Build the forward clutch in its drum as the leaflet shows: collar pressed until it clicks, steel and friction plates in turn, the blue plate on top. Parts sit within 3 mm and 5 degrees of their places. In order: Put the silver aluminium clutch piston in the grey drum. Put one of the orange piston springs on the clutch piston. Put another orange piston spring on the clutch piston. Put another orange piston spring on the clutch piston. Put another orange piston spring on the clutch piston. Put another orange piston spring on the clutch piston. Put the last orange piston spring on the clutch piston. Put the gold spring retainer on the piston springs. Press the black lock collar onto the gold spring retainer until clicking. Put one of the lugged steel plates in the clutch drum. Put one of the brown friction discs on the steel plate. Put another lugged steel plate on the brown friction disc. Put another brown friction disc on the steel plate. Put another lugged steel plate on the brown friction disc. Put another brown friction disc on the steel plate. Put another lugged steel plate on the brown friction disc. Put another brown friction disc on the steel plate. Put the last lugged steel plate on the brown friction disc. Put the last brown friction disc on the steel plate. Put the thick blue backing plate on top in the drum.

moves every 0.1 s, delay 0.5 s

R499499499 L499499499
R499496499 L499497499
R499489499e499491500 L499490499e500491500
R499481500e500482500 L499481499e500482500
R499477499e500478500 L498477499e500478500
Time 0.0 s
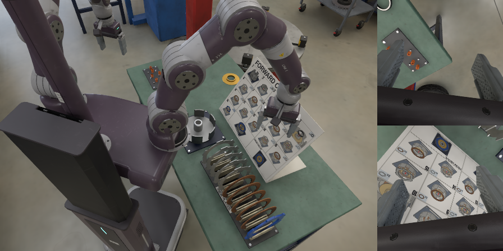C552 R568678388499600500406499534094e523569379 L414670491500600499406500534094e401566442

R498476499e499478500 L498477499e500479499
R498479499e500480500 L499479499e500480500
R499486499e503484501 L499486500e501483503
hold
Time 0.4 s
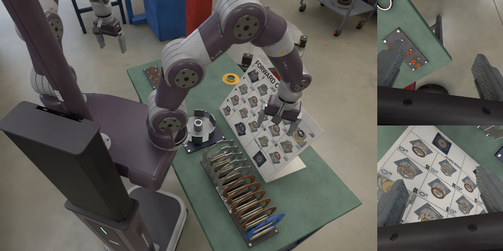C552 R568673388499600500406499534094e522565379 L414666491500600499406500534094e401562441

R499499500
L499499499
hold
hold
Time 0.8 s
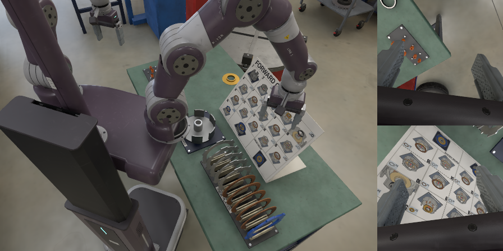C552 R568665388499600500406499534094e522557379 L414658491500600499406500534094e401555441

B500500499
B501501494
B502504486
B503506477
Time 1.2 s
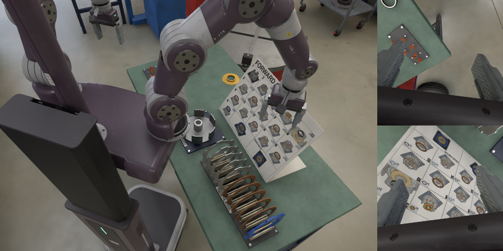C552 R568665388499600500406499534094e523556380 L414657491500600499406500534094e401553442

B505508469
B506510461
B507512453
B508513446
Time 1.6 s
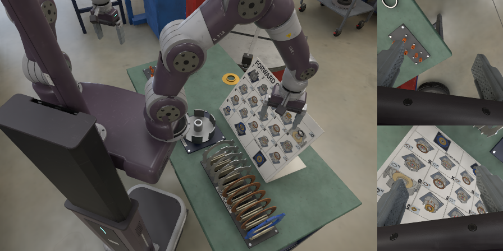C552 R568665386499600500406499535094e522556379 L415657491500600499406500535094e402553442

B509514440
B510516434
B511517431
B512518427
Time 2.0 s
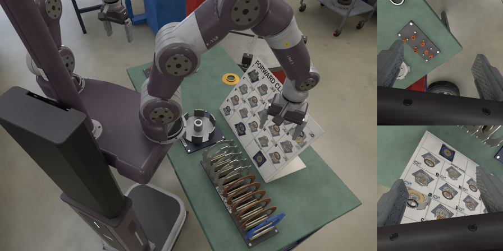C552 R566665375499600500411499545094e520556374 L425657496500600499411500545094e406553448

B512519423
B512519421
B512519420
B513519419
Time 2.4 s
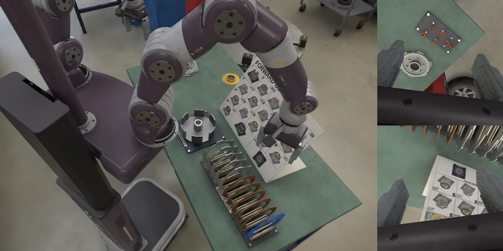C552 R559665356499600500421499561094e514556363 L444657501499600499421500561094e415553457

B513519422
B512519424
B511518427
B511517430
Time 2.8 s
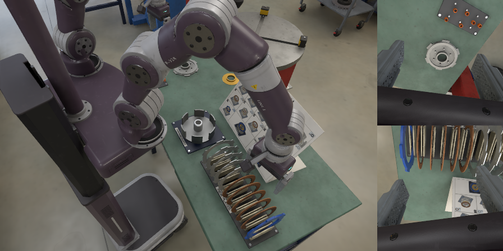C552 R543664331499600500440499580094e500556350 L471657502499600499440500580094e434553469

B510516435
B509515440
B508513447
B507511453
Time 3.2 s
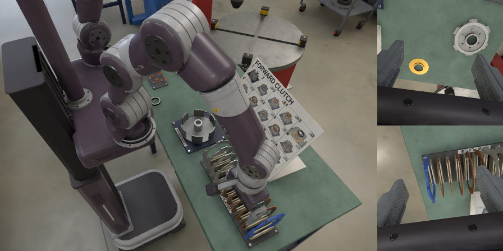C552 R527664316499600501459499591094e491556344 L493657498499600500459500591094e447553473

B506509461
B505508469
B503506478
B502503486
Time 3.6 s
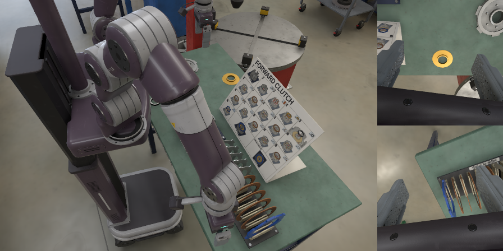C552 R509664305499600501477499597094e478556339 L511657491499600500477500597094e461553475

hold
hold
hold
hold
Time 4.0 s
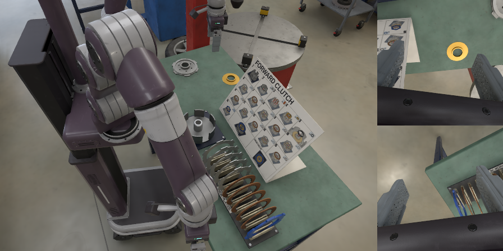C552 R498665301499600501488499599094e470556338 L521657485499600500488500599094e471553474

hold
R504499507500496500500 L495506508500501500476
R509500513500490500500 L489515515500503500500
R516501523500483500500 L483526526500505500500
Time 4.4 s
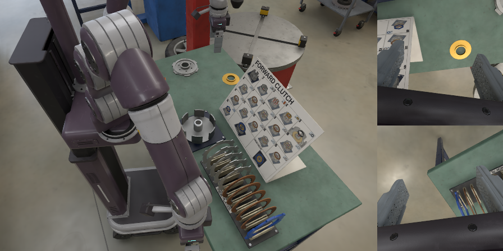C552 R496665300499600501490499599094e469556337 L522657483499600500490500599094e472553474

R522502532500477500500 L477536535500507500500
R525502537500473499500 L474541540500508499500
R524501539500472499500 L473542541501508499500
R522502540500471499500 L472543542501508500500
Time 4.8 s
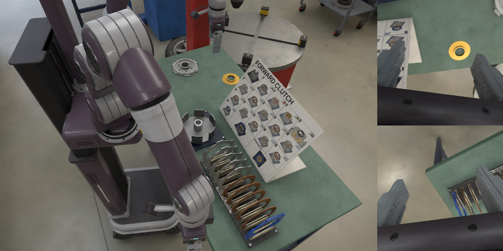C552 R498665301499600501485499599094e469555338 L521659485499600500491500600076e473553474

R520502540501471499500 L472543541501508500500
R518502541501471500500 L472543541501509499500
R516502542500471499500 L472542541501509499500
R514502543501471499500 L472543541502508500500
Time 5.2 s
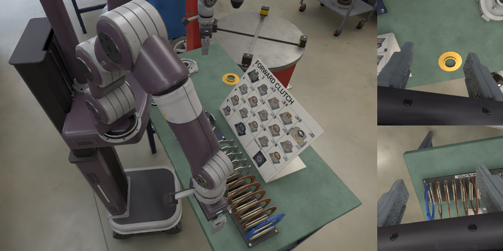C552 R508666315499600500451499587094e474555344 L511676500499600499502501600070e476559484

R512503544501470500500 L472543541502508500500
R509503543501471500500 L473542539501508500500
R507503544501471499500 L476540535501507500500
R506502545501471499500 L483533522502504500500
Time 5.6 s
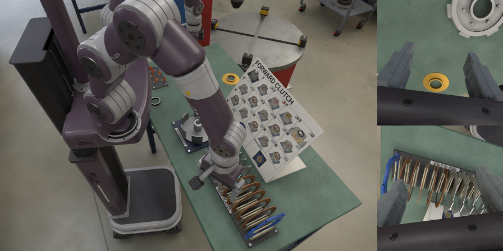C552 R517667333499600499418499557094e479555352 L499695518500600498515502599070e479571501

R504502545501471499500 L492523509502502500500
R502503543501472500500 L498511503
R501503540502475500500 L499503500
R499502530502481500500
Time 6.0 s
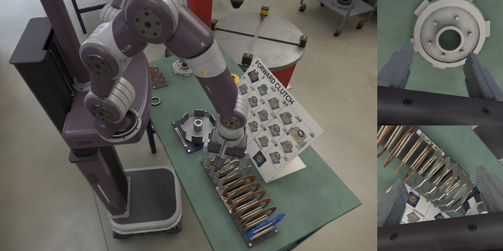C552 R522669353499600499401499515094e482555361 L488715535500600498527502596070e476588519

R498501519501487499500
R499500509501494499500
R499499502
hold
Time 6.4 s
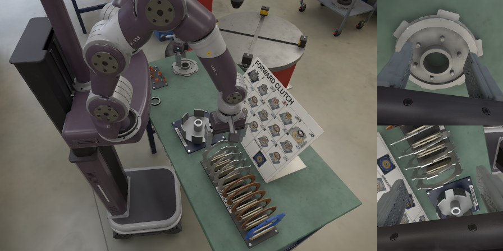C552 R523670373499600498404499472094e484555371 L485724540500600499530501595070e474599525

hold
hold
hold
R498499499 L499498499
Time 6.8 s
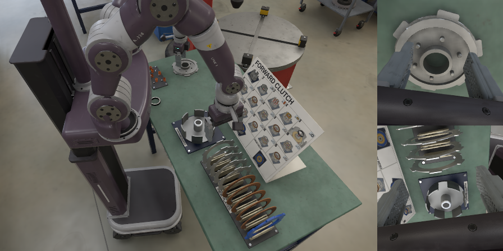C552 R523671380500600499410500457094e484555376 L485724540500600500530500595070e474599525

R498499498
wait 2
L499498499
hold
L501500498500501499500
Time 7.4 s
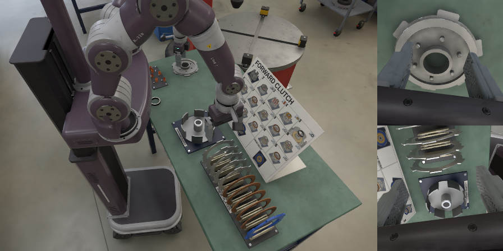C552 R523670380500600500410500457094e484555376 L485724540500600500530500595070e474599525

L506502496500503499500
L510505494501504500500
L512508493501504500500
L509508495
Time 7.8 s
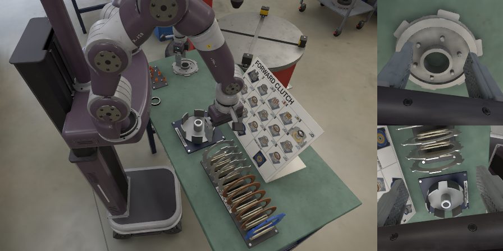C552 R523670380500600500410500457094e484555376 L485723540500600500530500595070e474598525

L503508498500501499500
L500507499
R498499499 L499505499
L499503499
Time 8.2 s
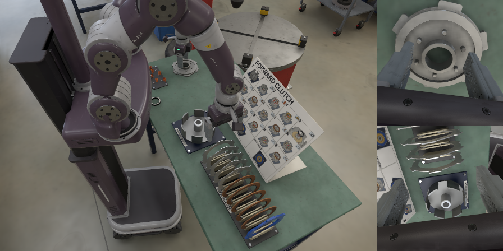C552 R523670380500600500410500457094e484555376 L488725538500600500534500594070e476600524

hold
hold
hold
L499499499500500500460
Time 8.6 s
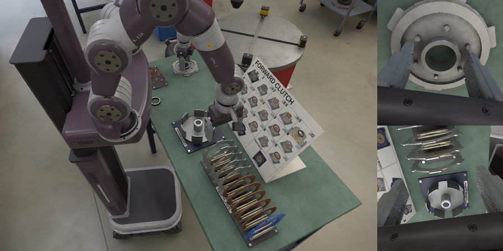C552 R523670380500600500410500457094e484555376 L490729537501600500536500593070e478604524

L499499499500500500460
L499499499500500500460
L499499499500500500490
L499494499500500500490
L499486499500500500490
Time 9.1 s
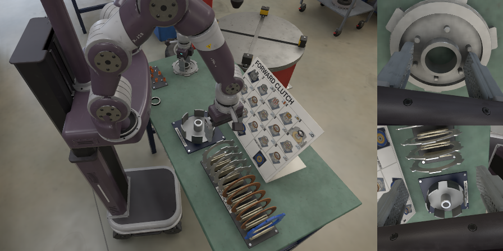C552 R523670380500600500410500457094e484555376 L490730537501600500536500593070e479605524

L503473495
L509460487500499500500
L518461475500498500500
L527473460500497500500
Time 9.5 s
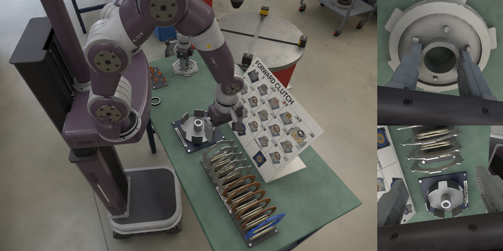C552 R523670380500600500410500457094e484555376 L490730537501600500536500593050e479605524

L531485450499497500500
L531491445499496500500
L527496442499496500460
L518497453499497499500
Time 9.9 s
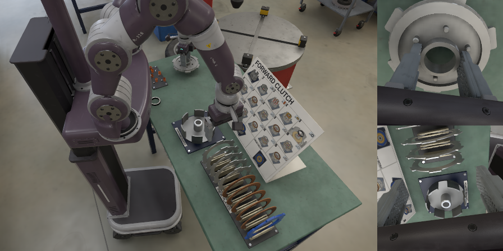C552 R523670380500600500410500457094e484555376 L492720535501600500535499594050e479595520

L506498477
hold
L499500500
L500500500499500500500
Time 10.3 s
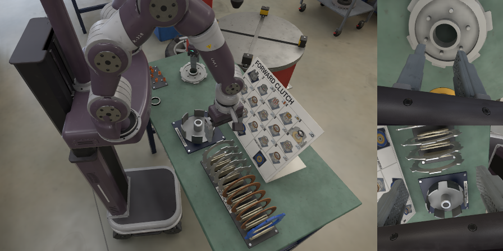C552 R523670380500600500410500457094e484555376 L505711516500600501530499595040e489587504

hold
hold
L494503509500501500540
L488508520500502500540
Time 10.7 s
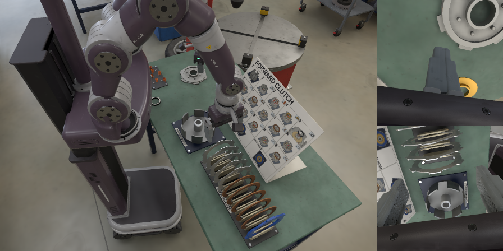C552 R523670380500600500410500457094e483555376 L509711503501600501527499596000e493586496

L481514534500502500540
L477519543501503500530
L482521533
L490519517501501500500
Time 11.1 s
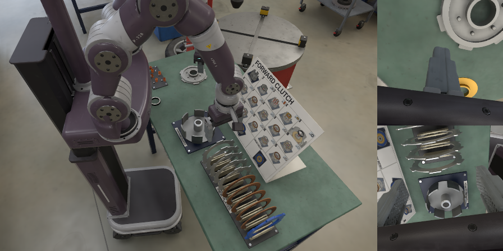C552 R523670380500600500410500457094e483555376 L509711504501600500528500596000e493587497

L495511506
L498503500
hold
hold
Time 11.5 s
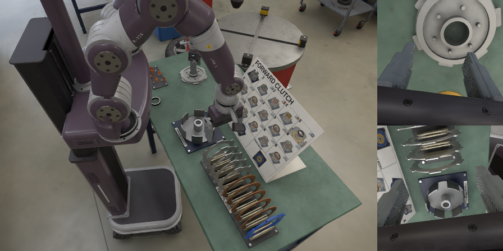C552 R523670380500600500410500457094e483555376 L502717517501600500531500595070e489592508

L501505499500501500500
L502511499
L502512499
L501510499500500500500
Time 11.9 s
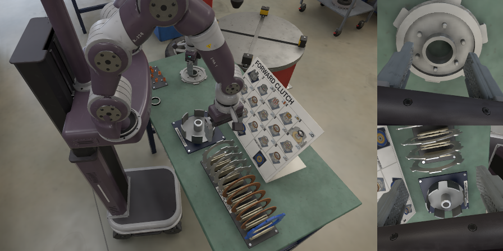C552 R523670380500600500410500457094e484555376 L500723522500600500532500595070e488597512

L499507499
L498505499
L499503499
hold
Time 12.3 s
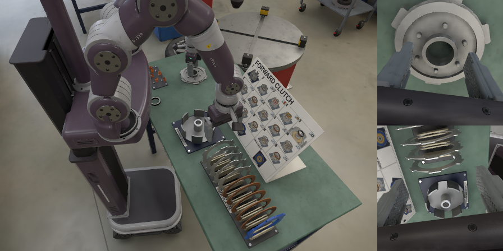C552 R523670380500600500410500457094e483555376 L501726522500600500533500595070e488600512

hold
hold
L499499499500500500460
L499499499500500500460
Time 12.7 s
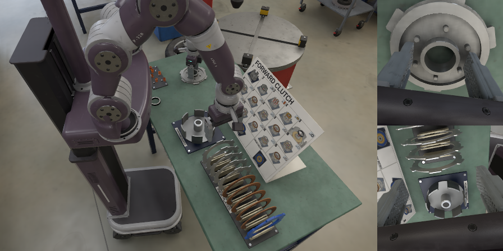C552 R523670380500600500410500457094e483555376 L501730522500600500533500595070e489604513

L499499499500500500460
L499499499500500500490
L499494500500500500490
L499487500500500500490
L502474496
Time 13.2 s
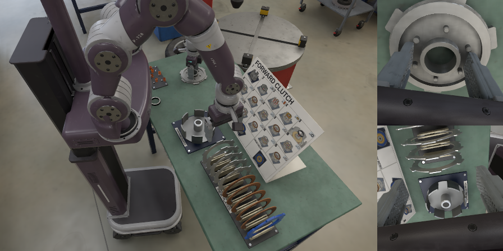C552 R523670380500600500410500457094e483555376 L501730522500600500533500595068e489604513

L505461488500499500500
L511461475500498500500
L519472458500497500500
L522483446500497500500
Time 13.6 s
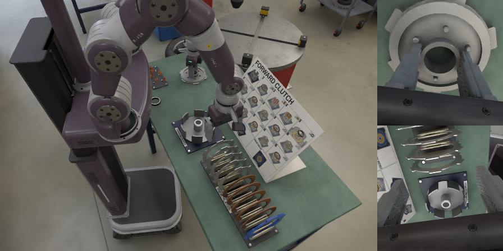C552 R523670380500600500410500457094e483555376 L501730522500600500533500595050e489604513

L520490442499497500500
L516493440499496500500
L512493440499496500500
L507492438499496499500
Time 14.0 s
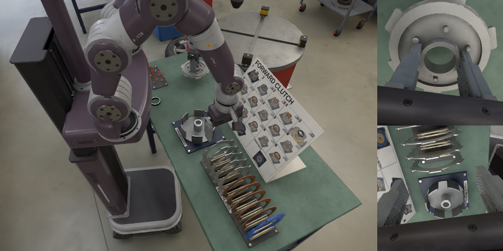C552 R523670380500600500410500457094e483555376 L504716517500600500531500595050e489591506

L503492438499496499500
L498493437499496500500
L493494438499496500500
L490493439499496500500
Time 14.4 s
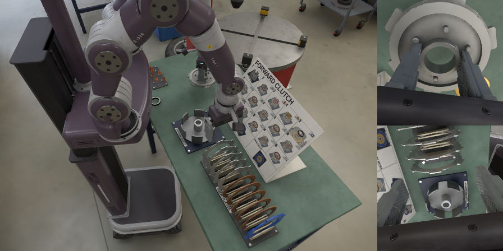C552 R523671380500600500410500457094e484555376 L513711493500600501525499597050e496586487

L485493440499496500500
L481495442499496500500
L478498446499497500500
L482504459499498500500
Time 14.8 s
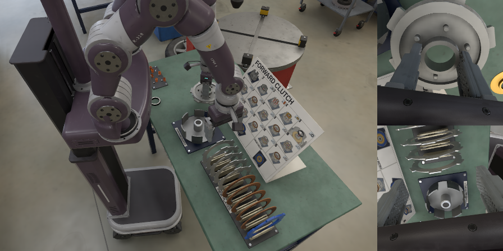C552 R523670380500600500410500457094e483555376 L515709465500600501519499598050e498583465

L489512478
L495513492
hold
hold
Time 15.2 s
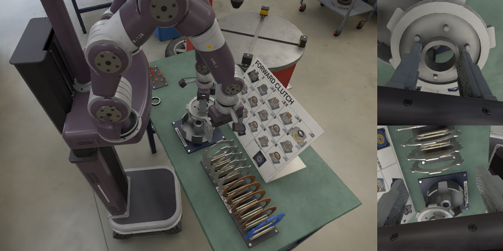C552 R523670380500600500410500457094e483555376 L509707440500600501512499599050e493581445

hold
hold
hold
hold
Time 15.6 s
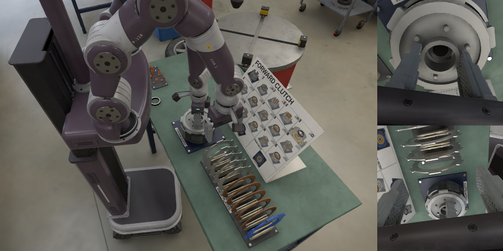C552 R523670379500600500410500457094e484555376 L504711428500600500510500599050e491586435

L500499501
hold
L499498501
hold
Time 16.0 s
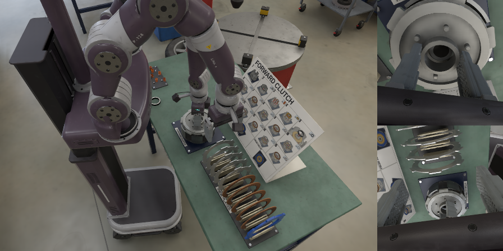C552 R523670380500600500410500457094e483555376 L504711428500600500510500599050e491586435

hold
L499499501500499500500
L499501501
L499503501500499500500
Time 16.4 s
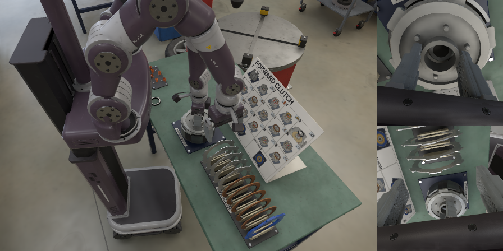C552 R523670380500600500410500457094e484555376 L505711428500600500510500599050e491586435

L499503501500499500500
L499503501
L499504501
L499504501
L499503501
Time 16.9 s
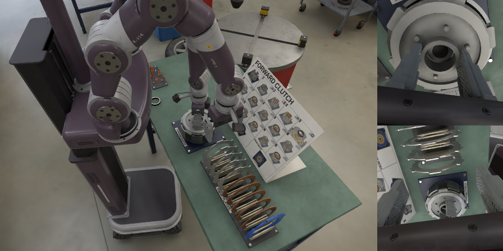C552 R523670380500600500410500457094e483555376 L504712428500600500509500600050e492586435

L499503500
L498504500
L498504501
L499504501
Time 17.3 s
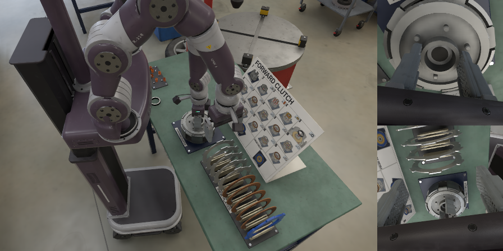C552 R523670380500600500410500457094e483555376 L505715428500600500508500600050e493589435

L499504501
L499503501
L499503500
L499504500
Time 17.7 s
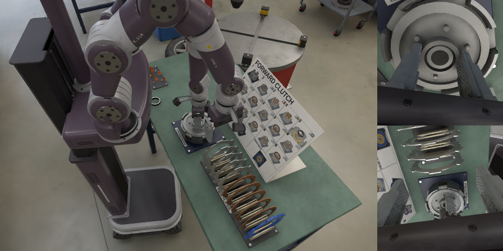C552 R523670380500600500410500457094e483555376 L505717428500600500508500600050e493591434

L499504501
L498503501
L499503501
L499503501
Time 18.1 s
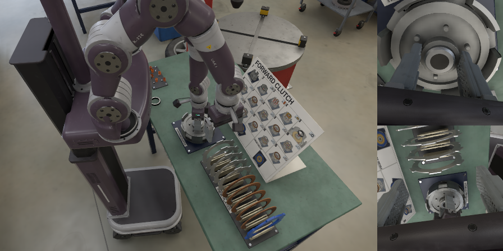C552 R523670379500600500410500457094e483555376 L505720428500600500508500600050e494593434

L499503500
hold
hold
hold
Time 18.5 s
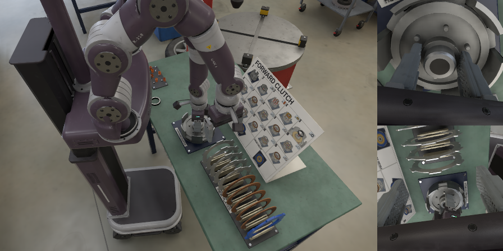C552 R523670380500600500410500457094e483555376 L505722428500600500508500600050e495596434

L499498500
hold
hold
L499498501
L499499501500500500516
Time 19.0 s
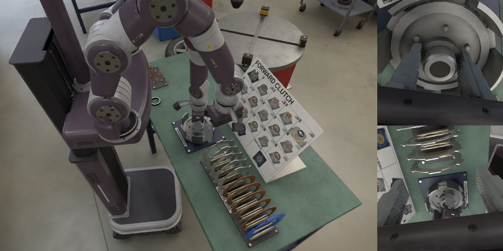C552 R523670380500600500410500457094e484555376 L505723428500600500508500600050e495597433

hold
hold
hold
L499498501
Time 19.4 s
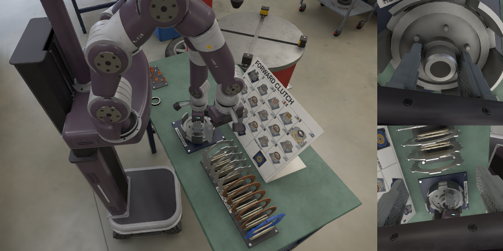C552 R523671380500600500410500457094e483555376 L505723428500600500508500600050e495597433

L499491501
Re501500500 L499481503e492484507
L500470508500502499500
L502465519500505500500
L503475539500510500500
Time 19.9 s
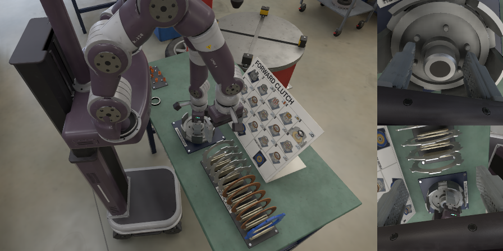C552 R523670380500600500410500457094e484555376 L505723428500600500508500600066e495597433

L504488555500515500500
L501497561501517501500
Re499500500 L495502562501518501500e515500547
L489504562501519500500e511503551
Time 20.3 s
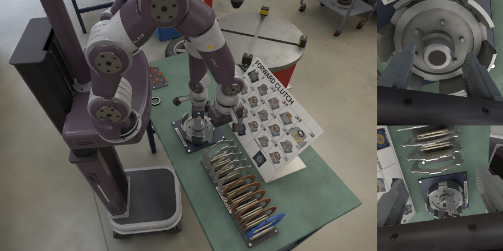C552 R523671379500600500410500457094e484555376 L505715430500600500510500600066e492590436

L485504560501519500500e499503553
L480503558501519500500e493504554
L470504555501519500500
L463505552501520500500
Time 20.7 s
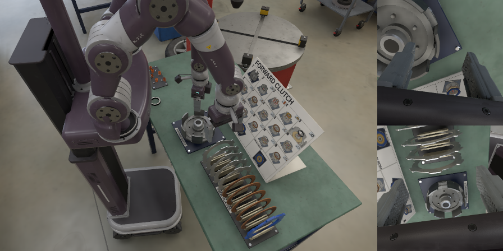C552 R523671380500600500410500457094e484555376 L506709451500600500529500596066e495582453

L460505547502519500500
L455505543502518500500
L451504538502517500500
L450504533502516500500
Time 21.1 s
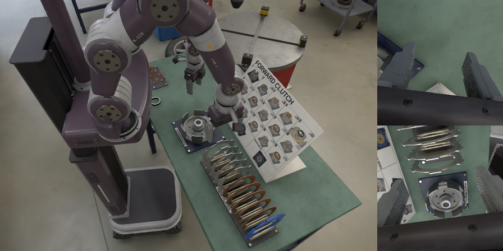C552 R523670380500600500410500457094e484555376 L499710477500600499556501583066e496583477

L455506527502514501500
L470511516502509501500
L485513506501504501500
L495507502
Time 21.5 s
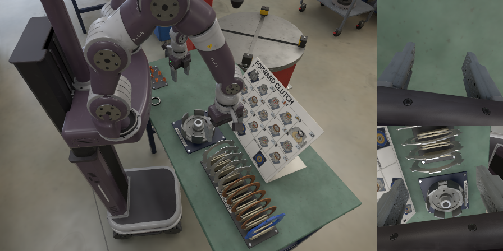C552 R523670380500600500410500457094e484555376 L482713498500600499578501563066e486586502

hold
L499499499
hold
hold
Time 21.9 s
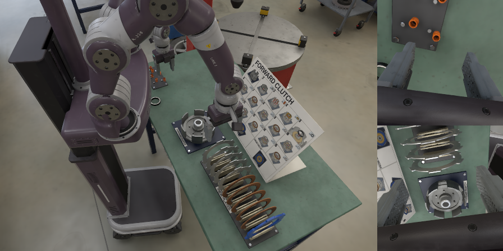C552 R522670380500600500410500457094e484555376 L464716509501600499589500546066e470590519

hold
L499499499
hold
hold
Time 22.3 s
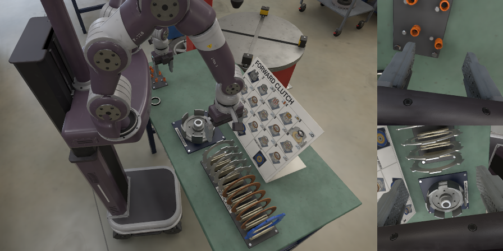C552 R523670380500600500410500457094e484555376 L463718510500600500589500546066e469592520

L499503498500500500461
L499506498
L499508498
L499510498
L499510498
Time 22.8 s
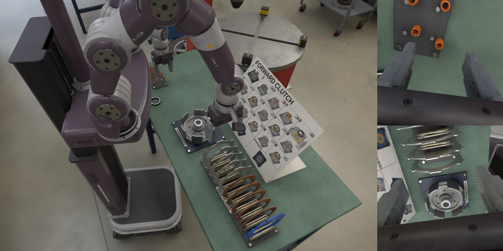C552 R523670380500600500410500457094e484555376 L463718510500600500589500546066e470592520

L499510498
L499509498
L499508499
L499506499
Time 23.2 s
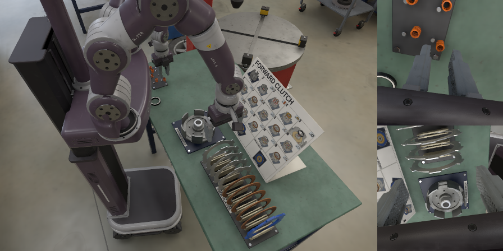C552 R523670380500600500410500457094e484555376 L463721509500600500589500546027e470595521

L499505499
hold
hold
hold
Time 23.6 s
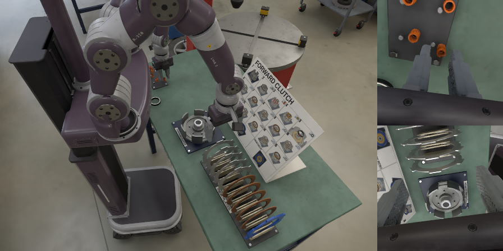C552 R523670380500600500410500457094e484555376 L463726509500600500589500546027e471600522

L499500499501500500473
hold
hold
hold
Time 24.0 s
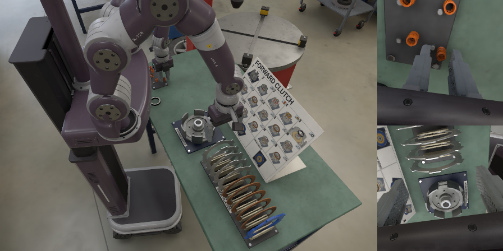C552 R523670380500600500410500457094e484555376 L463728509500600500589500546027e472603522

L499494500
L499486500
L500475499
L501461498
L509453494
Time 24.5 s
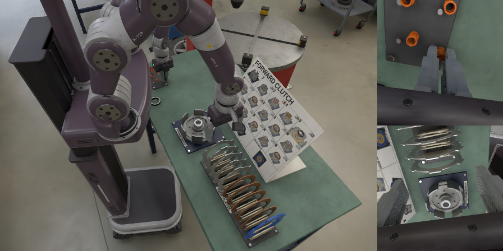C552 R523670380500600500410500457094e484555376 L463728509500600501589500546011e472603522

L522452487499500500500
L535463479
L545478471498501500500
L548490466
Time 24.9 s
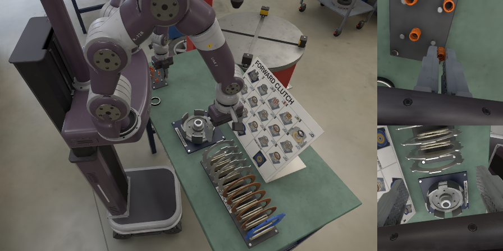C552 R523670380500600500410500457094e484555376 L463722509500600501589500546011e471597520

L547496462
L543499458499501499500
L539499454
L534499451
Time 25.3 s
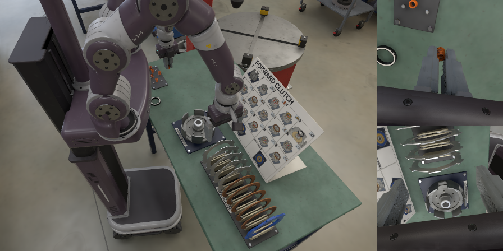C552 R523670380500600500410500457094e484555376 L472703504500600501589500546011e475576506

L530499447500501499500
L525499443
L520498440
L514499439
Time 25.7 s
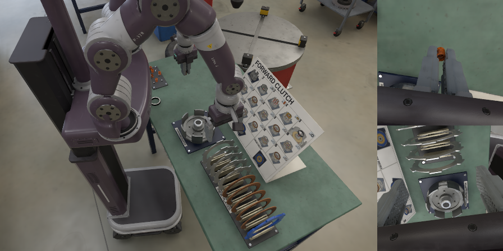C552 R523670380500600500410500457094e484555376 L493701487499600500590501544011e488574485

L508499437499501500500
L502501438
L497505438498501500500
L494515445
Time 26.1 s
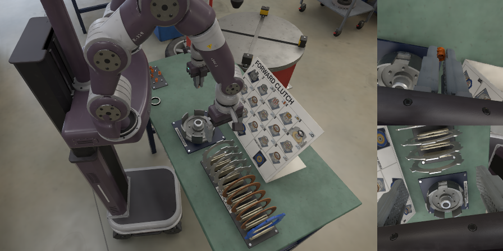C552 R523670380500600500410500457094e484555376 L507701465499600500590500544011e494575465

L493529457
L495534473
L497528488
L498517497
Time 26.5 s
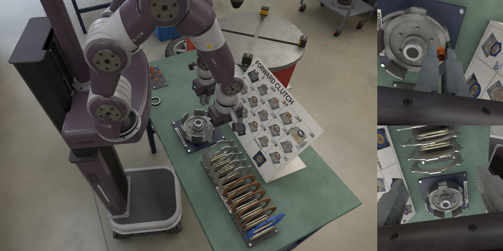C552 R523670380500600500410500457094e484555376 L511701438499600502590500543011e493577444

L499507500
hold
hold
hold
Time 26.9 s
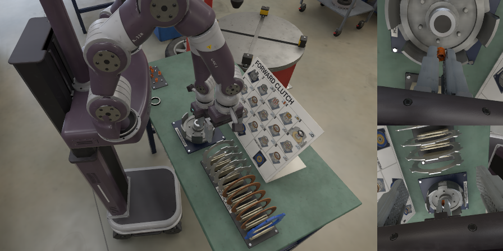C552 R523670379500600500410500457094e484555376 L509712420499600501591500542011e493588430

hold
hold
L499499501
hold
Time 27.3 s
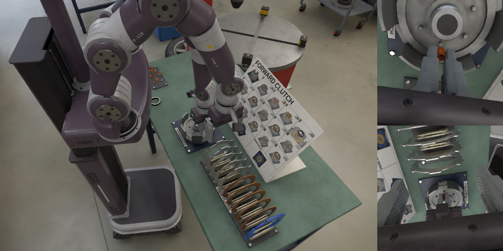C552 R523670380500600500410500457094e484555376 L509717419499600500591501542011e494592429

hold
L499503502
L499507502
L499509501
L498511501
L498510501
L499507501
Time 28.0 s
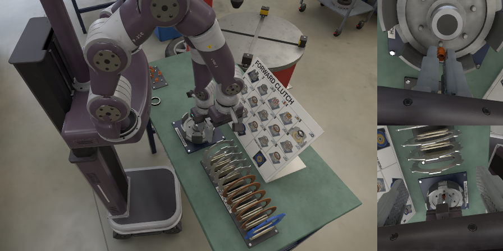C552 R523670379500600500410500457094e484555376 L509716419499600500591501542011e494592429

hold
L499500500500500499500
hold
hold
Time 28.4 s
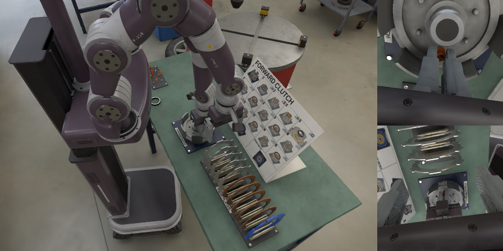C552 R523670379500600500410500457094e484555376 L509721419499600500591501542011e495596428

L499499501500500500516
hold
hold
hold
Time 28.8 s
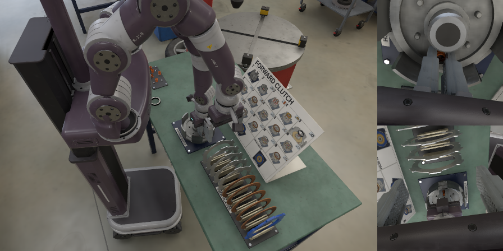C552 R523670379500600500410500457094e484555376 L509723419500600500591500542011e496598428

L499498501
L499492501
L500483502
L501471508
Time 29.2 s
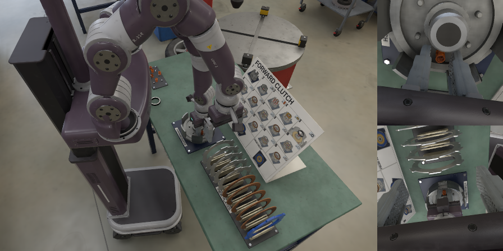C552 R523670379500600500410500457094e484555376 L509723419500600500591500542027e495598428

L502463519
L503472537500499500500
L505485553500497500500
L503493562501496501500
L498498563501497501500
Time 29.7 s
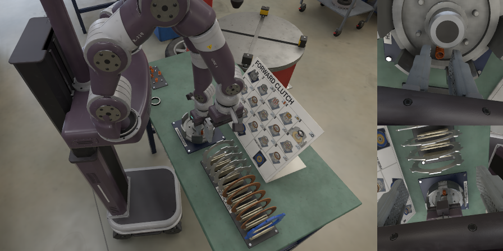C552 R523671379500600500410500457094e484555376 L509719420500600500591500542027e495594429

L493501563501497500500
L488500562501496500500
L481500559500496500500
L477500557500496500500e494500551
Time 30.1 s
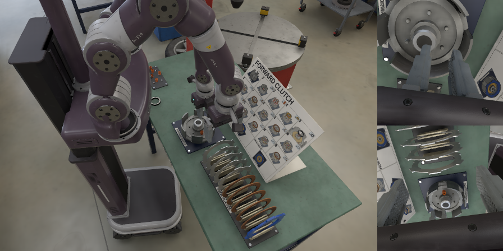C552 R523670379500600500410500457094e484555376 L511707434501600499590500544027e495582441

L472499555501496500500e486499550
L466498552501497500500
L459499547501497500500
L453500542501496501500
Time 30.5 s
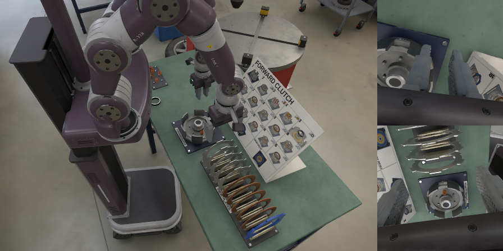C552 R523670380500600500410500457094e484555376 L508707461500600500587500549027e498581462

L449500537502496501500
L445501532502497501500
L443503527502497501500
L444508523501497501500
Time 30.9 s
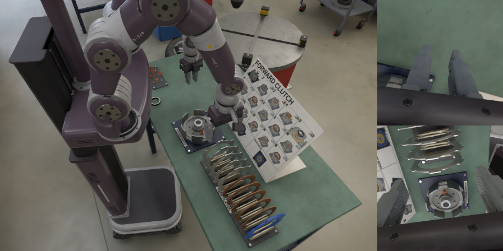C552 R523670380500600500410500457094e484555376 L493707488501600499584500554027e490580491

L451521517501497501500
L462532512
L478531505
L492522501
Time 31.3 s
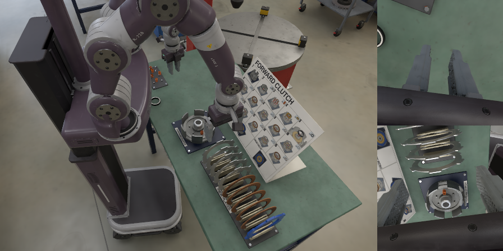C552 R523670380500600500410500457094e484555376 L471708503501600499582500558027e473581512

L498511499
L499503498501499501500
hold
hold
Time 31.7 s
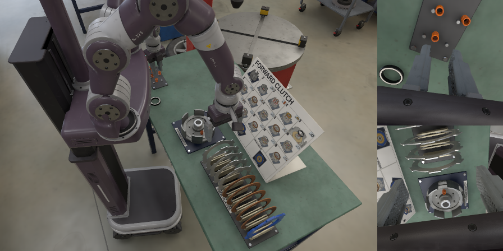C552 R523670380500600500410500457094e484555376 L453716510501600499580500560027e459591525

hold
hold
hold
hold
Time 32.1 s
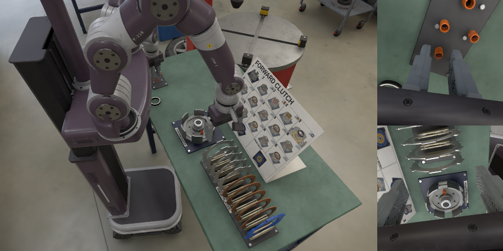C552 R523670380500600500410500457094e484555376 L452723510500600500579500561027e458598528

hold
L501504497
L502508495
L501509496
L500508498
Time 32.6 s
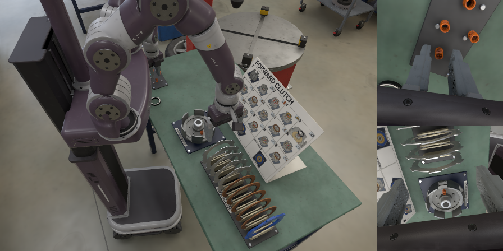C552 R523670380500600500410500457094e484555376 L452723510500600500579500561027e458598527

L499507499
L499505499
hold
hold
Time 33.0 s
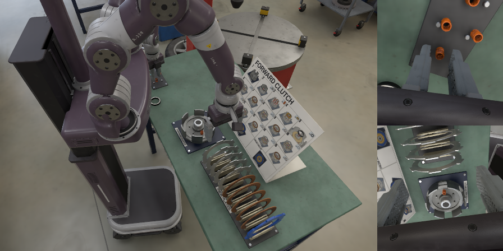C552 R523670380500600500410500457094e484555376 L452726509500600500579500561027e460602527

hold
hold
L499499499500500499473
hold
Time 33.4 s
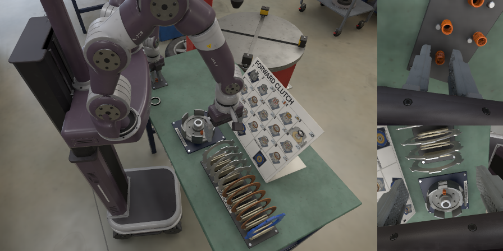C552 R523670380500600500410500457094e484555376 L452728509500600500579500561027e460604528

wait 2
L500498499
L500492499
L499482499
L500468499
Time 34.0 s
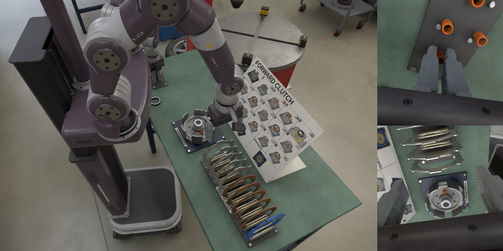C552 R523670380500600500410500457094e484555376 L452728509501600500579500561011e459604528

L504456498
L517453494500501501500
L530457489500502501500
L543470482499503500500
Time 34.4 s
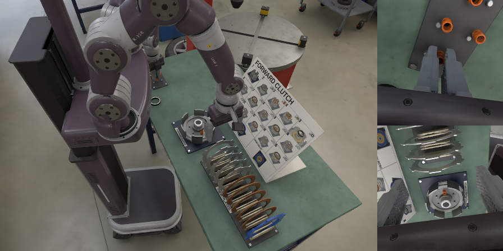C552 R523670380500600500410500457094e484555376 L452726509501600500579500561011e459603528

L551483476498504499500
L551493470499504499500
L550497465499504499500
L545499459499505499500
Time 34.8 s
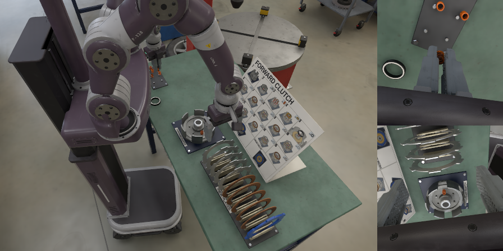C552 R523670380500600500410500457094e484555376 L459705507499600501580500560011e466579515

L540499454499505499500
L533499450499504499500
Re499500500 L527499446498504499500e516500451
Re499501500 L520498444498504499500e510500451
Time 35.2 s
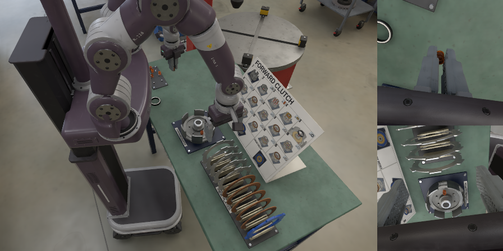C552 R523670380500600500410500457094e484555376 L482701494499600501583501555011e483574494

Re499501500 L515499442499504499500e505500449
Re499501500 L507503440499504499500e503504448
L502508441499504499500e498510450
L500521452499503500500e501522458
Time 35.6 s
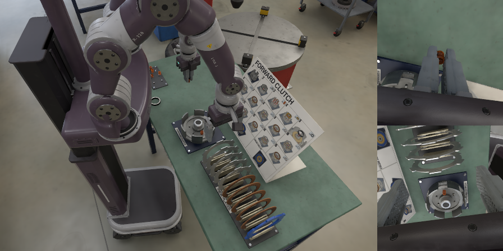C552 R523670380500600500410500457094e484555376 L495701476499600501587500550011e491574477

Re503498500 L499532465499503500500e501517480
Re503498500 L499530481e507530480
L499523494
L499512499
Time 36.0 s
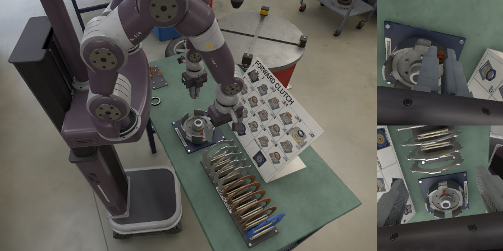C552 R523671380500600500410500457094e483555376 L501703447500600501590500544011e495576449

L499503500
hold
hold
L498503501
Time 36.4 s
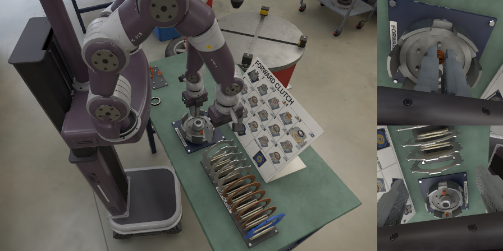C552 R523670379500600500410500457094e484555376 L500714438499600500591501542011e497586440

L498507501
L499510501
L499511500
L499509500
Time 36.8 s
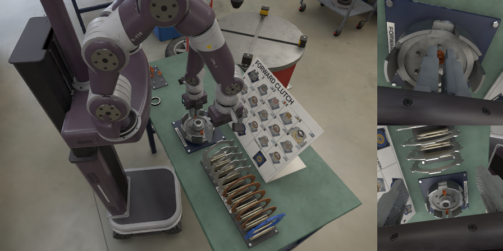C552 R523670380500600500410500457094e484555376 L501716437500600500591500542011e498589439

L498507500
L499504500
hold
hold
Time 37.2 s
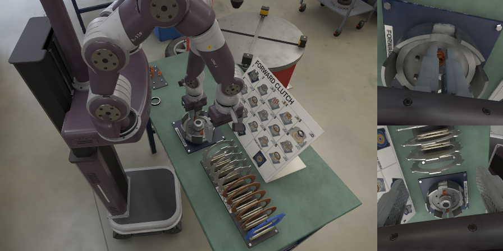C552 R523670380500600500410500457094e484555376 L500720438500600500591500542011e499592438

L499500501500500500516
hold
hold
hold
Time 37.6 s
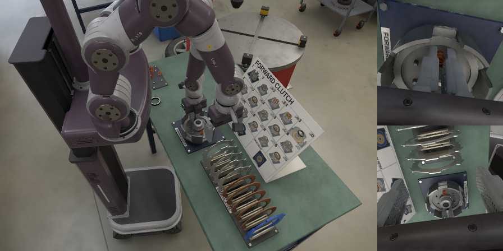C552 R523670380500600500410500457094e484555376 L500723437500600500591500542011e500595438

L499494500
L499485500
L500475508500498500500
L502466521500495500500
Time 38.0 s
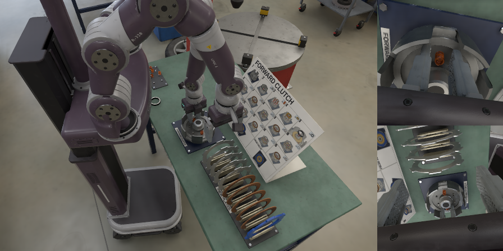C552 R523671380500600500410500457094e484555376 L500723437500600500591500542027e500596438

L503469538500491500500
L502485555500486500500
L499498564501483500500
L494502566501482500500
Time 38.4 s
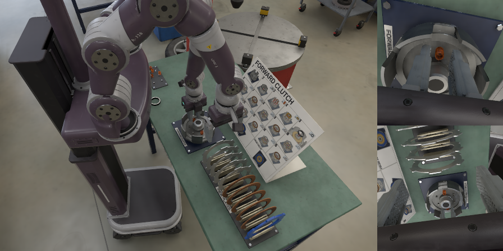C552 R523670379500600500410500457094e484555376 L500718438500600500591500542027e499593438

L487504564501480500500
L479505562501479500500
L471505559501479500500
L463505556502479500500
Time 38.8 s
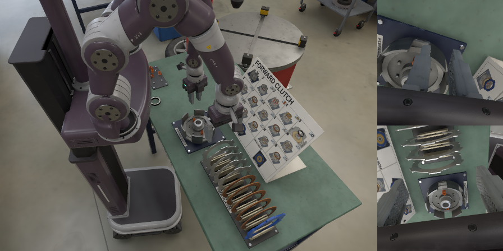C552 R523670379500600500410500457094e484555376 L501709457500600499582500557027e499581454

L456505551502479501500
L450505545501479501500
L446505538502480501500
L441505532502481501500
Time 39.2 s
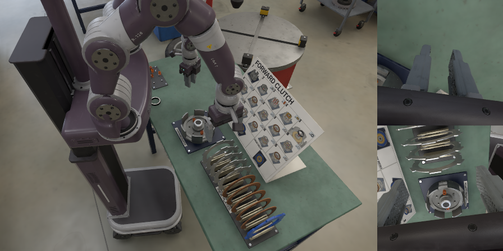C552 R523670380500600500410500457094e484555376 L495710484500600499561501579027e497583482

L439507526501482501500
Re499500500 L440511520501483501500e439515540
L454515513502488501500
L476519506502494501500
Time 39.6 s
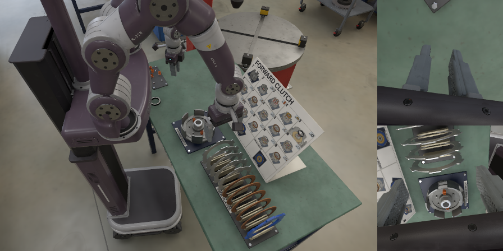C552 R523670380500600500410500457094e484555376 L475713506501600499534501594027e483586510

L491516501
L498507499
hold
L499500499
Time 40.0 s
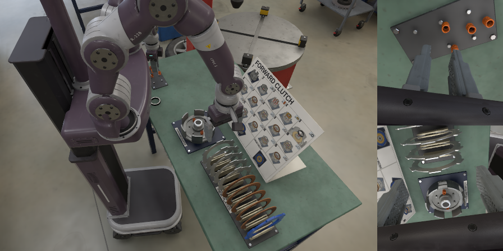C552 R523670380500600500410500457094e484555376 L450717516501600499508501600027e456591530

hold
L500502499
L502506499
L502509499
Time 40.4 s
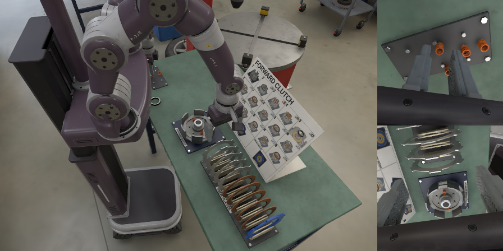C552 R523670380500600500410500457094e484555376 L446722517500600500505500600027e449597534

L501509499
L500508499
L499506499
L499503499
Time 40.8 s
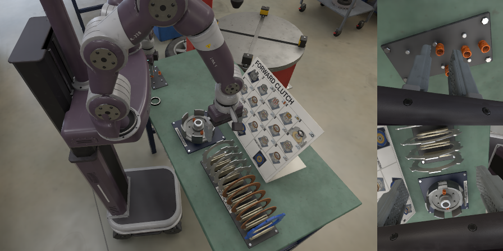C552 R523670380500600500410500457094e484555376 L446723517500600500505500600027e450598534

hold
hold
L499499499500499500473
hold
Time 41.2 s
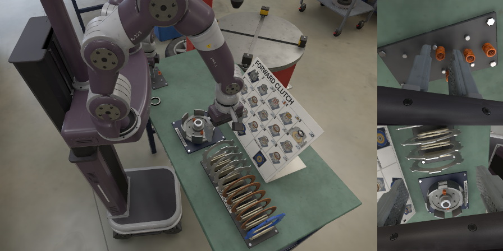C552 R523670380500600500410500457094e484555376 L447728517500600500505500600027e451603535

hold
hold
L500498499
L500491499
L500481499
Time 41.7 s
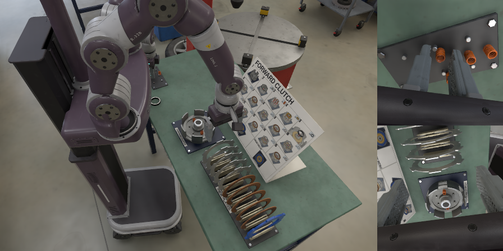C552 R523670380500600500410500457094e484555376 L447728517500600500505500600025e451604535

L501466499
L505454498
L519452495499501500500
L535458492
L548472486
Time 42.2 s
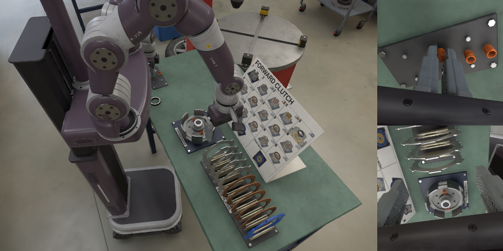C552 R523670380500600500410500457094e484555376 L447727517500600500504500600012e451602535

L557485482
L559493479499501499500
L556498475
L553499469
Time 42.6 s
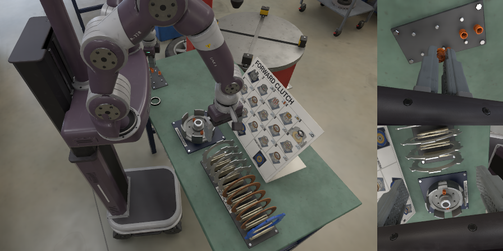C552 R522670380500600500410500457094e484555376 L451709516500600501505499600012e455583527

L550499465500501498500
Re501500500 L546499459e522503456
L542498455499501499500e517503455
L538497450e513501452
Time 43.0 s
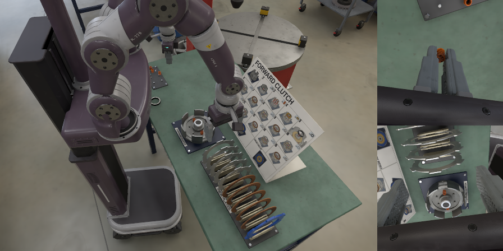C552 R523670380500600500410500457094e484555376 L475701510499600501506499600012e475574510

L535497446500501500500e510502450
L526498442
L518499439
L512500437
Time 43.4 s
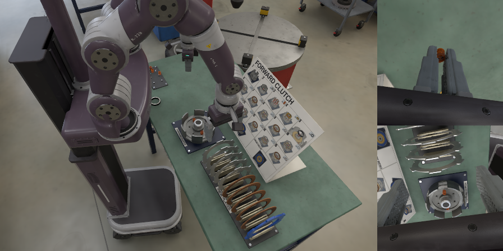C552 R523670380500600500410500457094e484555376 L497701494500600501507499600012e490574491

L507500437498501500500
L502503437
L499509439
L496522448
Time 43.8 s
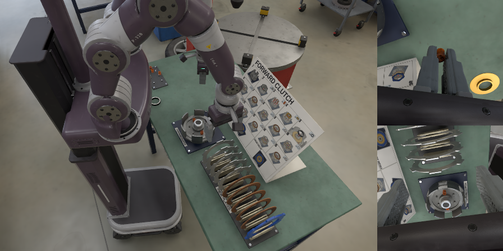C552 R523670380500600500410500457094e483555376 L511701472499600501508499600012e495575470

L495533461
L496532479
L498524493
L499512499
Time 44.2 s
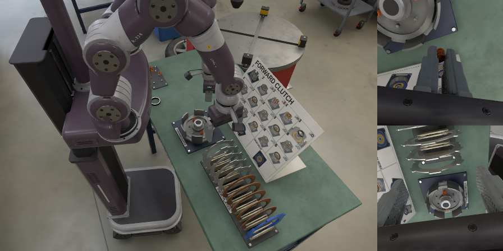C552 R523670380500600500410500457094e483555376 L516701445500600501509499600012e496577449

hold
L498500501
hold
hold
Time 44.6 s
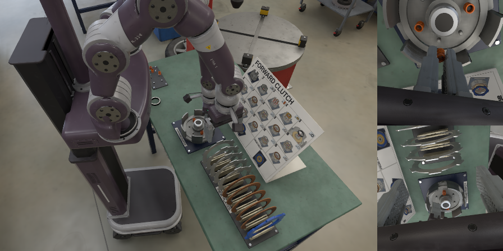C552 R523670379500600500410500457094e483555376 L515713427499600501509499600012e497589436

hold
hold
L500499501
hold
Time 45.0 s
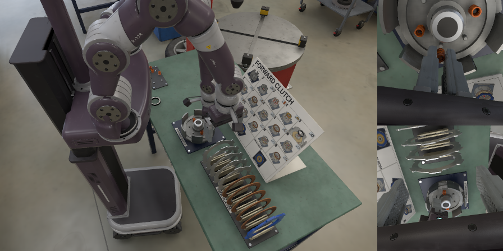C552 R523670380500600500410500457094e483555376 L515717427500600500509500600012e498592435

hold
hold
L498503501
L498507501
L499510501
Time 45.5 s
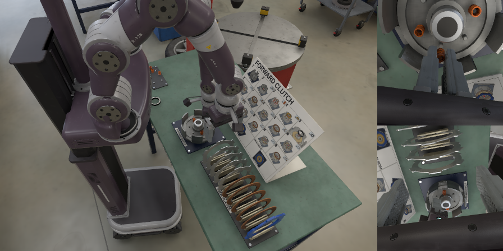C552 R523670380500600500410500457094e483555376 L515717427500600500509500600012e498592435

L499511501
L499509501
L499507501
hold
hold
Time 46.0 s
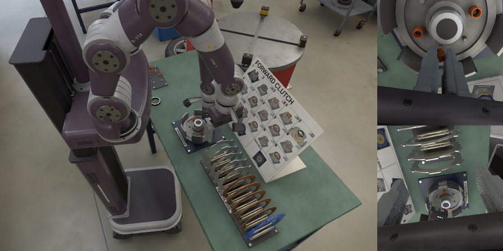C552 R523670380500600500410500457094e483555376 L515718427500600500509500600012e499594435

hold
L499500500500501500515
hold
hold
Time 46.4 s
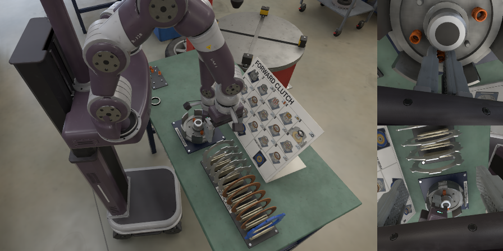C552 R523670380500600500410500457094e483555376 L515723427500600500509500600012e500598435

hold
L499495501
L499488501
L499477505
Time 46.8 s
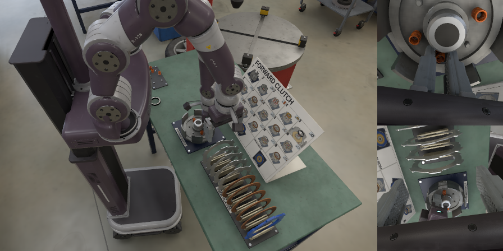C552 R523671380500600500410500457094e483555376 L515723427500600500509500600027e500598435

L500466512
L502469527500499500500
L504482546
L504493559501499500500
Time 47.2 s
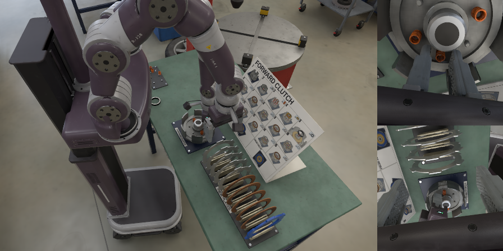C552 R523670379500600500410500457094e483555376 L515722427500600500509500600027e500597435

L501501562501498500500
L496504561
L491505561501499500500
L485505561
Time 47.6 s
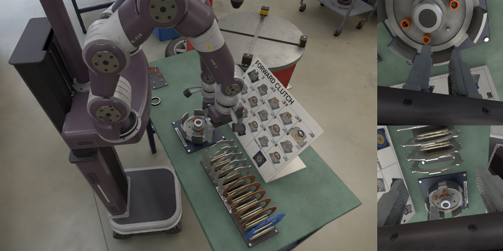C552 R523670379500600500410500457094e483555376 L515710436500600500509500600027e497586441

L481505558500499500500
L476505556500498500500e495504550
Re502499500 L472505554e489504552
L468504551501499500500e481505549
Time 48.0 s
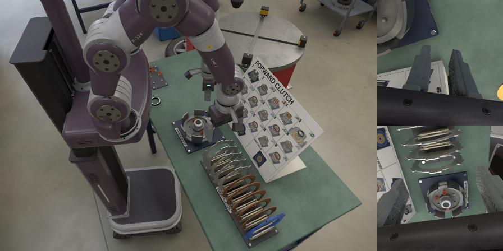C552 R523671380500600500410500457094e483555376 L515710462500600500507500600027e501584461

L462505547e476505547
L455505542501499500500e473506547
L450505537501498501500e469506546
L448505533e464507543
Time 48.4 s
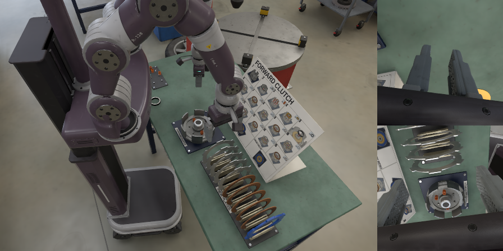C552 R523670380500600500410500457094e484555376 L505713487500600499505501600027e500586483

L446505529e459507540
L445505525502499501500e454507537
L445505521e451507533
L456508514501499501500
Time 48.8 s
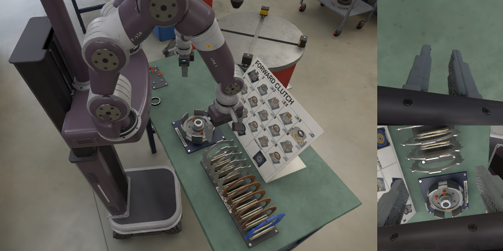C552 R523670380500600500410500457094e484555376 L487716507500600499503501600027e490588506

L474512507
L488511503
hold
L499500499
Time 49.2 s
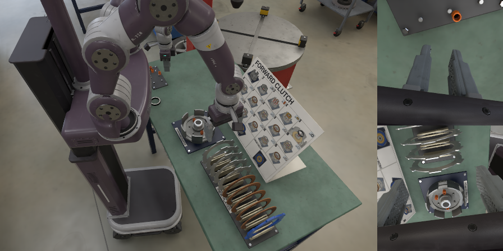C552 R523670380500600500410500457094e484555376 L461718520501600499502501600027e464592528

hold
hold
hold
hold
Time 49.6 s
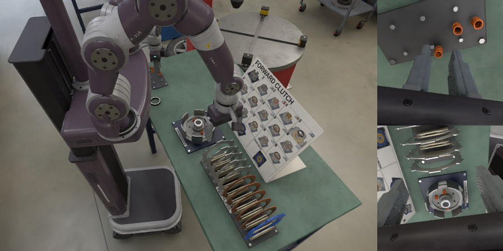C552 R523670380500600500410500457094e484555376 L454722522500600500501500600027e457596532

L499499498
hold
hold
hold
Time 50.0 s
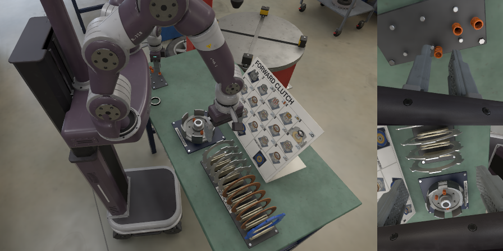C552 R523670380500600500410500457094e484555376 L454722522500600500501500600027e458596532

L501504499
L503509498
L502510498500500499500
L501508499
L499506499
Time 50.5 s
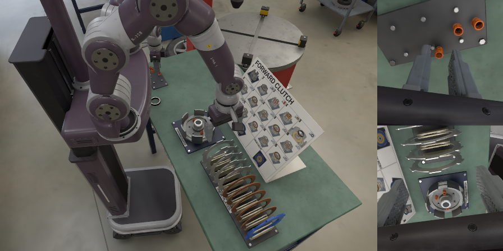C552 R523670380500600500410500457094e484555376 L454722522500600500501500600027e458596532

L499505500
hold
hold
hold
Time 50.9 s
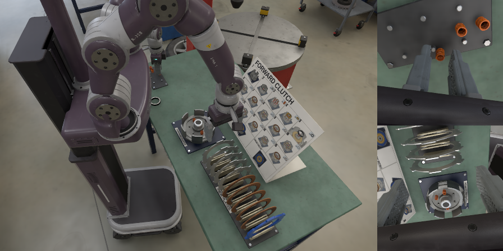C552 R523670380500600500410500457094e484555376 L455726522500600500501500600027e459600533

L500499499501500500473
hold
L499499499500500500500
hold
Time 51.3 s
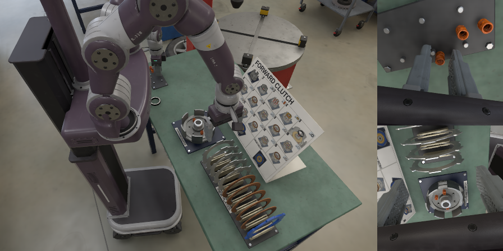C552 R523670380500600500410500457094e484555376 L455728522500600500501500600027e459602533

L499495499
L499487499
L500473498
L502458498
L511452494
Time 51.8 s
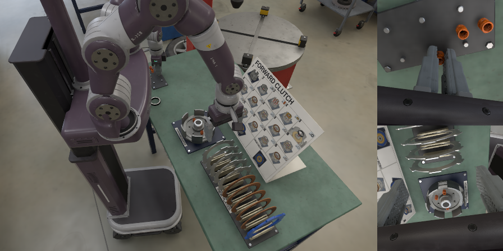C552 R523670380500600500410500457094e484555376 L455728522500600500501500600011e459602533

L525454486
L538464478499501500500
L546479470
L549490465499501499500
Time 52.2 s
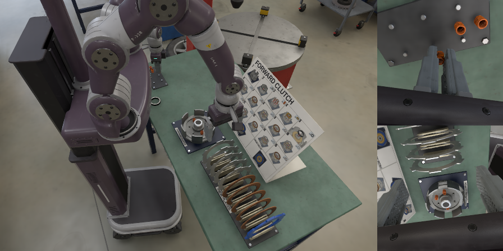C552 R523670380500600500410500457094e484555376 L455722522500600501501499600011e459596532

L548497461499502499500
L544499456
L538499452499501499500
L533499447499502499500
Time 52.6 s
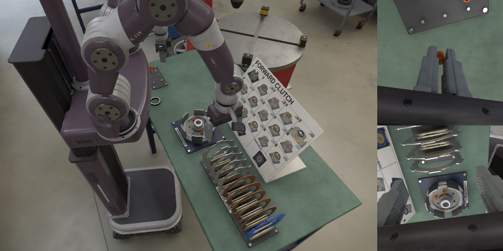C552 R523670380500600500410500457094e484555376 L466703517500600501502499600011e467576518

Re499500500 L528499443e521501449
L521499441498501499500e514500447
L514499440498502499500e506500447
L506499438e501500445
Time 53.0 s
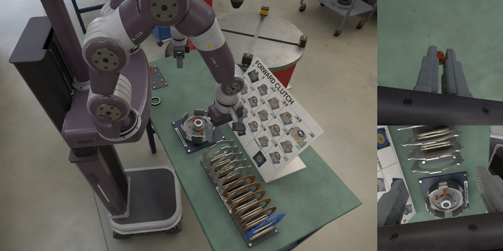C552 R523670380500600500410500457094e484555376 L487701500499600501503499600011e485574498

L498500437e498501444
L492502437499501500500
L488505438499502500500
L486514446
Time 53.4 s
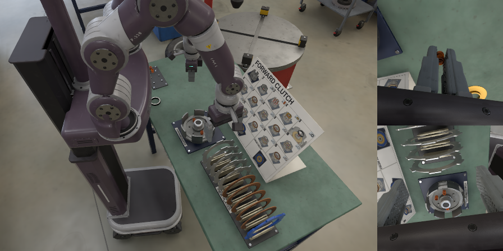C552 R523671380500600500410500457094e483555376 L499701476499600501505499600011e495574475

L486528458
L490533472
L496528488
L498518498
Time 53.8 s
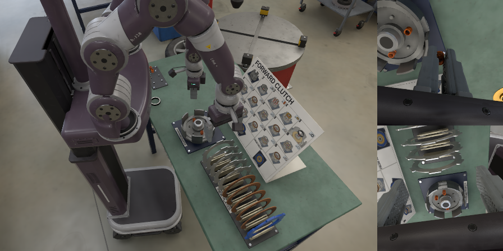C552 R523670380500600500410500457094e483555376 L500701449500600501507499600011e494574450

hold
L498501500
hold
hold
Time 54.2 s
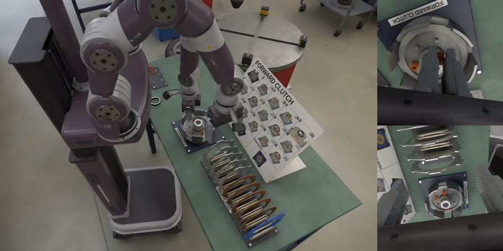C552 R523670379500600500410500457094e483555376 L495712430500600501509499600011e492585431

hold
hold
L500500502
hold
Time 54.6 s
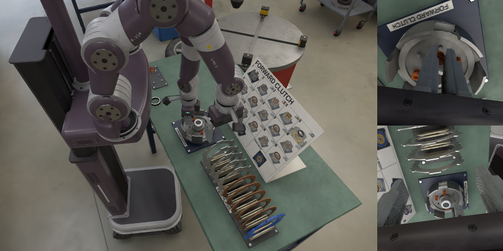C552 R523670380500600500410500457094e483555376 L494717429500600500508500600011e493589430

hold
L499499501
hold
hold
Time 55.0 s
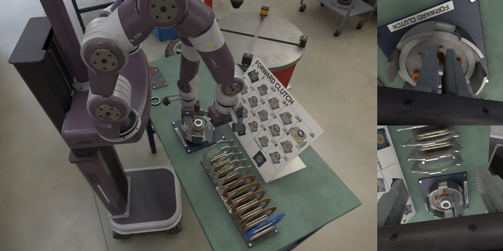C552 R523671379500600500410500457094e483555376 L494717429500600500509500600011e493590430

L499503501
L499506502
L499509501
L499510500
L499509501
L499507501
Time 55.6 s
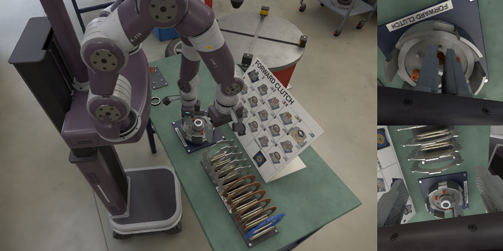C552 R523670379500600500410500457094e483555376 L495717429500600500509500600011e493590430

hold
L499501500
hold
L499500501
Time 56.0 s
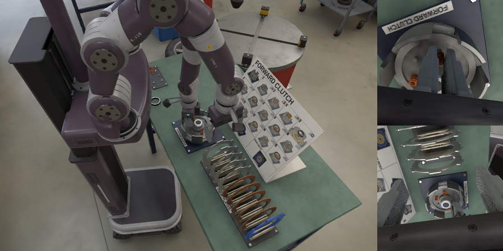C552 R523670380500600500410500457094e483555376 L495721429500600500509500600011e495594430

L499499500
hold
hold
hold
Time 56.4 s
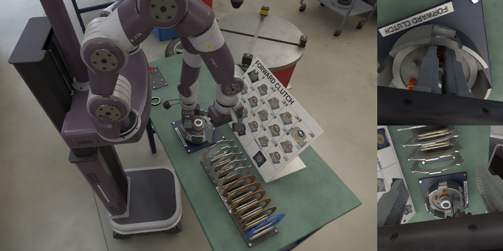C552 R523670380500600500410500457094e483555376 L495723429500600500509500600011e495596429

L499500501500500500516
hold
hold
hold
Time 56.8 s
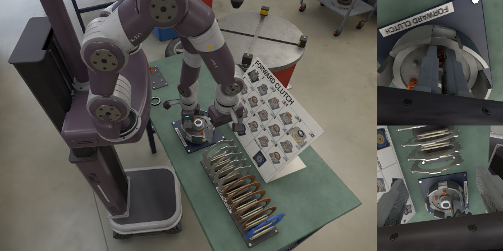C552 R523671379500600500410500457094e483555376 L495723429500600500509500600011e495596429

L499498501
L499492501
L499484501
L502471507500499500500
L506460516500496500500
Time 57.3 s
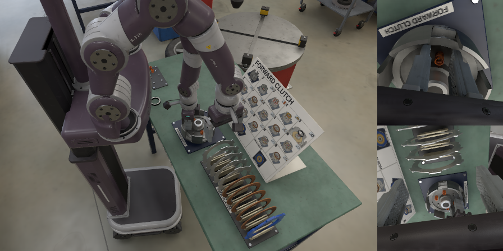C552 R523670380500600500410500457094e483555376 L495723429500600500509500600027e495596429

L511464533500490500500
L516476549501484500500
L517487559501481501500
L515496562500479501500
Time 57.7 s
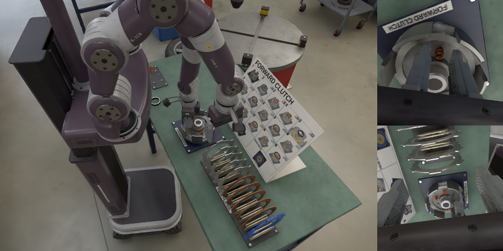C552 R523671379500600500410500457094e483555376 L495718430500600500508500600027e494592430

L509500563500478500500
L504500564500477500500
L498499563500476500500
Re500500500 L492499564501474499500e495500556
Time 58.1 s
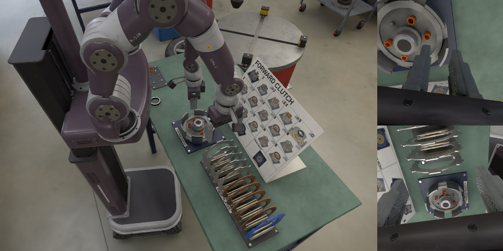C552 R523670379500600500410500457094e483555376 L501704446500600500490500600027e494578445

L485499562500474499500
L477499560500473500500
L468500556500473500500
L461500551501474499500
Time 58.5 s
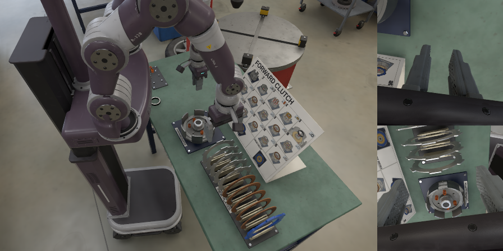C552 R523670380500600500410500457094e483555376 L504704477499600500453500588027e496577476

L454499545501474499500
L449499540501475500500
L446500534501477500500
L443501530501477500500
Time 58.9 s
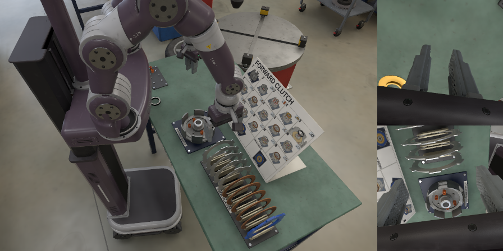C552 R523670380500600500410500457094e483555376 L496704501499600500425500567027e491577495

L442506525500479500500
L442512521500481501500
L450525516501484501500
L462537511501488501500
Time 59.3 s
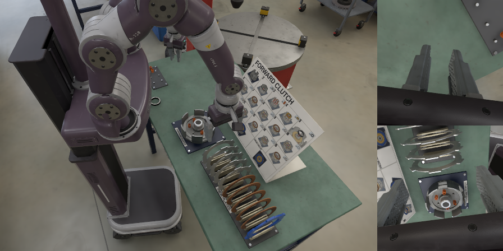C552 R523670380500600500410500457094e483555376 L476704520500600500406500534027e475577514

L477537505501493501500
L491527501
L498515499
hold
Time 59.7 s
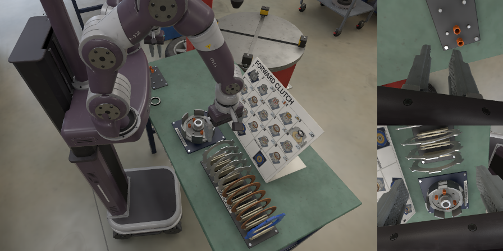C552 R523670380500600500410500457094e484555376 L451708531501600499400501504027e452579528

hold
hold
hold
hold
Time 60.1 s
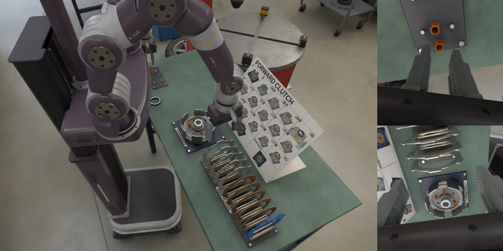C552 R523670380500600500410500457094e483555376 L443722533500600499400500495027e443594536

hold
hold
L499499498
hold
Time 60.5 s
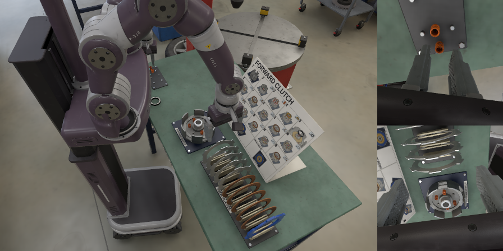C552 R523670380500600500410500457094e484555376 L443722533500600500400500495027e443595536

hold
Re495504500 L501504500
L501509501
L500509500
L500508500
L500507499
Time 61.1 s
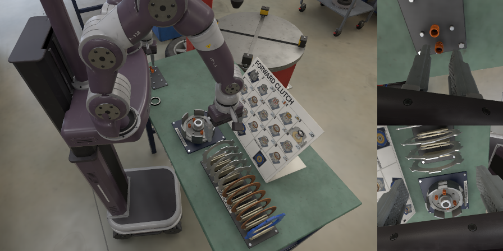C552 R523670380500600500410500457094e483555376 L443722533500600500400500495027e443595536

L500505499
hold
hold
hold
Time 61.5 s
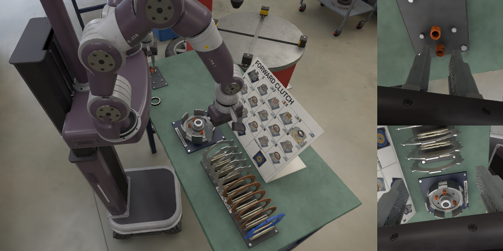C552 R523670380500600500410500457094e482556376 L443726533500600500400500495027e443599536

hold
L499499499500500500473
hold
hold
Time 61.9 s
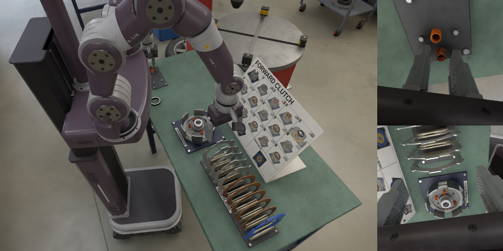C552 R523670380500600500410500457094e482556376 L443728534500600500400500495027e444601537

hold
L500498498
L500490498
L500479499
L502464499
L507451498
L523451494499503500500
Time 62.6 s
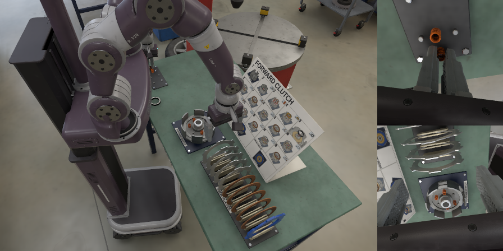C552 R523670380500600500410500457094e482556376 L443728534500600500400500495011e443601537

L540459490499506500500
L552474485499507500500
L559487482500508500500
L561494478500509500500
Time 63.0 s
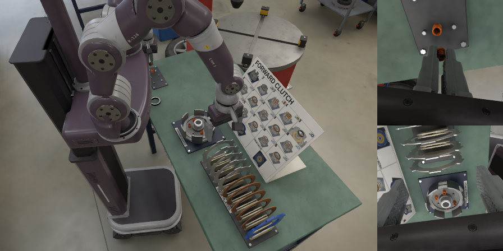C552 R523670380500600500410500457094e482556376 L444719534500600501400500495011e444592534

L559497474500509500500
L544497478500507500500
L530496483500505500500
L522496486500504500500
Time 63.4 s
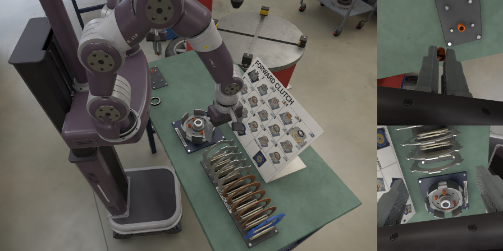C552 R523670380500600500410500457094e482556376 L459702529500600500400500502011e457575523

L521498485500504500500
L521499484501504500500
L518500483501504500500
L510500488
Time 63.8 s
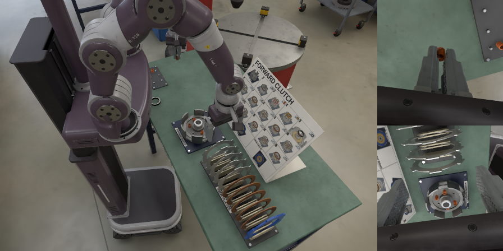C552 R523670380500600500410500457094e482556376 L482702519500600500401500514011e476575513

L502499495500501500500
hold
hold
hold
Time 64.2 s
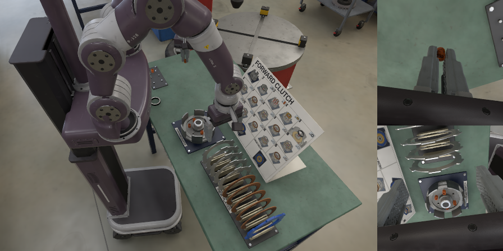C552 R523670380500600500410500457094e482556376 L492701513500600500402500520011e483575506

hold
L506499492500501500500
L514499483500503500500
L522498469500506499500
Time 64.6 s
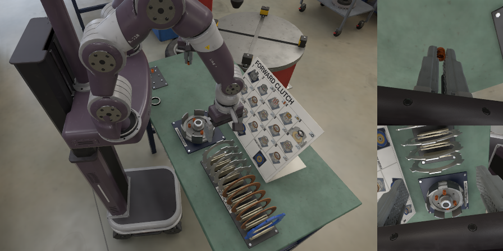C552 R523670380500600500410500457094e482556376 L495701510500600500403500523011e486575503

L528498456500508499500
L527499448500509500500
L523499442500510500500
L516499439499510499500
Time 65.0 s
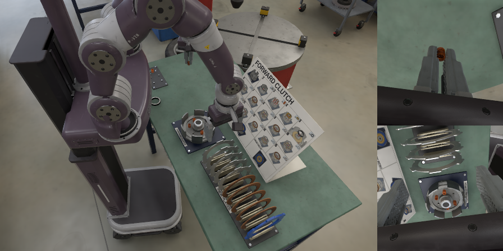C552 R523670380500600500410500457094e482556376 L496701509500600500403500523011e486575502

L510499437499509499500
L505500437499509500500
L501501437499509500500
L497507440499507500500
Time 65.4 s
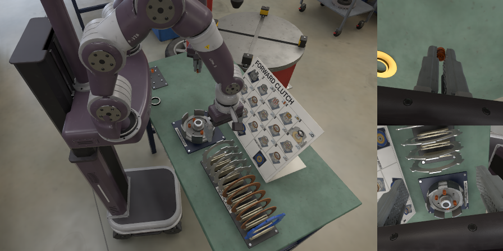C552 R523670380500600500410500457094e482556376 L507701492499600501406499534011e494575487

L495514444499507500500
L493524454499506500500
L493530468499504499500
L495528482
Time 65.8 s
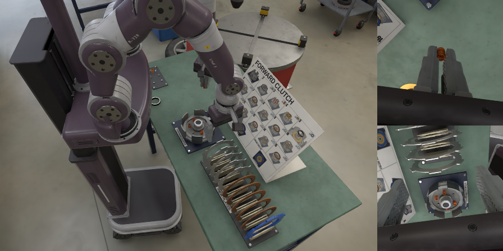C552 R523670380500600500410500457094e482556376 L513701465500600501412499547011e498575465

L497520494
L498510500
hold
L499499500500500500500
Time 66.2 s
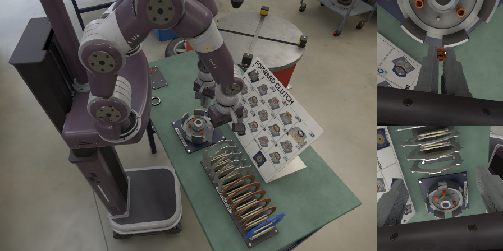C552 R523670379500600500410500457094e482556376 L512707441499600501417499556011e499582445

L499499500
hold
hold
L498503501
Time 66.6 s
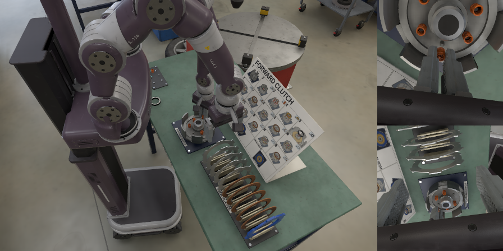C552 R523670380500600500410500457094e482556376 L511717437500600500418500557011e501590441

L497506501
L497509501
L498510500
L499510500
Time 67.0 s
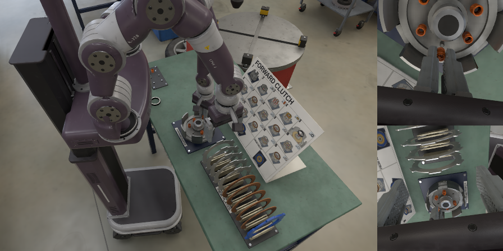C552 R523670379500600500410500457094e482556376 L511717437500600500418500557011e501590441

L499508501
hold
hold
L499500500
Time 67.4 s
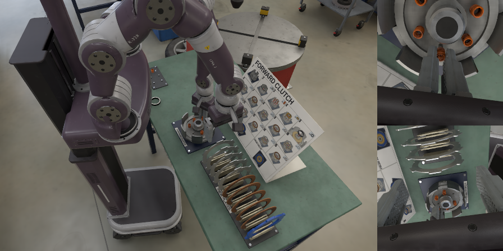C552 R523670380500600500410500457094e482556376 L511719437500600500418500557011e502593440

hold
hold
L499500501500500500516
hold
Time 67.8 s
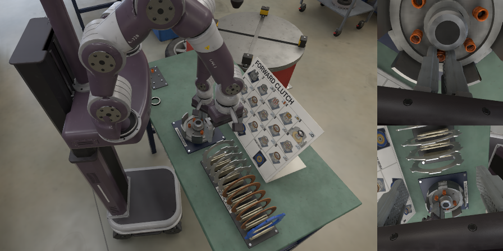C552 R523670380500600500410500457094e482556376 L511723437500600500418500557011e502596440

hold
hold
L499498500
L499491500
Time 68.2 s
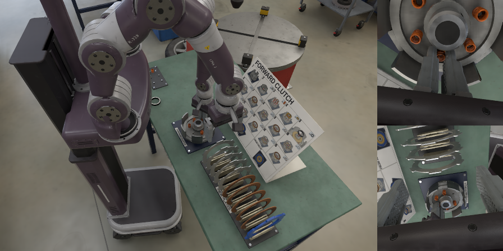C552 R523670380500600500410500457094e482556376 L511723437500600500418500557011e502596440

L499481501
L500467509
L501458520
L501465539500499500500
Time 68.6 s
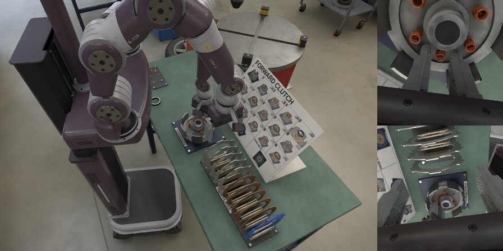C552 R523670380500600500410500457094e482556376 L511723437500600500418500557027e502596440

L502479555
L500490563
L496497565501498501500
L490499566
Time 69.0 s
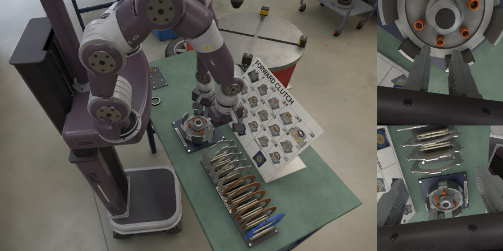C552 R523671379500600500410500457094e482556376 L511712439500600500418500558027e500588442

L484499564500499500500
L478498561500499500500
Re500500500 L473498559500498500500e486498554
L467497555e477498550
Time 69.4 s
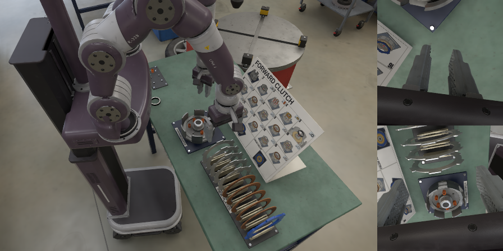C552 R523670380500600500410500457094e482556376 L511704463500600500418500557027e499578460

L462497552501499500500e469498547
L454498546501498501500e465499544
L449498541e461499542
L444500534e457500540
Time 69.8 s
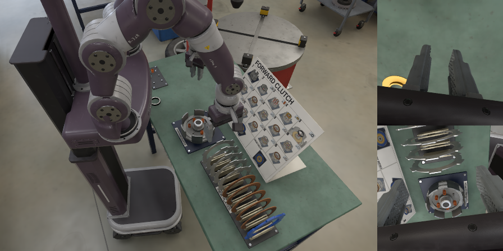C552 R523670380500600500410500457094e482556376 L502704490501600499416501555027e496577485

L441501528502499501500e453502537
L439506523502498501500e450507535
L441513518e449515533
L451527512e459530532
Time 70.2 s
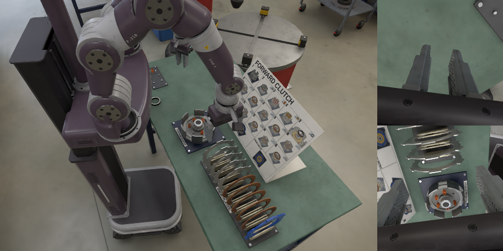C552 R523670380500600500410500457094e482556376 L484704511500600499415501553027e484577507

L464539507501499501500
L479537503
L492526500
L498513498
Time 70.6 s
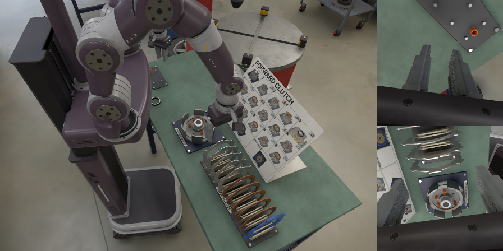C552 R523670380500600500410500457094e482557376 L458706523501600499414501552027e462578524

L500503498
hold
hold
L499504501500500501500
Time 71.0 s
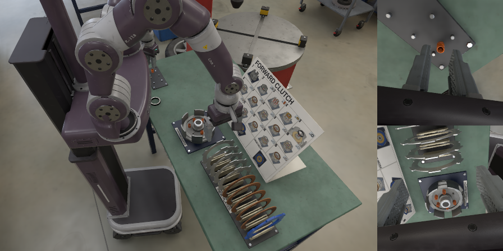C552 R522670380500600500410500457094e481557376 L446721526501600500414501551027e447593536

L500508502
L500509501
L500508500
L499506499
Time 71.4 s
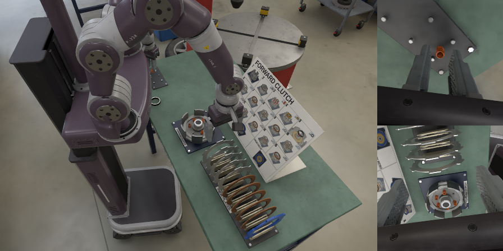C552 R523670380500600500410500457094e482557376 L446723525501600500414500551027e447597537

L499505498
hold
hold
hold
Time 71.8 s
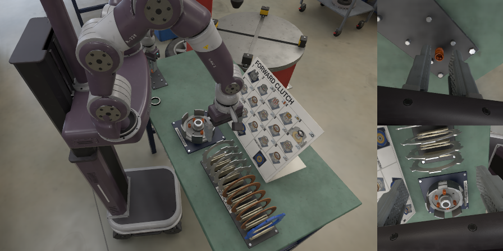C552 R523670380500600500410500457094e481557376 L446726526500600500414500551027e448600538

hold
L499499499500500500473
hold
hold
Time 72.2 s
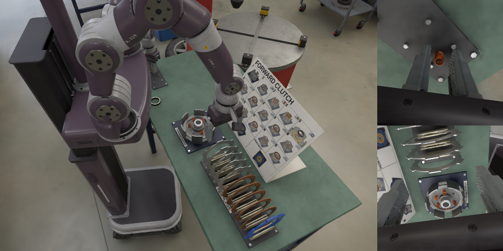C552 R523670380500600500410500457094e481557376 L446728526500600500414500551027e448602539

L500499499
L500498499
L500491499
L500481499
L501466499
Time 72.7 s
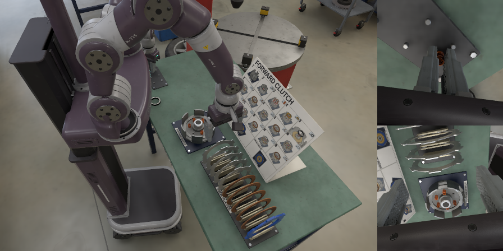C552 R523670380500600500410500457094e481557376 L446728526500600500414500551011e448602539

L505454498
L520453493
L536459488
L548471483499501500500
L555485478499501499500
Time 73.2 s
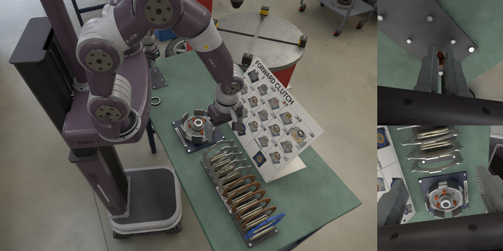C552 R523670380500600500410500457094e482557376 L446722526500600500414500551011e448598538

L556493474
L555497471499501499500
L552499468499502499500
L549499464
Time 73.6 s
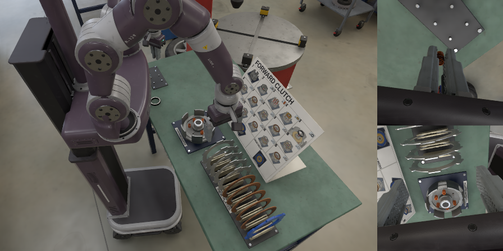C552 R522670380500600500410500457094e481557376 L457703523499600501414499551011e456578526

L542498462500501498500
L538497462
L534496458499502499500e515499459
Re503498500 L531496450e512500453
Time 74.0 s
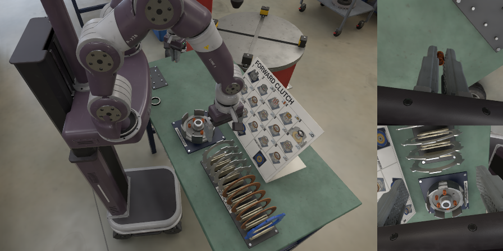C552 R523670380500600500410500457094e481557376 L482701511498600500415498552011e477574511

L526497444e510500449
L519497441500501500500e507499448
L510498437500502500500e503500447
L503499436e498500447
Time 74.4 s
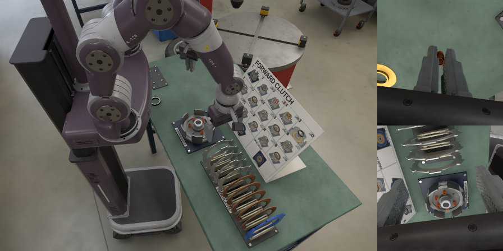C552 R523670380500600500410500457094e481557376 L499701495500600501415499553011e491575494

L496499436e494500449
L490499437499501500500e490501449
L486502439499502500500e488503451
Re501501500 L482506439e485507452
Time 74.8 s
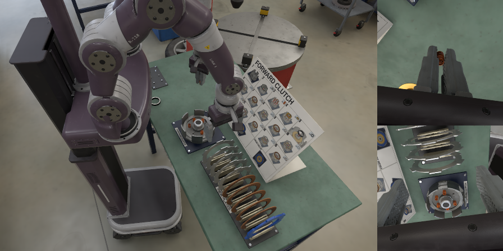C552 R523671380500600500410500457094e482556376 L509701470500600500416500555011e497575473

L481515446
L482528456
L488533471
L494528487499501499500
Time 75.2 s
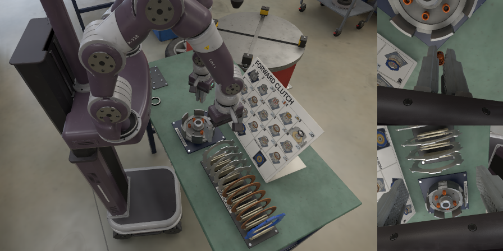C552 R523670380500600500410500457094e482556376 L507701443500600501417499556011e495575450

L497518496
L497507500
L498501501
hold
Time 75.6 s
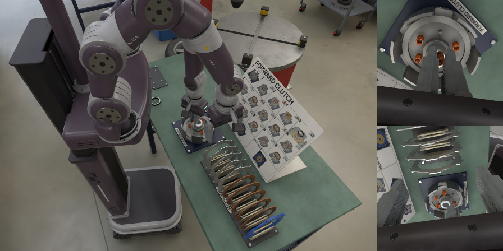C552 R523670379500600500410500457094e482556376 L500710422499600501418499557011e490582430

hold
hold
hold
hold
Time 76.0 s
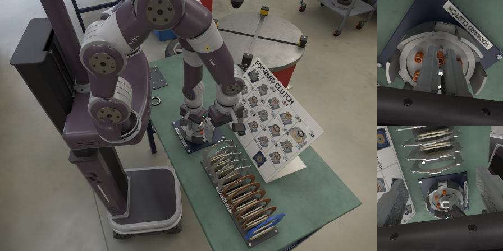C552 R523671380500600500410500457094e482556376 L499717419500600500418500558011e492590425

L499499502
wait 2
L499500500
Le496502502
Re501500500 L498503501e496504502
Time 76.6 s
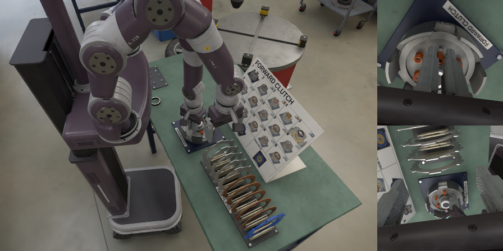C552 R523671379500600500410500457094e482556376 L499717420500600500418500558011e492590425

Re502500500 L498506501e496507503
Re502500500 L498508501e498509501
Re502500500 L499510501e500511499
Re502500500 L499510501e501511499
Re502500500 L499508501e500508500
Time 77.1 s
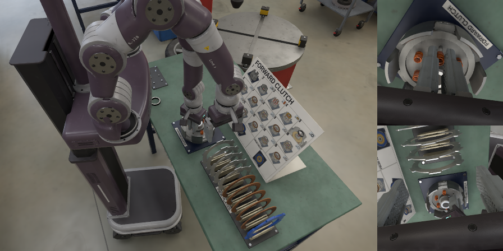C552 R523670379500600500410500457094e482556376 L499717420500600500418500558011e492590425

hold
hold
hold
L499500500500500500516
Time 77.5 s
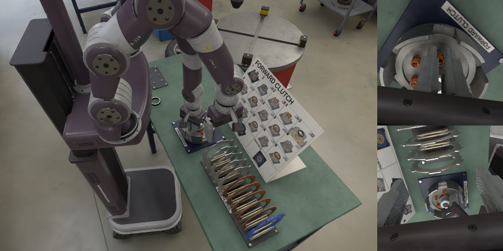C552 R523670380500600500410500457094e482556376 L499721420500600500418500558011e491594426

hold
hold
hold
L499495501
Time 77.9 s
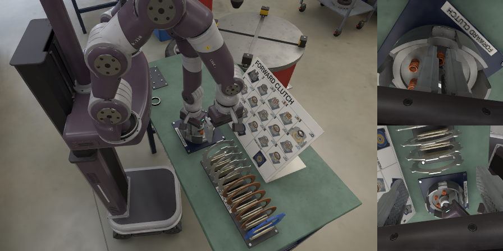C552 R523671379500600500410500457094e482556376 L499723420500600500418500558011e491596426

L499487501
L502476505500501500500
L506464511500503500500
L513466524500507500500
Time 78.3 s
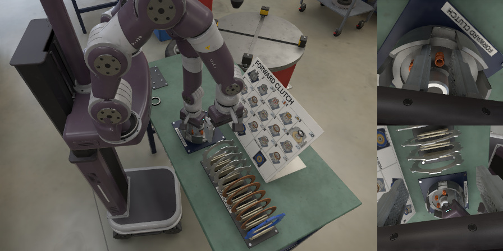C552 R523671379500600500410500457094e482556376 L499723420500600500418500558027e491596426

L523480541501512500500
L529492552501515500500
L532498555501517500500
L531500555501517500500
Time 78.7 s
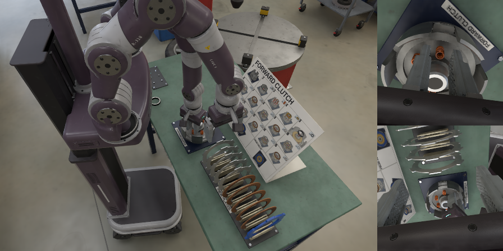C552 R523671379500600500410500457094e482556376 L499717421500600500419500558027e490591427

L530501556501516500500
L529500556501517500500
L529500556502517500500
L529500556502516499500
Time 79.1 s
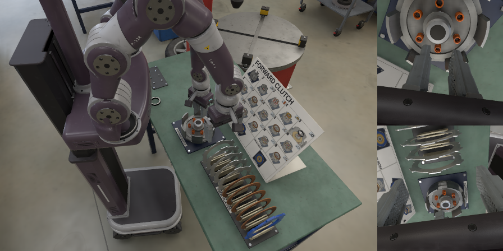C552 R523670379500600500410500457094e483556376 L508707436500600500429501571027e493582443

L528500556501516499500
L528500557501517500500
L528500556502517500500
L528501557502517499500
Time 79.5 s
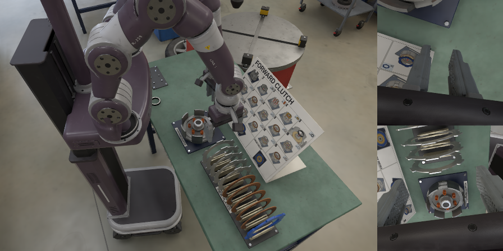C552 R523670380500600500410500457094e482556376 L522708460500600499450501587027e500584462

L526503556501516499500
L523513549501514499500
L518528539501512499500
L511534526501508499500
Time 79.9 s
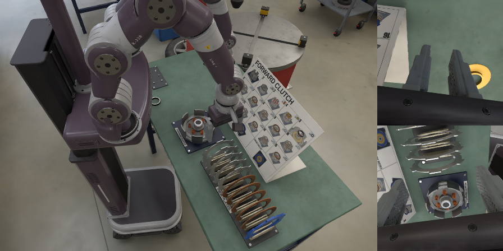C552 R523670380500600500410500457094e482556376 L537708487499600499477501597027e503591482

L504529512
L501518503502501499500
L499506500
L498501499
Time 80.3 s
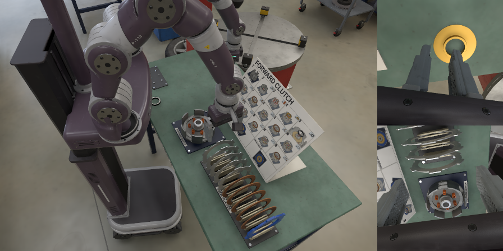C552 R523670380500600500410500457094e482556376 L548713510500600499499501600027e505606495

hold
L499499500500500500500
hold
hold
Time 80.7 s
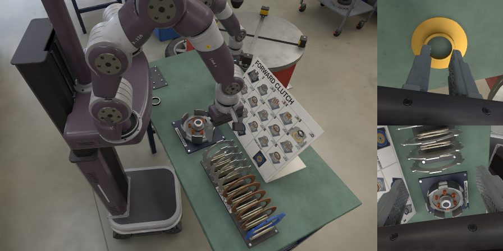C552 R523670380500600500410500457094e482556376 L550723515500600500505500600027e506615497

L499499499
hold
L499499498
hold
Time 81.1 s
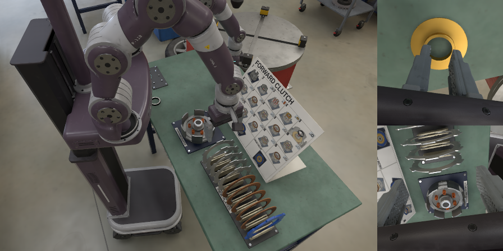C552 R523670380500600500410500457094e482556376 L550724515500600500505500600027e506615496

hold
hold
Re506497501 L499502499500500500540
L500506499500500500540
L501509500500500500529
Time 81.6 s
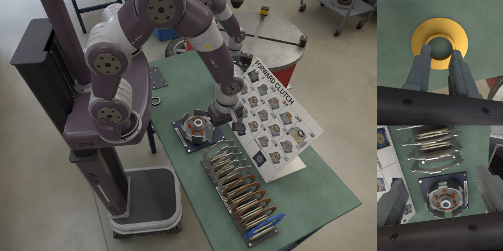C552 R523670380500600500410500457094e482556376 L550724514500600500505500600027e506615496

L500511499
L500509499
L500508500
L500508500
L499506499
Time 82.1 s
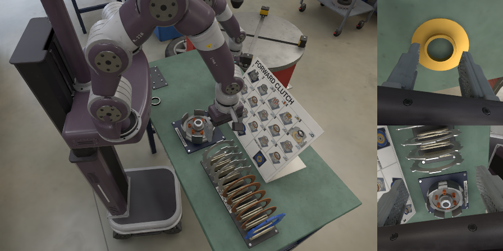C552 R523670380500600500410500457094e484555376 L550726514500600500505500600068e507618496

L499503499
hold
hold
L499498500500500500460
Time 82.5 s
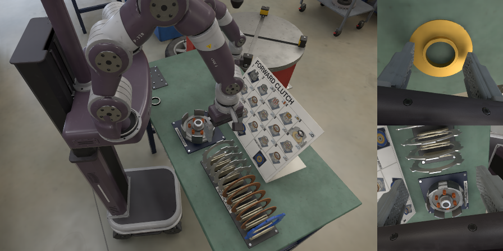C552 R523670380500600500410500457094e483555376 L551730514500600500505500600068e507621496

L499499500500500500460
L499499499500500499460
L499499499500500499490
L499498499500500500490
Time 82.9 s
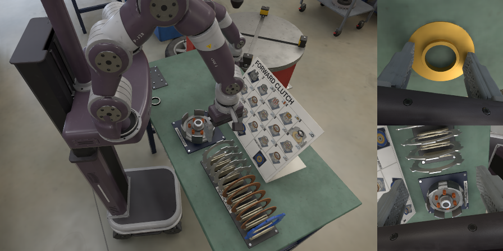C552 R523670380500600500410500457094e483555376 L551732514500600500505500600068e507624496

L499491499500500500490
L499480500
L499464500
L498451497
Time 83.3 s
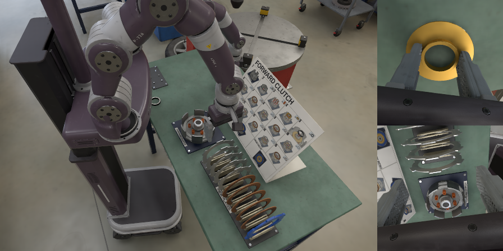C552 R523670380500600500410500457094e483555376 L551732514500600500505500600049e507623496

L494445489500500501500
L488447478
L480462464
L474479452
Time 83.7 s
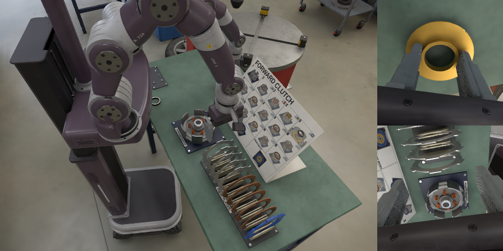C552 R523670380500600500410500457094e483555376 L551728514501600500505500600049e507619496

L471491447
L469497444
L469499444
L469499444
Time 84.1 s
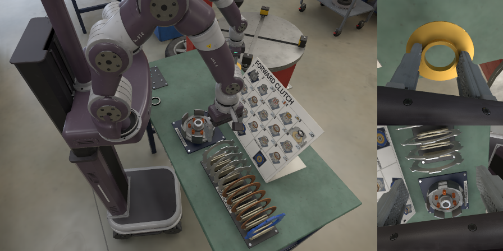C552 R523670380500600500410500457094e484555376 L548706510501600501505499600049e504597493

L469499444
L469499444
L469500444
L468500444
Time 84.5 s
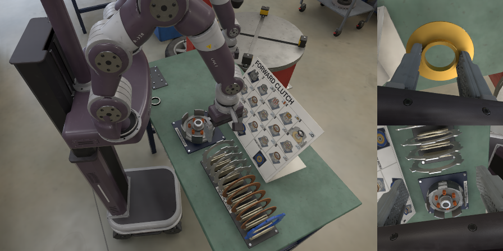C552 R523670380500600500410500457094e484555376 L537701487501600501505499600049e500584480

L469500445
L470502447
L473514453
L478525463498500500500
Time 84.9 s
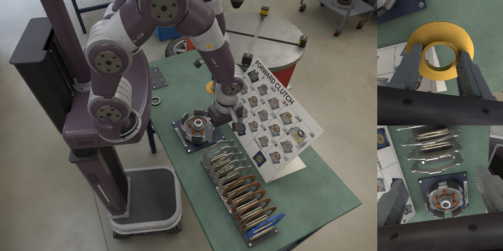C552 R523670380500600500410500457094e484555376 L524701463500600501505499600049e497579463

L487527479
L494522492
L498512499
hold
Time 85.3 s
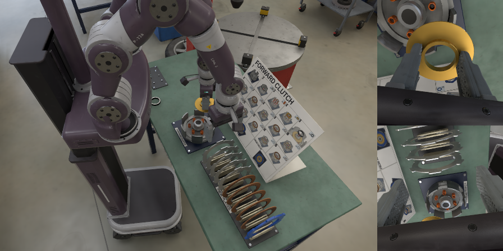C552 R523670380500600500410500457094e484555376 L511701439500600502505498600049e491577445

hold
hold
hold
hold
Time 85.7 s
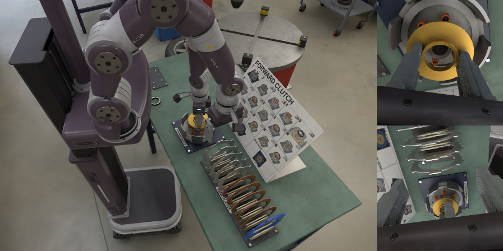C552 R523671379500600500410500457094e484555376 L505712428500600500504500600049e492586435

hold
L499500501
hold
L499499501
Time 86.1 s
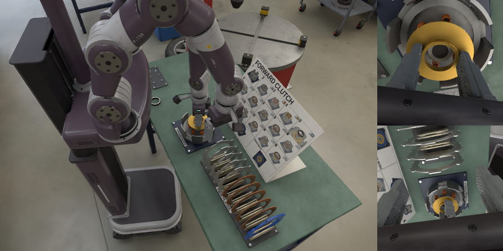C552 R523670380500600500410500457094e484555376 L505713428500600500505500600049e493587435

hold
hold
L498502500
L498506500
L498509501
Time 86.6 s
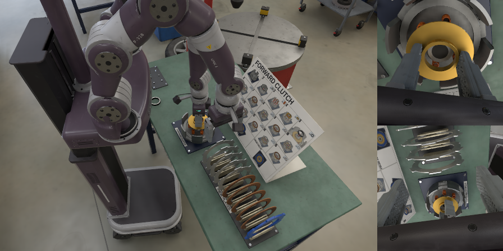C552 R523670380500600500410500457094e484555376 L505713428500600500505500600049e493588435

L498511501
L499509500
L499507500
L499503501
hold
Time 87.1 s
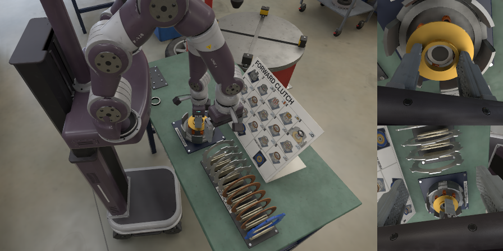C552 R523670380500600500410500457094e484555376 L505715428500600500504500600049e493589435

hold
hold
hold
L499500500500500500519
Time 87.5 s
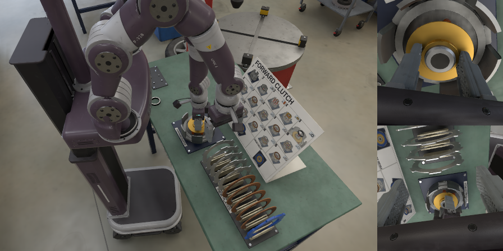C552 R523670380500600500410500457094e484555376 L505719428500600500505500600049e495593434

hold
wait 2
L499498501
L499492501
L498484501
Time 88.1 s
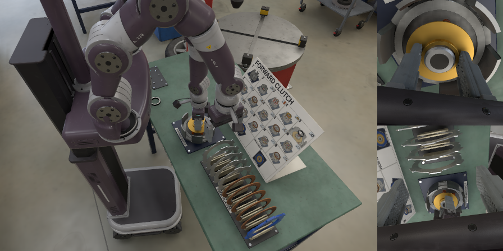C552 R523670380500600500410500457094e484555376 L505720428500600500505500600061e495593434

L494472504
L489464509
L483464515
L479470519
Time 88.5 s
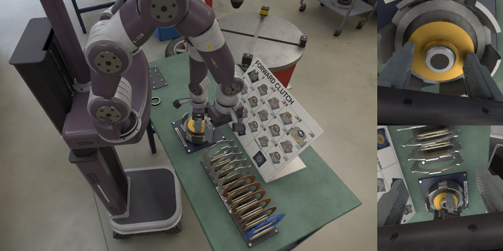C552 R523670380500600500410500457094e484555376 L505719428500600500505500600068e495593434

L482480517
L487489512
L493495506
hold
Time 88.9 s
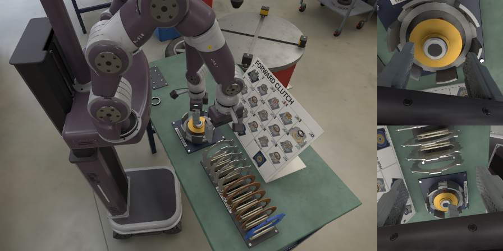C552 R523671379500600500410500457094e484555376 L502706431501600500505500600068e490582437

hold
hold
hold
hold
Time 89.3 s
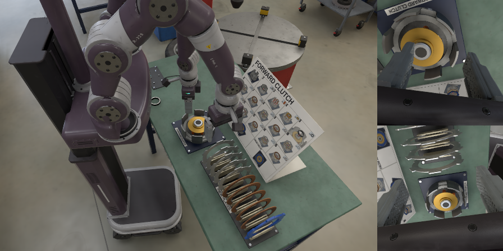C552 R523670380500600500410500457094e484555376 L495698437501600500505500600068e484573442

L499499501
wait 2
L498499500
B495496504
B486489512
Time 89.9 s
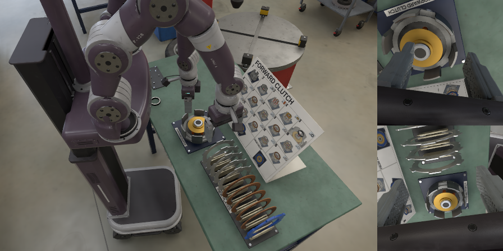C552 R523670380500600500410500457094e484555376 L495698437500600500505500600068e484572442

B477482520
B470476526
B462469532
B457464537
B454461541
B452460542
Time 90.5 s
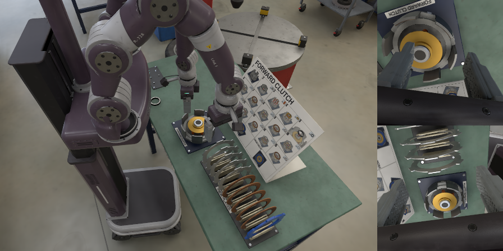C552 R522671380500600499410500456094e482555374 L492699437500600500503500600068e481572441

B452460542
B454461541
B459466536
B463470532
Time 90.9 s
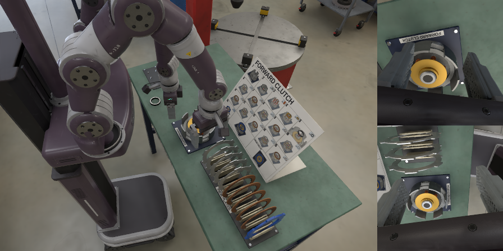C552 R509670374500600500415500447094e471555365 L475698428500600500493500600068e464572431

B471476525
L501500503 B478483518
B487490511
hold
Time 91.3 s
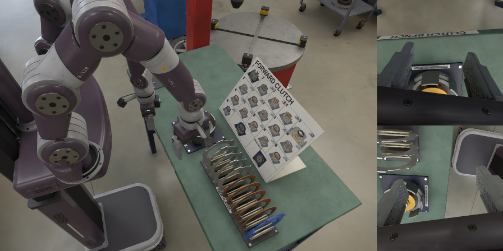C552 R496670364501600500423500437094e459555352 L455698413500600500480500598068e444572416

hold
hold
hold
hold
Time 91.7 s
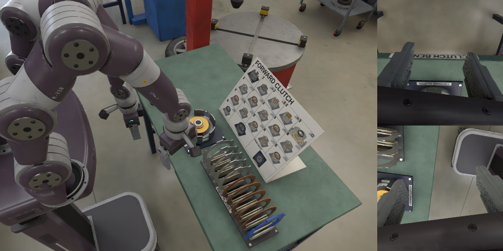C552 R488670357501600500428501431094e452555342 L442698403500600500473500596068e431572405

hold
hold
hold
hold
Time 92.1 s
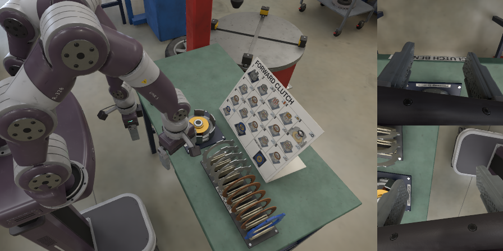C552 R488671358500600500428500430094e452555341 L442698403500600500472500596068e430572404

hold
R508499505500503500500 L503502508
R519499512500507500500e507503503 L508506519500499500500e503508516
R535499522500511500500e521513512 L515512535500498500500
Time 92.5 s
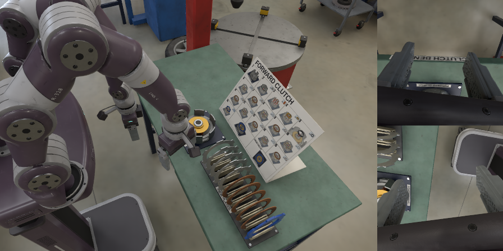C552 R487670357500600500428500430094e452555341 L442698402500600500472500596068e430572404

R548499530500515500500e529519516 L520516548500497500500
R553500534500517500500e530524519 L520519556500497500500
R550500532501517499500e529528517 L517520559501497500500
R538499524501513499500e521523513 L512519559501497499500
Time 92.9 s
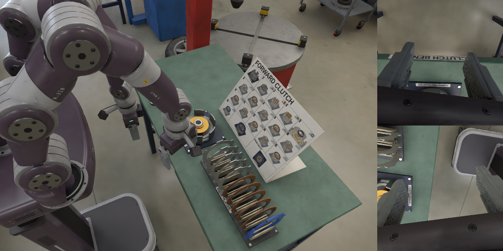C552 R489670358500600500427500432094e453556342 L443699404500600500472500596068e431573405

R523498514501508499500e514517508 L508518560501497499500
R510498506501504499500e507509504 L504518561501497499500
Re503503501 L500519561502497500500
L497519560502497500500
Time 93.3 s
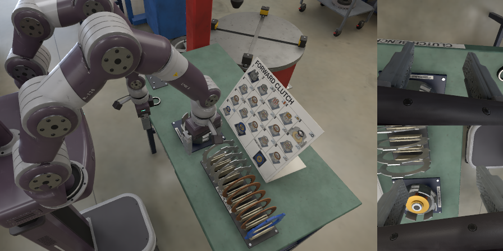C552 R509671370499600499414499449094e464564349 L451706423499600499468501595068e436580421

R500500500500500499500 L495518554501497500500
L496518537
R499499499 L497517519502499499500
L498510506
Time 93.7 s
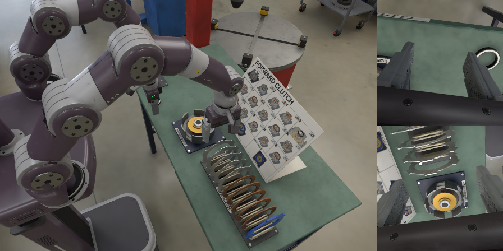C552 R521670378499600500408499461094e471572352 L455715450500600498464501593068e436591441

hold
hold
hold
hold
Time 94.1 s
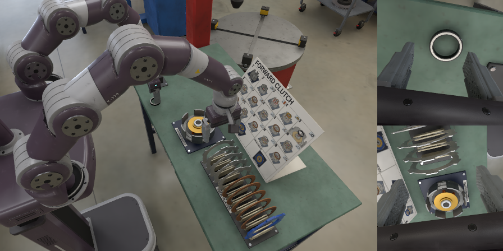C552 R521671379500600500408500462094e471572353 L454724472500600498460501592068e433602456

hold
R499499500
L500499499
hold
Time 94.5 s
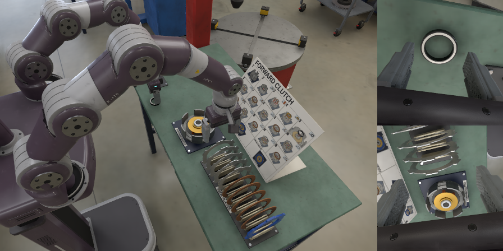C552 R521671378500600500408500462094e471571353 L454727474500600500460500592068e433604457

hold
L499503498
L498508497
L498510497
L498509498
L499507499
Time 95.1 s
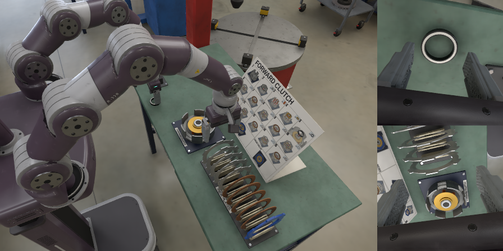C552 R521671378500600500408500462094e471571353 L454727474500600500460500592068e433605457

L499504500
L499502499
L499500499
hold
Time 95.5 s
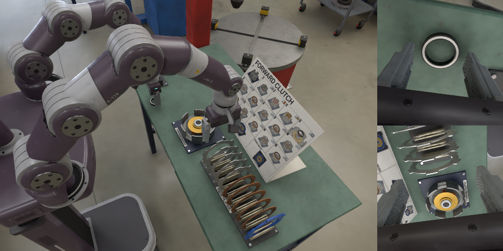C552 R521671378500600500408500462094e471571353 L454730473500600500460500592068e433607457

hold
L499499499500500500460
L500499499500500500460
L500499500500500500460
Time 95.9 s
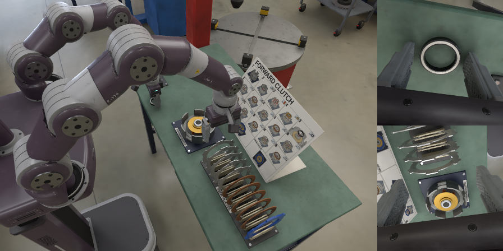C552 R521671378500600500408500462094e471571353 L453732473500600500460500592068e434610457

L499499500500500500490
L499494499500500500490
L499487499500500500490
L502475497
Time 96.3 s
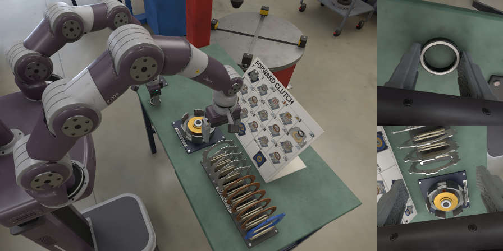C552 R521671378500600500408500462094e471571353 L453732473500600500460500592051e434610457

L507463492
L518462483
L531471471
L540481463
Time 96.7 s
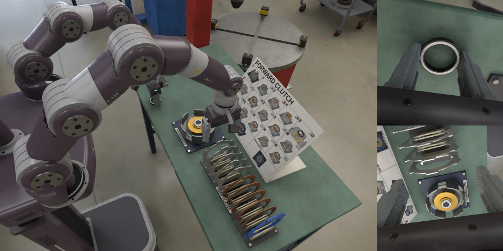C552 R521671379500600500408500462094e471571353 L454731473500600500460500592051e433609457

L545488460
L546491459
L545492459
L544491458
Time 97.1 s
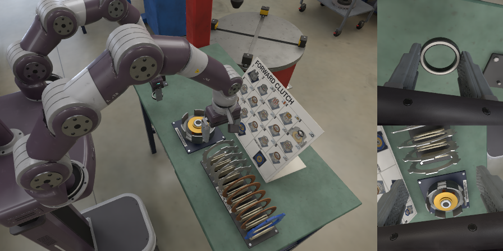C552 R521670378500600500408500462094e471571353 L459717468500600500460500592051e434597452

L544491459
L543494460
L540498462
L531504470
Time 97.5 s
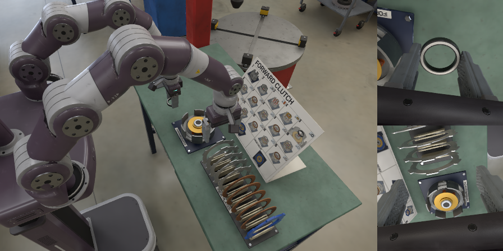C552 R521671378500600500408500462094e471571353 L479712451499600501460499592051e442596439

L516512485
L505513495
L500506499
hold
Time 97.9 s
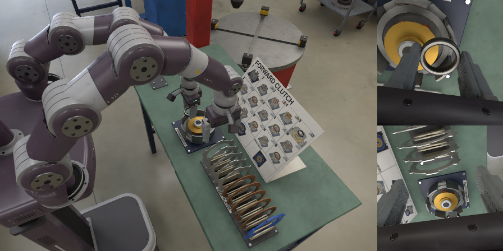C552 R521671378500600500408500462094e471571353 L498709434499600500460499592051e449601426

hold
hold
hold
hold
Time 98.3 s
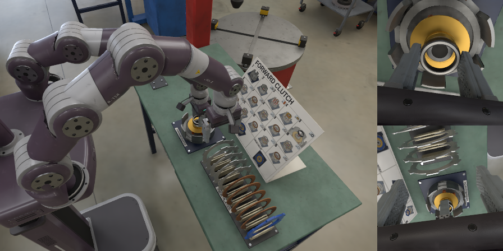C552 R521671378500600500408500462094e471571353 L505714428500600500460500592051e453611421

L498499501
hold
hold
hold
L499502499
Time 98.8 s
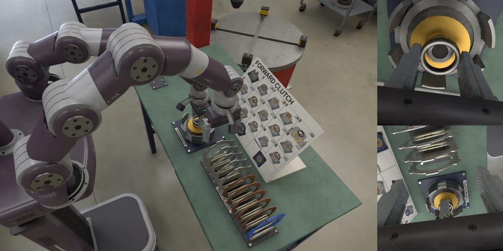C552 R521671378500600500408500462094e471571353 L505714428500600500460500592051e453611421

L498506498
L498508499
L499508500
L499507500
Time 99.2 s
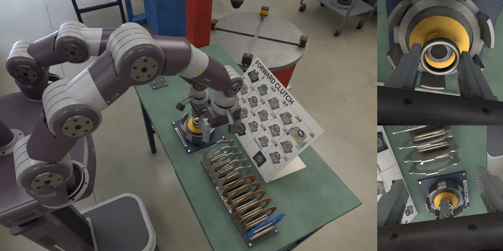C552 R521671378500600500408500462094e471571353 L505714428500600500460500592051e453611421

L498505500
L498507500
L498509500
hold
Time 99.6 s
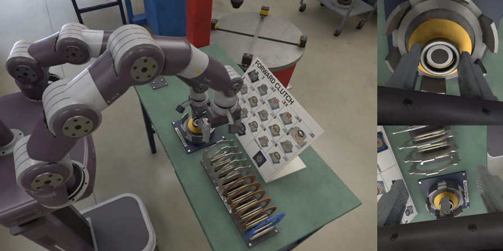C552 R521671378500600500408500462094e471571353 L505717428500600500460500592051e453613421

hold
hold
L499505500
L499502500
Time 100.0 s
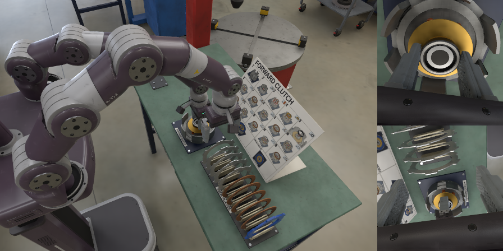C552 R521670378500600500408500462094e471572353 L505718428500600500460500592051e453615421

L499499500
L499496500
hold
hold
L498498500
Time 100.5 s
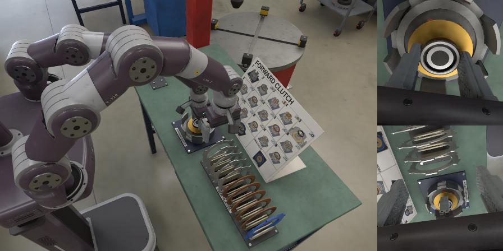C552 R521671378500600500408500462094e471572353 L505718427500600500460500592051e453615421

hold
hold
hold
hold
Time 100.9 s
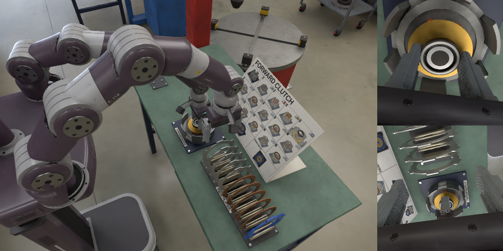C552 R521671378500600500408500462094e471572353 L505718427500600500460500592051e453614421

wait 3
R498499501500501500460 L498499500500500500540
R497503503502504498460 L498499500500500500540
R495508506504508495460 L499497500500500500531
R492512509507515492460 L499489500
R488516511510521489462 L498478502500502500500
R485517510512524488500 L493467508500508500500
R484516509514525489500 L488460516500516500500
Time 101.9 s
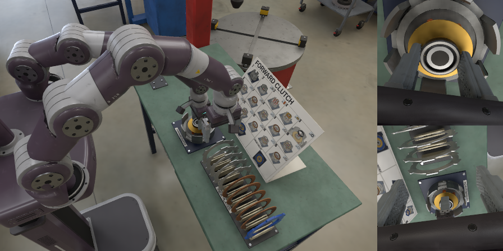C552 R521671379501600500407501463080e470571353 L505718427500600500460500592078e453614421

R484515507515525489500 L484464524500522500500
R485516504516525489500 L482471529500527500500
R486516502517525490500 L481474530500529501500
R486516500518524490500 L480475530501529501500
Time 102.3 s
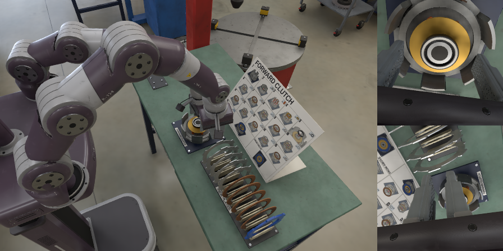C552 R518677382513599509402514484016e467569353 L505713428500600500461500592094e453609421

R486517496519523490500 L480474530501529501500
R487516494520522491500 L480474530501528501500
R488516492522520491500 L479473530501529501500
R489516491523519490500 L479473530500529501500
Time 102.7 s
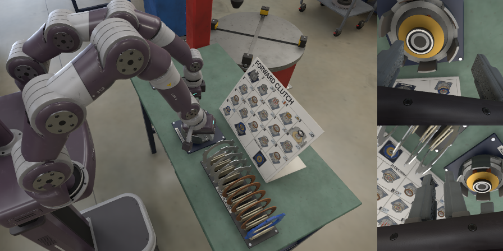C552 R512684385535591521408529527016e464570355 L499698437501600500492500600094e447594426

R490514490523517490500 L480473530500529501500
R489511489522514491500 L481473530501529501500
R491506491518510493500 L481474529501528501500
R493503493512506495500 L482477526500525501500
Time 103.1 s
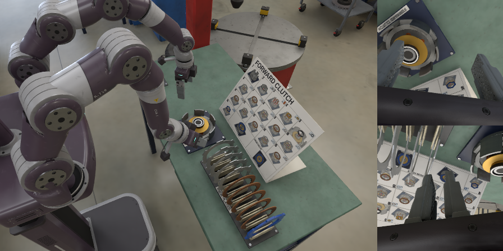C552 R506692384556578529429527565016e464578360 L491687451501600500536500593094e440583433

R496501496506503497500 L487491517500517501500
L493503509501509500500
L497505503501503500500
hold
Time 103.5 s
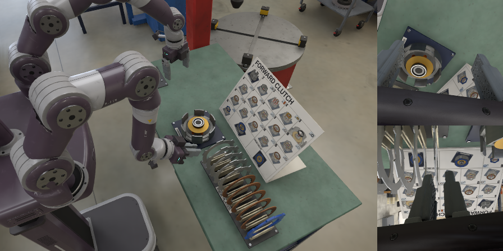C552 R502698379574558535452508587016e466596364 L482675464501600500573500568094e432575439

L499500499500500500500
hold
hold
hold
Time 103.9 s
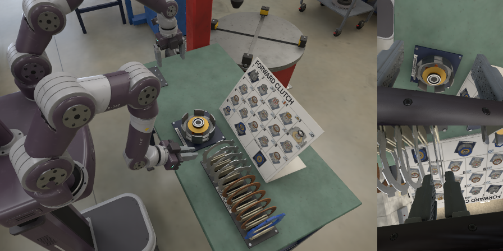C552 R501699378578550537458500591016e465602365 L477671472500600500589500546094e428573443

hold
hold
L500499499
hold
hold
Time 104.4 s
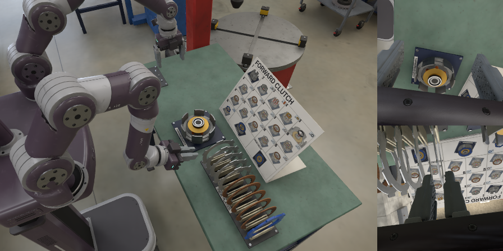C552 R501699378578550537458500591016e465602365 L476671472500600500589500545094e428573443

hold
R506504502
R514508504
R518511506
R520511507
R517509506
R512507504500501500500
R505503502
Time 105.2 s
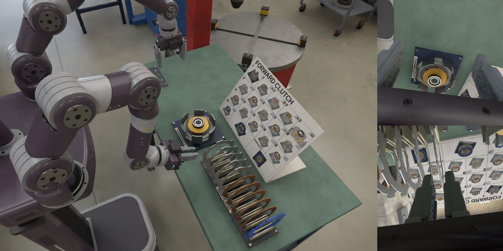C552 R502700378578550537458500591016e466603365 L477671472500600500589500545094e428573443

hold
R499499499
hold
hold
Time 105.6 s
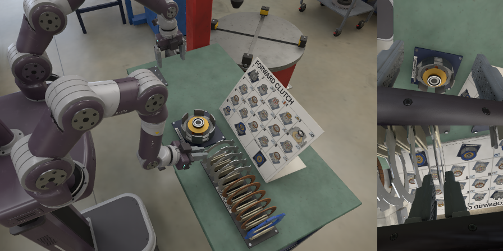C552 R511705382579550536458500591016e470608364 L477671472500600500589500545094e428573443

hold
R499499499500500500484
hold
hold
hold
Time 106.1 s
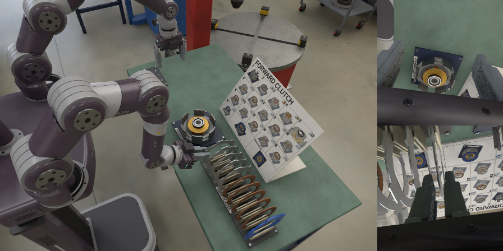C552 R512706382579550536458500591016e470608364 L477671472500600500589500545094e428573443

R499494499
R499484499
R500470500
R499459501500499498500
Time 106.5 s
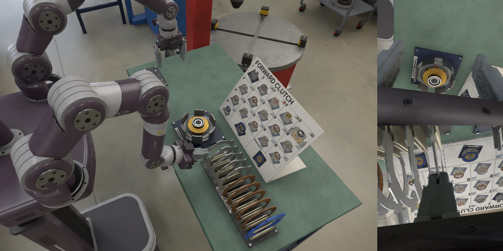C552 R512706382579550536458500591002e470608364 L477671472500600500589500545094e428573443

R497462506495494492500
R494479516487487482500
R492495523481482476500e497522519 L499499499
R491504525479481475500
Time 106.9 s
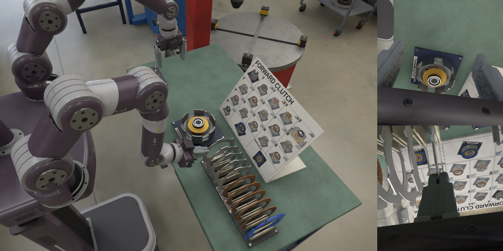C552 R512701382578551536458500591002e469605364 L477671472500600500589500545094e428573443

R490508525479480474500
R487509524479480474500
R486509523479480475500
R486509523479480475500
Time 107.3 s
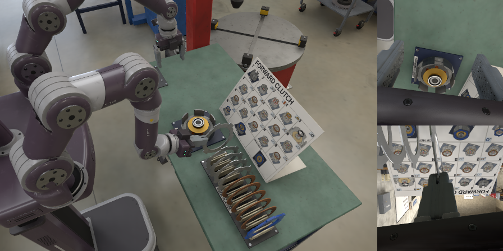C552 R510689387581541541448521583002e465595364 L476671472500600500589500545094e428573443

R487510524479479474500
R487510523479480475500
R487512523479480475500 L500499499
R487514522479481476500
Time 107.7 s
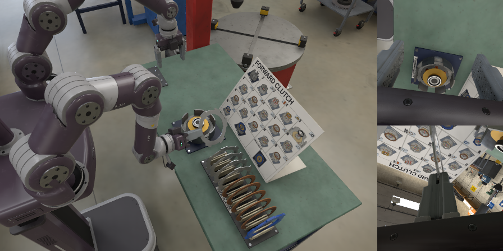C552 R506693398580525555444565551002e464609371 L477671472500600500589500545094e428573443

R489517517484485481500
R493520509492492490500
R497517502497496496500
hold
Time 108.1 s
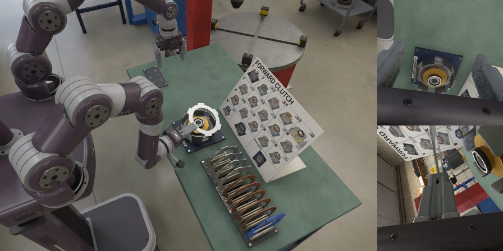C552 R500698409568517572466594510002e465619372 L477671472500600500589500545094e428573443

R499500499
R499499499
hold
R500501499
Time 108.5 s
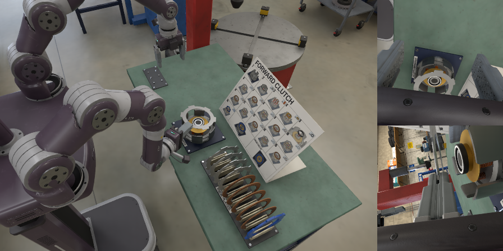C552 R496706416557517580490599487002e466627372 L477671472500600500589500545094e428573443

R500505499
R501508499501500500500
R501511499
R500514498501500499500
R499516498
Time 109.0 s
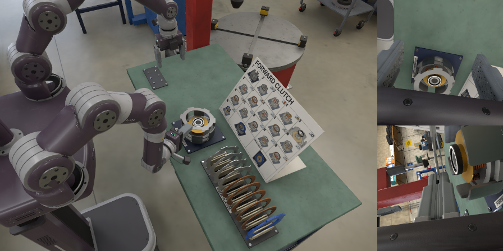C552 R496708416556517581490599486002e466629371 L477671472500600500589500545094e428573443

R499515499
R499512499
R499507499
R499503499
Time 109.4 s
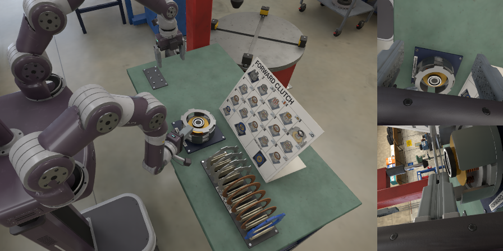C552 R497712416556517581490599487002e466633370 L477671472500600500589500545094e428573443

hold
hold
R499499499500500500516
hold
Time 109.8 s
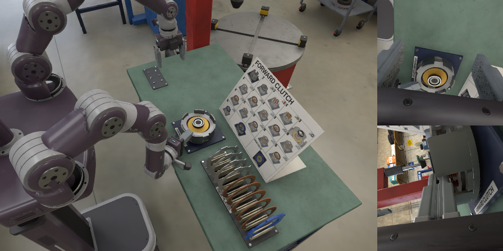C552 R497719415556516581491599488002e466641369 L477671472500600500589500545094e428573443

hold
hold
R498499498
R496499494
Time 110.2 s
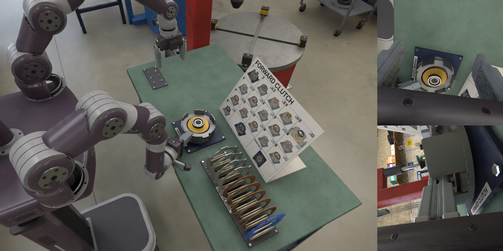C552 R497720415556516581491599487002e465642369 L477671472500600500589500545094e428573443

R493498489
R490494483501500501500
R491490477503502504500
R501487466510509511500
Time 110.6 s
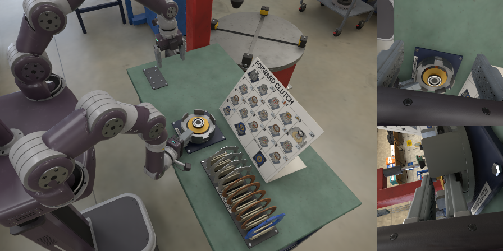C552 R497720415556516581490599487018e465642369 L477671472500600500589500545094e428573443

R512485456517516519500
R518486452520519524500
R519487450522520525500
R519486449522520525500
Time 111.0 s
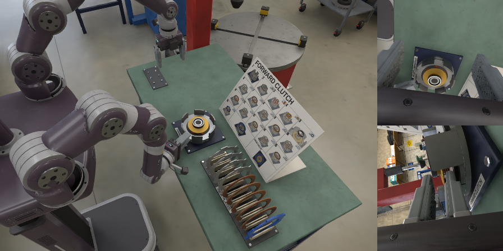C552 R494718410557516581489599488018e466641368 L477671472500600500589500545094e428573443

R518487450521520525500
R517488450521521525500
R518487449522521525500
R518487449521520525500e517469459 Le501502500
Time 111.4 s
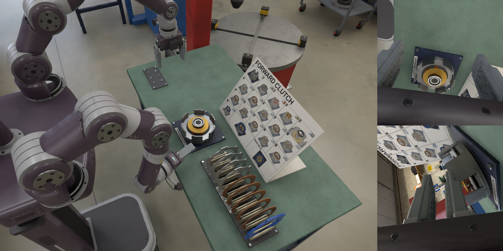C552 R500711388572518567456587524018e473635356 L477671472500600500589500545094e428573443

R517488450521520525500
R517490452521520525500
R518492457519519523500
R519498474513513515500
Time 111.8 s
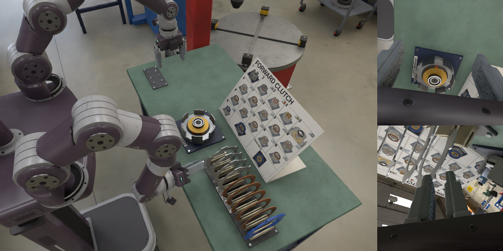C552 R508706366581530551442552563018e480623341 L477671472500600500589500545094e428573443

R518504492506506507500
R511504500
R504501501500501501500
hold
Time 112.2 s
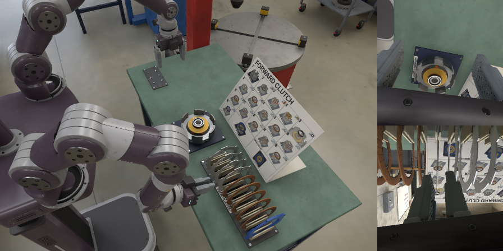C552 R515702348580544540451513586018e484612326 L477671472500600500589500545094e428573443

R498498499
R499499500
R506503504
R512506508
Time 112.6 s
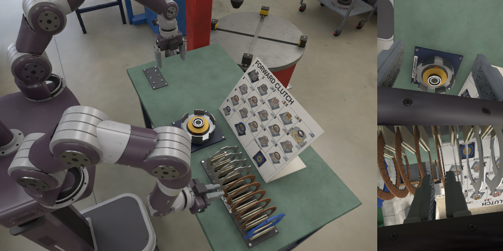C552 R521704344579550537458500591018e485607322 L477671472500600500589500545094e428573443

R513508508
R512507506
R506504503
hold
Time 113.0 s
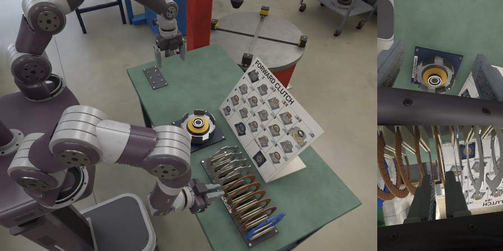C552 R523704345579550536458500591018e485607323 L477671472500600500589500545094e428573443

hold
hold
R500499500500499500482
R500499500
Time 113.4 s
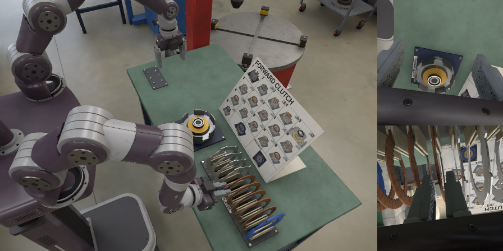C552 R528708347579550536458500591018e486610326 L477671472500600500589500545094e428573443

hold
hold
R499497500
R499489500
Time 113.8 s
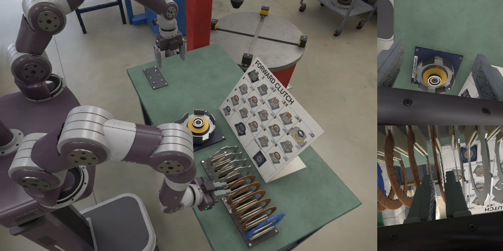C552 R528708347579550537458500591003e487610326 L477671472500600500589500545094e428573443

R499479500
R499468500
R499458500
R499448500
R499441501500500499500
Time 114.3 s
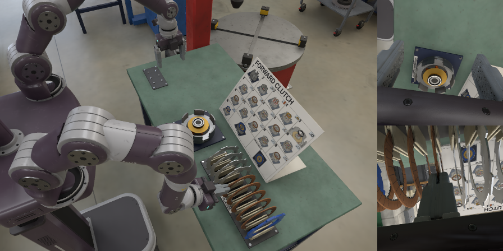C552 R528707347578550537457500590002e486609326 L477671472500600500589500545094e428573443

R498437504499499498500
R496439509497497496500
R491453523491491489500
R486468537485485481500
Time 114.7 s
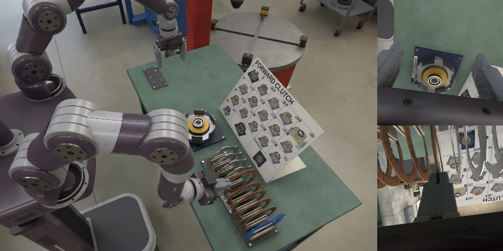C552 R528691347578551537458500591002e481590326 L477671472500600500589500545094e428573443

R482487544482483477500
R480502547481481476500
R479512547481480476500
R478519547481480476500
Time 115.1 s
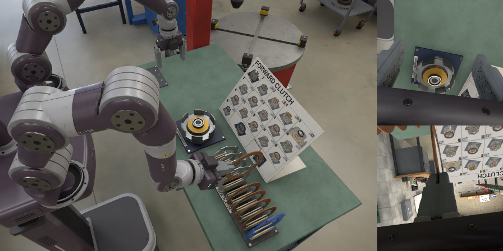C552 R527668349579549537456504590002e470571327 L477671472500600500589500545094e428573443

R478527546481481476500
R477534546481481476500e511552538
R477539544481482477500e507554535 Le500501500
R478543542482483478500
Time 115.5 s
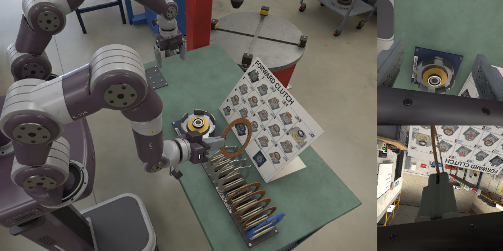C552 R520661367582534546443542571002e466573339 L477671472500600500589500545094e428573443

R478544541483483480500
R478545539483484480500
R480546536483485481500
R483543530486487485500
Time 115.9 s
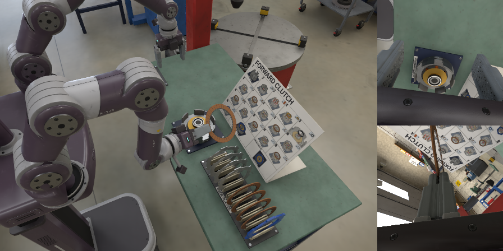C552 R510673388576521562449578537002e471592354 L477671472500600500589500545094e428573443

R488535518491491491500
R494524506496496496500
R498513500
hold
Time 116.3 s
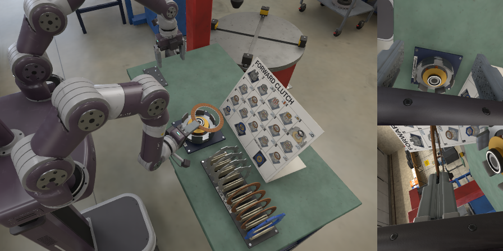C552 R502692406564515575474596503002e469615367 L477671472500600500589500545094e428573443

hold
hold
R499502499501499500500
R499506500501497500500
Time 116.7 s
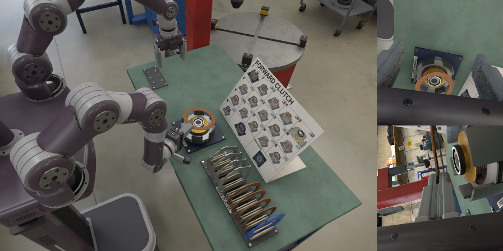C552 R497708416556516581490599487002e467630371 L477671472500600500589500545094e428573443

R499509500501497500500
R499512499
R499513498
R499513498
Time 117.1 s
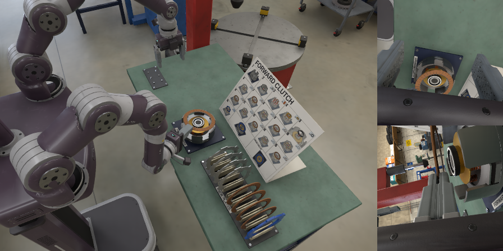C552 R497709415556517581490599487002e467630371 L477671472500600500589500545094e428573443

R499511499
R499508499
hold
hold
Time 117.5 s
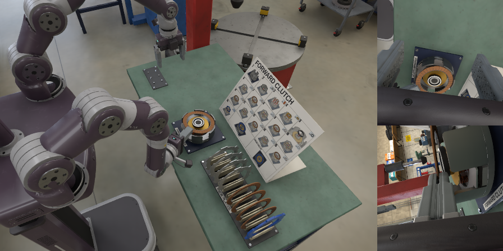C552 R496714416553516583490599487002e467635369 L477671472500600500589500545094e428573443

hold
R499500499500500500517
hold
hold
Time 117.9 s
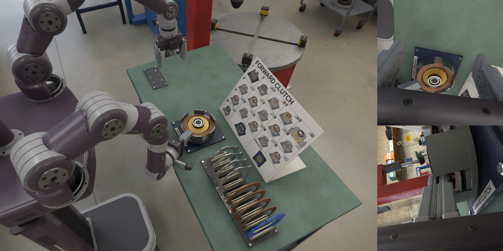C552 R496719416553516583490599487002e467641368 L477671472500600500589500545094e428573443

hold
R498499496
R495499492
R492498486501500501500
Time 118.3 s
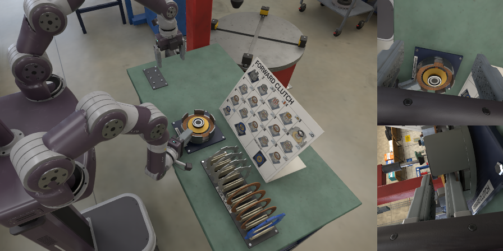C552 R496719415553516583490599487019e467641368 L477671472500600500589500545094e428573443

R490497480502502502500
R494495477506506507500
R502490475513512516500
R508487473518517522500
R511485473520520524500
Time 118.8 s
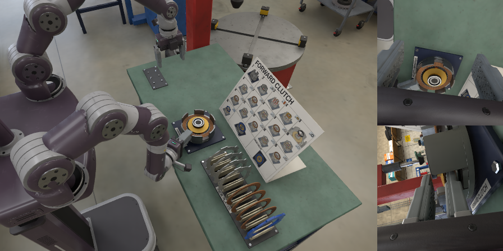C552 R495719414553516583490599487019e467641368 L477671472500600500589500545094e428573443

R511485473520520524500
R511485473520520524500
R511486473521521525500
R510486474520521524500
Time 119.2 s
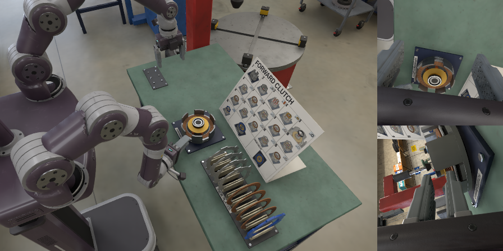C552 R494717404559516579476597499019e468640365 L477671472500600500589500545094e428573443

R510487473520521525500
R509487473521520525500
R509487473520520525500
R509487473520520525500
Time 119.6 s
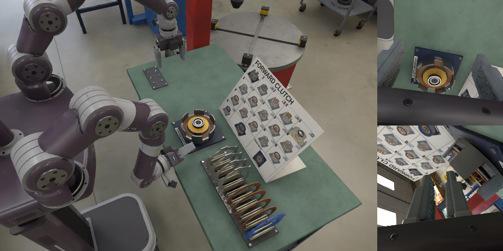C552 R499710392574521564447577537019e468632365 L477671472500600500589500545094e428573443

R513493481517517520500
R521504493510511513500
R523510502505506507500
R518509505
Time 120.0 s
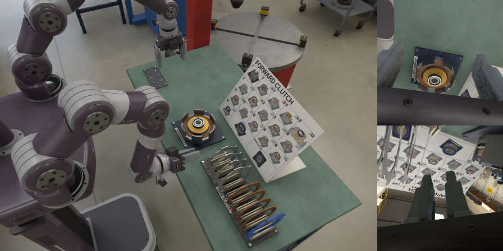C552 R503705381581534547442538572019e470619363 L477671472500600500589500545094e428573443

R511505504
hold
hold
hold
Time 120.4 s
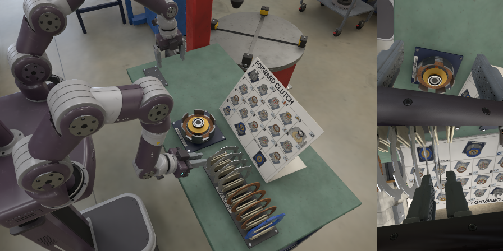C552 R510703373579549538456503590019e474607357 L477671472500600500589500545094e428573443

hold
R500499500500500500481
hold
hold
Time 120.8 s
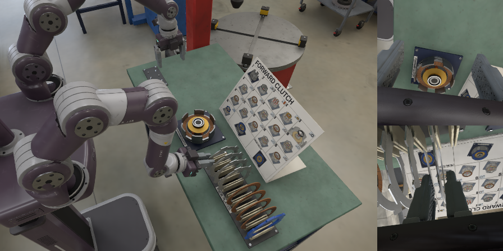C552 R515706375579550537458500591019e475609357 L477671472500600500589500545094e428573443

hold
R499494499
R499484499
R499470500
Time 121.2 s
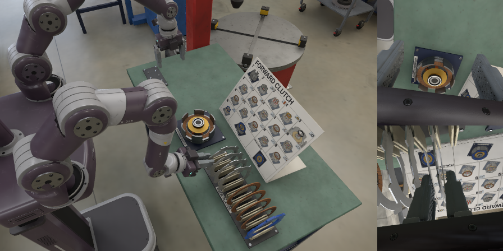C552 R515706375579550537458500591002e475608357 L477671472500600500589500545094e428573443

R499458501499499499500
R496463507494495492500
R492481519487487482500
R489497528482482476500e498524524
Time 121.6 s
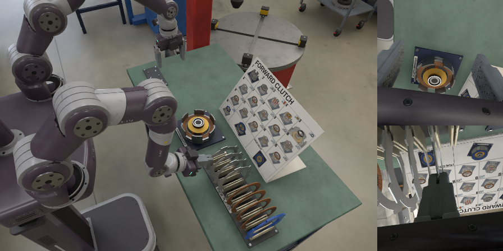C552 R515705375579550537458500591002e475607357 L477671472500600500589500545094e428573443

R488506531480480475500e498533523 Le501499501
R487509531479480475500
R486510529479480474500
R484510528479480474500
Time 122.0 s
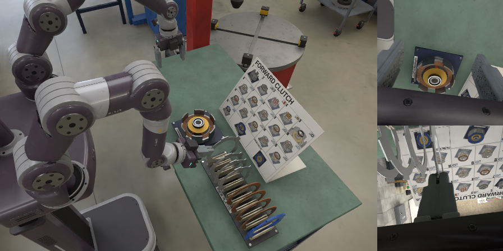C552 R514690376579548537455506589002e471594357 L477671472500600500589500545094e428573443

R484510529479480474500
R485511529479480475500
R485512529479480475500
R485513528479480475500
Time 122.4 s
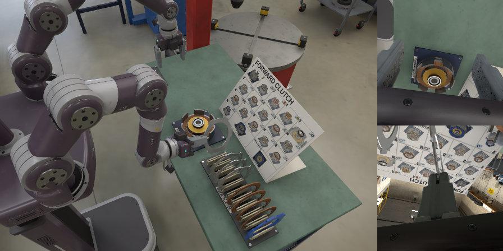C552 R510692390581531549442550564002e469606366 L477671472500600500589500545094e428573443

R484515527479480476500
R487517520484485481500
R493520510492492490500
R497517503497497496500
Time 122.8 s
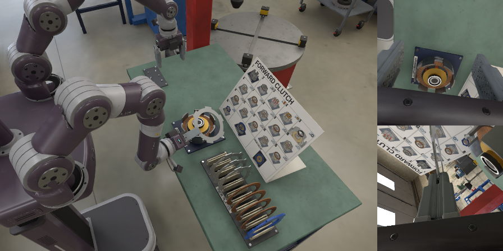C552 R503697403573518566455586525002e467618370 L477671472500600500589500545094e428573443

hold
R499501499
hold
hold
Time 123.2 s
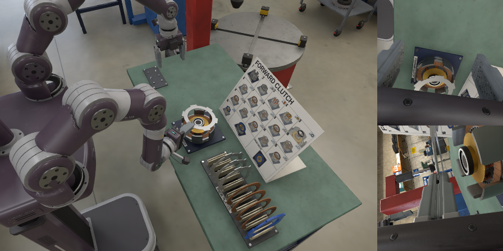C552 R497704415558517579486598489002e467626371 L477671472500600500589500545094e428573443

R500503499502499500500
R500508499502498500500
R500513498
R500516498
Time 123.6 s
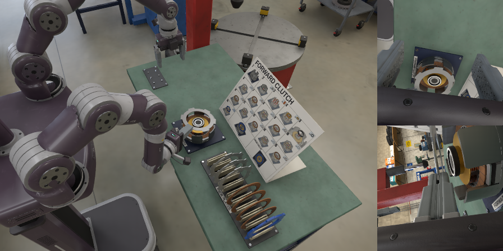C552 R497709416557517581490599486002e466630371 L477671472500600500589500545094e428573443

R499515499
R499511499
R499506498
hold
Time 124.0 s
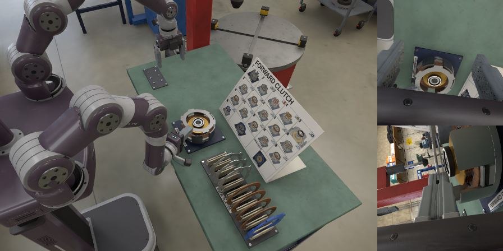C552 R497712416555516582490599487002e467633370 L477671472500600500589500545094e428573443

R499499499
hold
R499499499500500500516
hold
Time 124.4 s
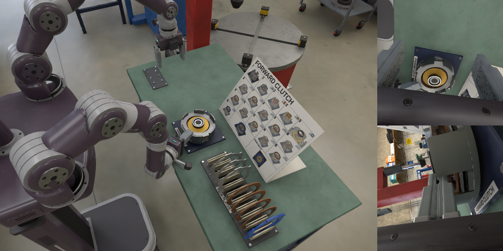C552 R497718416555516582490599488002e466640369 L477671472500600500589500545094e428573443

hold
hold
hold
R496499494
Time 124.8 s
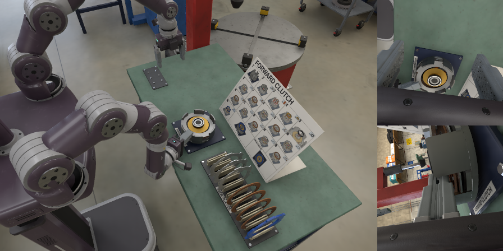C552 R497718415555516582490599488004e466641369 L477671472500600500589500545094e428573443

R493499489
R491498482502501501500
R492497475504503504500
R501492463510509512500
R513488453516515519500
R519486447520519523500
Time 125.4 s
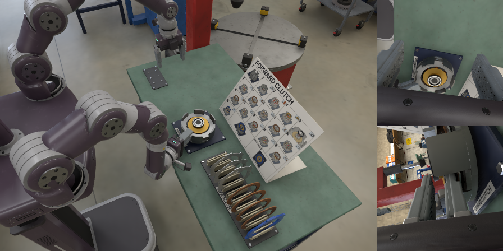C552 R496718415555516582490599487018e466640369 L477671472500600500589500545094e428573443

R521485445521520525500
R521485446521520525500
R520486445521520525500
R520486444521520525500
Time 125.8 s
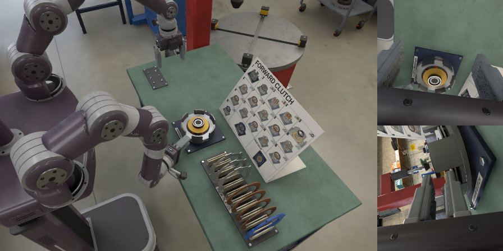C552 R494717403559515579480598496018e469640364 L477671472500600500589500545094e428573443

R519487445521520525500e517471457 Le500501500
R519487446521521525500
R519488446520521525500
R521490448520520525500
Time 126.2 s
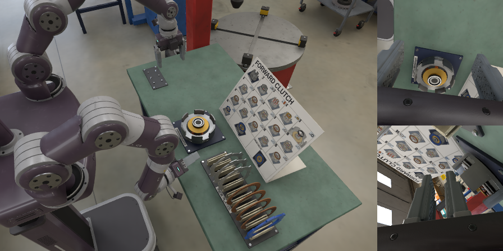C552 R503711380574520564450580533018e477633349 L477671472500600500589500545094e428573443

R525493453520519524500
R529503473513513516500
R530511495506506508500
R524511505
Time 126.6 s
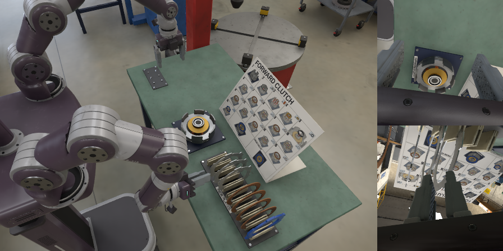C552 R512705356581533548442541570018e484620330 L477671472500600500589500545094e428573443

R515508506
R507504504499501500500
hold
hold
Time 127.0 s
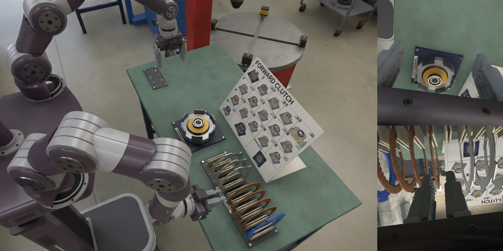C552 R523703338579548538456503590018e485607315 L477671472500600500589500545094e428573443

hold
R499499500500500500482
hold
hold
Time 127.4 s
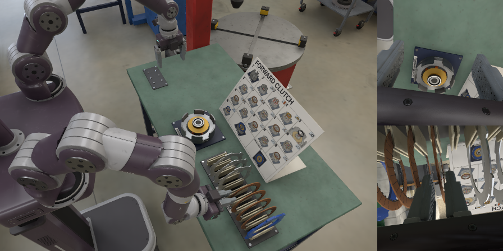C552 R532708341579550537458500591018e487610319 L477671472500600500589500545094e428573443

hold
R499497500
R499489500
R499478500
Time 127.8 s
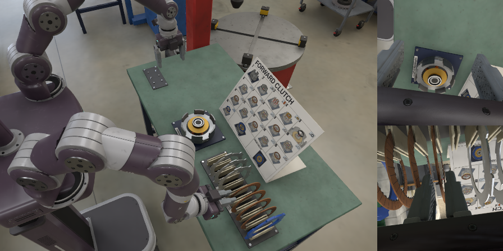C552 R531708340579550536458500591013e487610319 L477671472500600500589500545094e428573443

R499466500
R499455500
R499445501
R498439504499498498500
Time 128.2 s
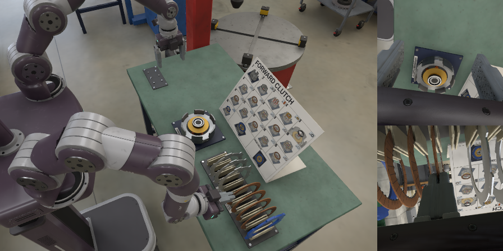C552 R531707340578550536458500591002e487609319 L477671472500600500589500545094e428573443

R493443517494494492500
R487452532489489485500
R482472545484484480500
R479492552481481477500
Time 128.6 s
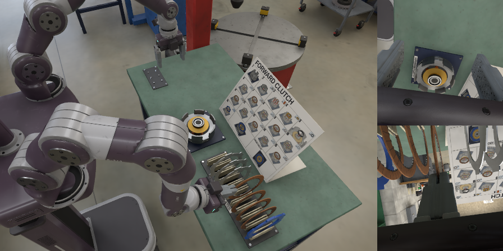C552 R531687340579551536458500591002e481589319 L477671472500600500589500545094e428573443

R476505555480480475500
R475512554480480475500e510537540
R474520553480480475500
R474526554480480475500
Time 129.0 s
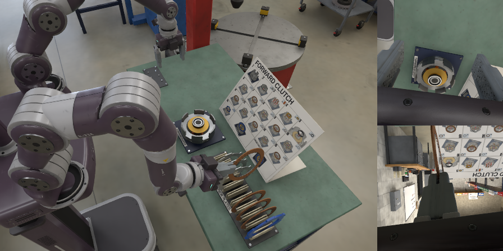C552 R527668350581543539449518584002e472575325 L477671472500600500589500545094e428573443

R474532552480481476500
R474536550481481477500
R475538548482482478500
R475539547482483479500
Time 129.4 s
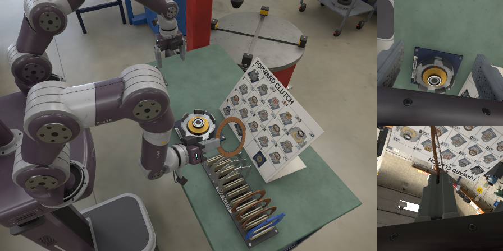C552 R517672374580527553443561555002e474585341 L477671472500600500589500545094e428573443

R476540544482483480500
R479540538484485483500
R486533523490491489500
R493524508496496495500
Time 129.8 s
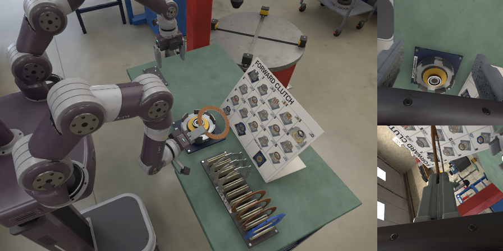C552 R507686396570517569461590518002e473606359 L477671472500600500589500545094e428573443

R497513501
hold
R499500499
hold
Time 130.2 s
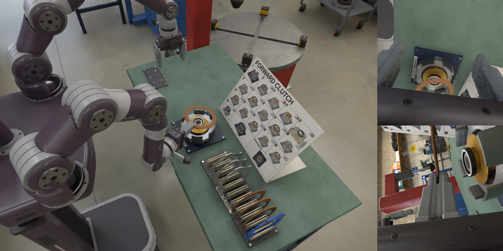C552 R497705415558516580489599488002e467627371 L477671472500600500589500545094e428573443

hold
R499503499
R500508499501500499500
R500512499
R499516498
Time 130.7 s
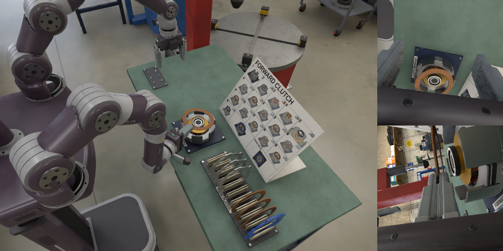C552 R497709416557517581490599487002e466631371 L477671472500600500589500545094e428573443

R499514498
R499511499
hold
R499501499
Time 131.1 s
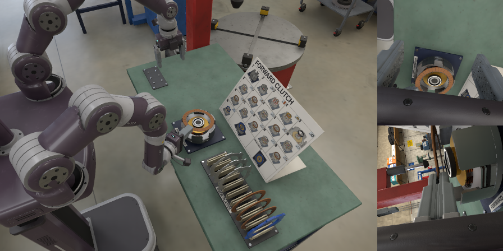C552 R497712416557515581491599487002e466633371 L477671472500600500589500545094e428573443

hold
hold
R499499499500500500517
hold
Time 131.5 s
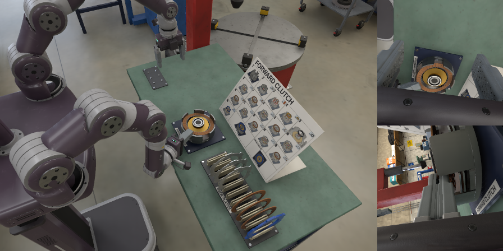C552 R497718416557515581491599487002e465640370 L477671472500600500589500545094e428573443

hold
hold
R499499498
R496499494
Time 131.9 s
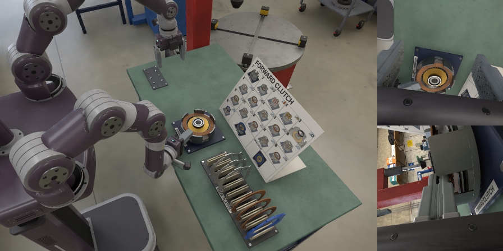C552 R497718416557515581491599487002e465640370 L477671472500600500589500545094e428573443

R492499489
R490498484501502501500
R491497478504504504500
R499492473510509511500
R508488470516514519500
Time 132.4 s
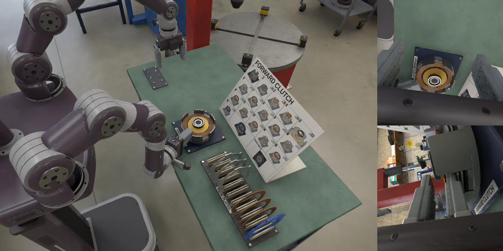C552 R497718415557516581491599487019e465640370 L477671472500600500589500545094e428573443

R512487469520518523500
R513486468521519524500
R513486467522519524500
R513486467521520524500
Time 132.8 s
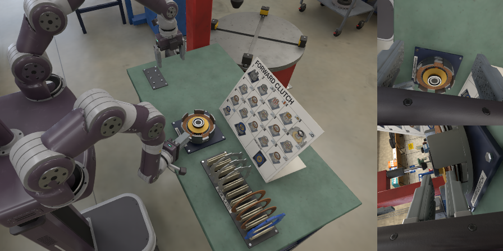C552 R493717407560516579485599492019e466639367 L477671472500600500589500545094e428573443

R513487468521520525500
R513487468521520525500
R512487468521519524500e514470487 Le500501500
R511488468521519524500
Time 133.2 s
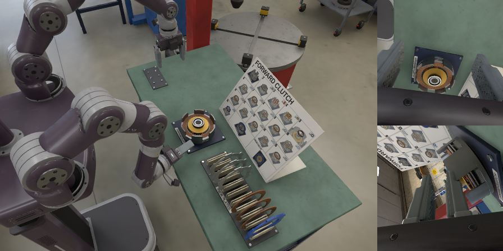C552 R498712395572518567457588522019e467635365 L477671472500600500589500545094e428573443

R512489468520519524500
R513490471519519523500
R518498483514514517500
R524507496508508510500
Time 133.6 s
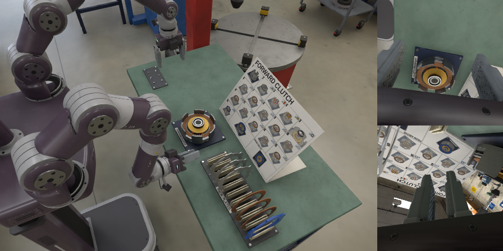C552 R503706381581529551442554561019e471623361 L477671472500600500589500545094e428573443

R521510503
R515507505501501501500
R507503503
hold
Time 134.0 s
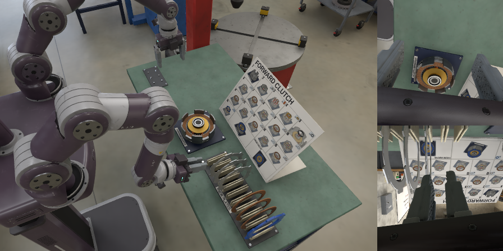C552 R509702368580545539452511587019e477609352 L477671472500600500589500545094e428573443

hold
hold
R499499500500500500481
hold
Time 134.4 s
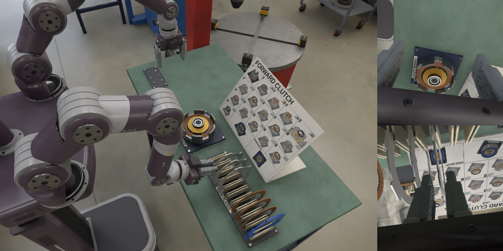C552 R518706368579550537458500591019e480609350 L477671472500600500589500545094e428573443

hold
hold
R500497500
R500489499
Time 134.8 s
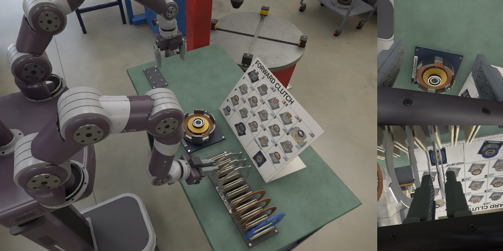C552 R518706368579550536458500591019e480608350 L477671472500600500589500545094e428573443

R499477499
R498465500500499499500
R497458504498498496500
R493471516490491488500
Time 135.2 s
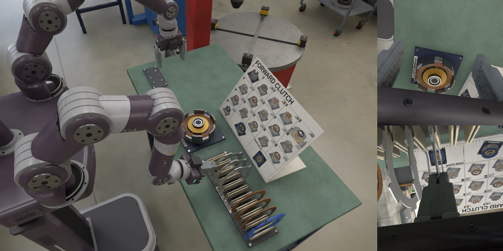C552 R518706368579550536458500591002e480608350 L477671472500600500589500545094e428573443

R489489529483484479500
R487502535480481475500
R485508536479480474500
R484510535479480474500
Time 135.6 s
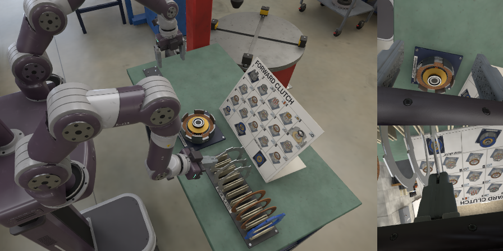C552 R518694368578550537457501590002e478599349 L477671472500600500589500545094e428573443

R482510534479479474500
R482510533479480475500
R482511534479480475500
R482511534479480475500
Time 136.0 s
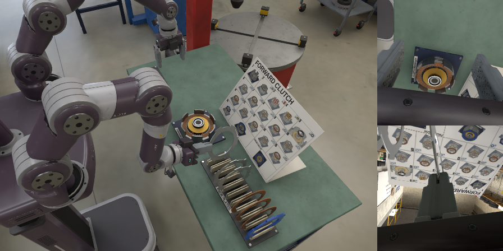C552 R513691381582535545443539573002e473600357 L477671472500600500589500545094e428573443

R482512534479480475500
R482514533480480475500
R483517530481482477500
R489520519487488485500
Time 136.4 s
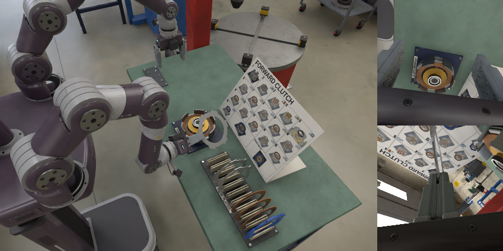C552 R506696397576521562450579536002e470614366 L477671472500600500589500545094e428573443

R494520507495494494500
R497512500499498498500
R499503499
hold
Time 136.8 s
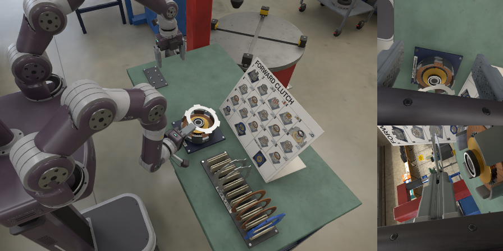C552 R499702412561516577480598496002e467623370 L477671472500600500589500545094e428573443

hold
R500503498
R501507497501499500500
R501511498
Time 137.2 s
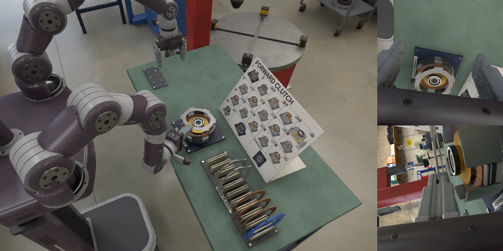C552 R497709416556516581490599487002e466631371 L477671472500600500589500545094e428573443

R500514498
R498513498
R498509499
R499504499
hold
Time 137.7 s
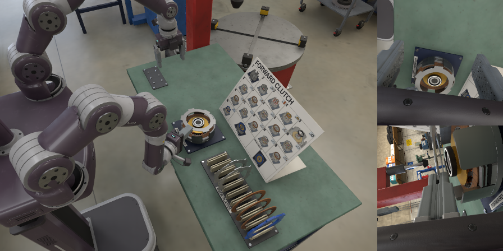C552 R497711415555516582490599487002e467634370 L477671472500600500589500545094e428573443

hold
hold
R500499499500500500516
hold
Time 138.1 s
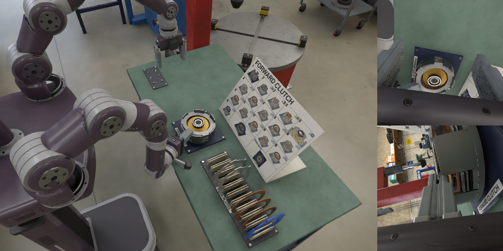C552 R497717415556516582490599487002e466639369 L477671472500600500589500545094e428573443

hold
hold
R497499497
R494499492
R491499486
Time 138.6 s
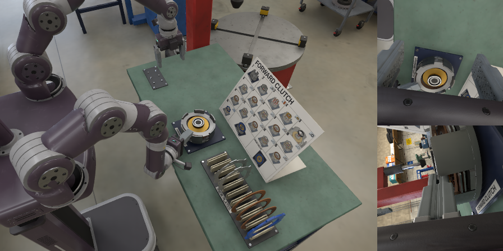C552 R497717415555516582490599487010e466639369 L477671472500600500589500545094e428573443

R488499479501501501500
R494496468506505506500
R506492454512511514500
R517489445517516520500e522496468
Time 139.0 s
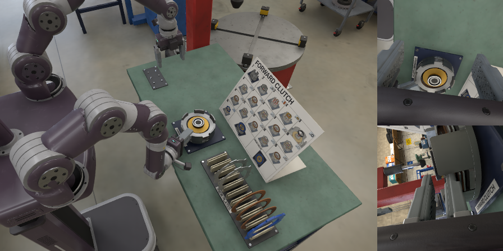C552 R496717414555516582490599487018e466639369 L477671472500600500589500545094e428573443

R523488443520519523500
R526488443521520525500
R526488442522520525500
R525488443521520524500
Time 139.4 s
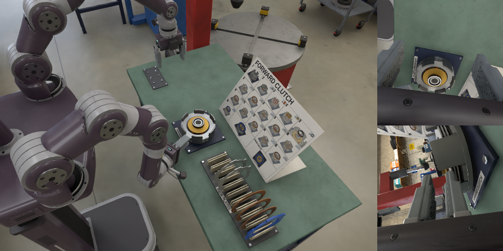C552 R494716403559516579482598494018e468639365 L477671472500600500589500545094e428573443

R525489442521521525500
R525489442521521526500
R525489442521520525500
R524490443521520525500
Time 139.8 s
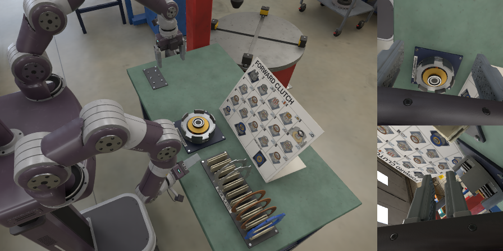C552 R504711378573519565452582530018e478635348 L477671472500600500589500545094e428573443

R523490444521520526500
R525495456517517522500
R528504477510511514500
R526509494505506507500
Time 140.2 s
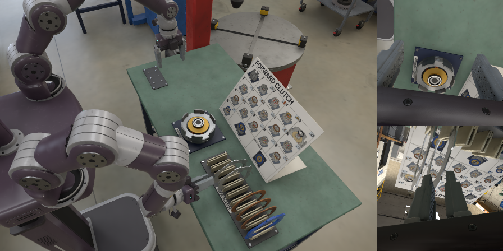C552 R515706353581532549442544568018e484623327 L477671472500600500589500545094e428573443

R520509503
R511506505
R503501502
hold
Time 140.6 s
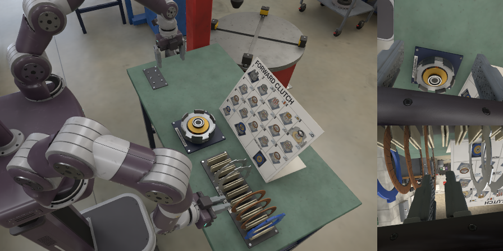C552 R527704333579548538455504589018e485608310 L477671472500600500589500545094e428573443

hold
hold
R500499501500500500482
hold
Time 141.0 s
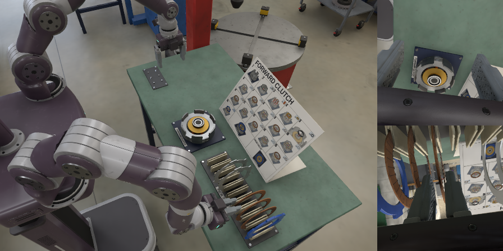C552 R535708334579550537458500591018e487610312 L477671472500600500589500545094e428573443

R499499500
hold
R498494500
R498484500
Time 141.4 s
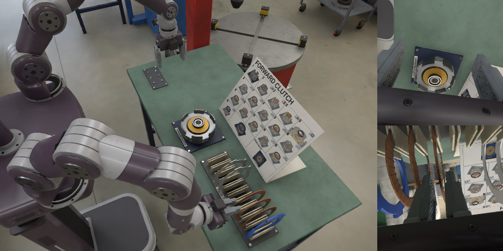C552 R535708333579550537458500591018e487610312 L477671472500600500589500545094e428573443

R499470500
R499458500
R499448501
R499439502500499499500
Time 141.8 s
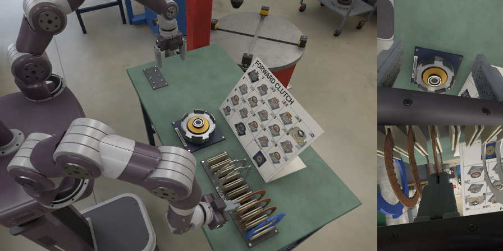C552 R535708333579550537458500591002e487610312 L477671472500600500589500545094e428573443

R495438512496496495500
R488447530490490487500
R482464546485485481500
R477485555482482477500e502509534
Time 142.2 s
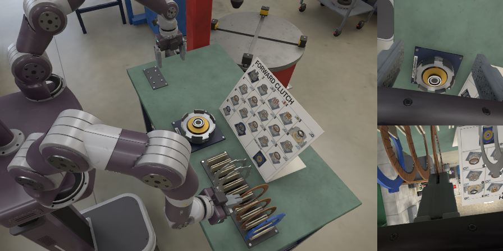C552 R534693333578550536458500591002e484598313 L477671472500600500589500545094e428573443

R475501560480480474500e512524538
R474510561479479474500e511535542 Le500501500
R473517559480480475500
R471523558481480475500
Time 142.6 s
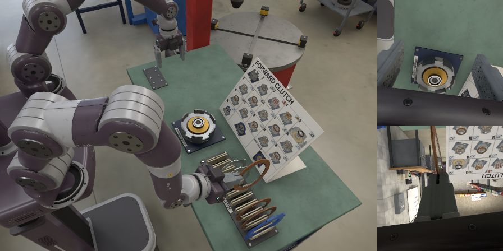C552 R531669342581544539450516585002e474576318 L477671472500600500589500545094e428573443

R472529555481481477500
R473534553481482478500
R474536552482483478500
R473537551482483478500
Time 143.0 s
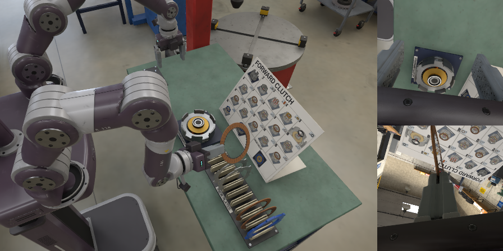C552 R520671368580528552442559557002e475584335 L477671472500600500589500545094e428573443

R474538549483483479500
R475539546484484481500
R481536534487488486500
R489530517493494493500
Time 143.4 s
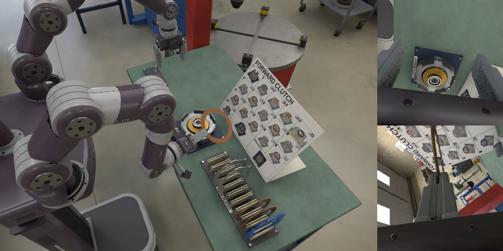C552 R509685392571518568458588521002e475603354 L477671472500600500589500545094e428573443

R495519504497498497500
R498508500
R499501499
hold
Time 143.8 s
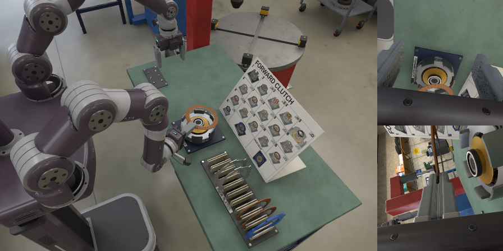C552 R498702413559516579485599491002e468622369 L477671472500600500589500545094e428573443

hold
R499502499501500500500
R500506498502501499500
R500510498
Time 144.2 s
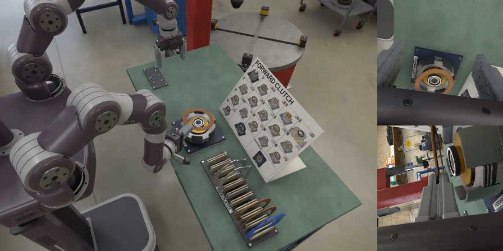C552 R497709416557517581490599486002e466630371 L477671472500600500589500545094e428573443

R499514499
R499513499
R499509499
hold
hold
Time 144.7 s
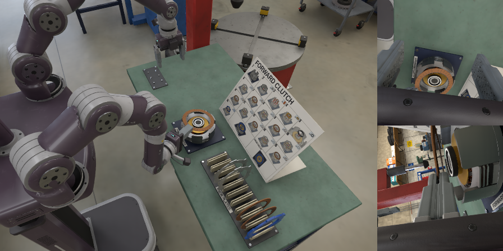C552 R497710416557516580490599488002e466633371 L477671472500600500589500545094e428573443

R499499499
hold
R499499499500500500517
hold
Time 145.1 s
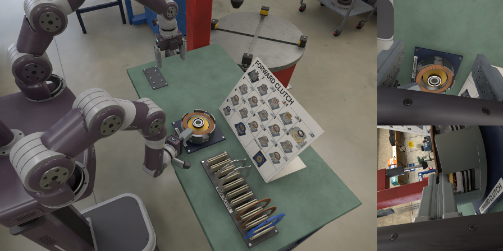C552 R497716416558515580491599488002e465639371 L477671472500600500589500545094e428573443

hold
hold
R499499498
R496499494
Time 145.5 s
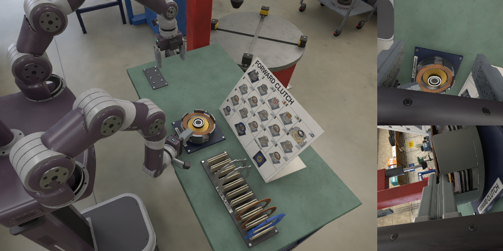C552 R497716416558515580491599488005e465639371 L477671472500600500589500545094e428573443

R493499489
R490499484502501501500
R491497478504503504500
R500493471510509511500
R509489466516514519500
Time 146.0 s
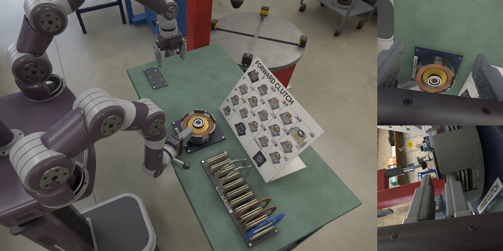C552 R496716415558516580490599488019e465639371 L477671472500600500589500545094e428573443

R514488464519517523500
R516487463521519523500
R516487462521520524500
R515487462521520524500
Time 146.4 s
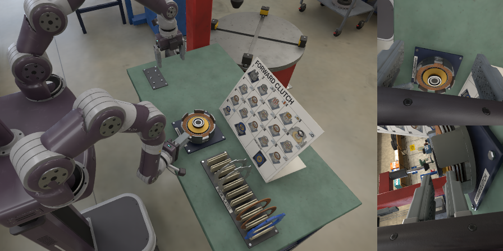C552 R494715405562515577481598496019e466638367 L477671472500600500589500545094e428573443

R515487462521520525500
R515488462521520525500
R515488462521520524500
R514489462521520524500
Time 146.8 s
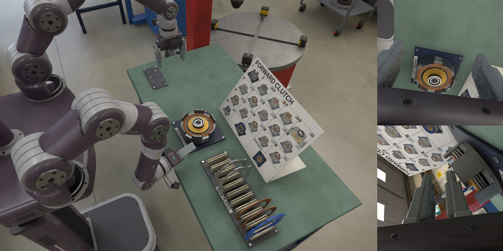C552 R499710391573518565454585528019e469634363 L477671472500600500589500545094e428573443

R514489463521519525500
R515491466520518524500e514466469 Le501501501
R520499479514514517500
R525508494508508509500
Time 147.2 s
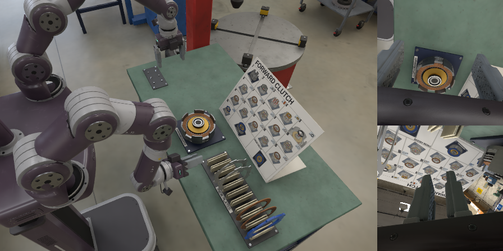C552 R506705375581531549442549565019e475623356 L477671472500600500589500545094e428573443

R522510503503503504500
R515507505
R506503503
hold
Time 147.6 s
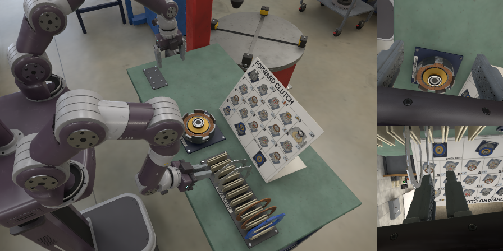C552 R513702360580547538454507588019e481608343 L477671472500600500589500545094e428573443

hold
hold
R500499500500500500481
hold
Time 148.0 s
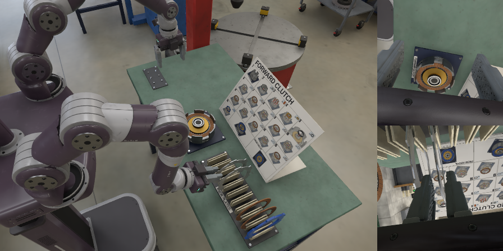C552 R522706361579550537458500591019e483608341 L477671472500600500589500545094e428573443

hold
hold
R499497499
R499489499
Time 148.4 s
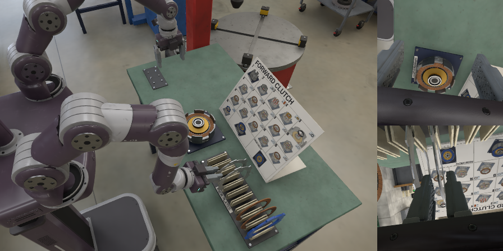C552 R521706361579550537458500591017e483608342 L477671472500600500589500545094e428573443

R499477500
R499464501500500499500
R497458505498498496500
R492471519491491487500
R487489533483484479500
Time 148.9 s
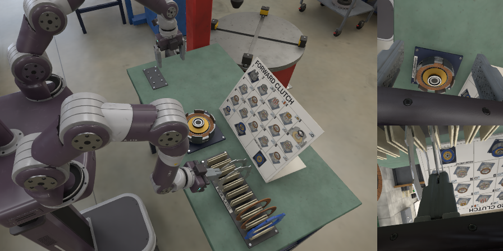C552 R522706361578550537458500591002e483608342 L477671472500600500589500545094e428573443

R484502540480481475500
R483508541479480474500
R481510541479479474500
R480510540479479475500
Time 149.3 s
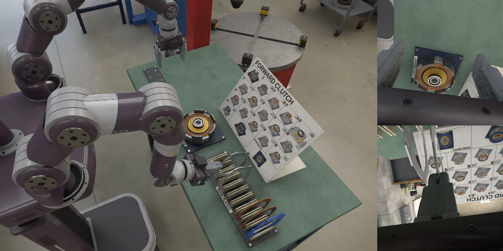C552 R521692362579550537457502590002e479594342 L477671472500600500589500545094e428573443

R480510539479480475500
R479511538479480475500
R479511539479480474500
R480512539479480475500
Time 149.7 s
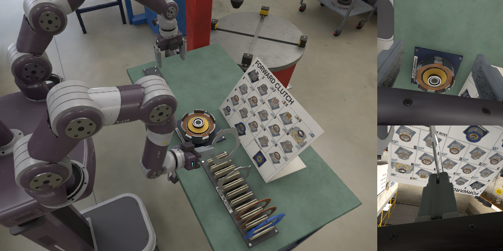C552 R515691379582532547443544569002e475604355 L477671472500600500589500545094e428573443

R480514539479480475500
R481516535481482477500
R487519521488488486500
R494520508495495494500
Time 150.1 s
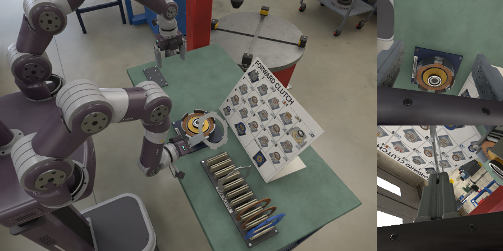C552 R507696396574520564452582530002e471617364 L477671472500600500589500545094e428573443

R498513501498498498500
hold
hold
hold
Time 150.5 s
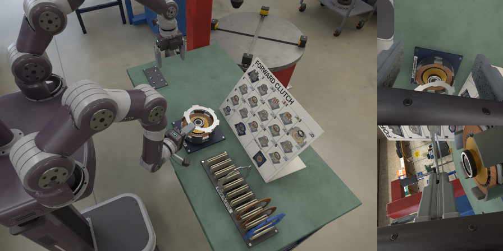C552 R498703413560516579484598492002e467625370 L477671472500600500589500545094e428573443

R500502499502500499500
R500506499
R500509498
R500511498501500500500
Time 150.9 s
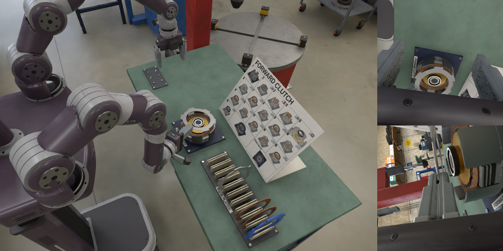C552 R497709416556517581490599486002e466630371 L477671472500600500589500545094e428573443

R499511498
R498508499
R499503499
hold
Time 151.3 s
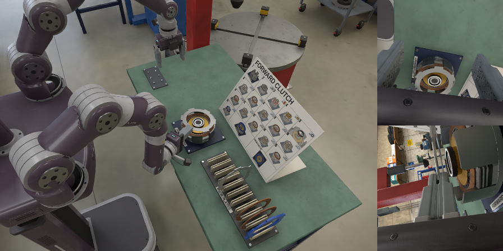C552 R497711416556516581491599487002e466634370 L477671472500600500589500545094e428573443

hold
hold
R499499499500500500516
hold
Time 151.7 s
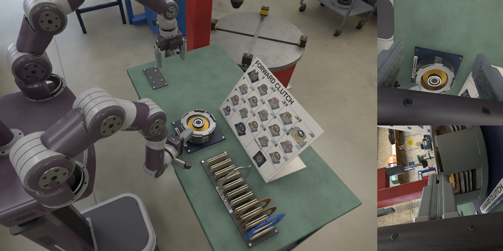C552 R497716415556515581490599488002e466638370 L477671472500600500589500545094e428573443

hold
hold
R498499497
R494499492
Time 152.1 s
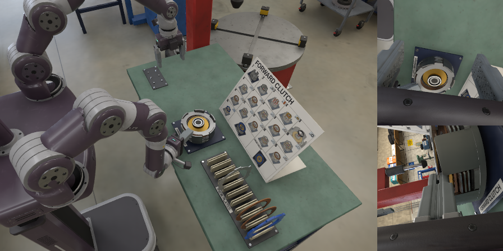C552 R497716415556516581490599488004e466638370 L477671472500600500589500545094e428573443

R490499485501500500500
R488499479501500501500
R495496467505504506500
R508493452512511514500
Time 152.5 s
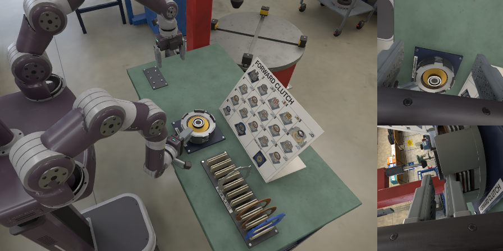C552 R497716415556516581490599488018e466638370 L477671472500600500589500545094e428573443

R519490443517516520500e525497465
R526489439520519523500e526492458 Le500501500
R529489438521520525500
R529489436521520525500
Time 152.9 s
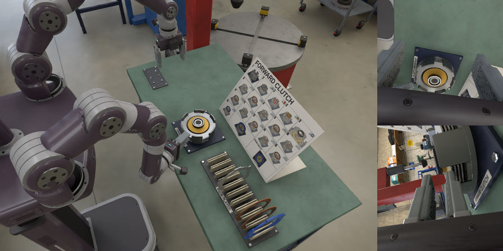C552 R493716408557516581488599489018e467638367 L477671472500600500589500545094e428573443

R528489436521520525500
R528489437521521525500
R528490437521521525500
R526490437521520525500
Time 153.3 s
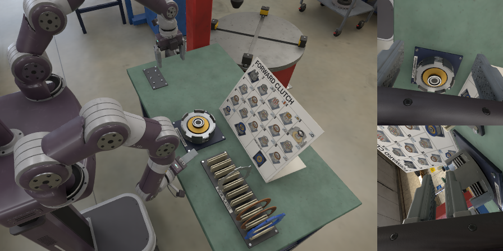C552 R502712383571517569458589521018e476636352 L477671472500600500589500545094e428573443

R526490437521520526500
R526490438521520526500
R527495451517517521500
R529505474510511514500
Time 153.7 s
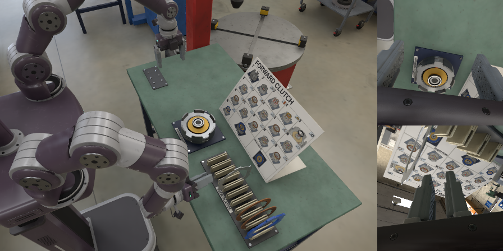C552 R515707356581528552442556560018e484626328 L477671472500600500589500545094e428573443

R528509493505506507500
R521509502
R511506504
R503501502
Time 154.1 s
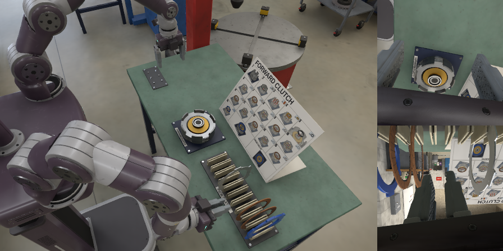C552 R527703329580545539452511587018e484610306 L477671472500600500589500545094e428573443

hold
hold
hold
R500499501
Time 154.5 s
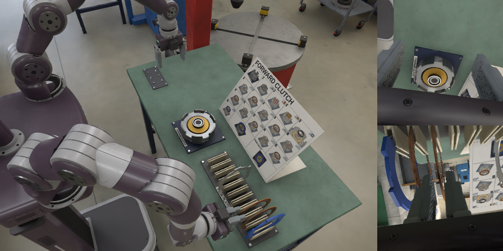C552 R538708326579549537458500591018e486610306 L477671472500600500589500545094e428573443

R500499501500500500482
R499499500
hold
hold
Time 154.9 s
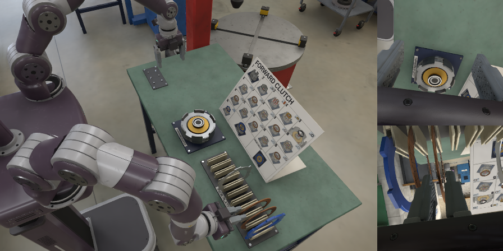C552 R538708326579549537458500591018e486610306 L477671472500600500589500545094e428573443

R499497500
R499489500
R499479500
R499467500
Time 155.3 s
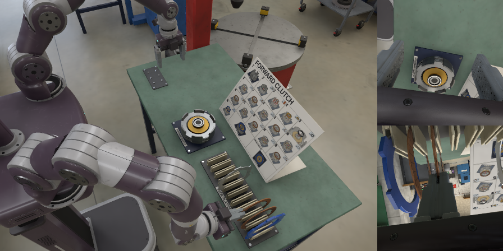C552 R538708327579550537458500591002e486610306 L477671472500600500589500545094e428573443

R499456500
R498446501
R497440504499499499500
R493443516496495494500
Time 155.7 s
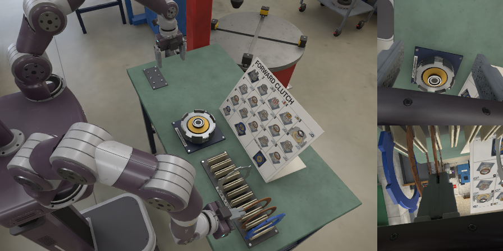C552 R538705326579550536458500591002e486608306 L477671472500600500589500545094e428573443

R488451530492491488500
R482470545487486483500
R477488555483483479500e504508531
R475500559481482476500e512520535
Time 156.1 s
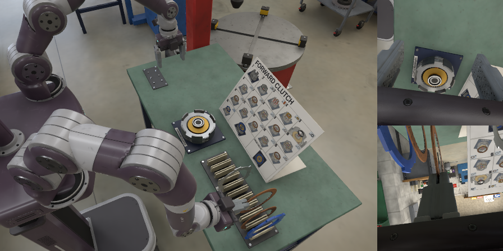C552 R537681327579550536458501591002e478584309 L477671472500600500589500545094e428573443

R474507559481481477500
R473513558482481477500
R472518557482482477500
R472523555482483478500
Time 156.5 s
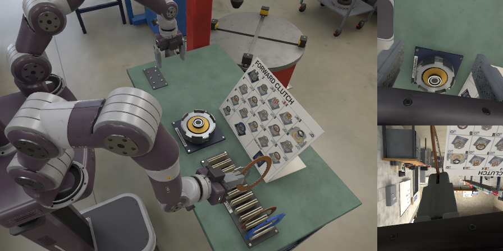C552 R530667345582538543445529579002e473577320 L477671472500600500589500545094e428573443

R474528553483484480500
R475531552484484481500
R474533550484484481500
R473534550484484480500
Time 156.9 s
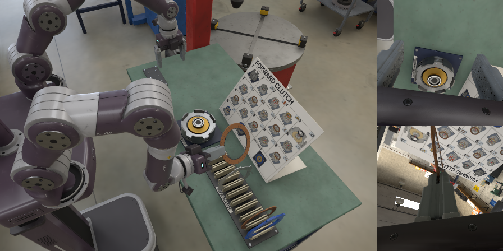C552 R520672367580526555443563553002e477586333 L477671472500600500589500545094e428573443

R474534549484485481500
R476535545485486483500
R479535539487488485500
R486531524491492490500
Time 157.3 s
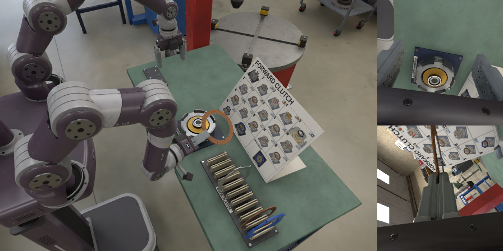C552 R508687393570517570461590517002e475609356 L477671472500600500589500545094e428573443

R493523509496496496500
R497512500
hold
R499500499
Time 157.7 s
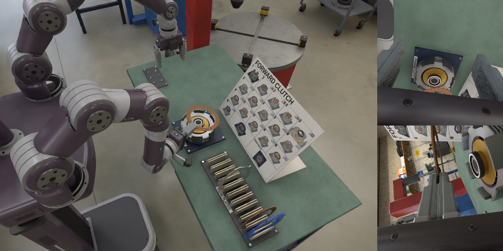C552 R499700411560516579483598493002e469621367 L477671472500600500589500545094e428573443

hold
hold
R499502499500501499500
R499506499500502498500
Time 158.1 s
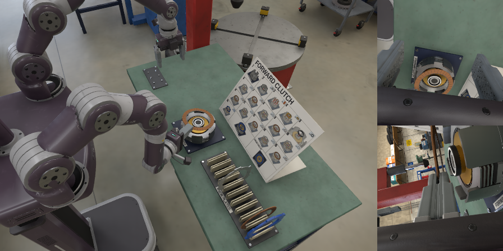C552 R497709416556517581490599487002e466630370 L477671472500600500589500545094e428573443

R499509500501502499500
R499511500
R499510499
R499508498
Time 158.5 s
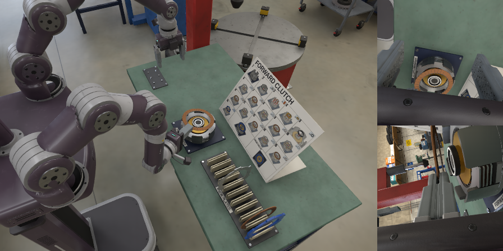C552 R497709416557517581490599487002e466631371 L477671472500600500589500545094e428573443

hold
R500500499
hold
R499499499
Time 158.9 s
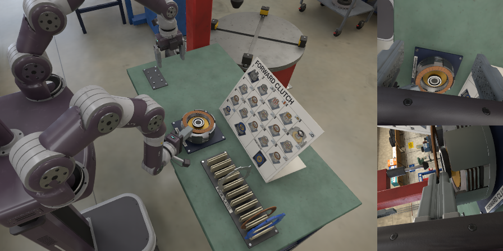C552 R497714416558516580491599488002e465635371 L477671472500600500589500545094e428573443

R499499499500500499517
hold
R499499499500500500500
hold
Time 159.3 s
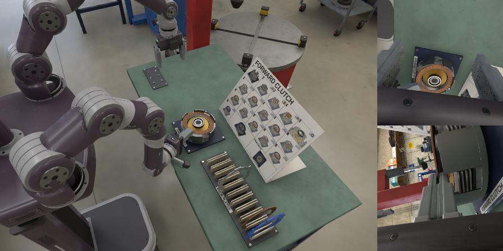C552 R497715416558516580491599488002e465638371 L477671472500600500589500545094e428573443

R499499498
R496499494
R493499490
R490499484501501501500
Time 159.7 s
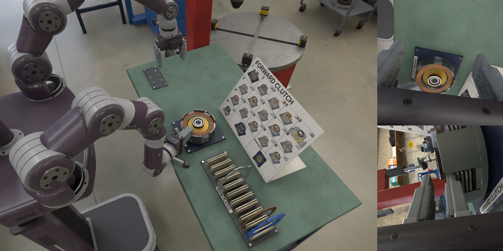C552 R497715416558515580491599487019e465638371 L477671472500600500589500545094e428573443

R491497477504503504500
R500494469510509511500
R511490462516515518500
R517488459520517522500
R518488458522518525500
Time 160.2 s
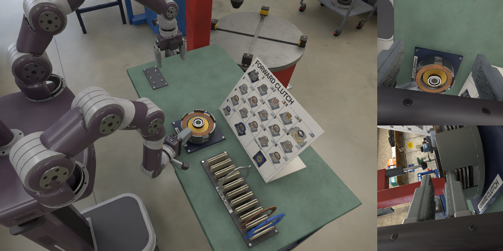C552 R495716414558516580491599487019e465638370 L477671472500600500589500545094e428573443

R518487458522519525500
R517488457521520524500
R518489457521520524500
R517489457521519525500e519473474 Le501501499
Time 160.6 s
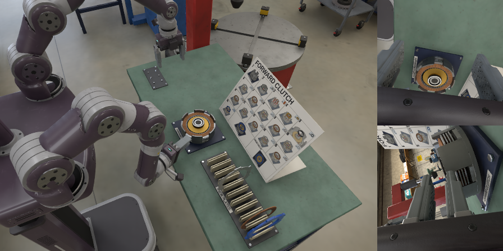C552 R496713401566515574474597503019e467636365 L477671472500600500589500545094e428573443

R517489457521519525500
R517489456521520524500
R516490457521520524500
R516492461520518523500
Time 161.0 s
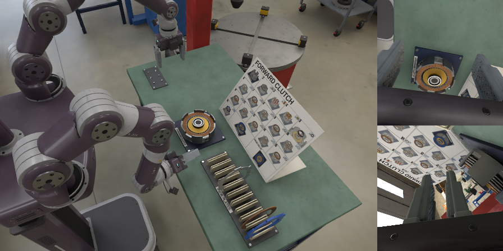C552 R504708382578522559447573543019e473629356 L477671472500600500589500545094e428573443

R521499477514513517500
R526507493507507510500
R522510502503503504500
R515508505
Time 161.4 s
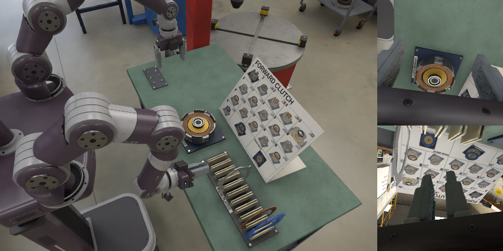C552 R511703364582537544445532577019e481616343 L477671472500600500589500545094e428573443

R507504503
hold
hold
hold
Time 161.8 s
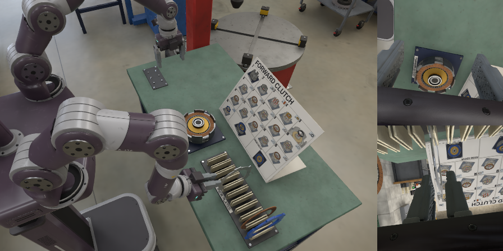C552 R521703353579549537457501590019e484607333 L477671472500600500589500545094e428573443

R499499500500500500481
hold
hold
hold
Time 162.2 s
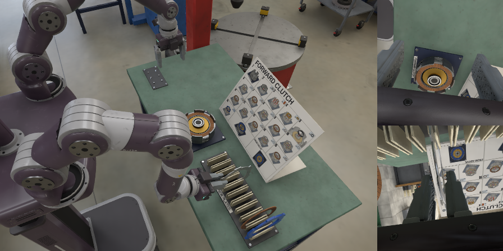C552 R525706355579550537458500591019e485608334 L477671472500600500589500545094e428573443

R499497500
R499489500
R499477500
R498464501499500499500
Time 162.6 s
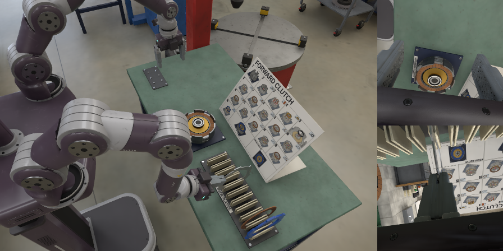C552 R525706355579550537458500591002e485608334 L477671472500600500589500545094e428573443

R497458505498498497500
R491471522491490488500
R485489539483483478500
R482502546480480474500
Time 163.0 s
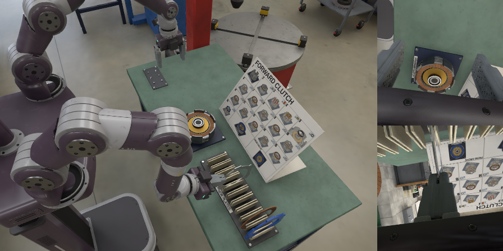C552 R525703355578550537458500591002e484606334 L477671472500600500589500545094e428573443

R481507547479480474500
R479510546479480475500
R477510546479479475500
R477510545479479474500
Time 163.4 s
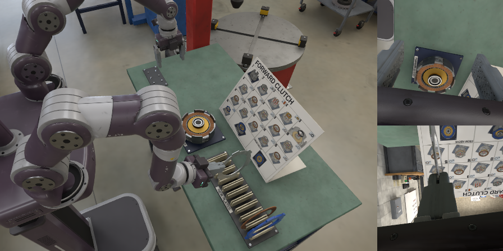C552 R522689361581544540450515585002e480594337 L476671472500600500589500545094e428573443

R478511544480480474500
R477512545479480474500
R476512545479480475500
R477513544480480476500
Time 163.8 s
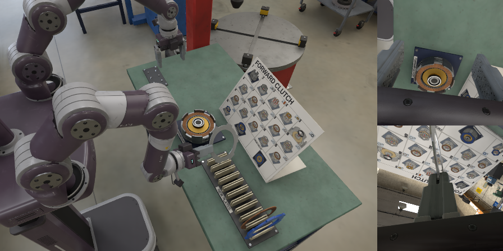C552 R514693382580527554443561555002e476608353 L477671472500600500589500545094e428573443

R479516540481482477500
R486519525487488485500
R493520510495494494500
R497512502499498498500
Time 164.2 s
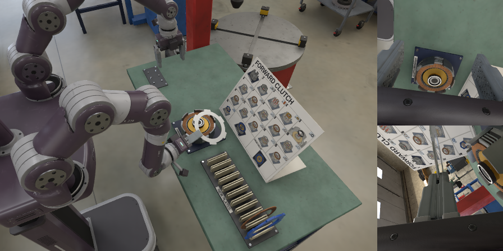C552 R504699402569517570463592515002e471620364 L477671472500600500589500545094e428573443

R499503499
R499500499
hold
hold
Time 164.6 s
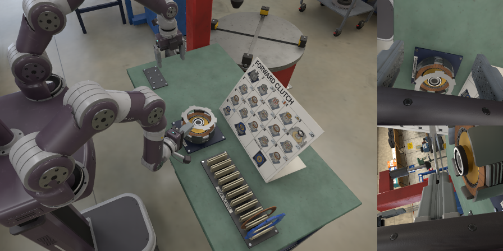C552 R497707416557517580489599487002e466627371 L477671472500600500589500545094e428573443

R500501498501499499500
R500504497
R499507497501499499500
R499509497
R499509498
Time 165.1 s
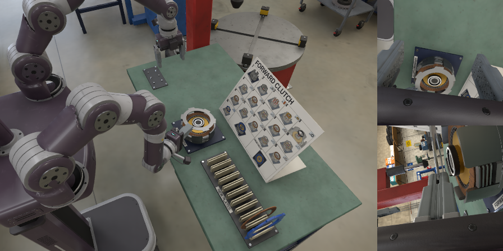C552 R497709416556517581489599487002e466631371 L477671472500600500589500545094e428573443

R499507499
hold
hold
hold
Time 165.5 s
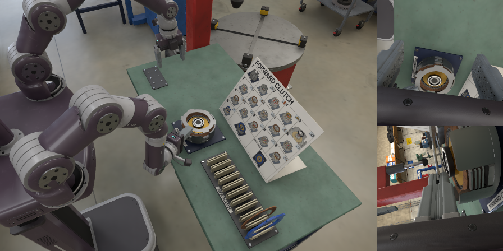C552 R497712416555516582491599487002e466634370 L477671472500600500589500545094e428573443

R499499499500500500516
hold
hold
hold
R498499496
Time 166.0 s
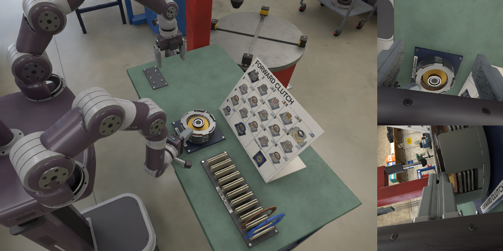C552 R497715416555516582491599487002e466637369 L477671472500600500589500545094e428573443

R495499492
R492499487
R490499481501501501500
R496497470505504505500e510502485
R510493456511510512500e520500476
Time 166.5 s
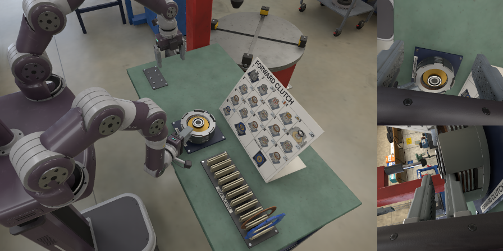C552 R497715416555516582491599487018e466637369 L477671472500600500589500545094e428573443

R520491446516514518500e523497465 Le501502501
R525491443518516521500
R526491442518517522500
R525491441518518522500
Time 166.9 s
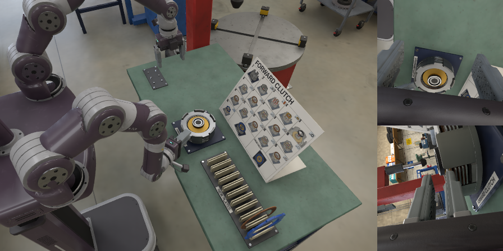C552 R494715410556516581490599488018e467637367 L477671472500600500589500545094e428573443

R525491440518518521500
R526491440518518521500
R526491439518518522500
R525492439518517522500
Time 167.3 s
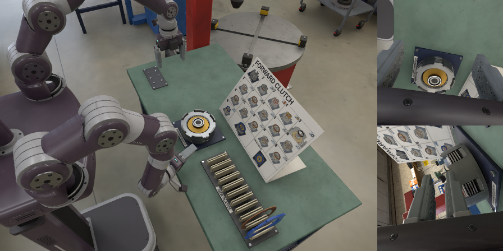C552 R501712389567516573465593512018e476635352 L477671472500600500589500545094e428573443

R524492440518517522500
R524492441518518522500
R524492441518518522500
R524493442517517522500
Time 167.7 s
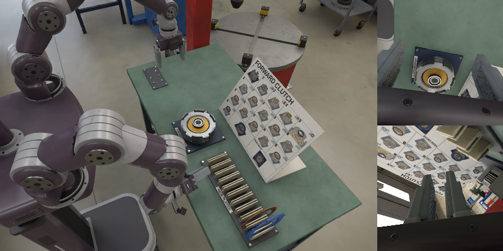C552 R513708363578523558445569547018e483628330 L477671472500600500589500545094e428573443

R525497455513514518500
R527505478508509511500
R525510497503504505500
R518509505501502502500
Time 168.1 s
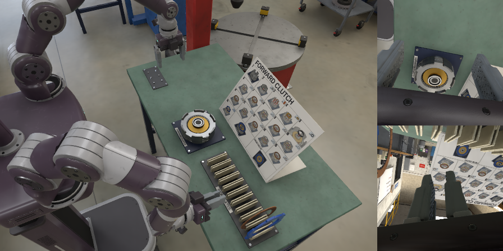C552 R524705336582536545444532577018e484615308 L477671472500600500589500545094e428573443

R510505505
hold
hold
R498499501
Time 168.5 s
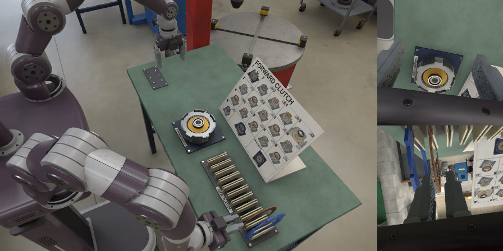C552 R536705318579549537457501590018e483608299 L477671472500600500589500545094e428573443

hold
R499499501499500500482
hold
hold
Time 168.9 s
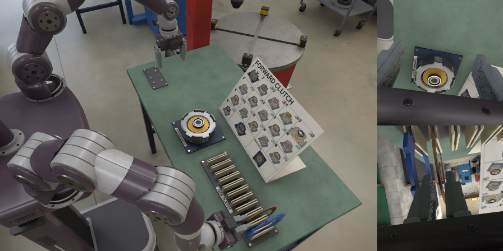C552 R541708320579550537458499591018e485611301 L477671472500600500589500545094e428573443

hold
R499494500
R499486500
R499475500
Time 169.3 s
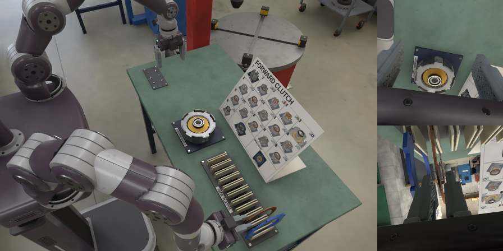C552 R541708320579550536458500591016e485610301 L477671472500600500589500545094e428573443

R499463501
R494463512497496495500
R487474530492491489500
R482486545488488484500
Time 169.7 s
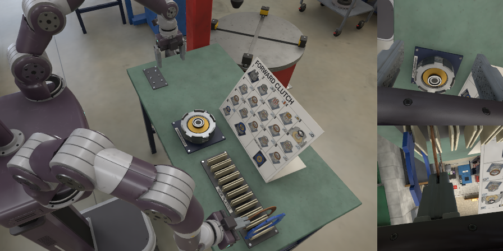C552 R541707320579550536458500591002e485609302 L477671472500600500589500545094e428573443

R478497554485485481500
R476504557484484480500
R474506557484484479500e508528538
R473507557484483479500
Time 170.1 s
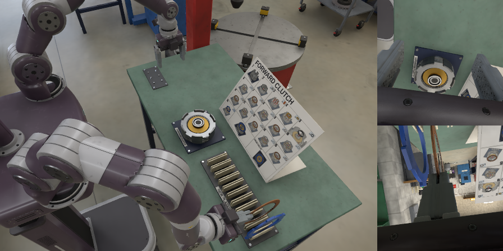C552 R540694322579549537456503590002e482597304 L477671472500600500589500545094e428573443

R474507556484484480500
R473507556484484480500
R472507556483484480500
R472507556483484479500
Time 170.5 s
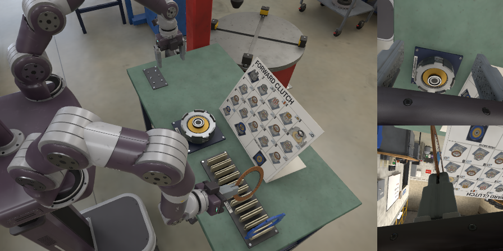C552 R531692344582537544444535575002e483602317 L477671472500600500589500545094e428573443

R472507556484484480500
R472507557484483480500
R471508557483483480500
R472510554484484481500
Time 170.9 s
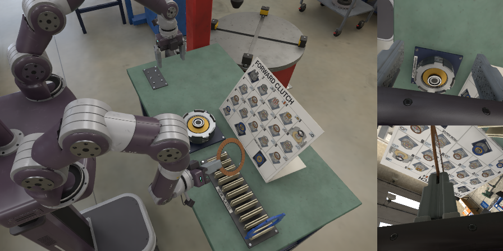C552 R519696372578523558446572543002e482615342 L477671472500600500589500545094e428573443

R474513550485486482500
R481516537488489486500
R490517518494494493500
R496514505
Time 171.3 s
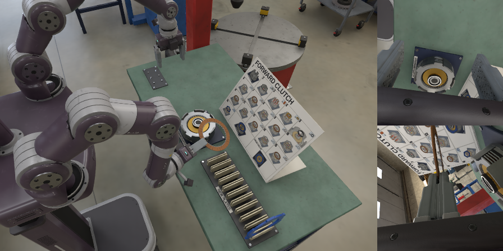C552 R508699393569517570463592515002e476621357 L477671472500600500589500545094e428573443

R499506500
hold
R499499499
hold
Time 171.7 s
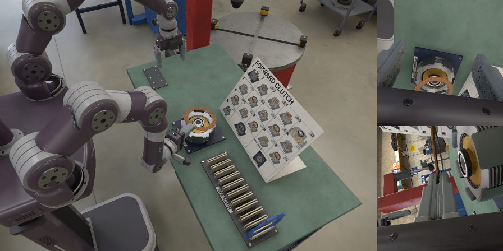C552 R498705415558516580488599488002e467627370 L477671472500600500589500545094e428573443

R499502499
R499506498501501499500
R499509497
R499511498
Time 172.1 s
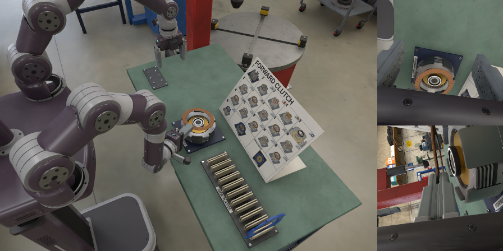C552 R497709416557517581490599487002e466630371 L477671472500600500589500545094e428573443

R499509499
hold
hold
hold
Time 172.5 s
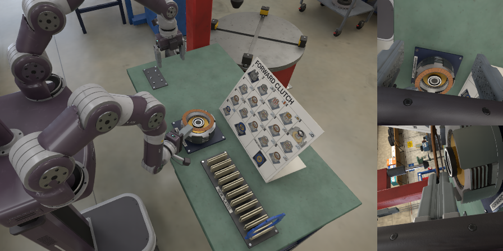C552 R497711416558516580491599487002e466632371 L477671472500600500589500545094e428573443

R500499498500500500517
hold
hold
hold
R500500500496500503500
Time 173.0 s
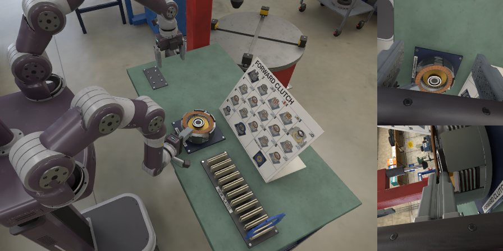C552 R497714416558516580491599487002e465636371 L477671472500600500589500545094e428573443

R500500501487500509500
R500500502480500515500
R501502501475501518500
R498501498479500515500
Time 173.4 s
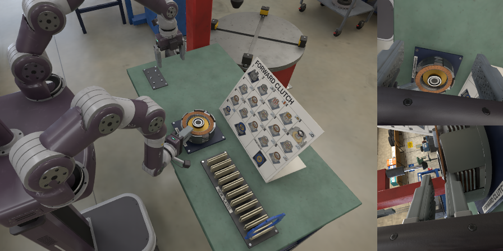C552 R497714415558516580490599487019e465636371 L477671472500600500589500545094e428573443

R494500492490500508500
R492499487
R491498482500501501500
R496497473504505503500
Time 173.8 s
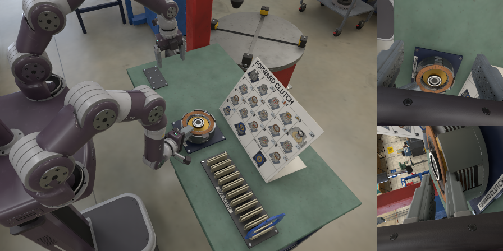C552 R497715416553542573475591466019e466618374 L477671472500600500589500545094e428573443

R508495460511511507500
R517492451516516510500
R522491446518519512500e530504455 Le500501500
R524491444518520513500
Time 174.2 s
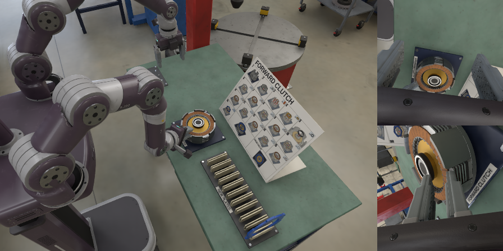C552 R495715413548557566466582454019e466613373 L477671472500600500589500545094e428573443

R525491443518520513500
R524491443518520512500
R524491443518521512500
R524491443518521513500
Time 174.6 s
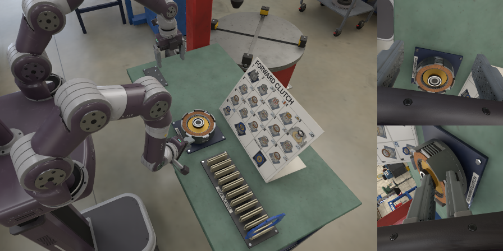C552 R498713397553553566452583472019e473613362 L477671472500600500589500545094e428573443

R524492442519521513500
R524492443518520513500
R523492443517520513500
R523491442518521513500
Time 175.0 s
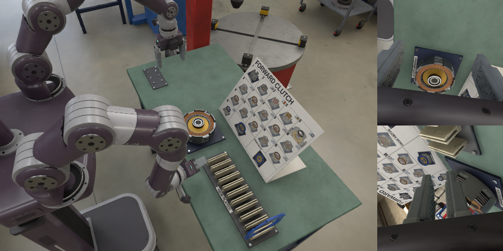C552 R510709370564547561432571517019e485613332 L477671472500600500589500545094e428573443

R523491443518521513500
R524492443517520513500
R525493445517520512500
R525498459514516510500
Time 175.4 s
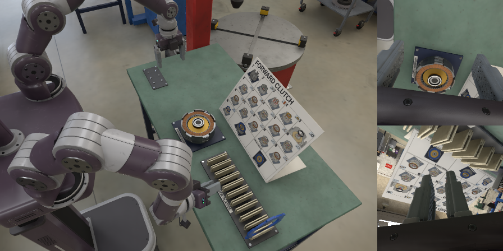C552 R520706348571545554430549552019e485611315 L477671472500600500589500545094e428573443

R526506483507509506500
R524510500502504502500
R517509507500502501500
R509505507
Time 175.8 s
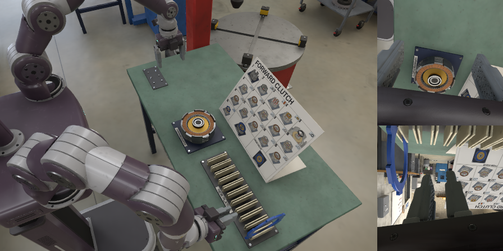C552 R531703322577547543444517581019e482606298 L477671472500600500589500545094e428573443

hold
hold
hold
hold
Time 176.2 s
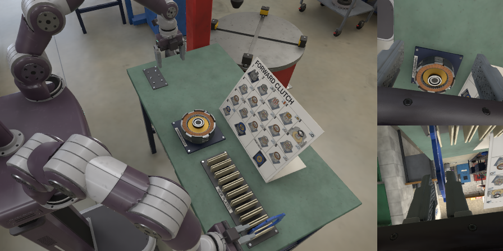C552 R543705311579550537457500590019e484608295 L477671472500600500589500545094e428573443

hold
hold
R499499501
hold
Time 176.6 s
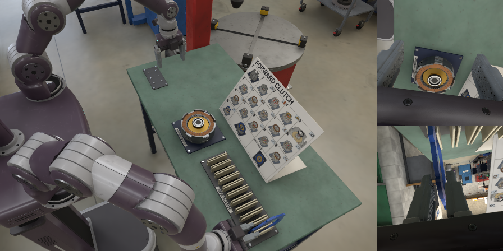C552 R546706313579550536458500591019e485610297 L477671472500600500589500545094e428573442

hold
R498499501500500500481
hold
hold
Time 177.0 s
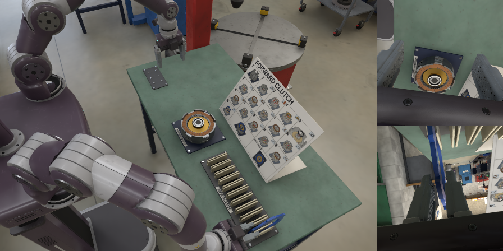C552 R546706313579550536458500591019e485610297 L477671472500600500589500545094e428573443

hold
R499497501
R499488500
R499477501
R498464502501500498500
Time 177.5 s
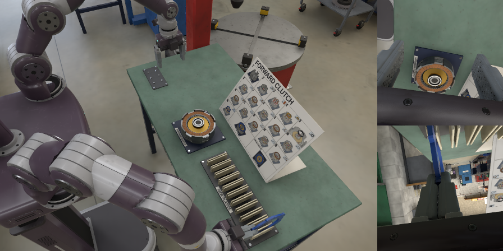C552 R546707313579550536458500591006e485610297 L477671472500600500589500545094e428573443

R496455505500499497500
R490460523495494491500
R483471543489489485500
R478489556486485482500
R476503561484484481500
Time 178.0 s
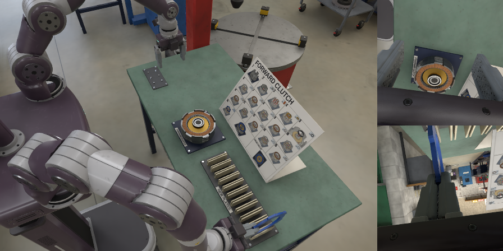C552 R546700313578551536458500591006e484605298 L477671472500600500589500545094e428573443

R473508562484484480500e511527537
R472508561484483480500e511528539
R472509559484484480500e505529542 Le500501500
R471509560484484480500
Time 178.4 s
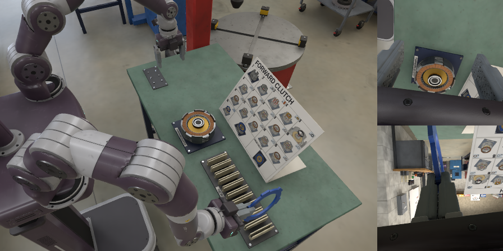C552 R540686326581544539450518585006e481593304 L477671472500600500589500545094e428573443

R470508559485484481500
R470508559485484481500
R470509561484484480500
R471509560484484480500
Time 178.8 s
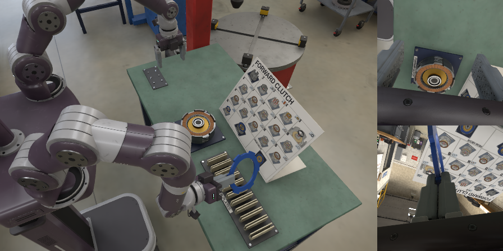C552 R529690353581530550442554562006e485602320 L477671472500600500589500545094e428573442

R470509560484483480500
R470510560485483480500
R471512557485485481500
R474514550487487483500
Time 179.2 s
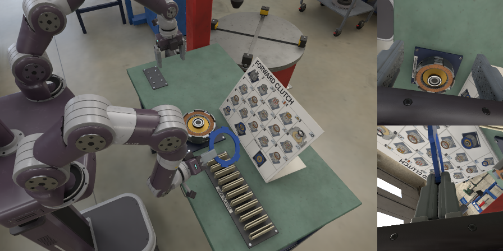C552 R516695379575521563451582531006e482614342 L477671472500600500589500545094e428573442

R483517532492491489500
R493518513497496496500
R498511502500498499500
hold
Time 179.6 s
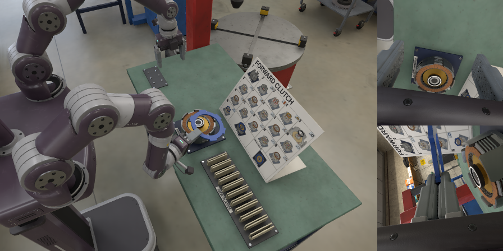C552 R503700405563517575475597499006e473622363 L477671472500600500589500545094e428573442

hold
hold
hold
hold
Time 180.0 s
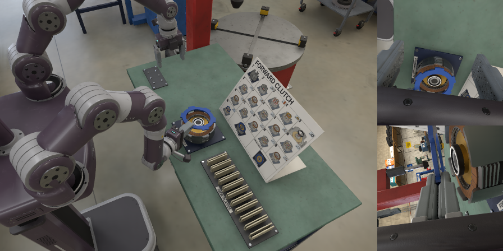C552 R497709418557518580490598486006e466629372 L477671472500600500589500545094e428573442

R500498498502500499500
hold
R500498498
hold
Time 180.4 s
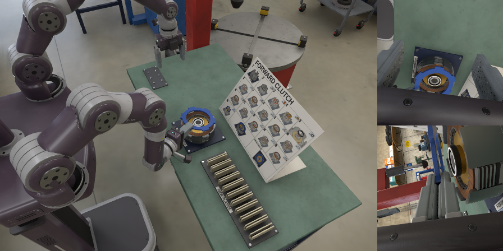C552 R497709417557518581489598486006e466630372 L477671472500600500589500545094e428573442

hold
hold
R499502498501499498500
R499506497501498498500
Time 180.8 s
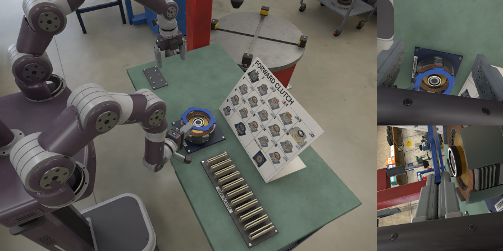C552 R497709417557517581489599487006e466630372 L477671472500600500589500545094e428573443

R500508498
R500508498
R499504499
hold
R499498499
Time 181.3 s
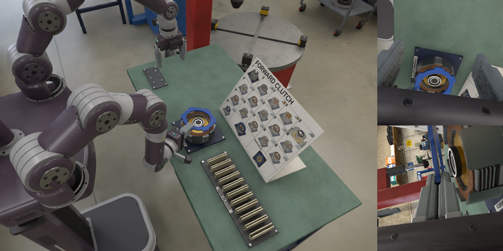C552 R497709417556516581490599487006e467631371 L477671472500600500589500545094e428573442

hold
R500499499500500500515
hold
hold
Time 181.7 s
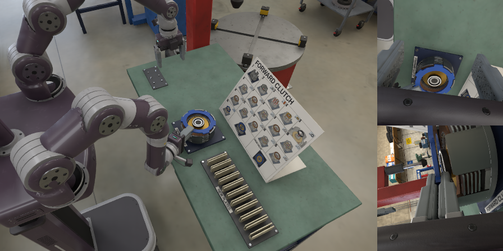C552 R498713417555516582491599487006e467635370 L477671472500600500589500545094e428573442

hold
R499499499499500501500
R499499500492500506500
R500500500484500512500
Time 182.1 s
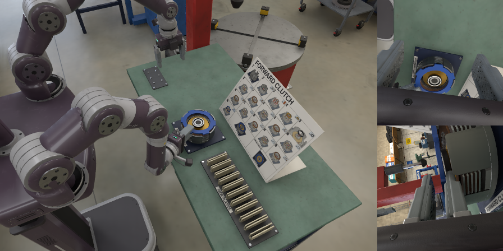C552 R498713417555516582491599486021e467635370 L477671472500600500589500545094e428573443

R500501501477500516500
R499501499475500517500
R495499494484500511500
R492499490494500504500
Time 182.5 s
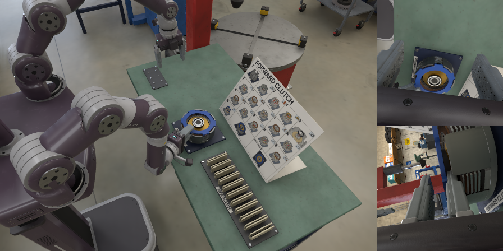C552 R498713417555519581489598484021e467634370 L477671472500600500589500545094e428573443

R490499486
R488497481
R482487473
R476477467e503480488 Le501501500
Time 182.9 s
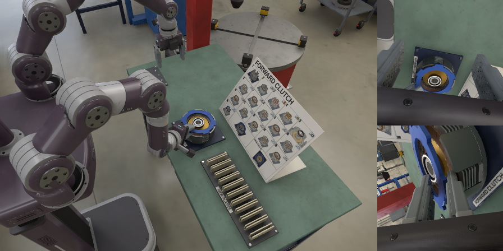C552 R498714416547555569469584455021e467615373 L477671472500600500589500545094e428573443

R475467466
R478461470
R484468478
R489478486
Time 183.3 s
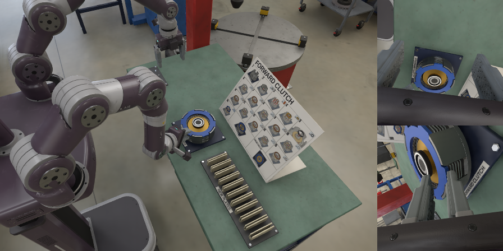C552 R493713409546558568468582452021e467611372 L477671472500600500589500545094e428573443

R494489493
hold
hold
hold
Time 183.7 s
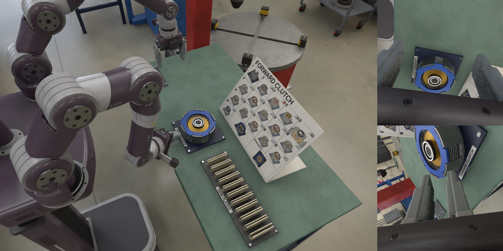C552 R483698395546558567467582452021e467598365 L477671472500600500589500545094e428573443

hold
hold
hold
hold
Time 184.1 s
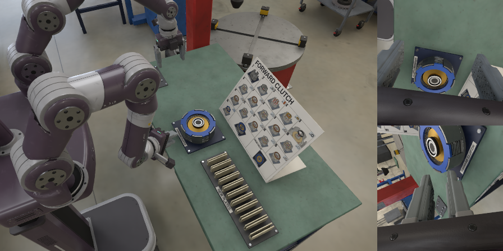C552 R481694393546558568467582453021e466594362 L477671472500600500589500545094e428573443

hold
hold
hold
hold
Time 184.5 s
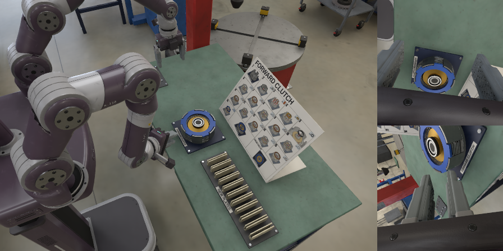C552 R481694393546557568468582453021e466594362 L477671472500600500589500545094e428573443

hold
hold
hold
hold
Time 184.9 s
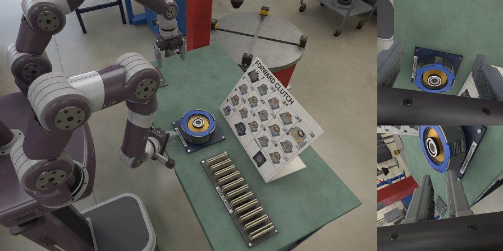C552 R481694393546557568467582453021e466594362 L477671472500600500589500545094e428573443

done
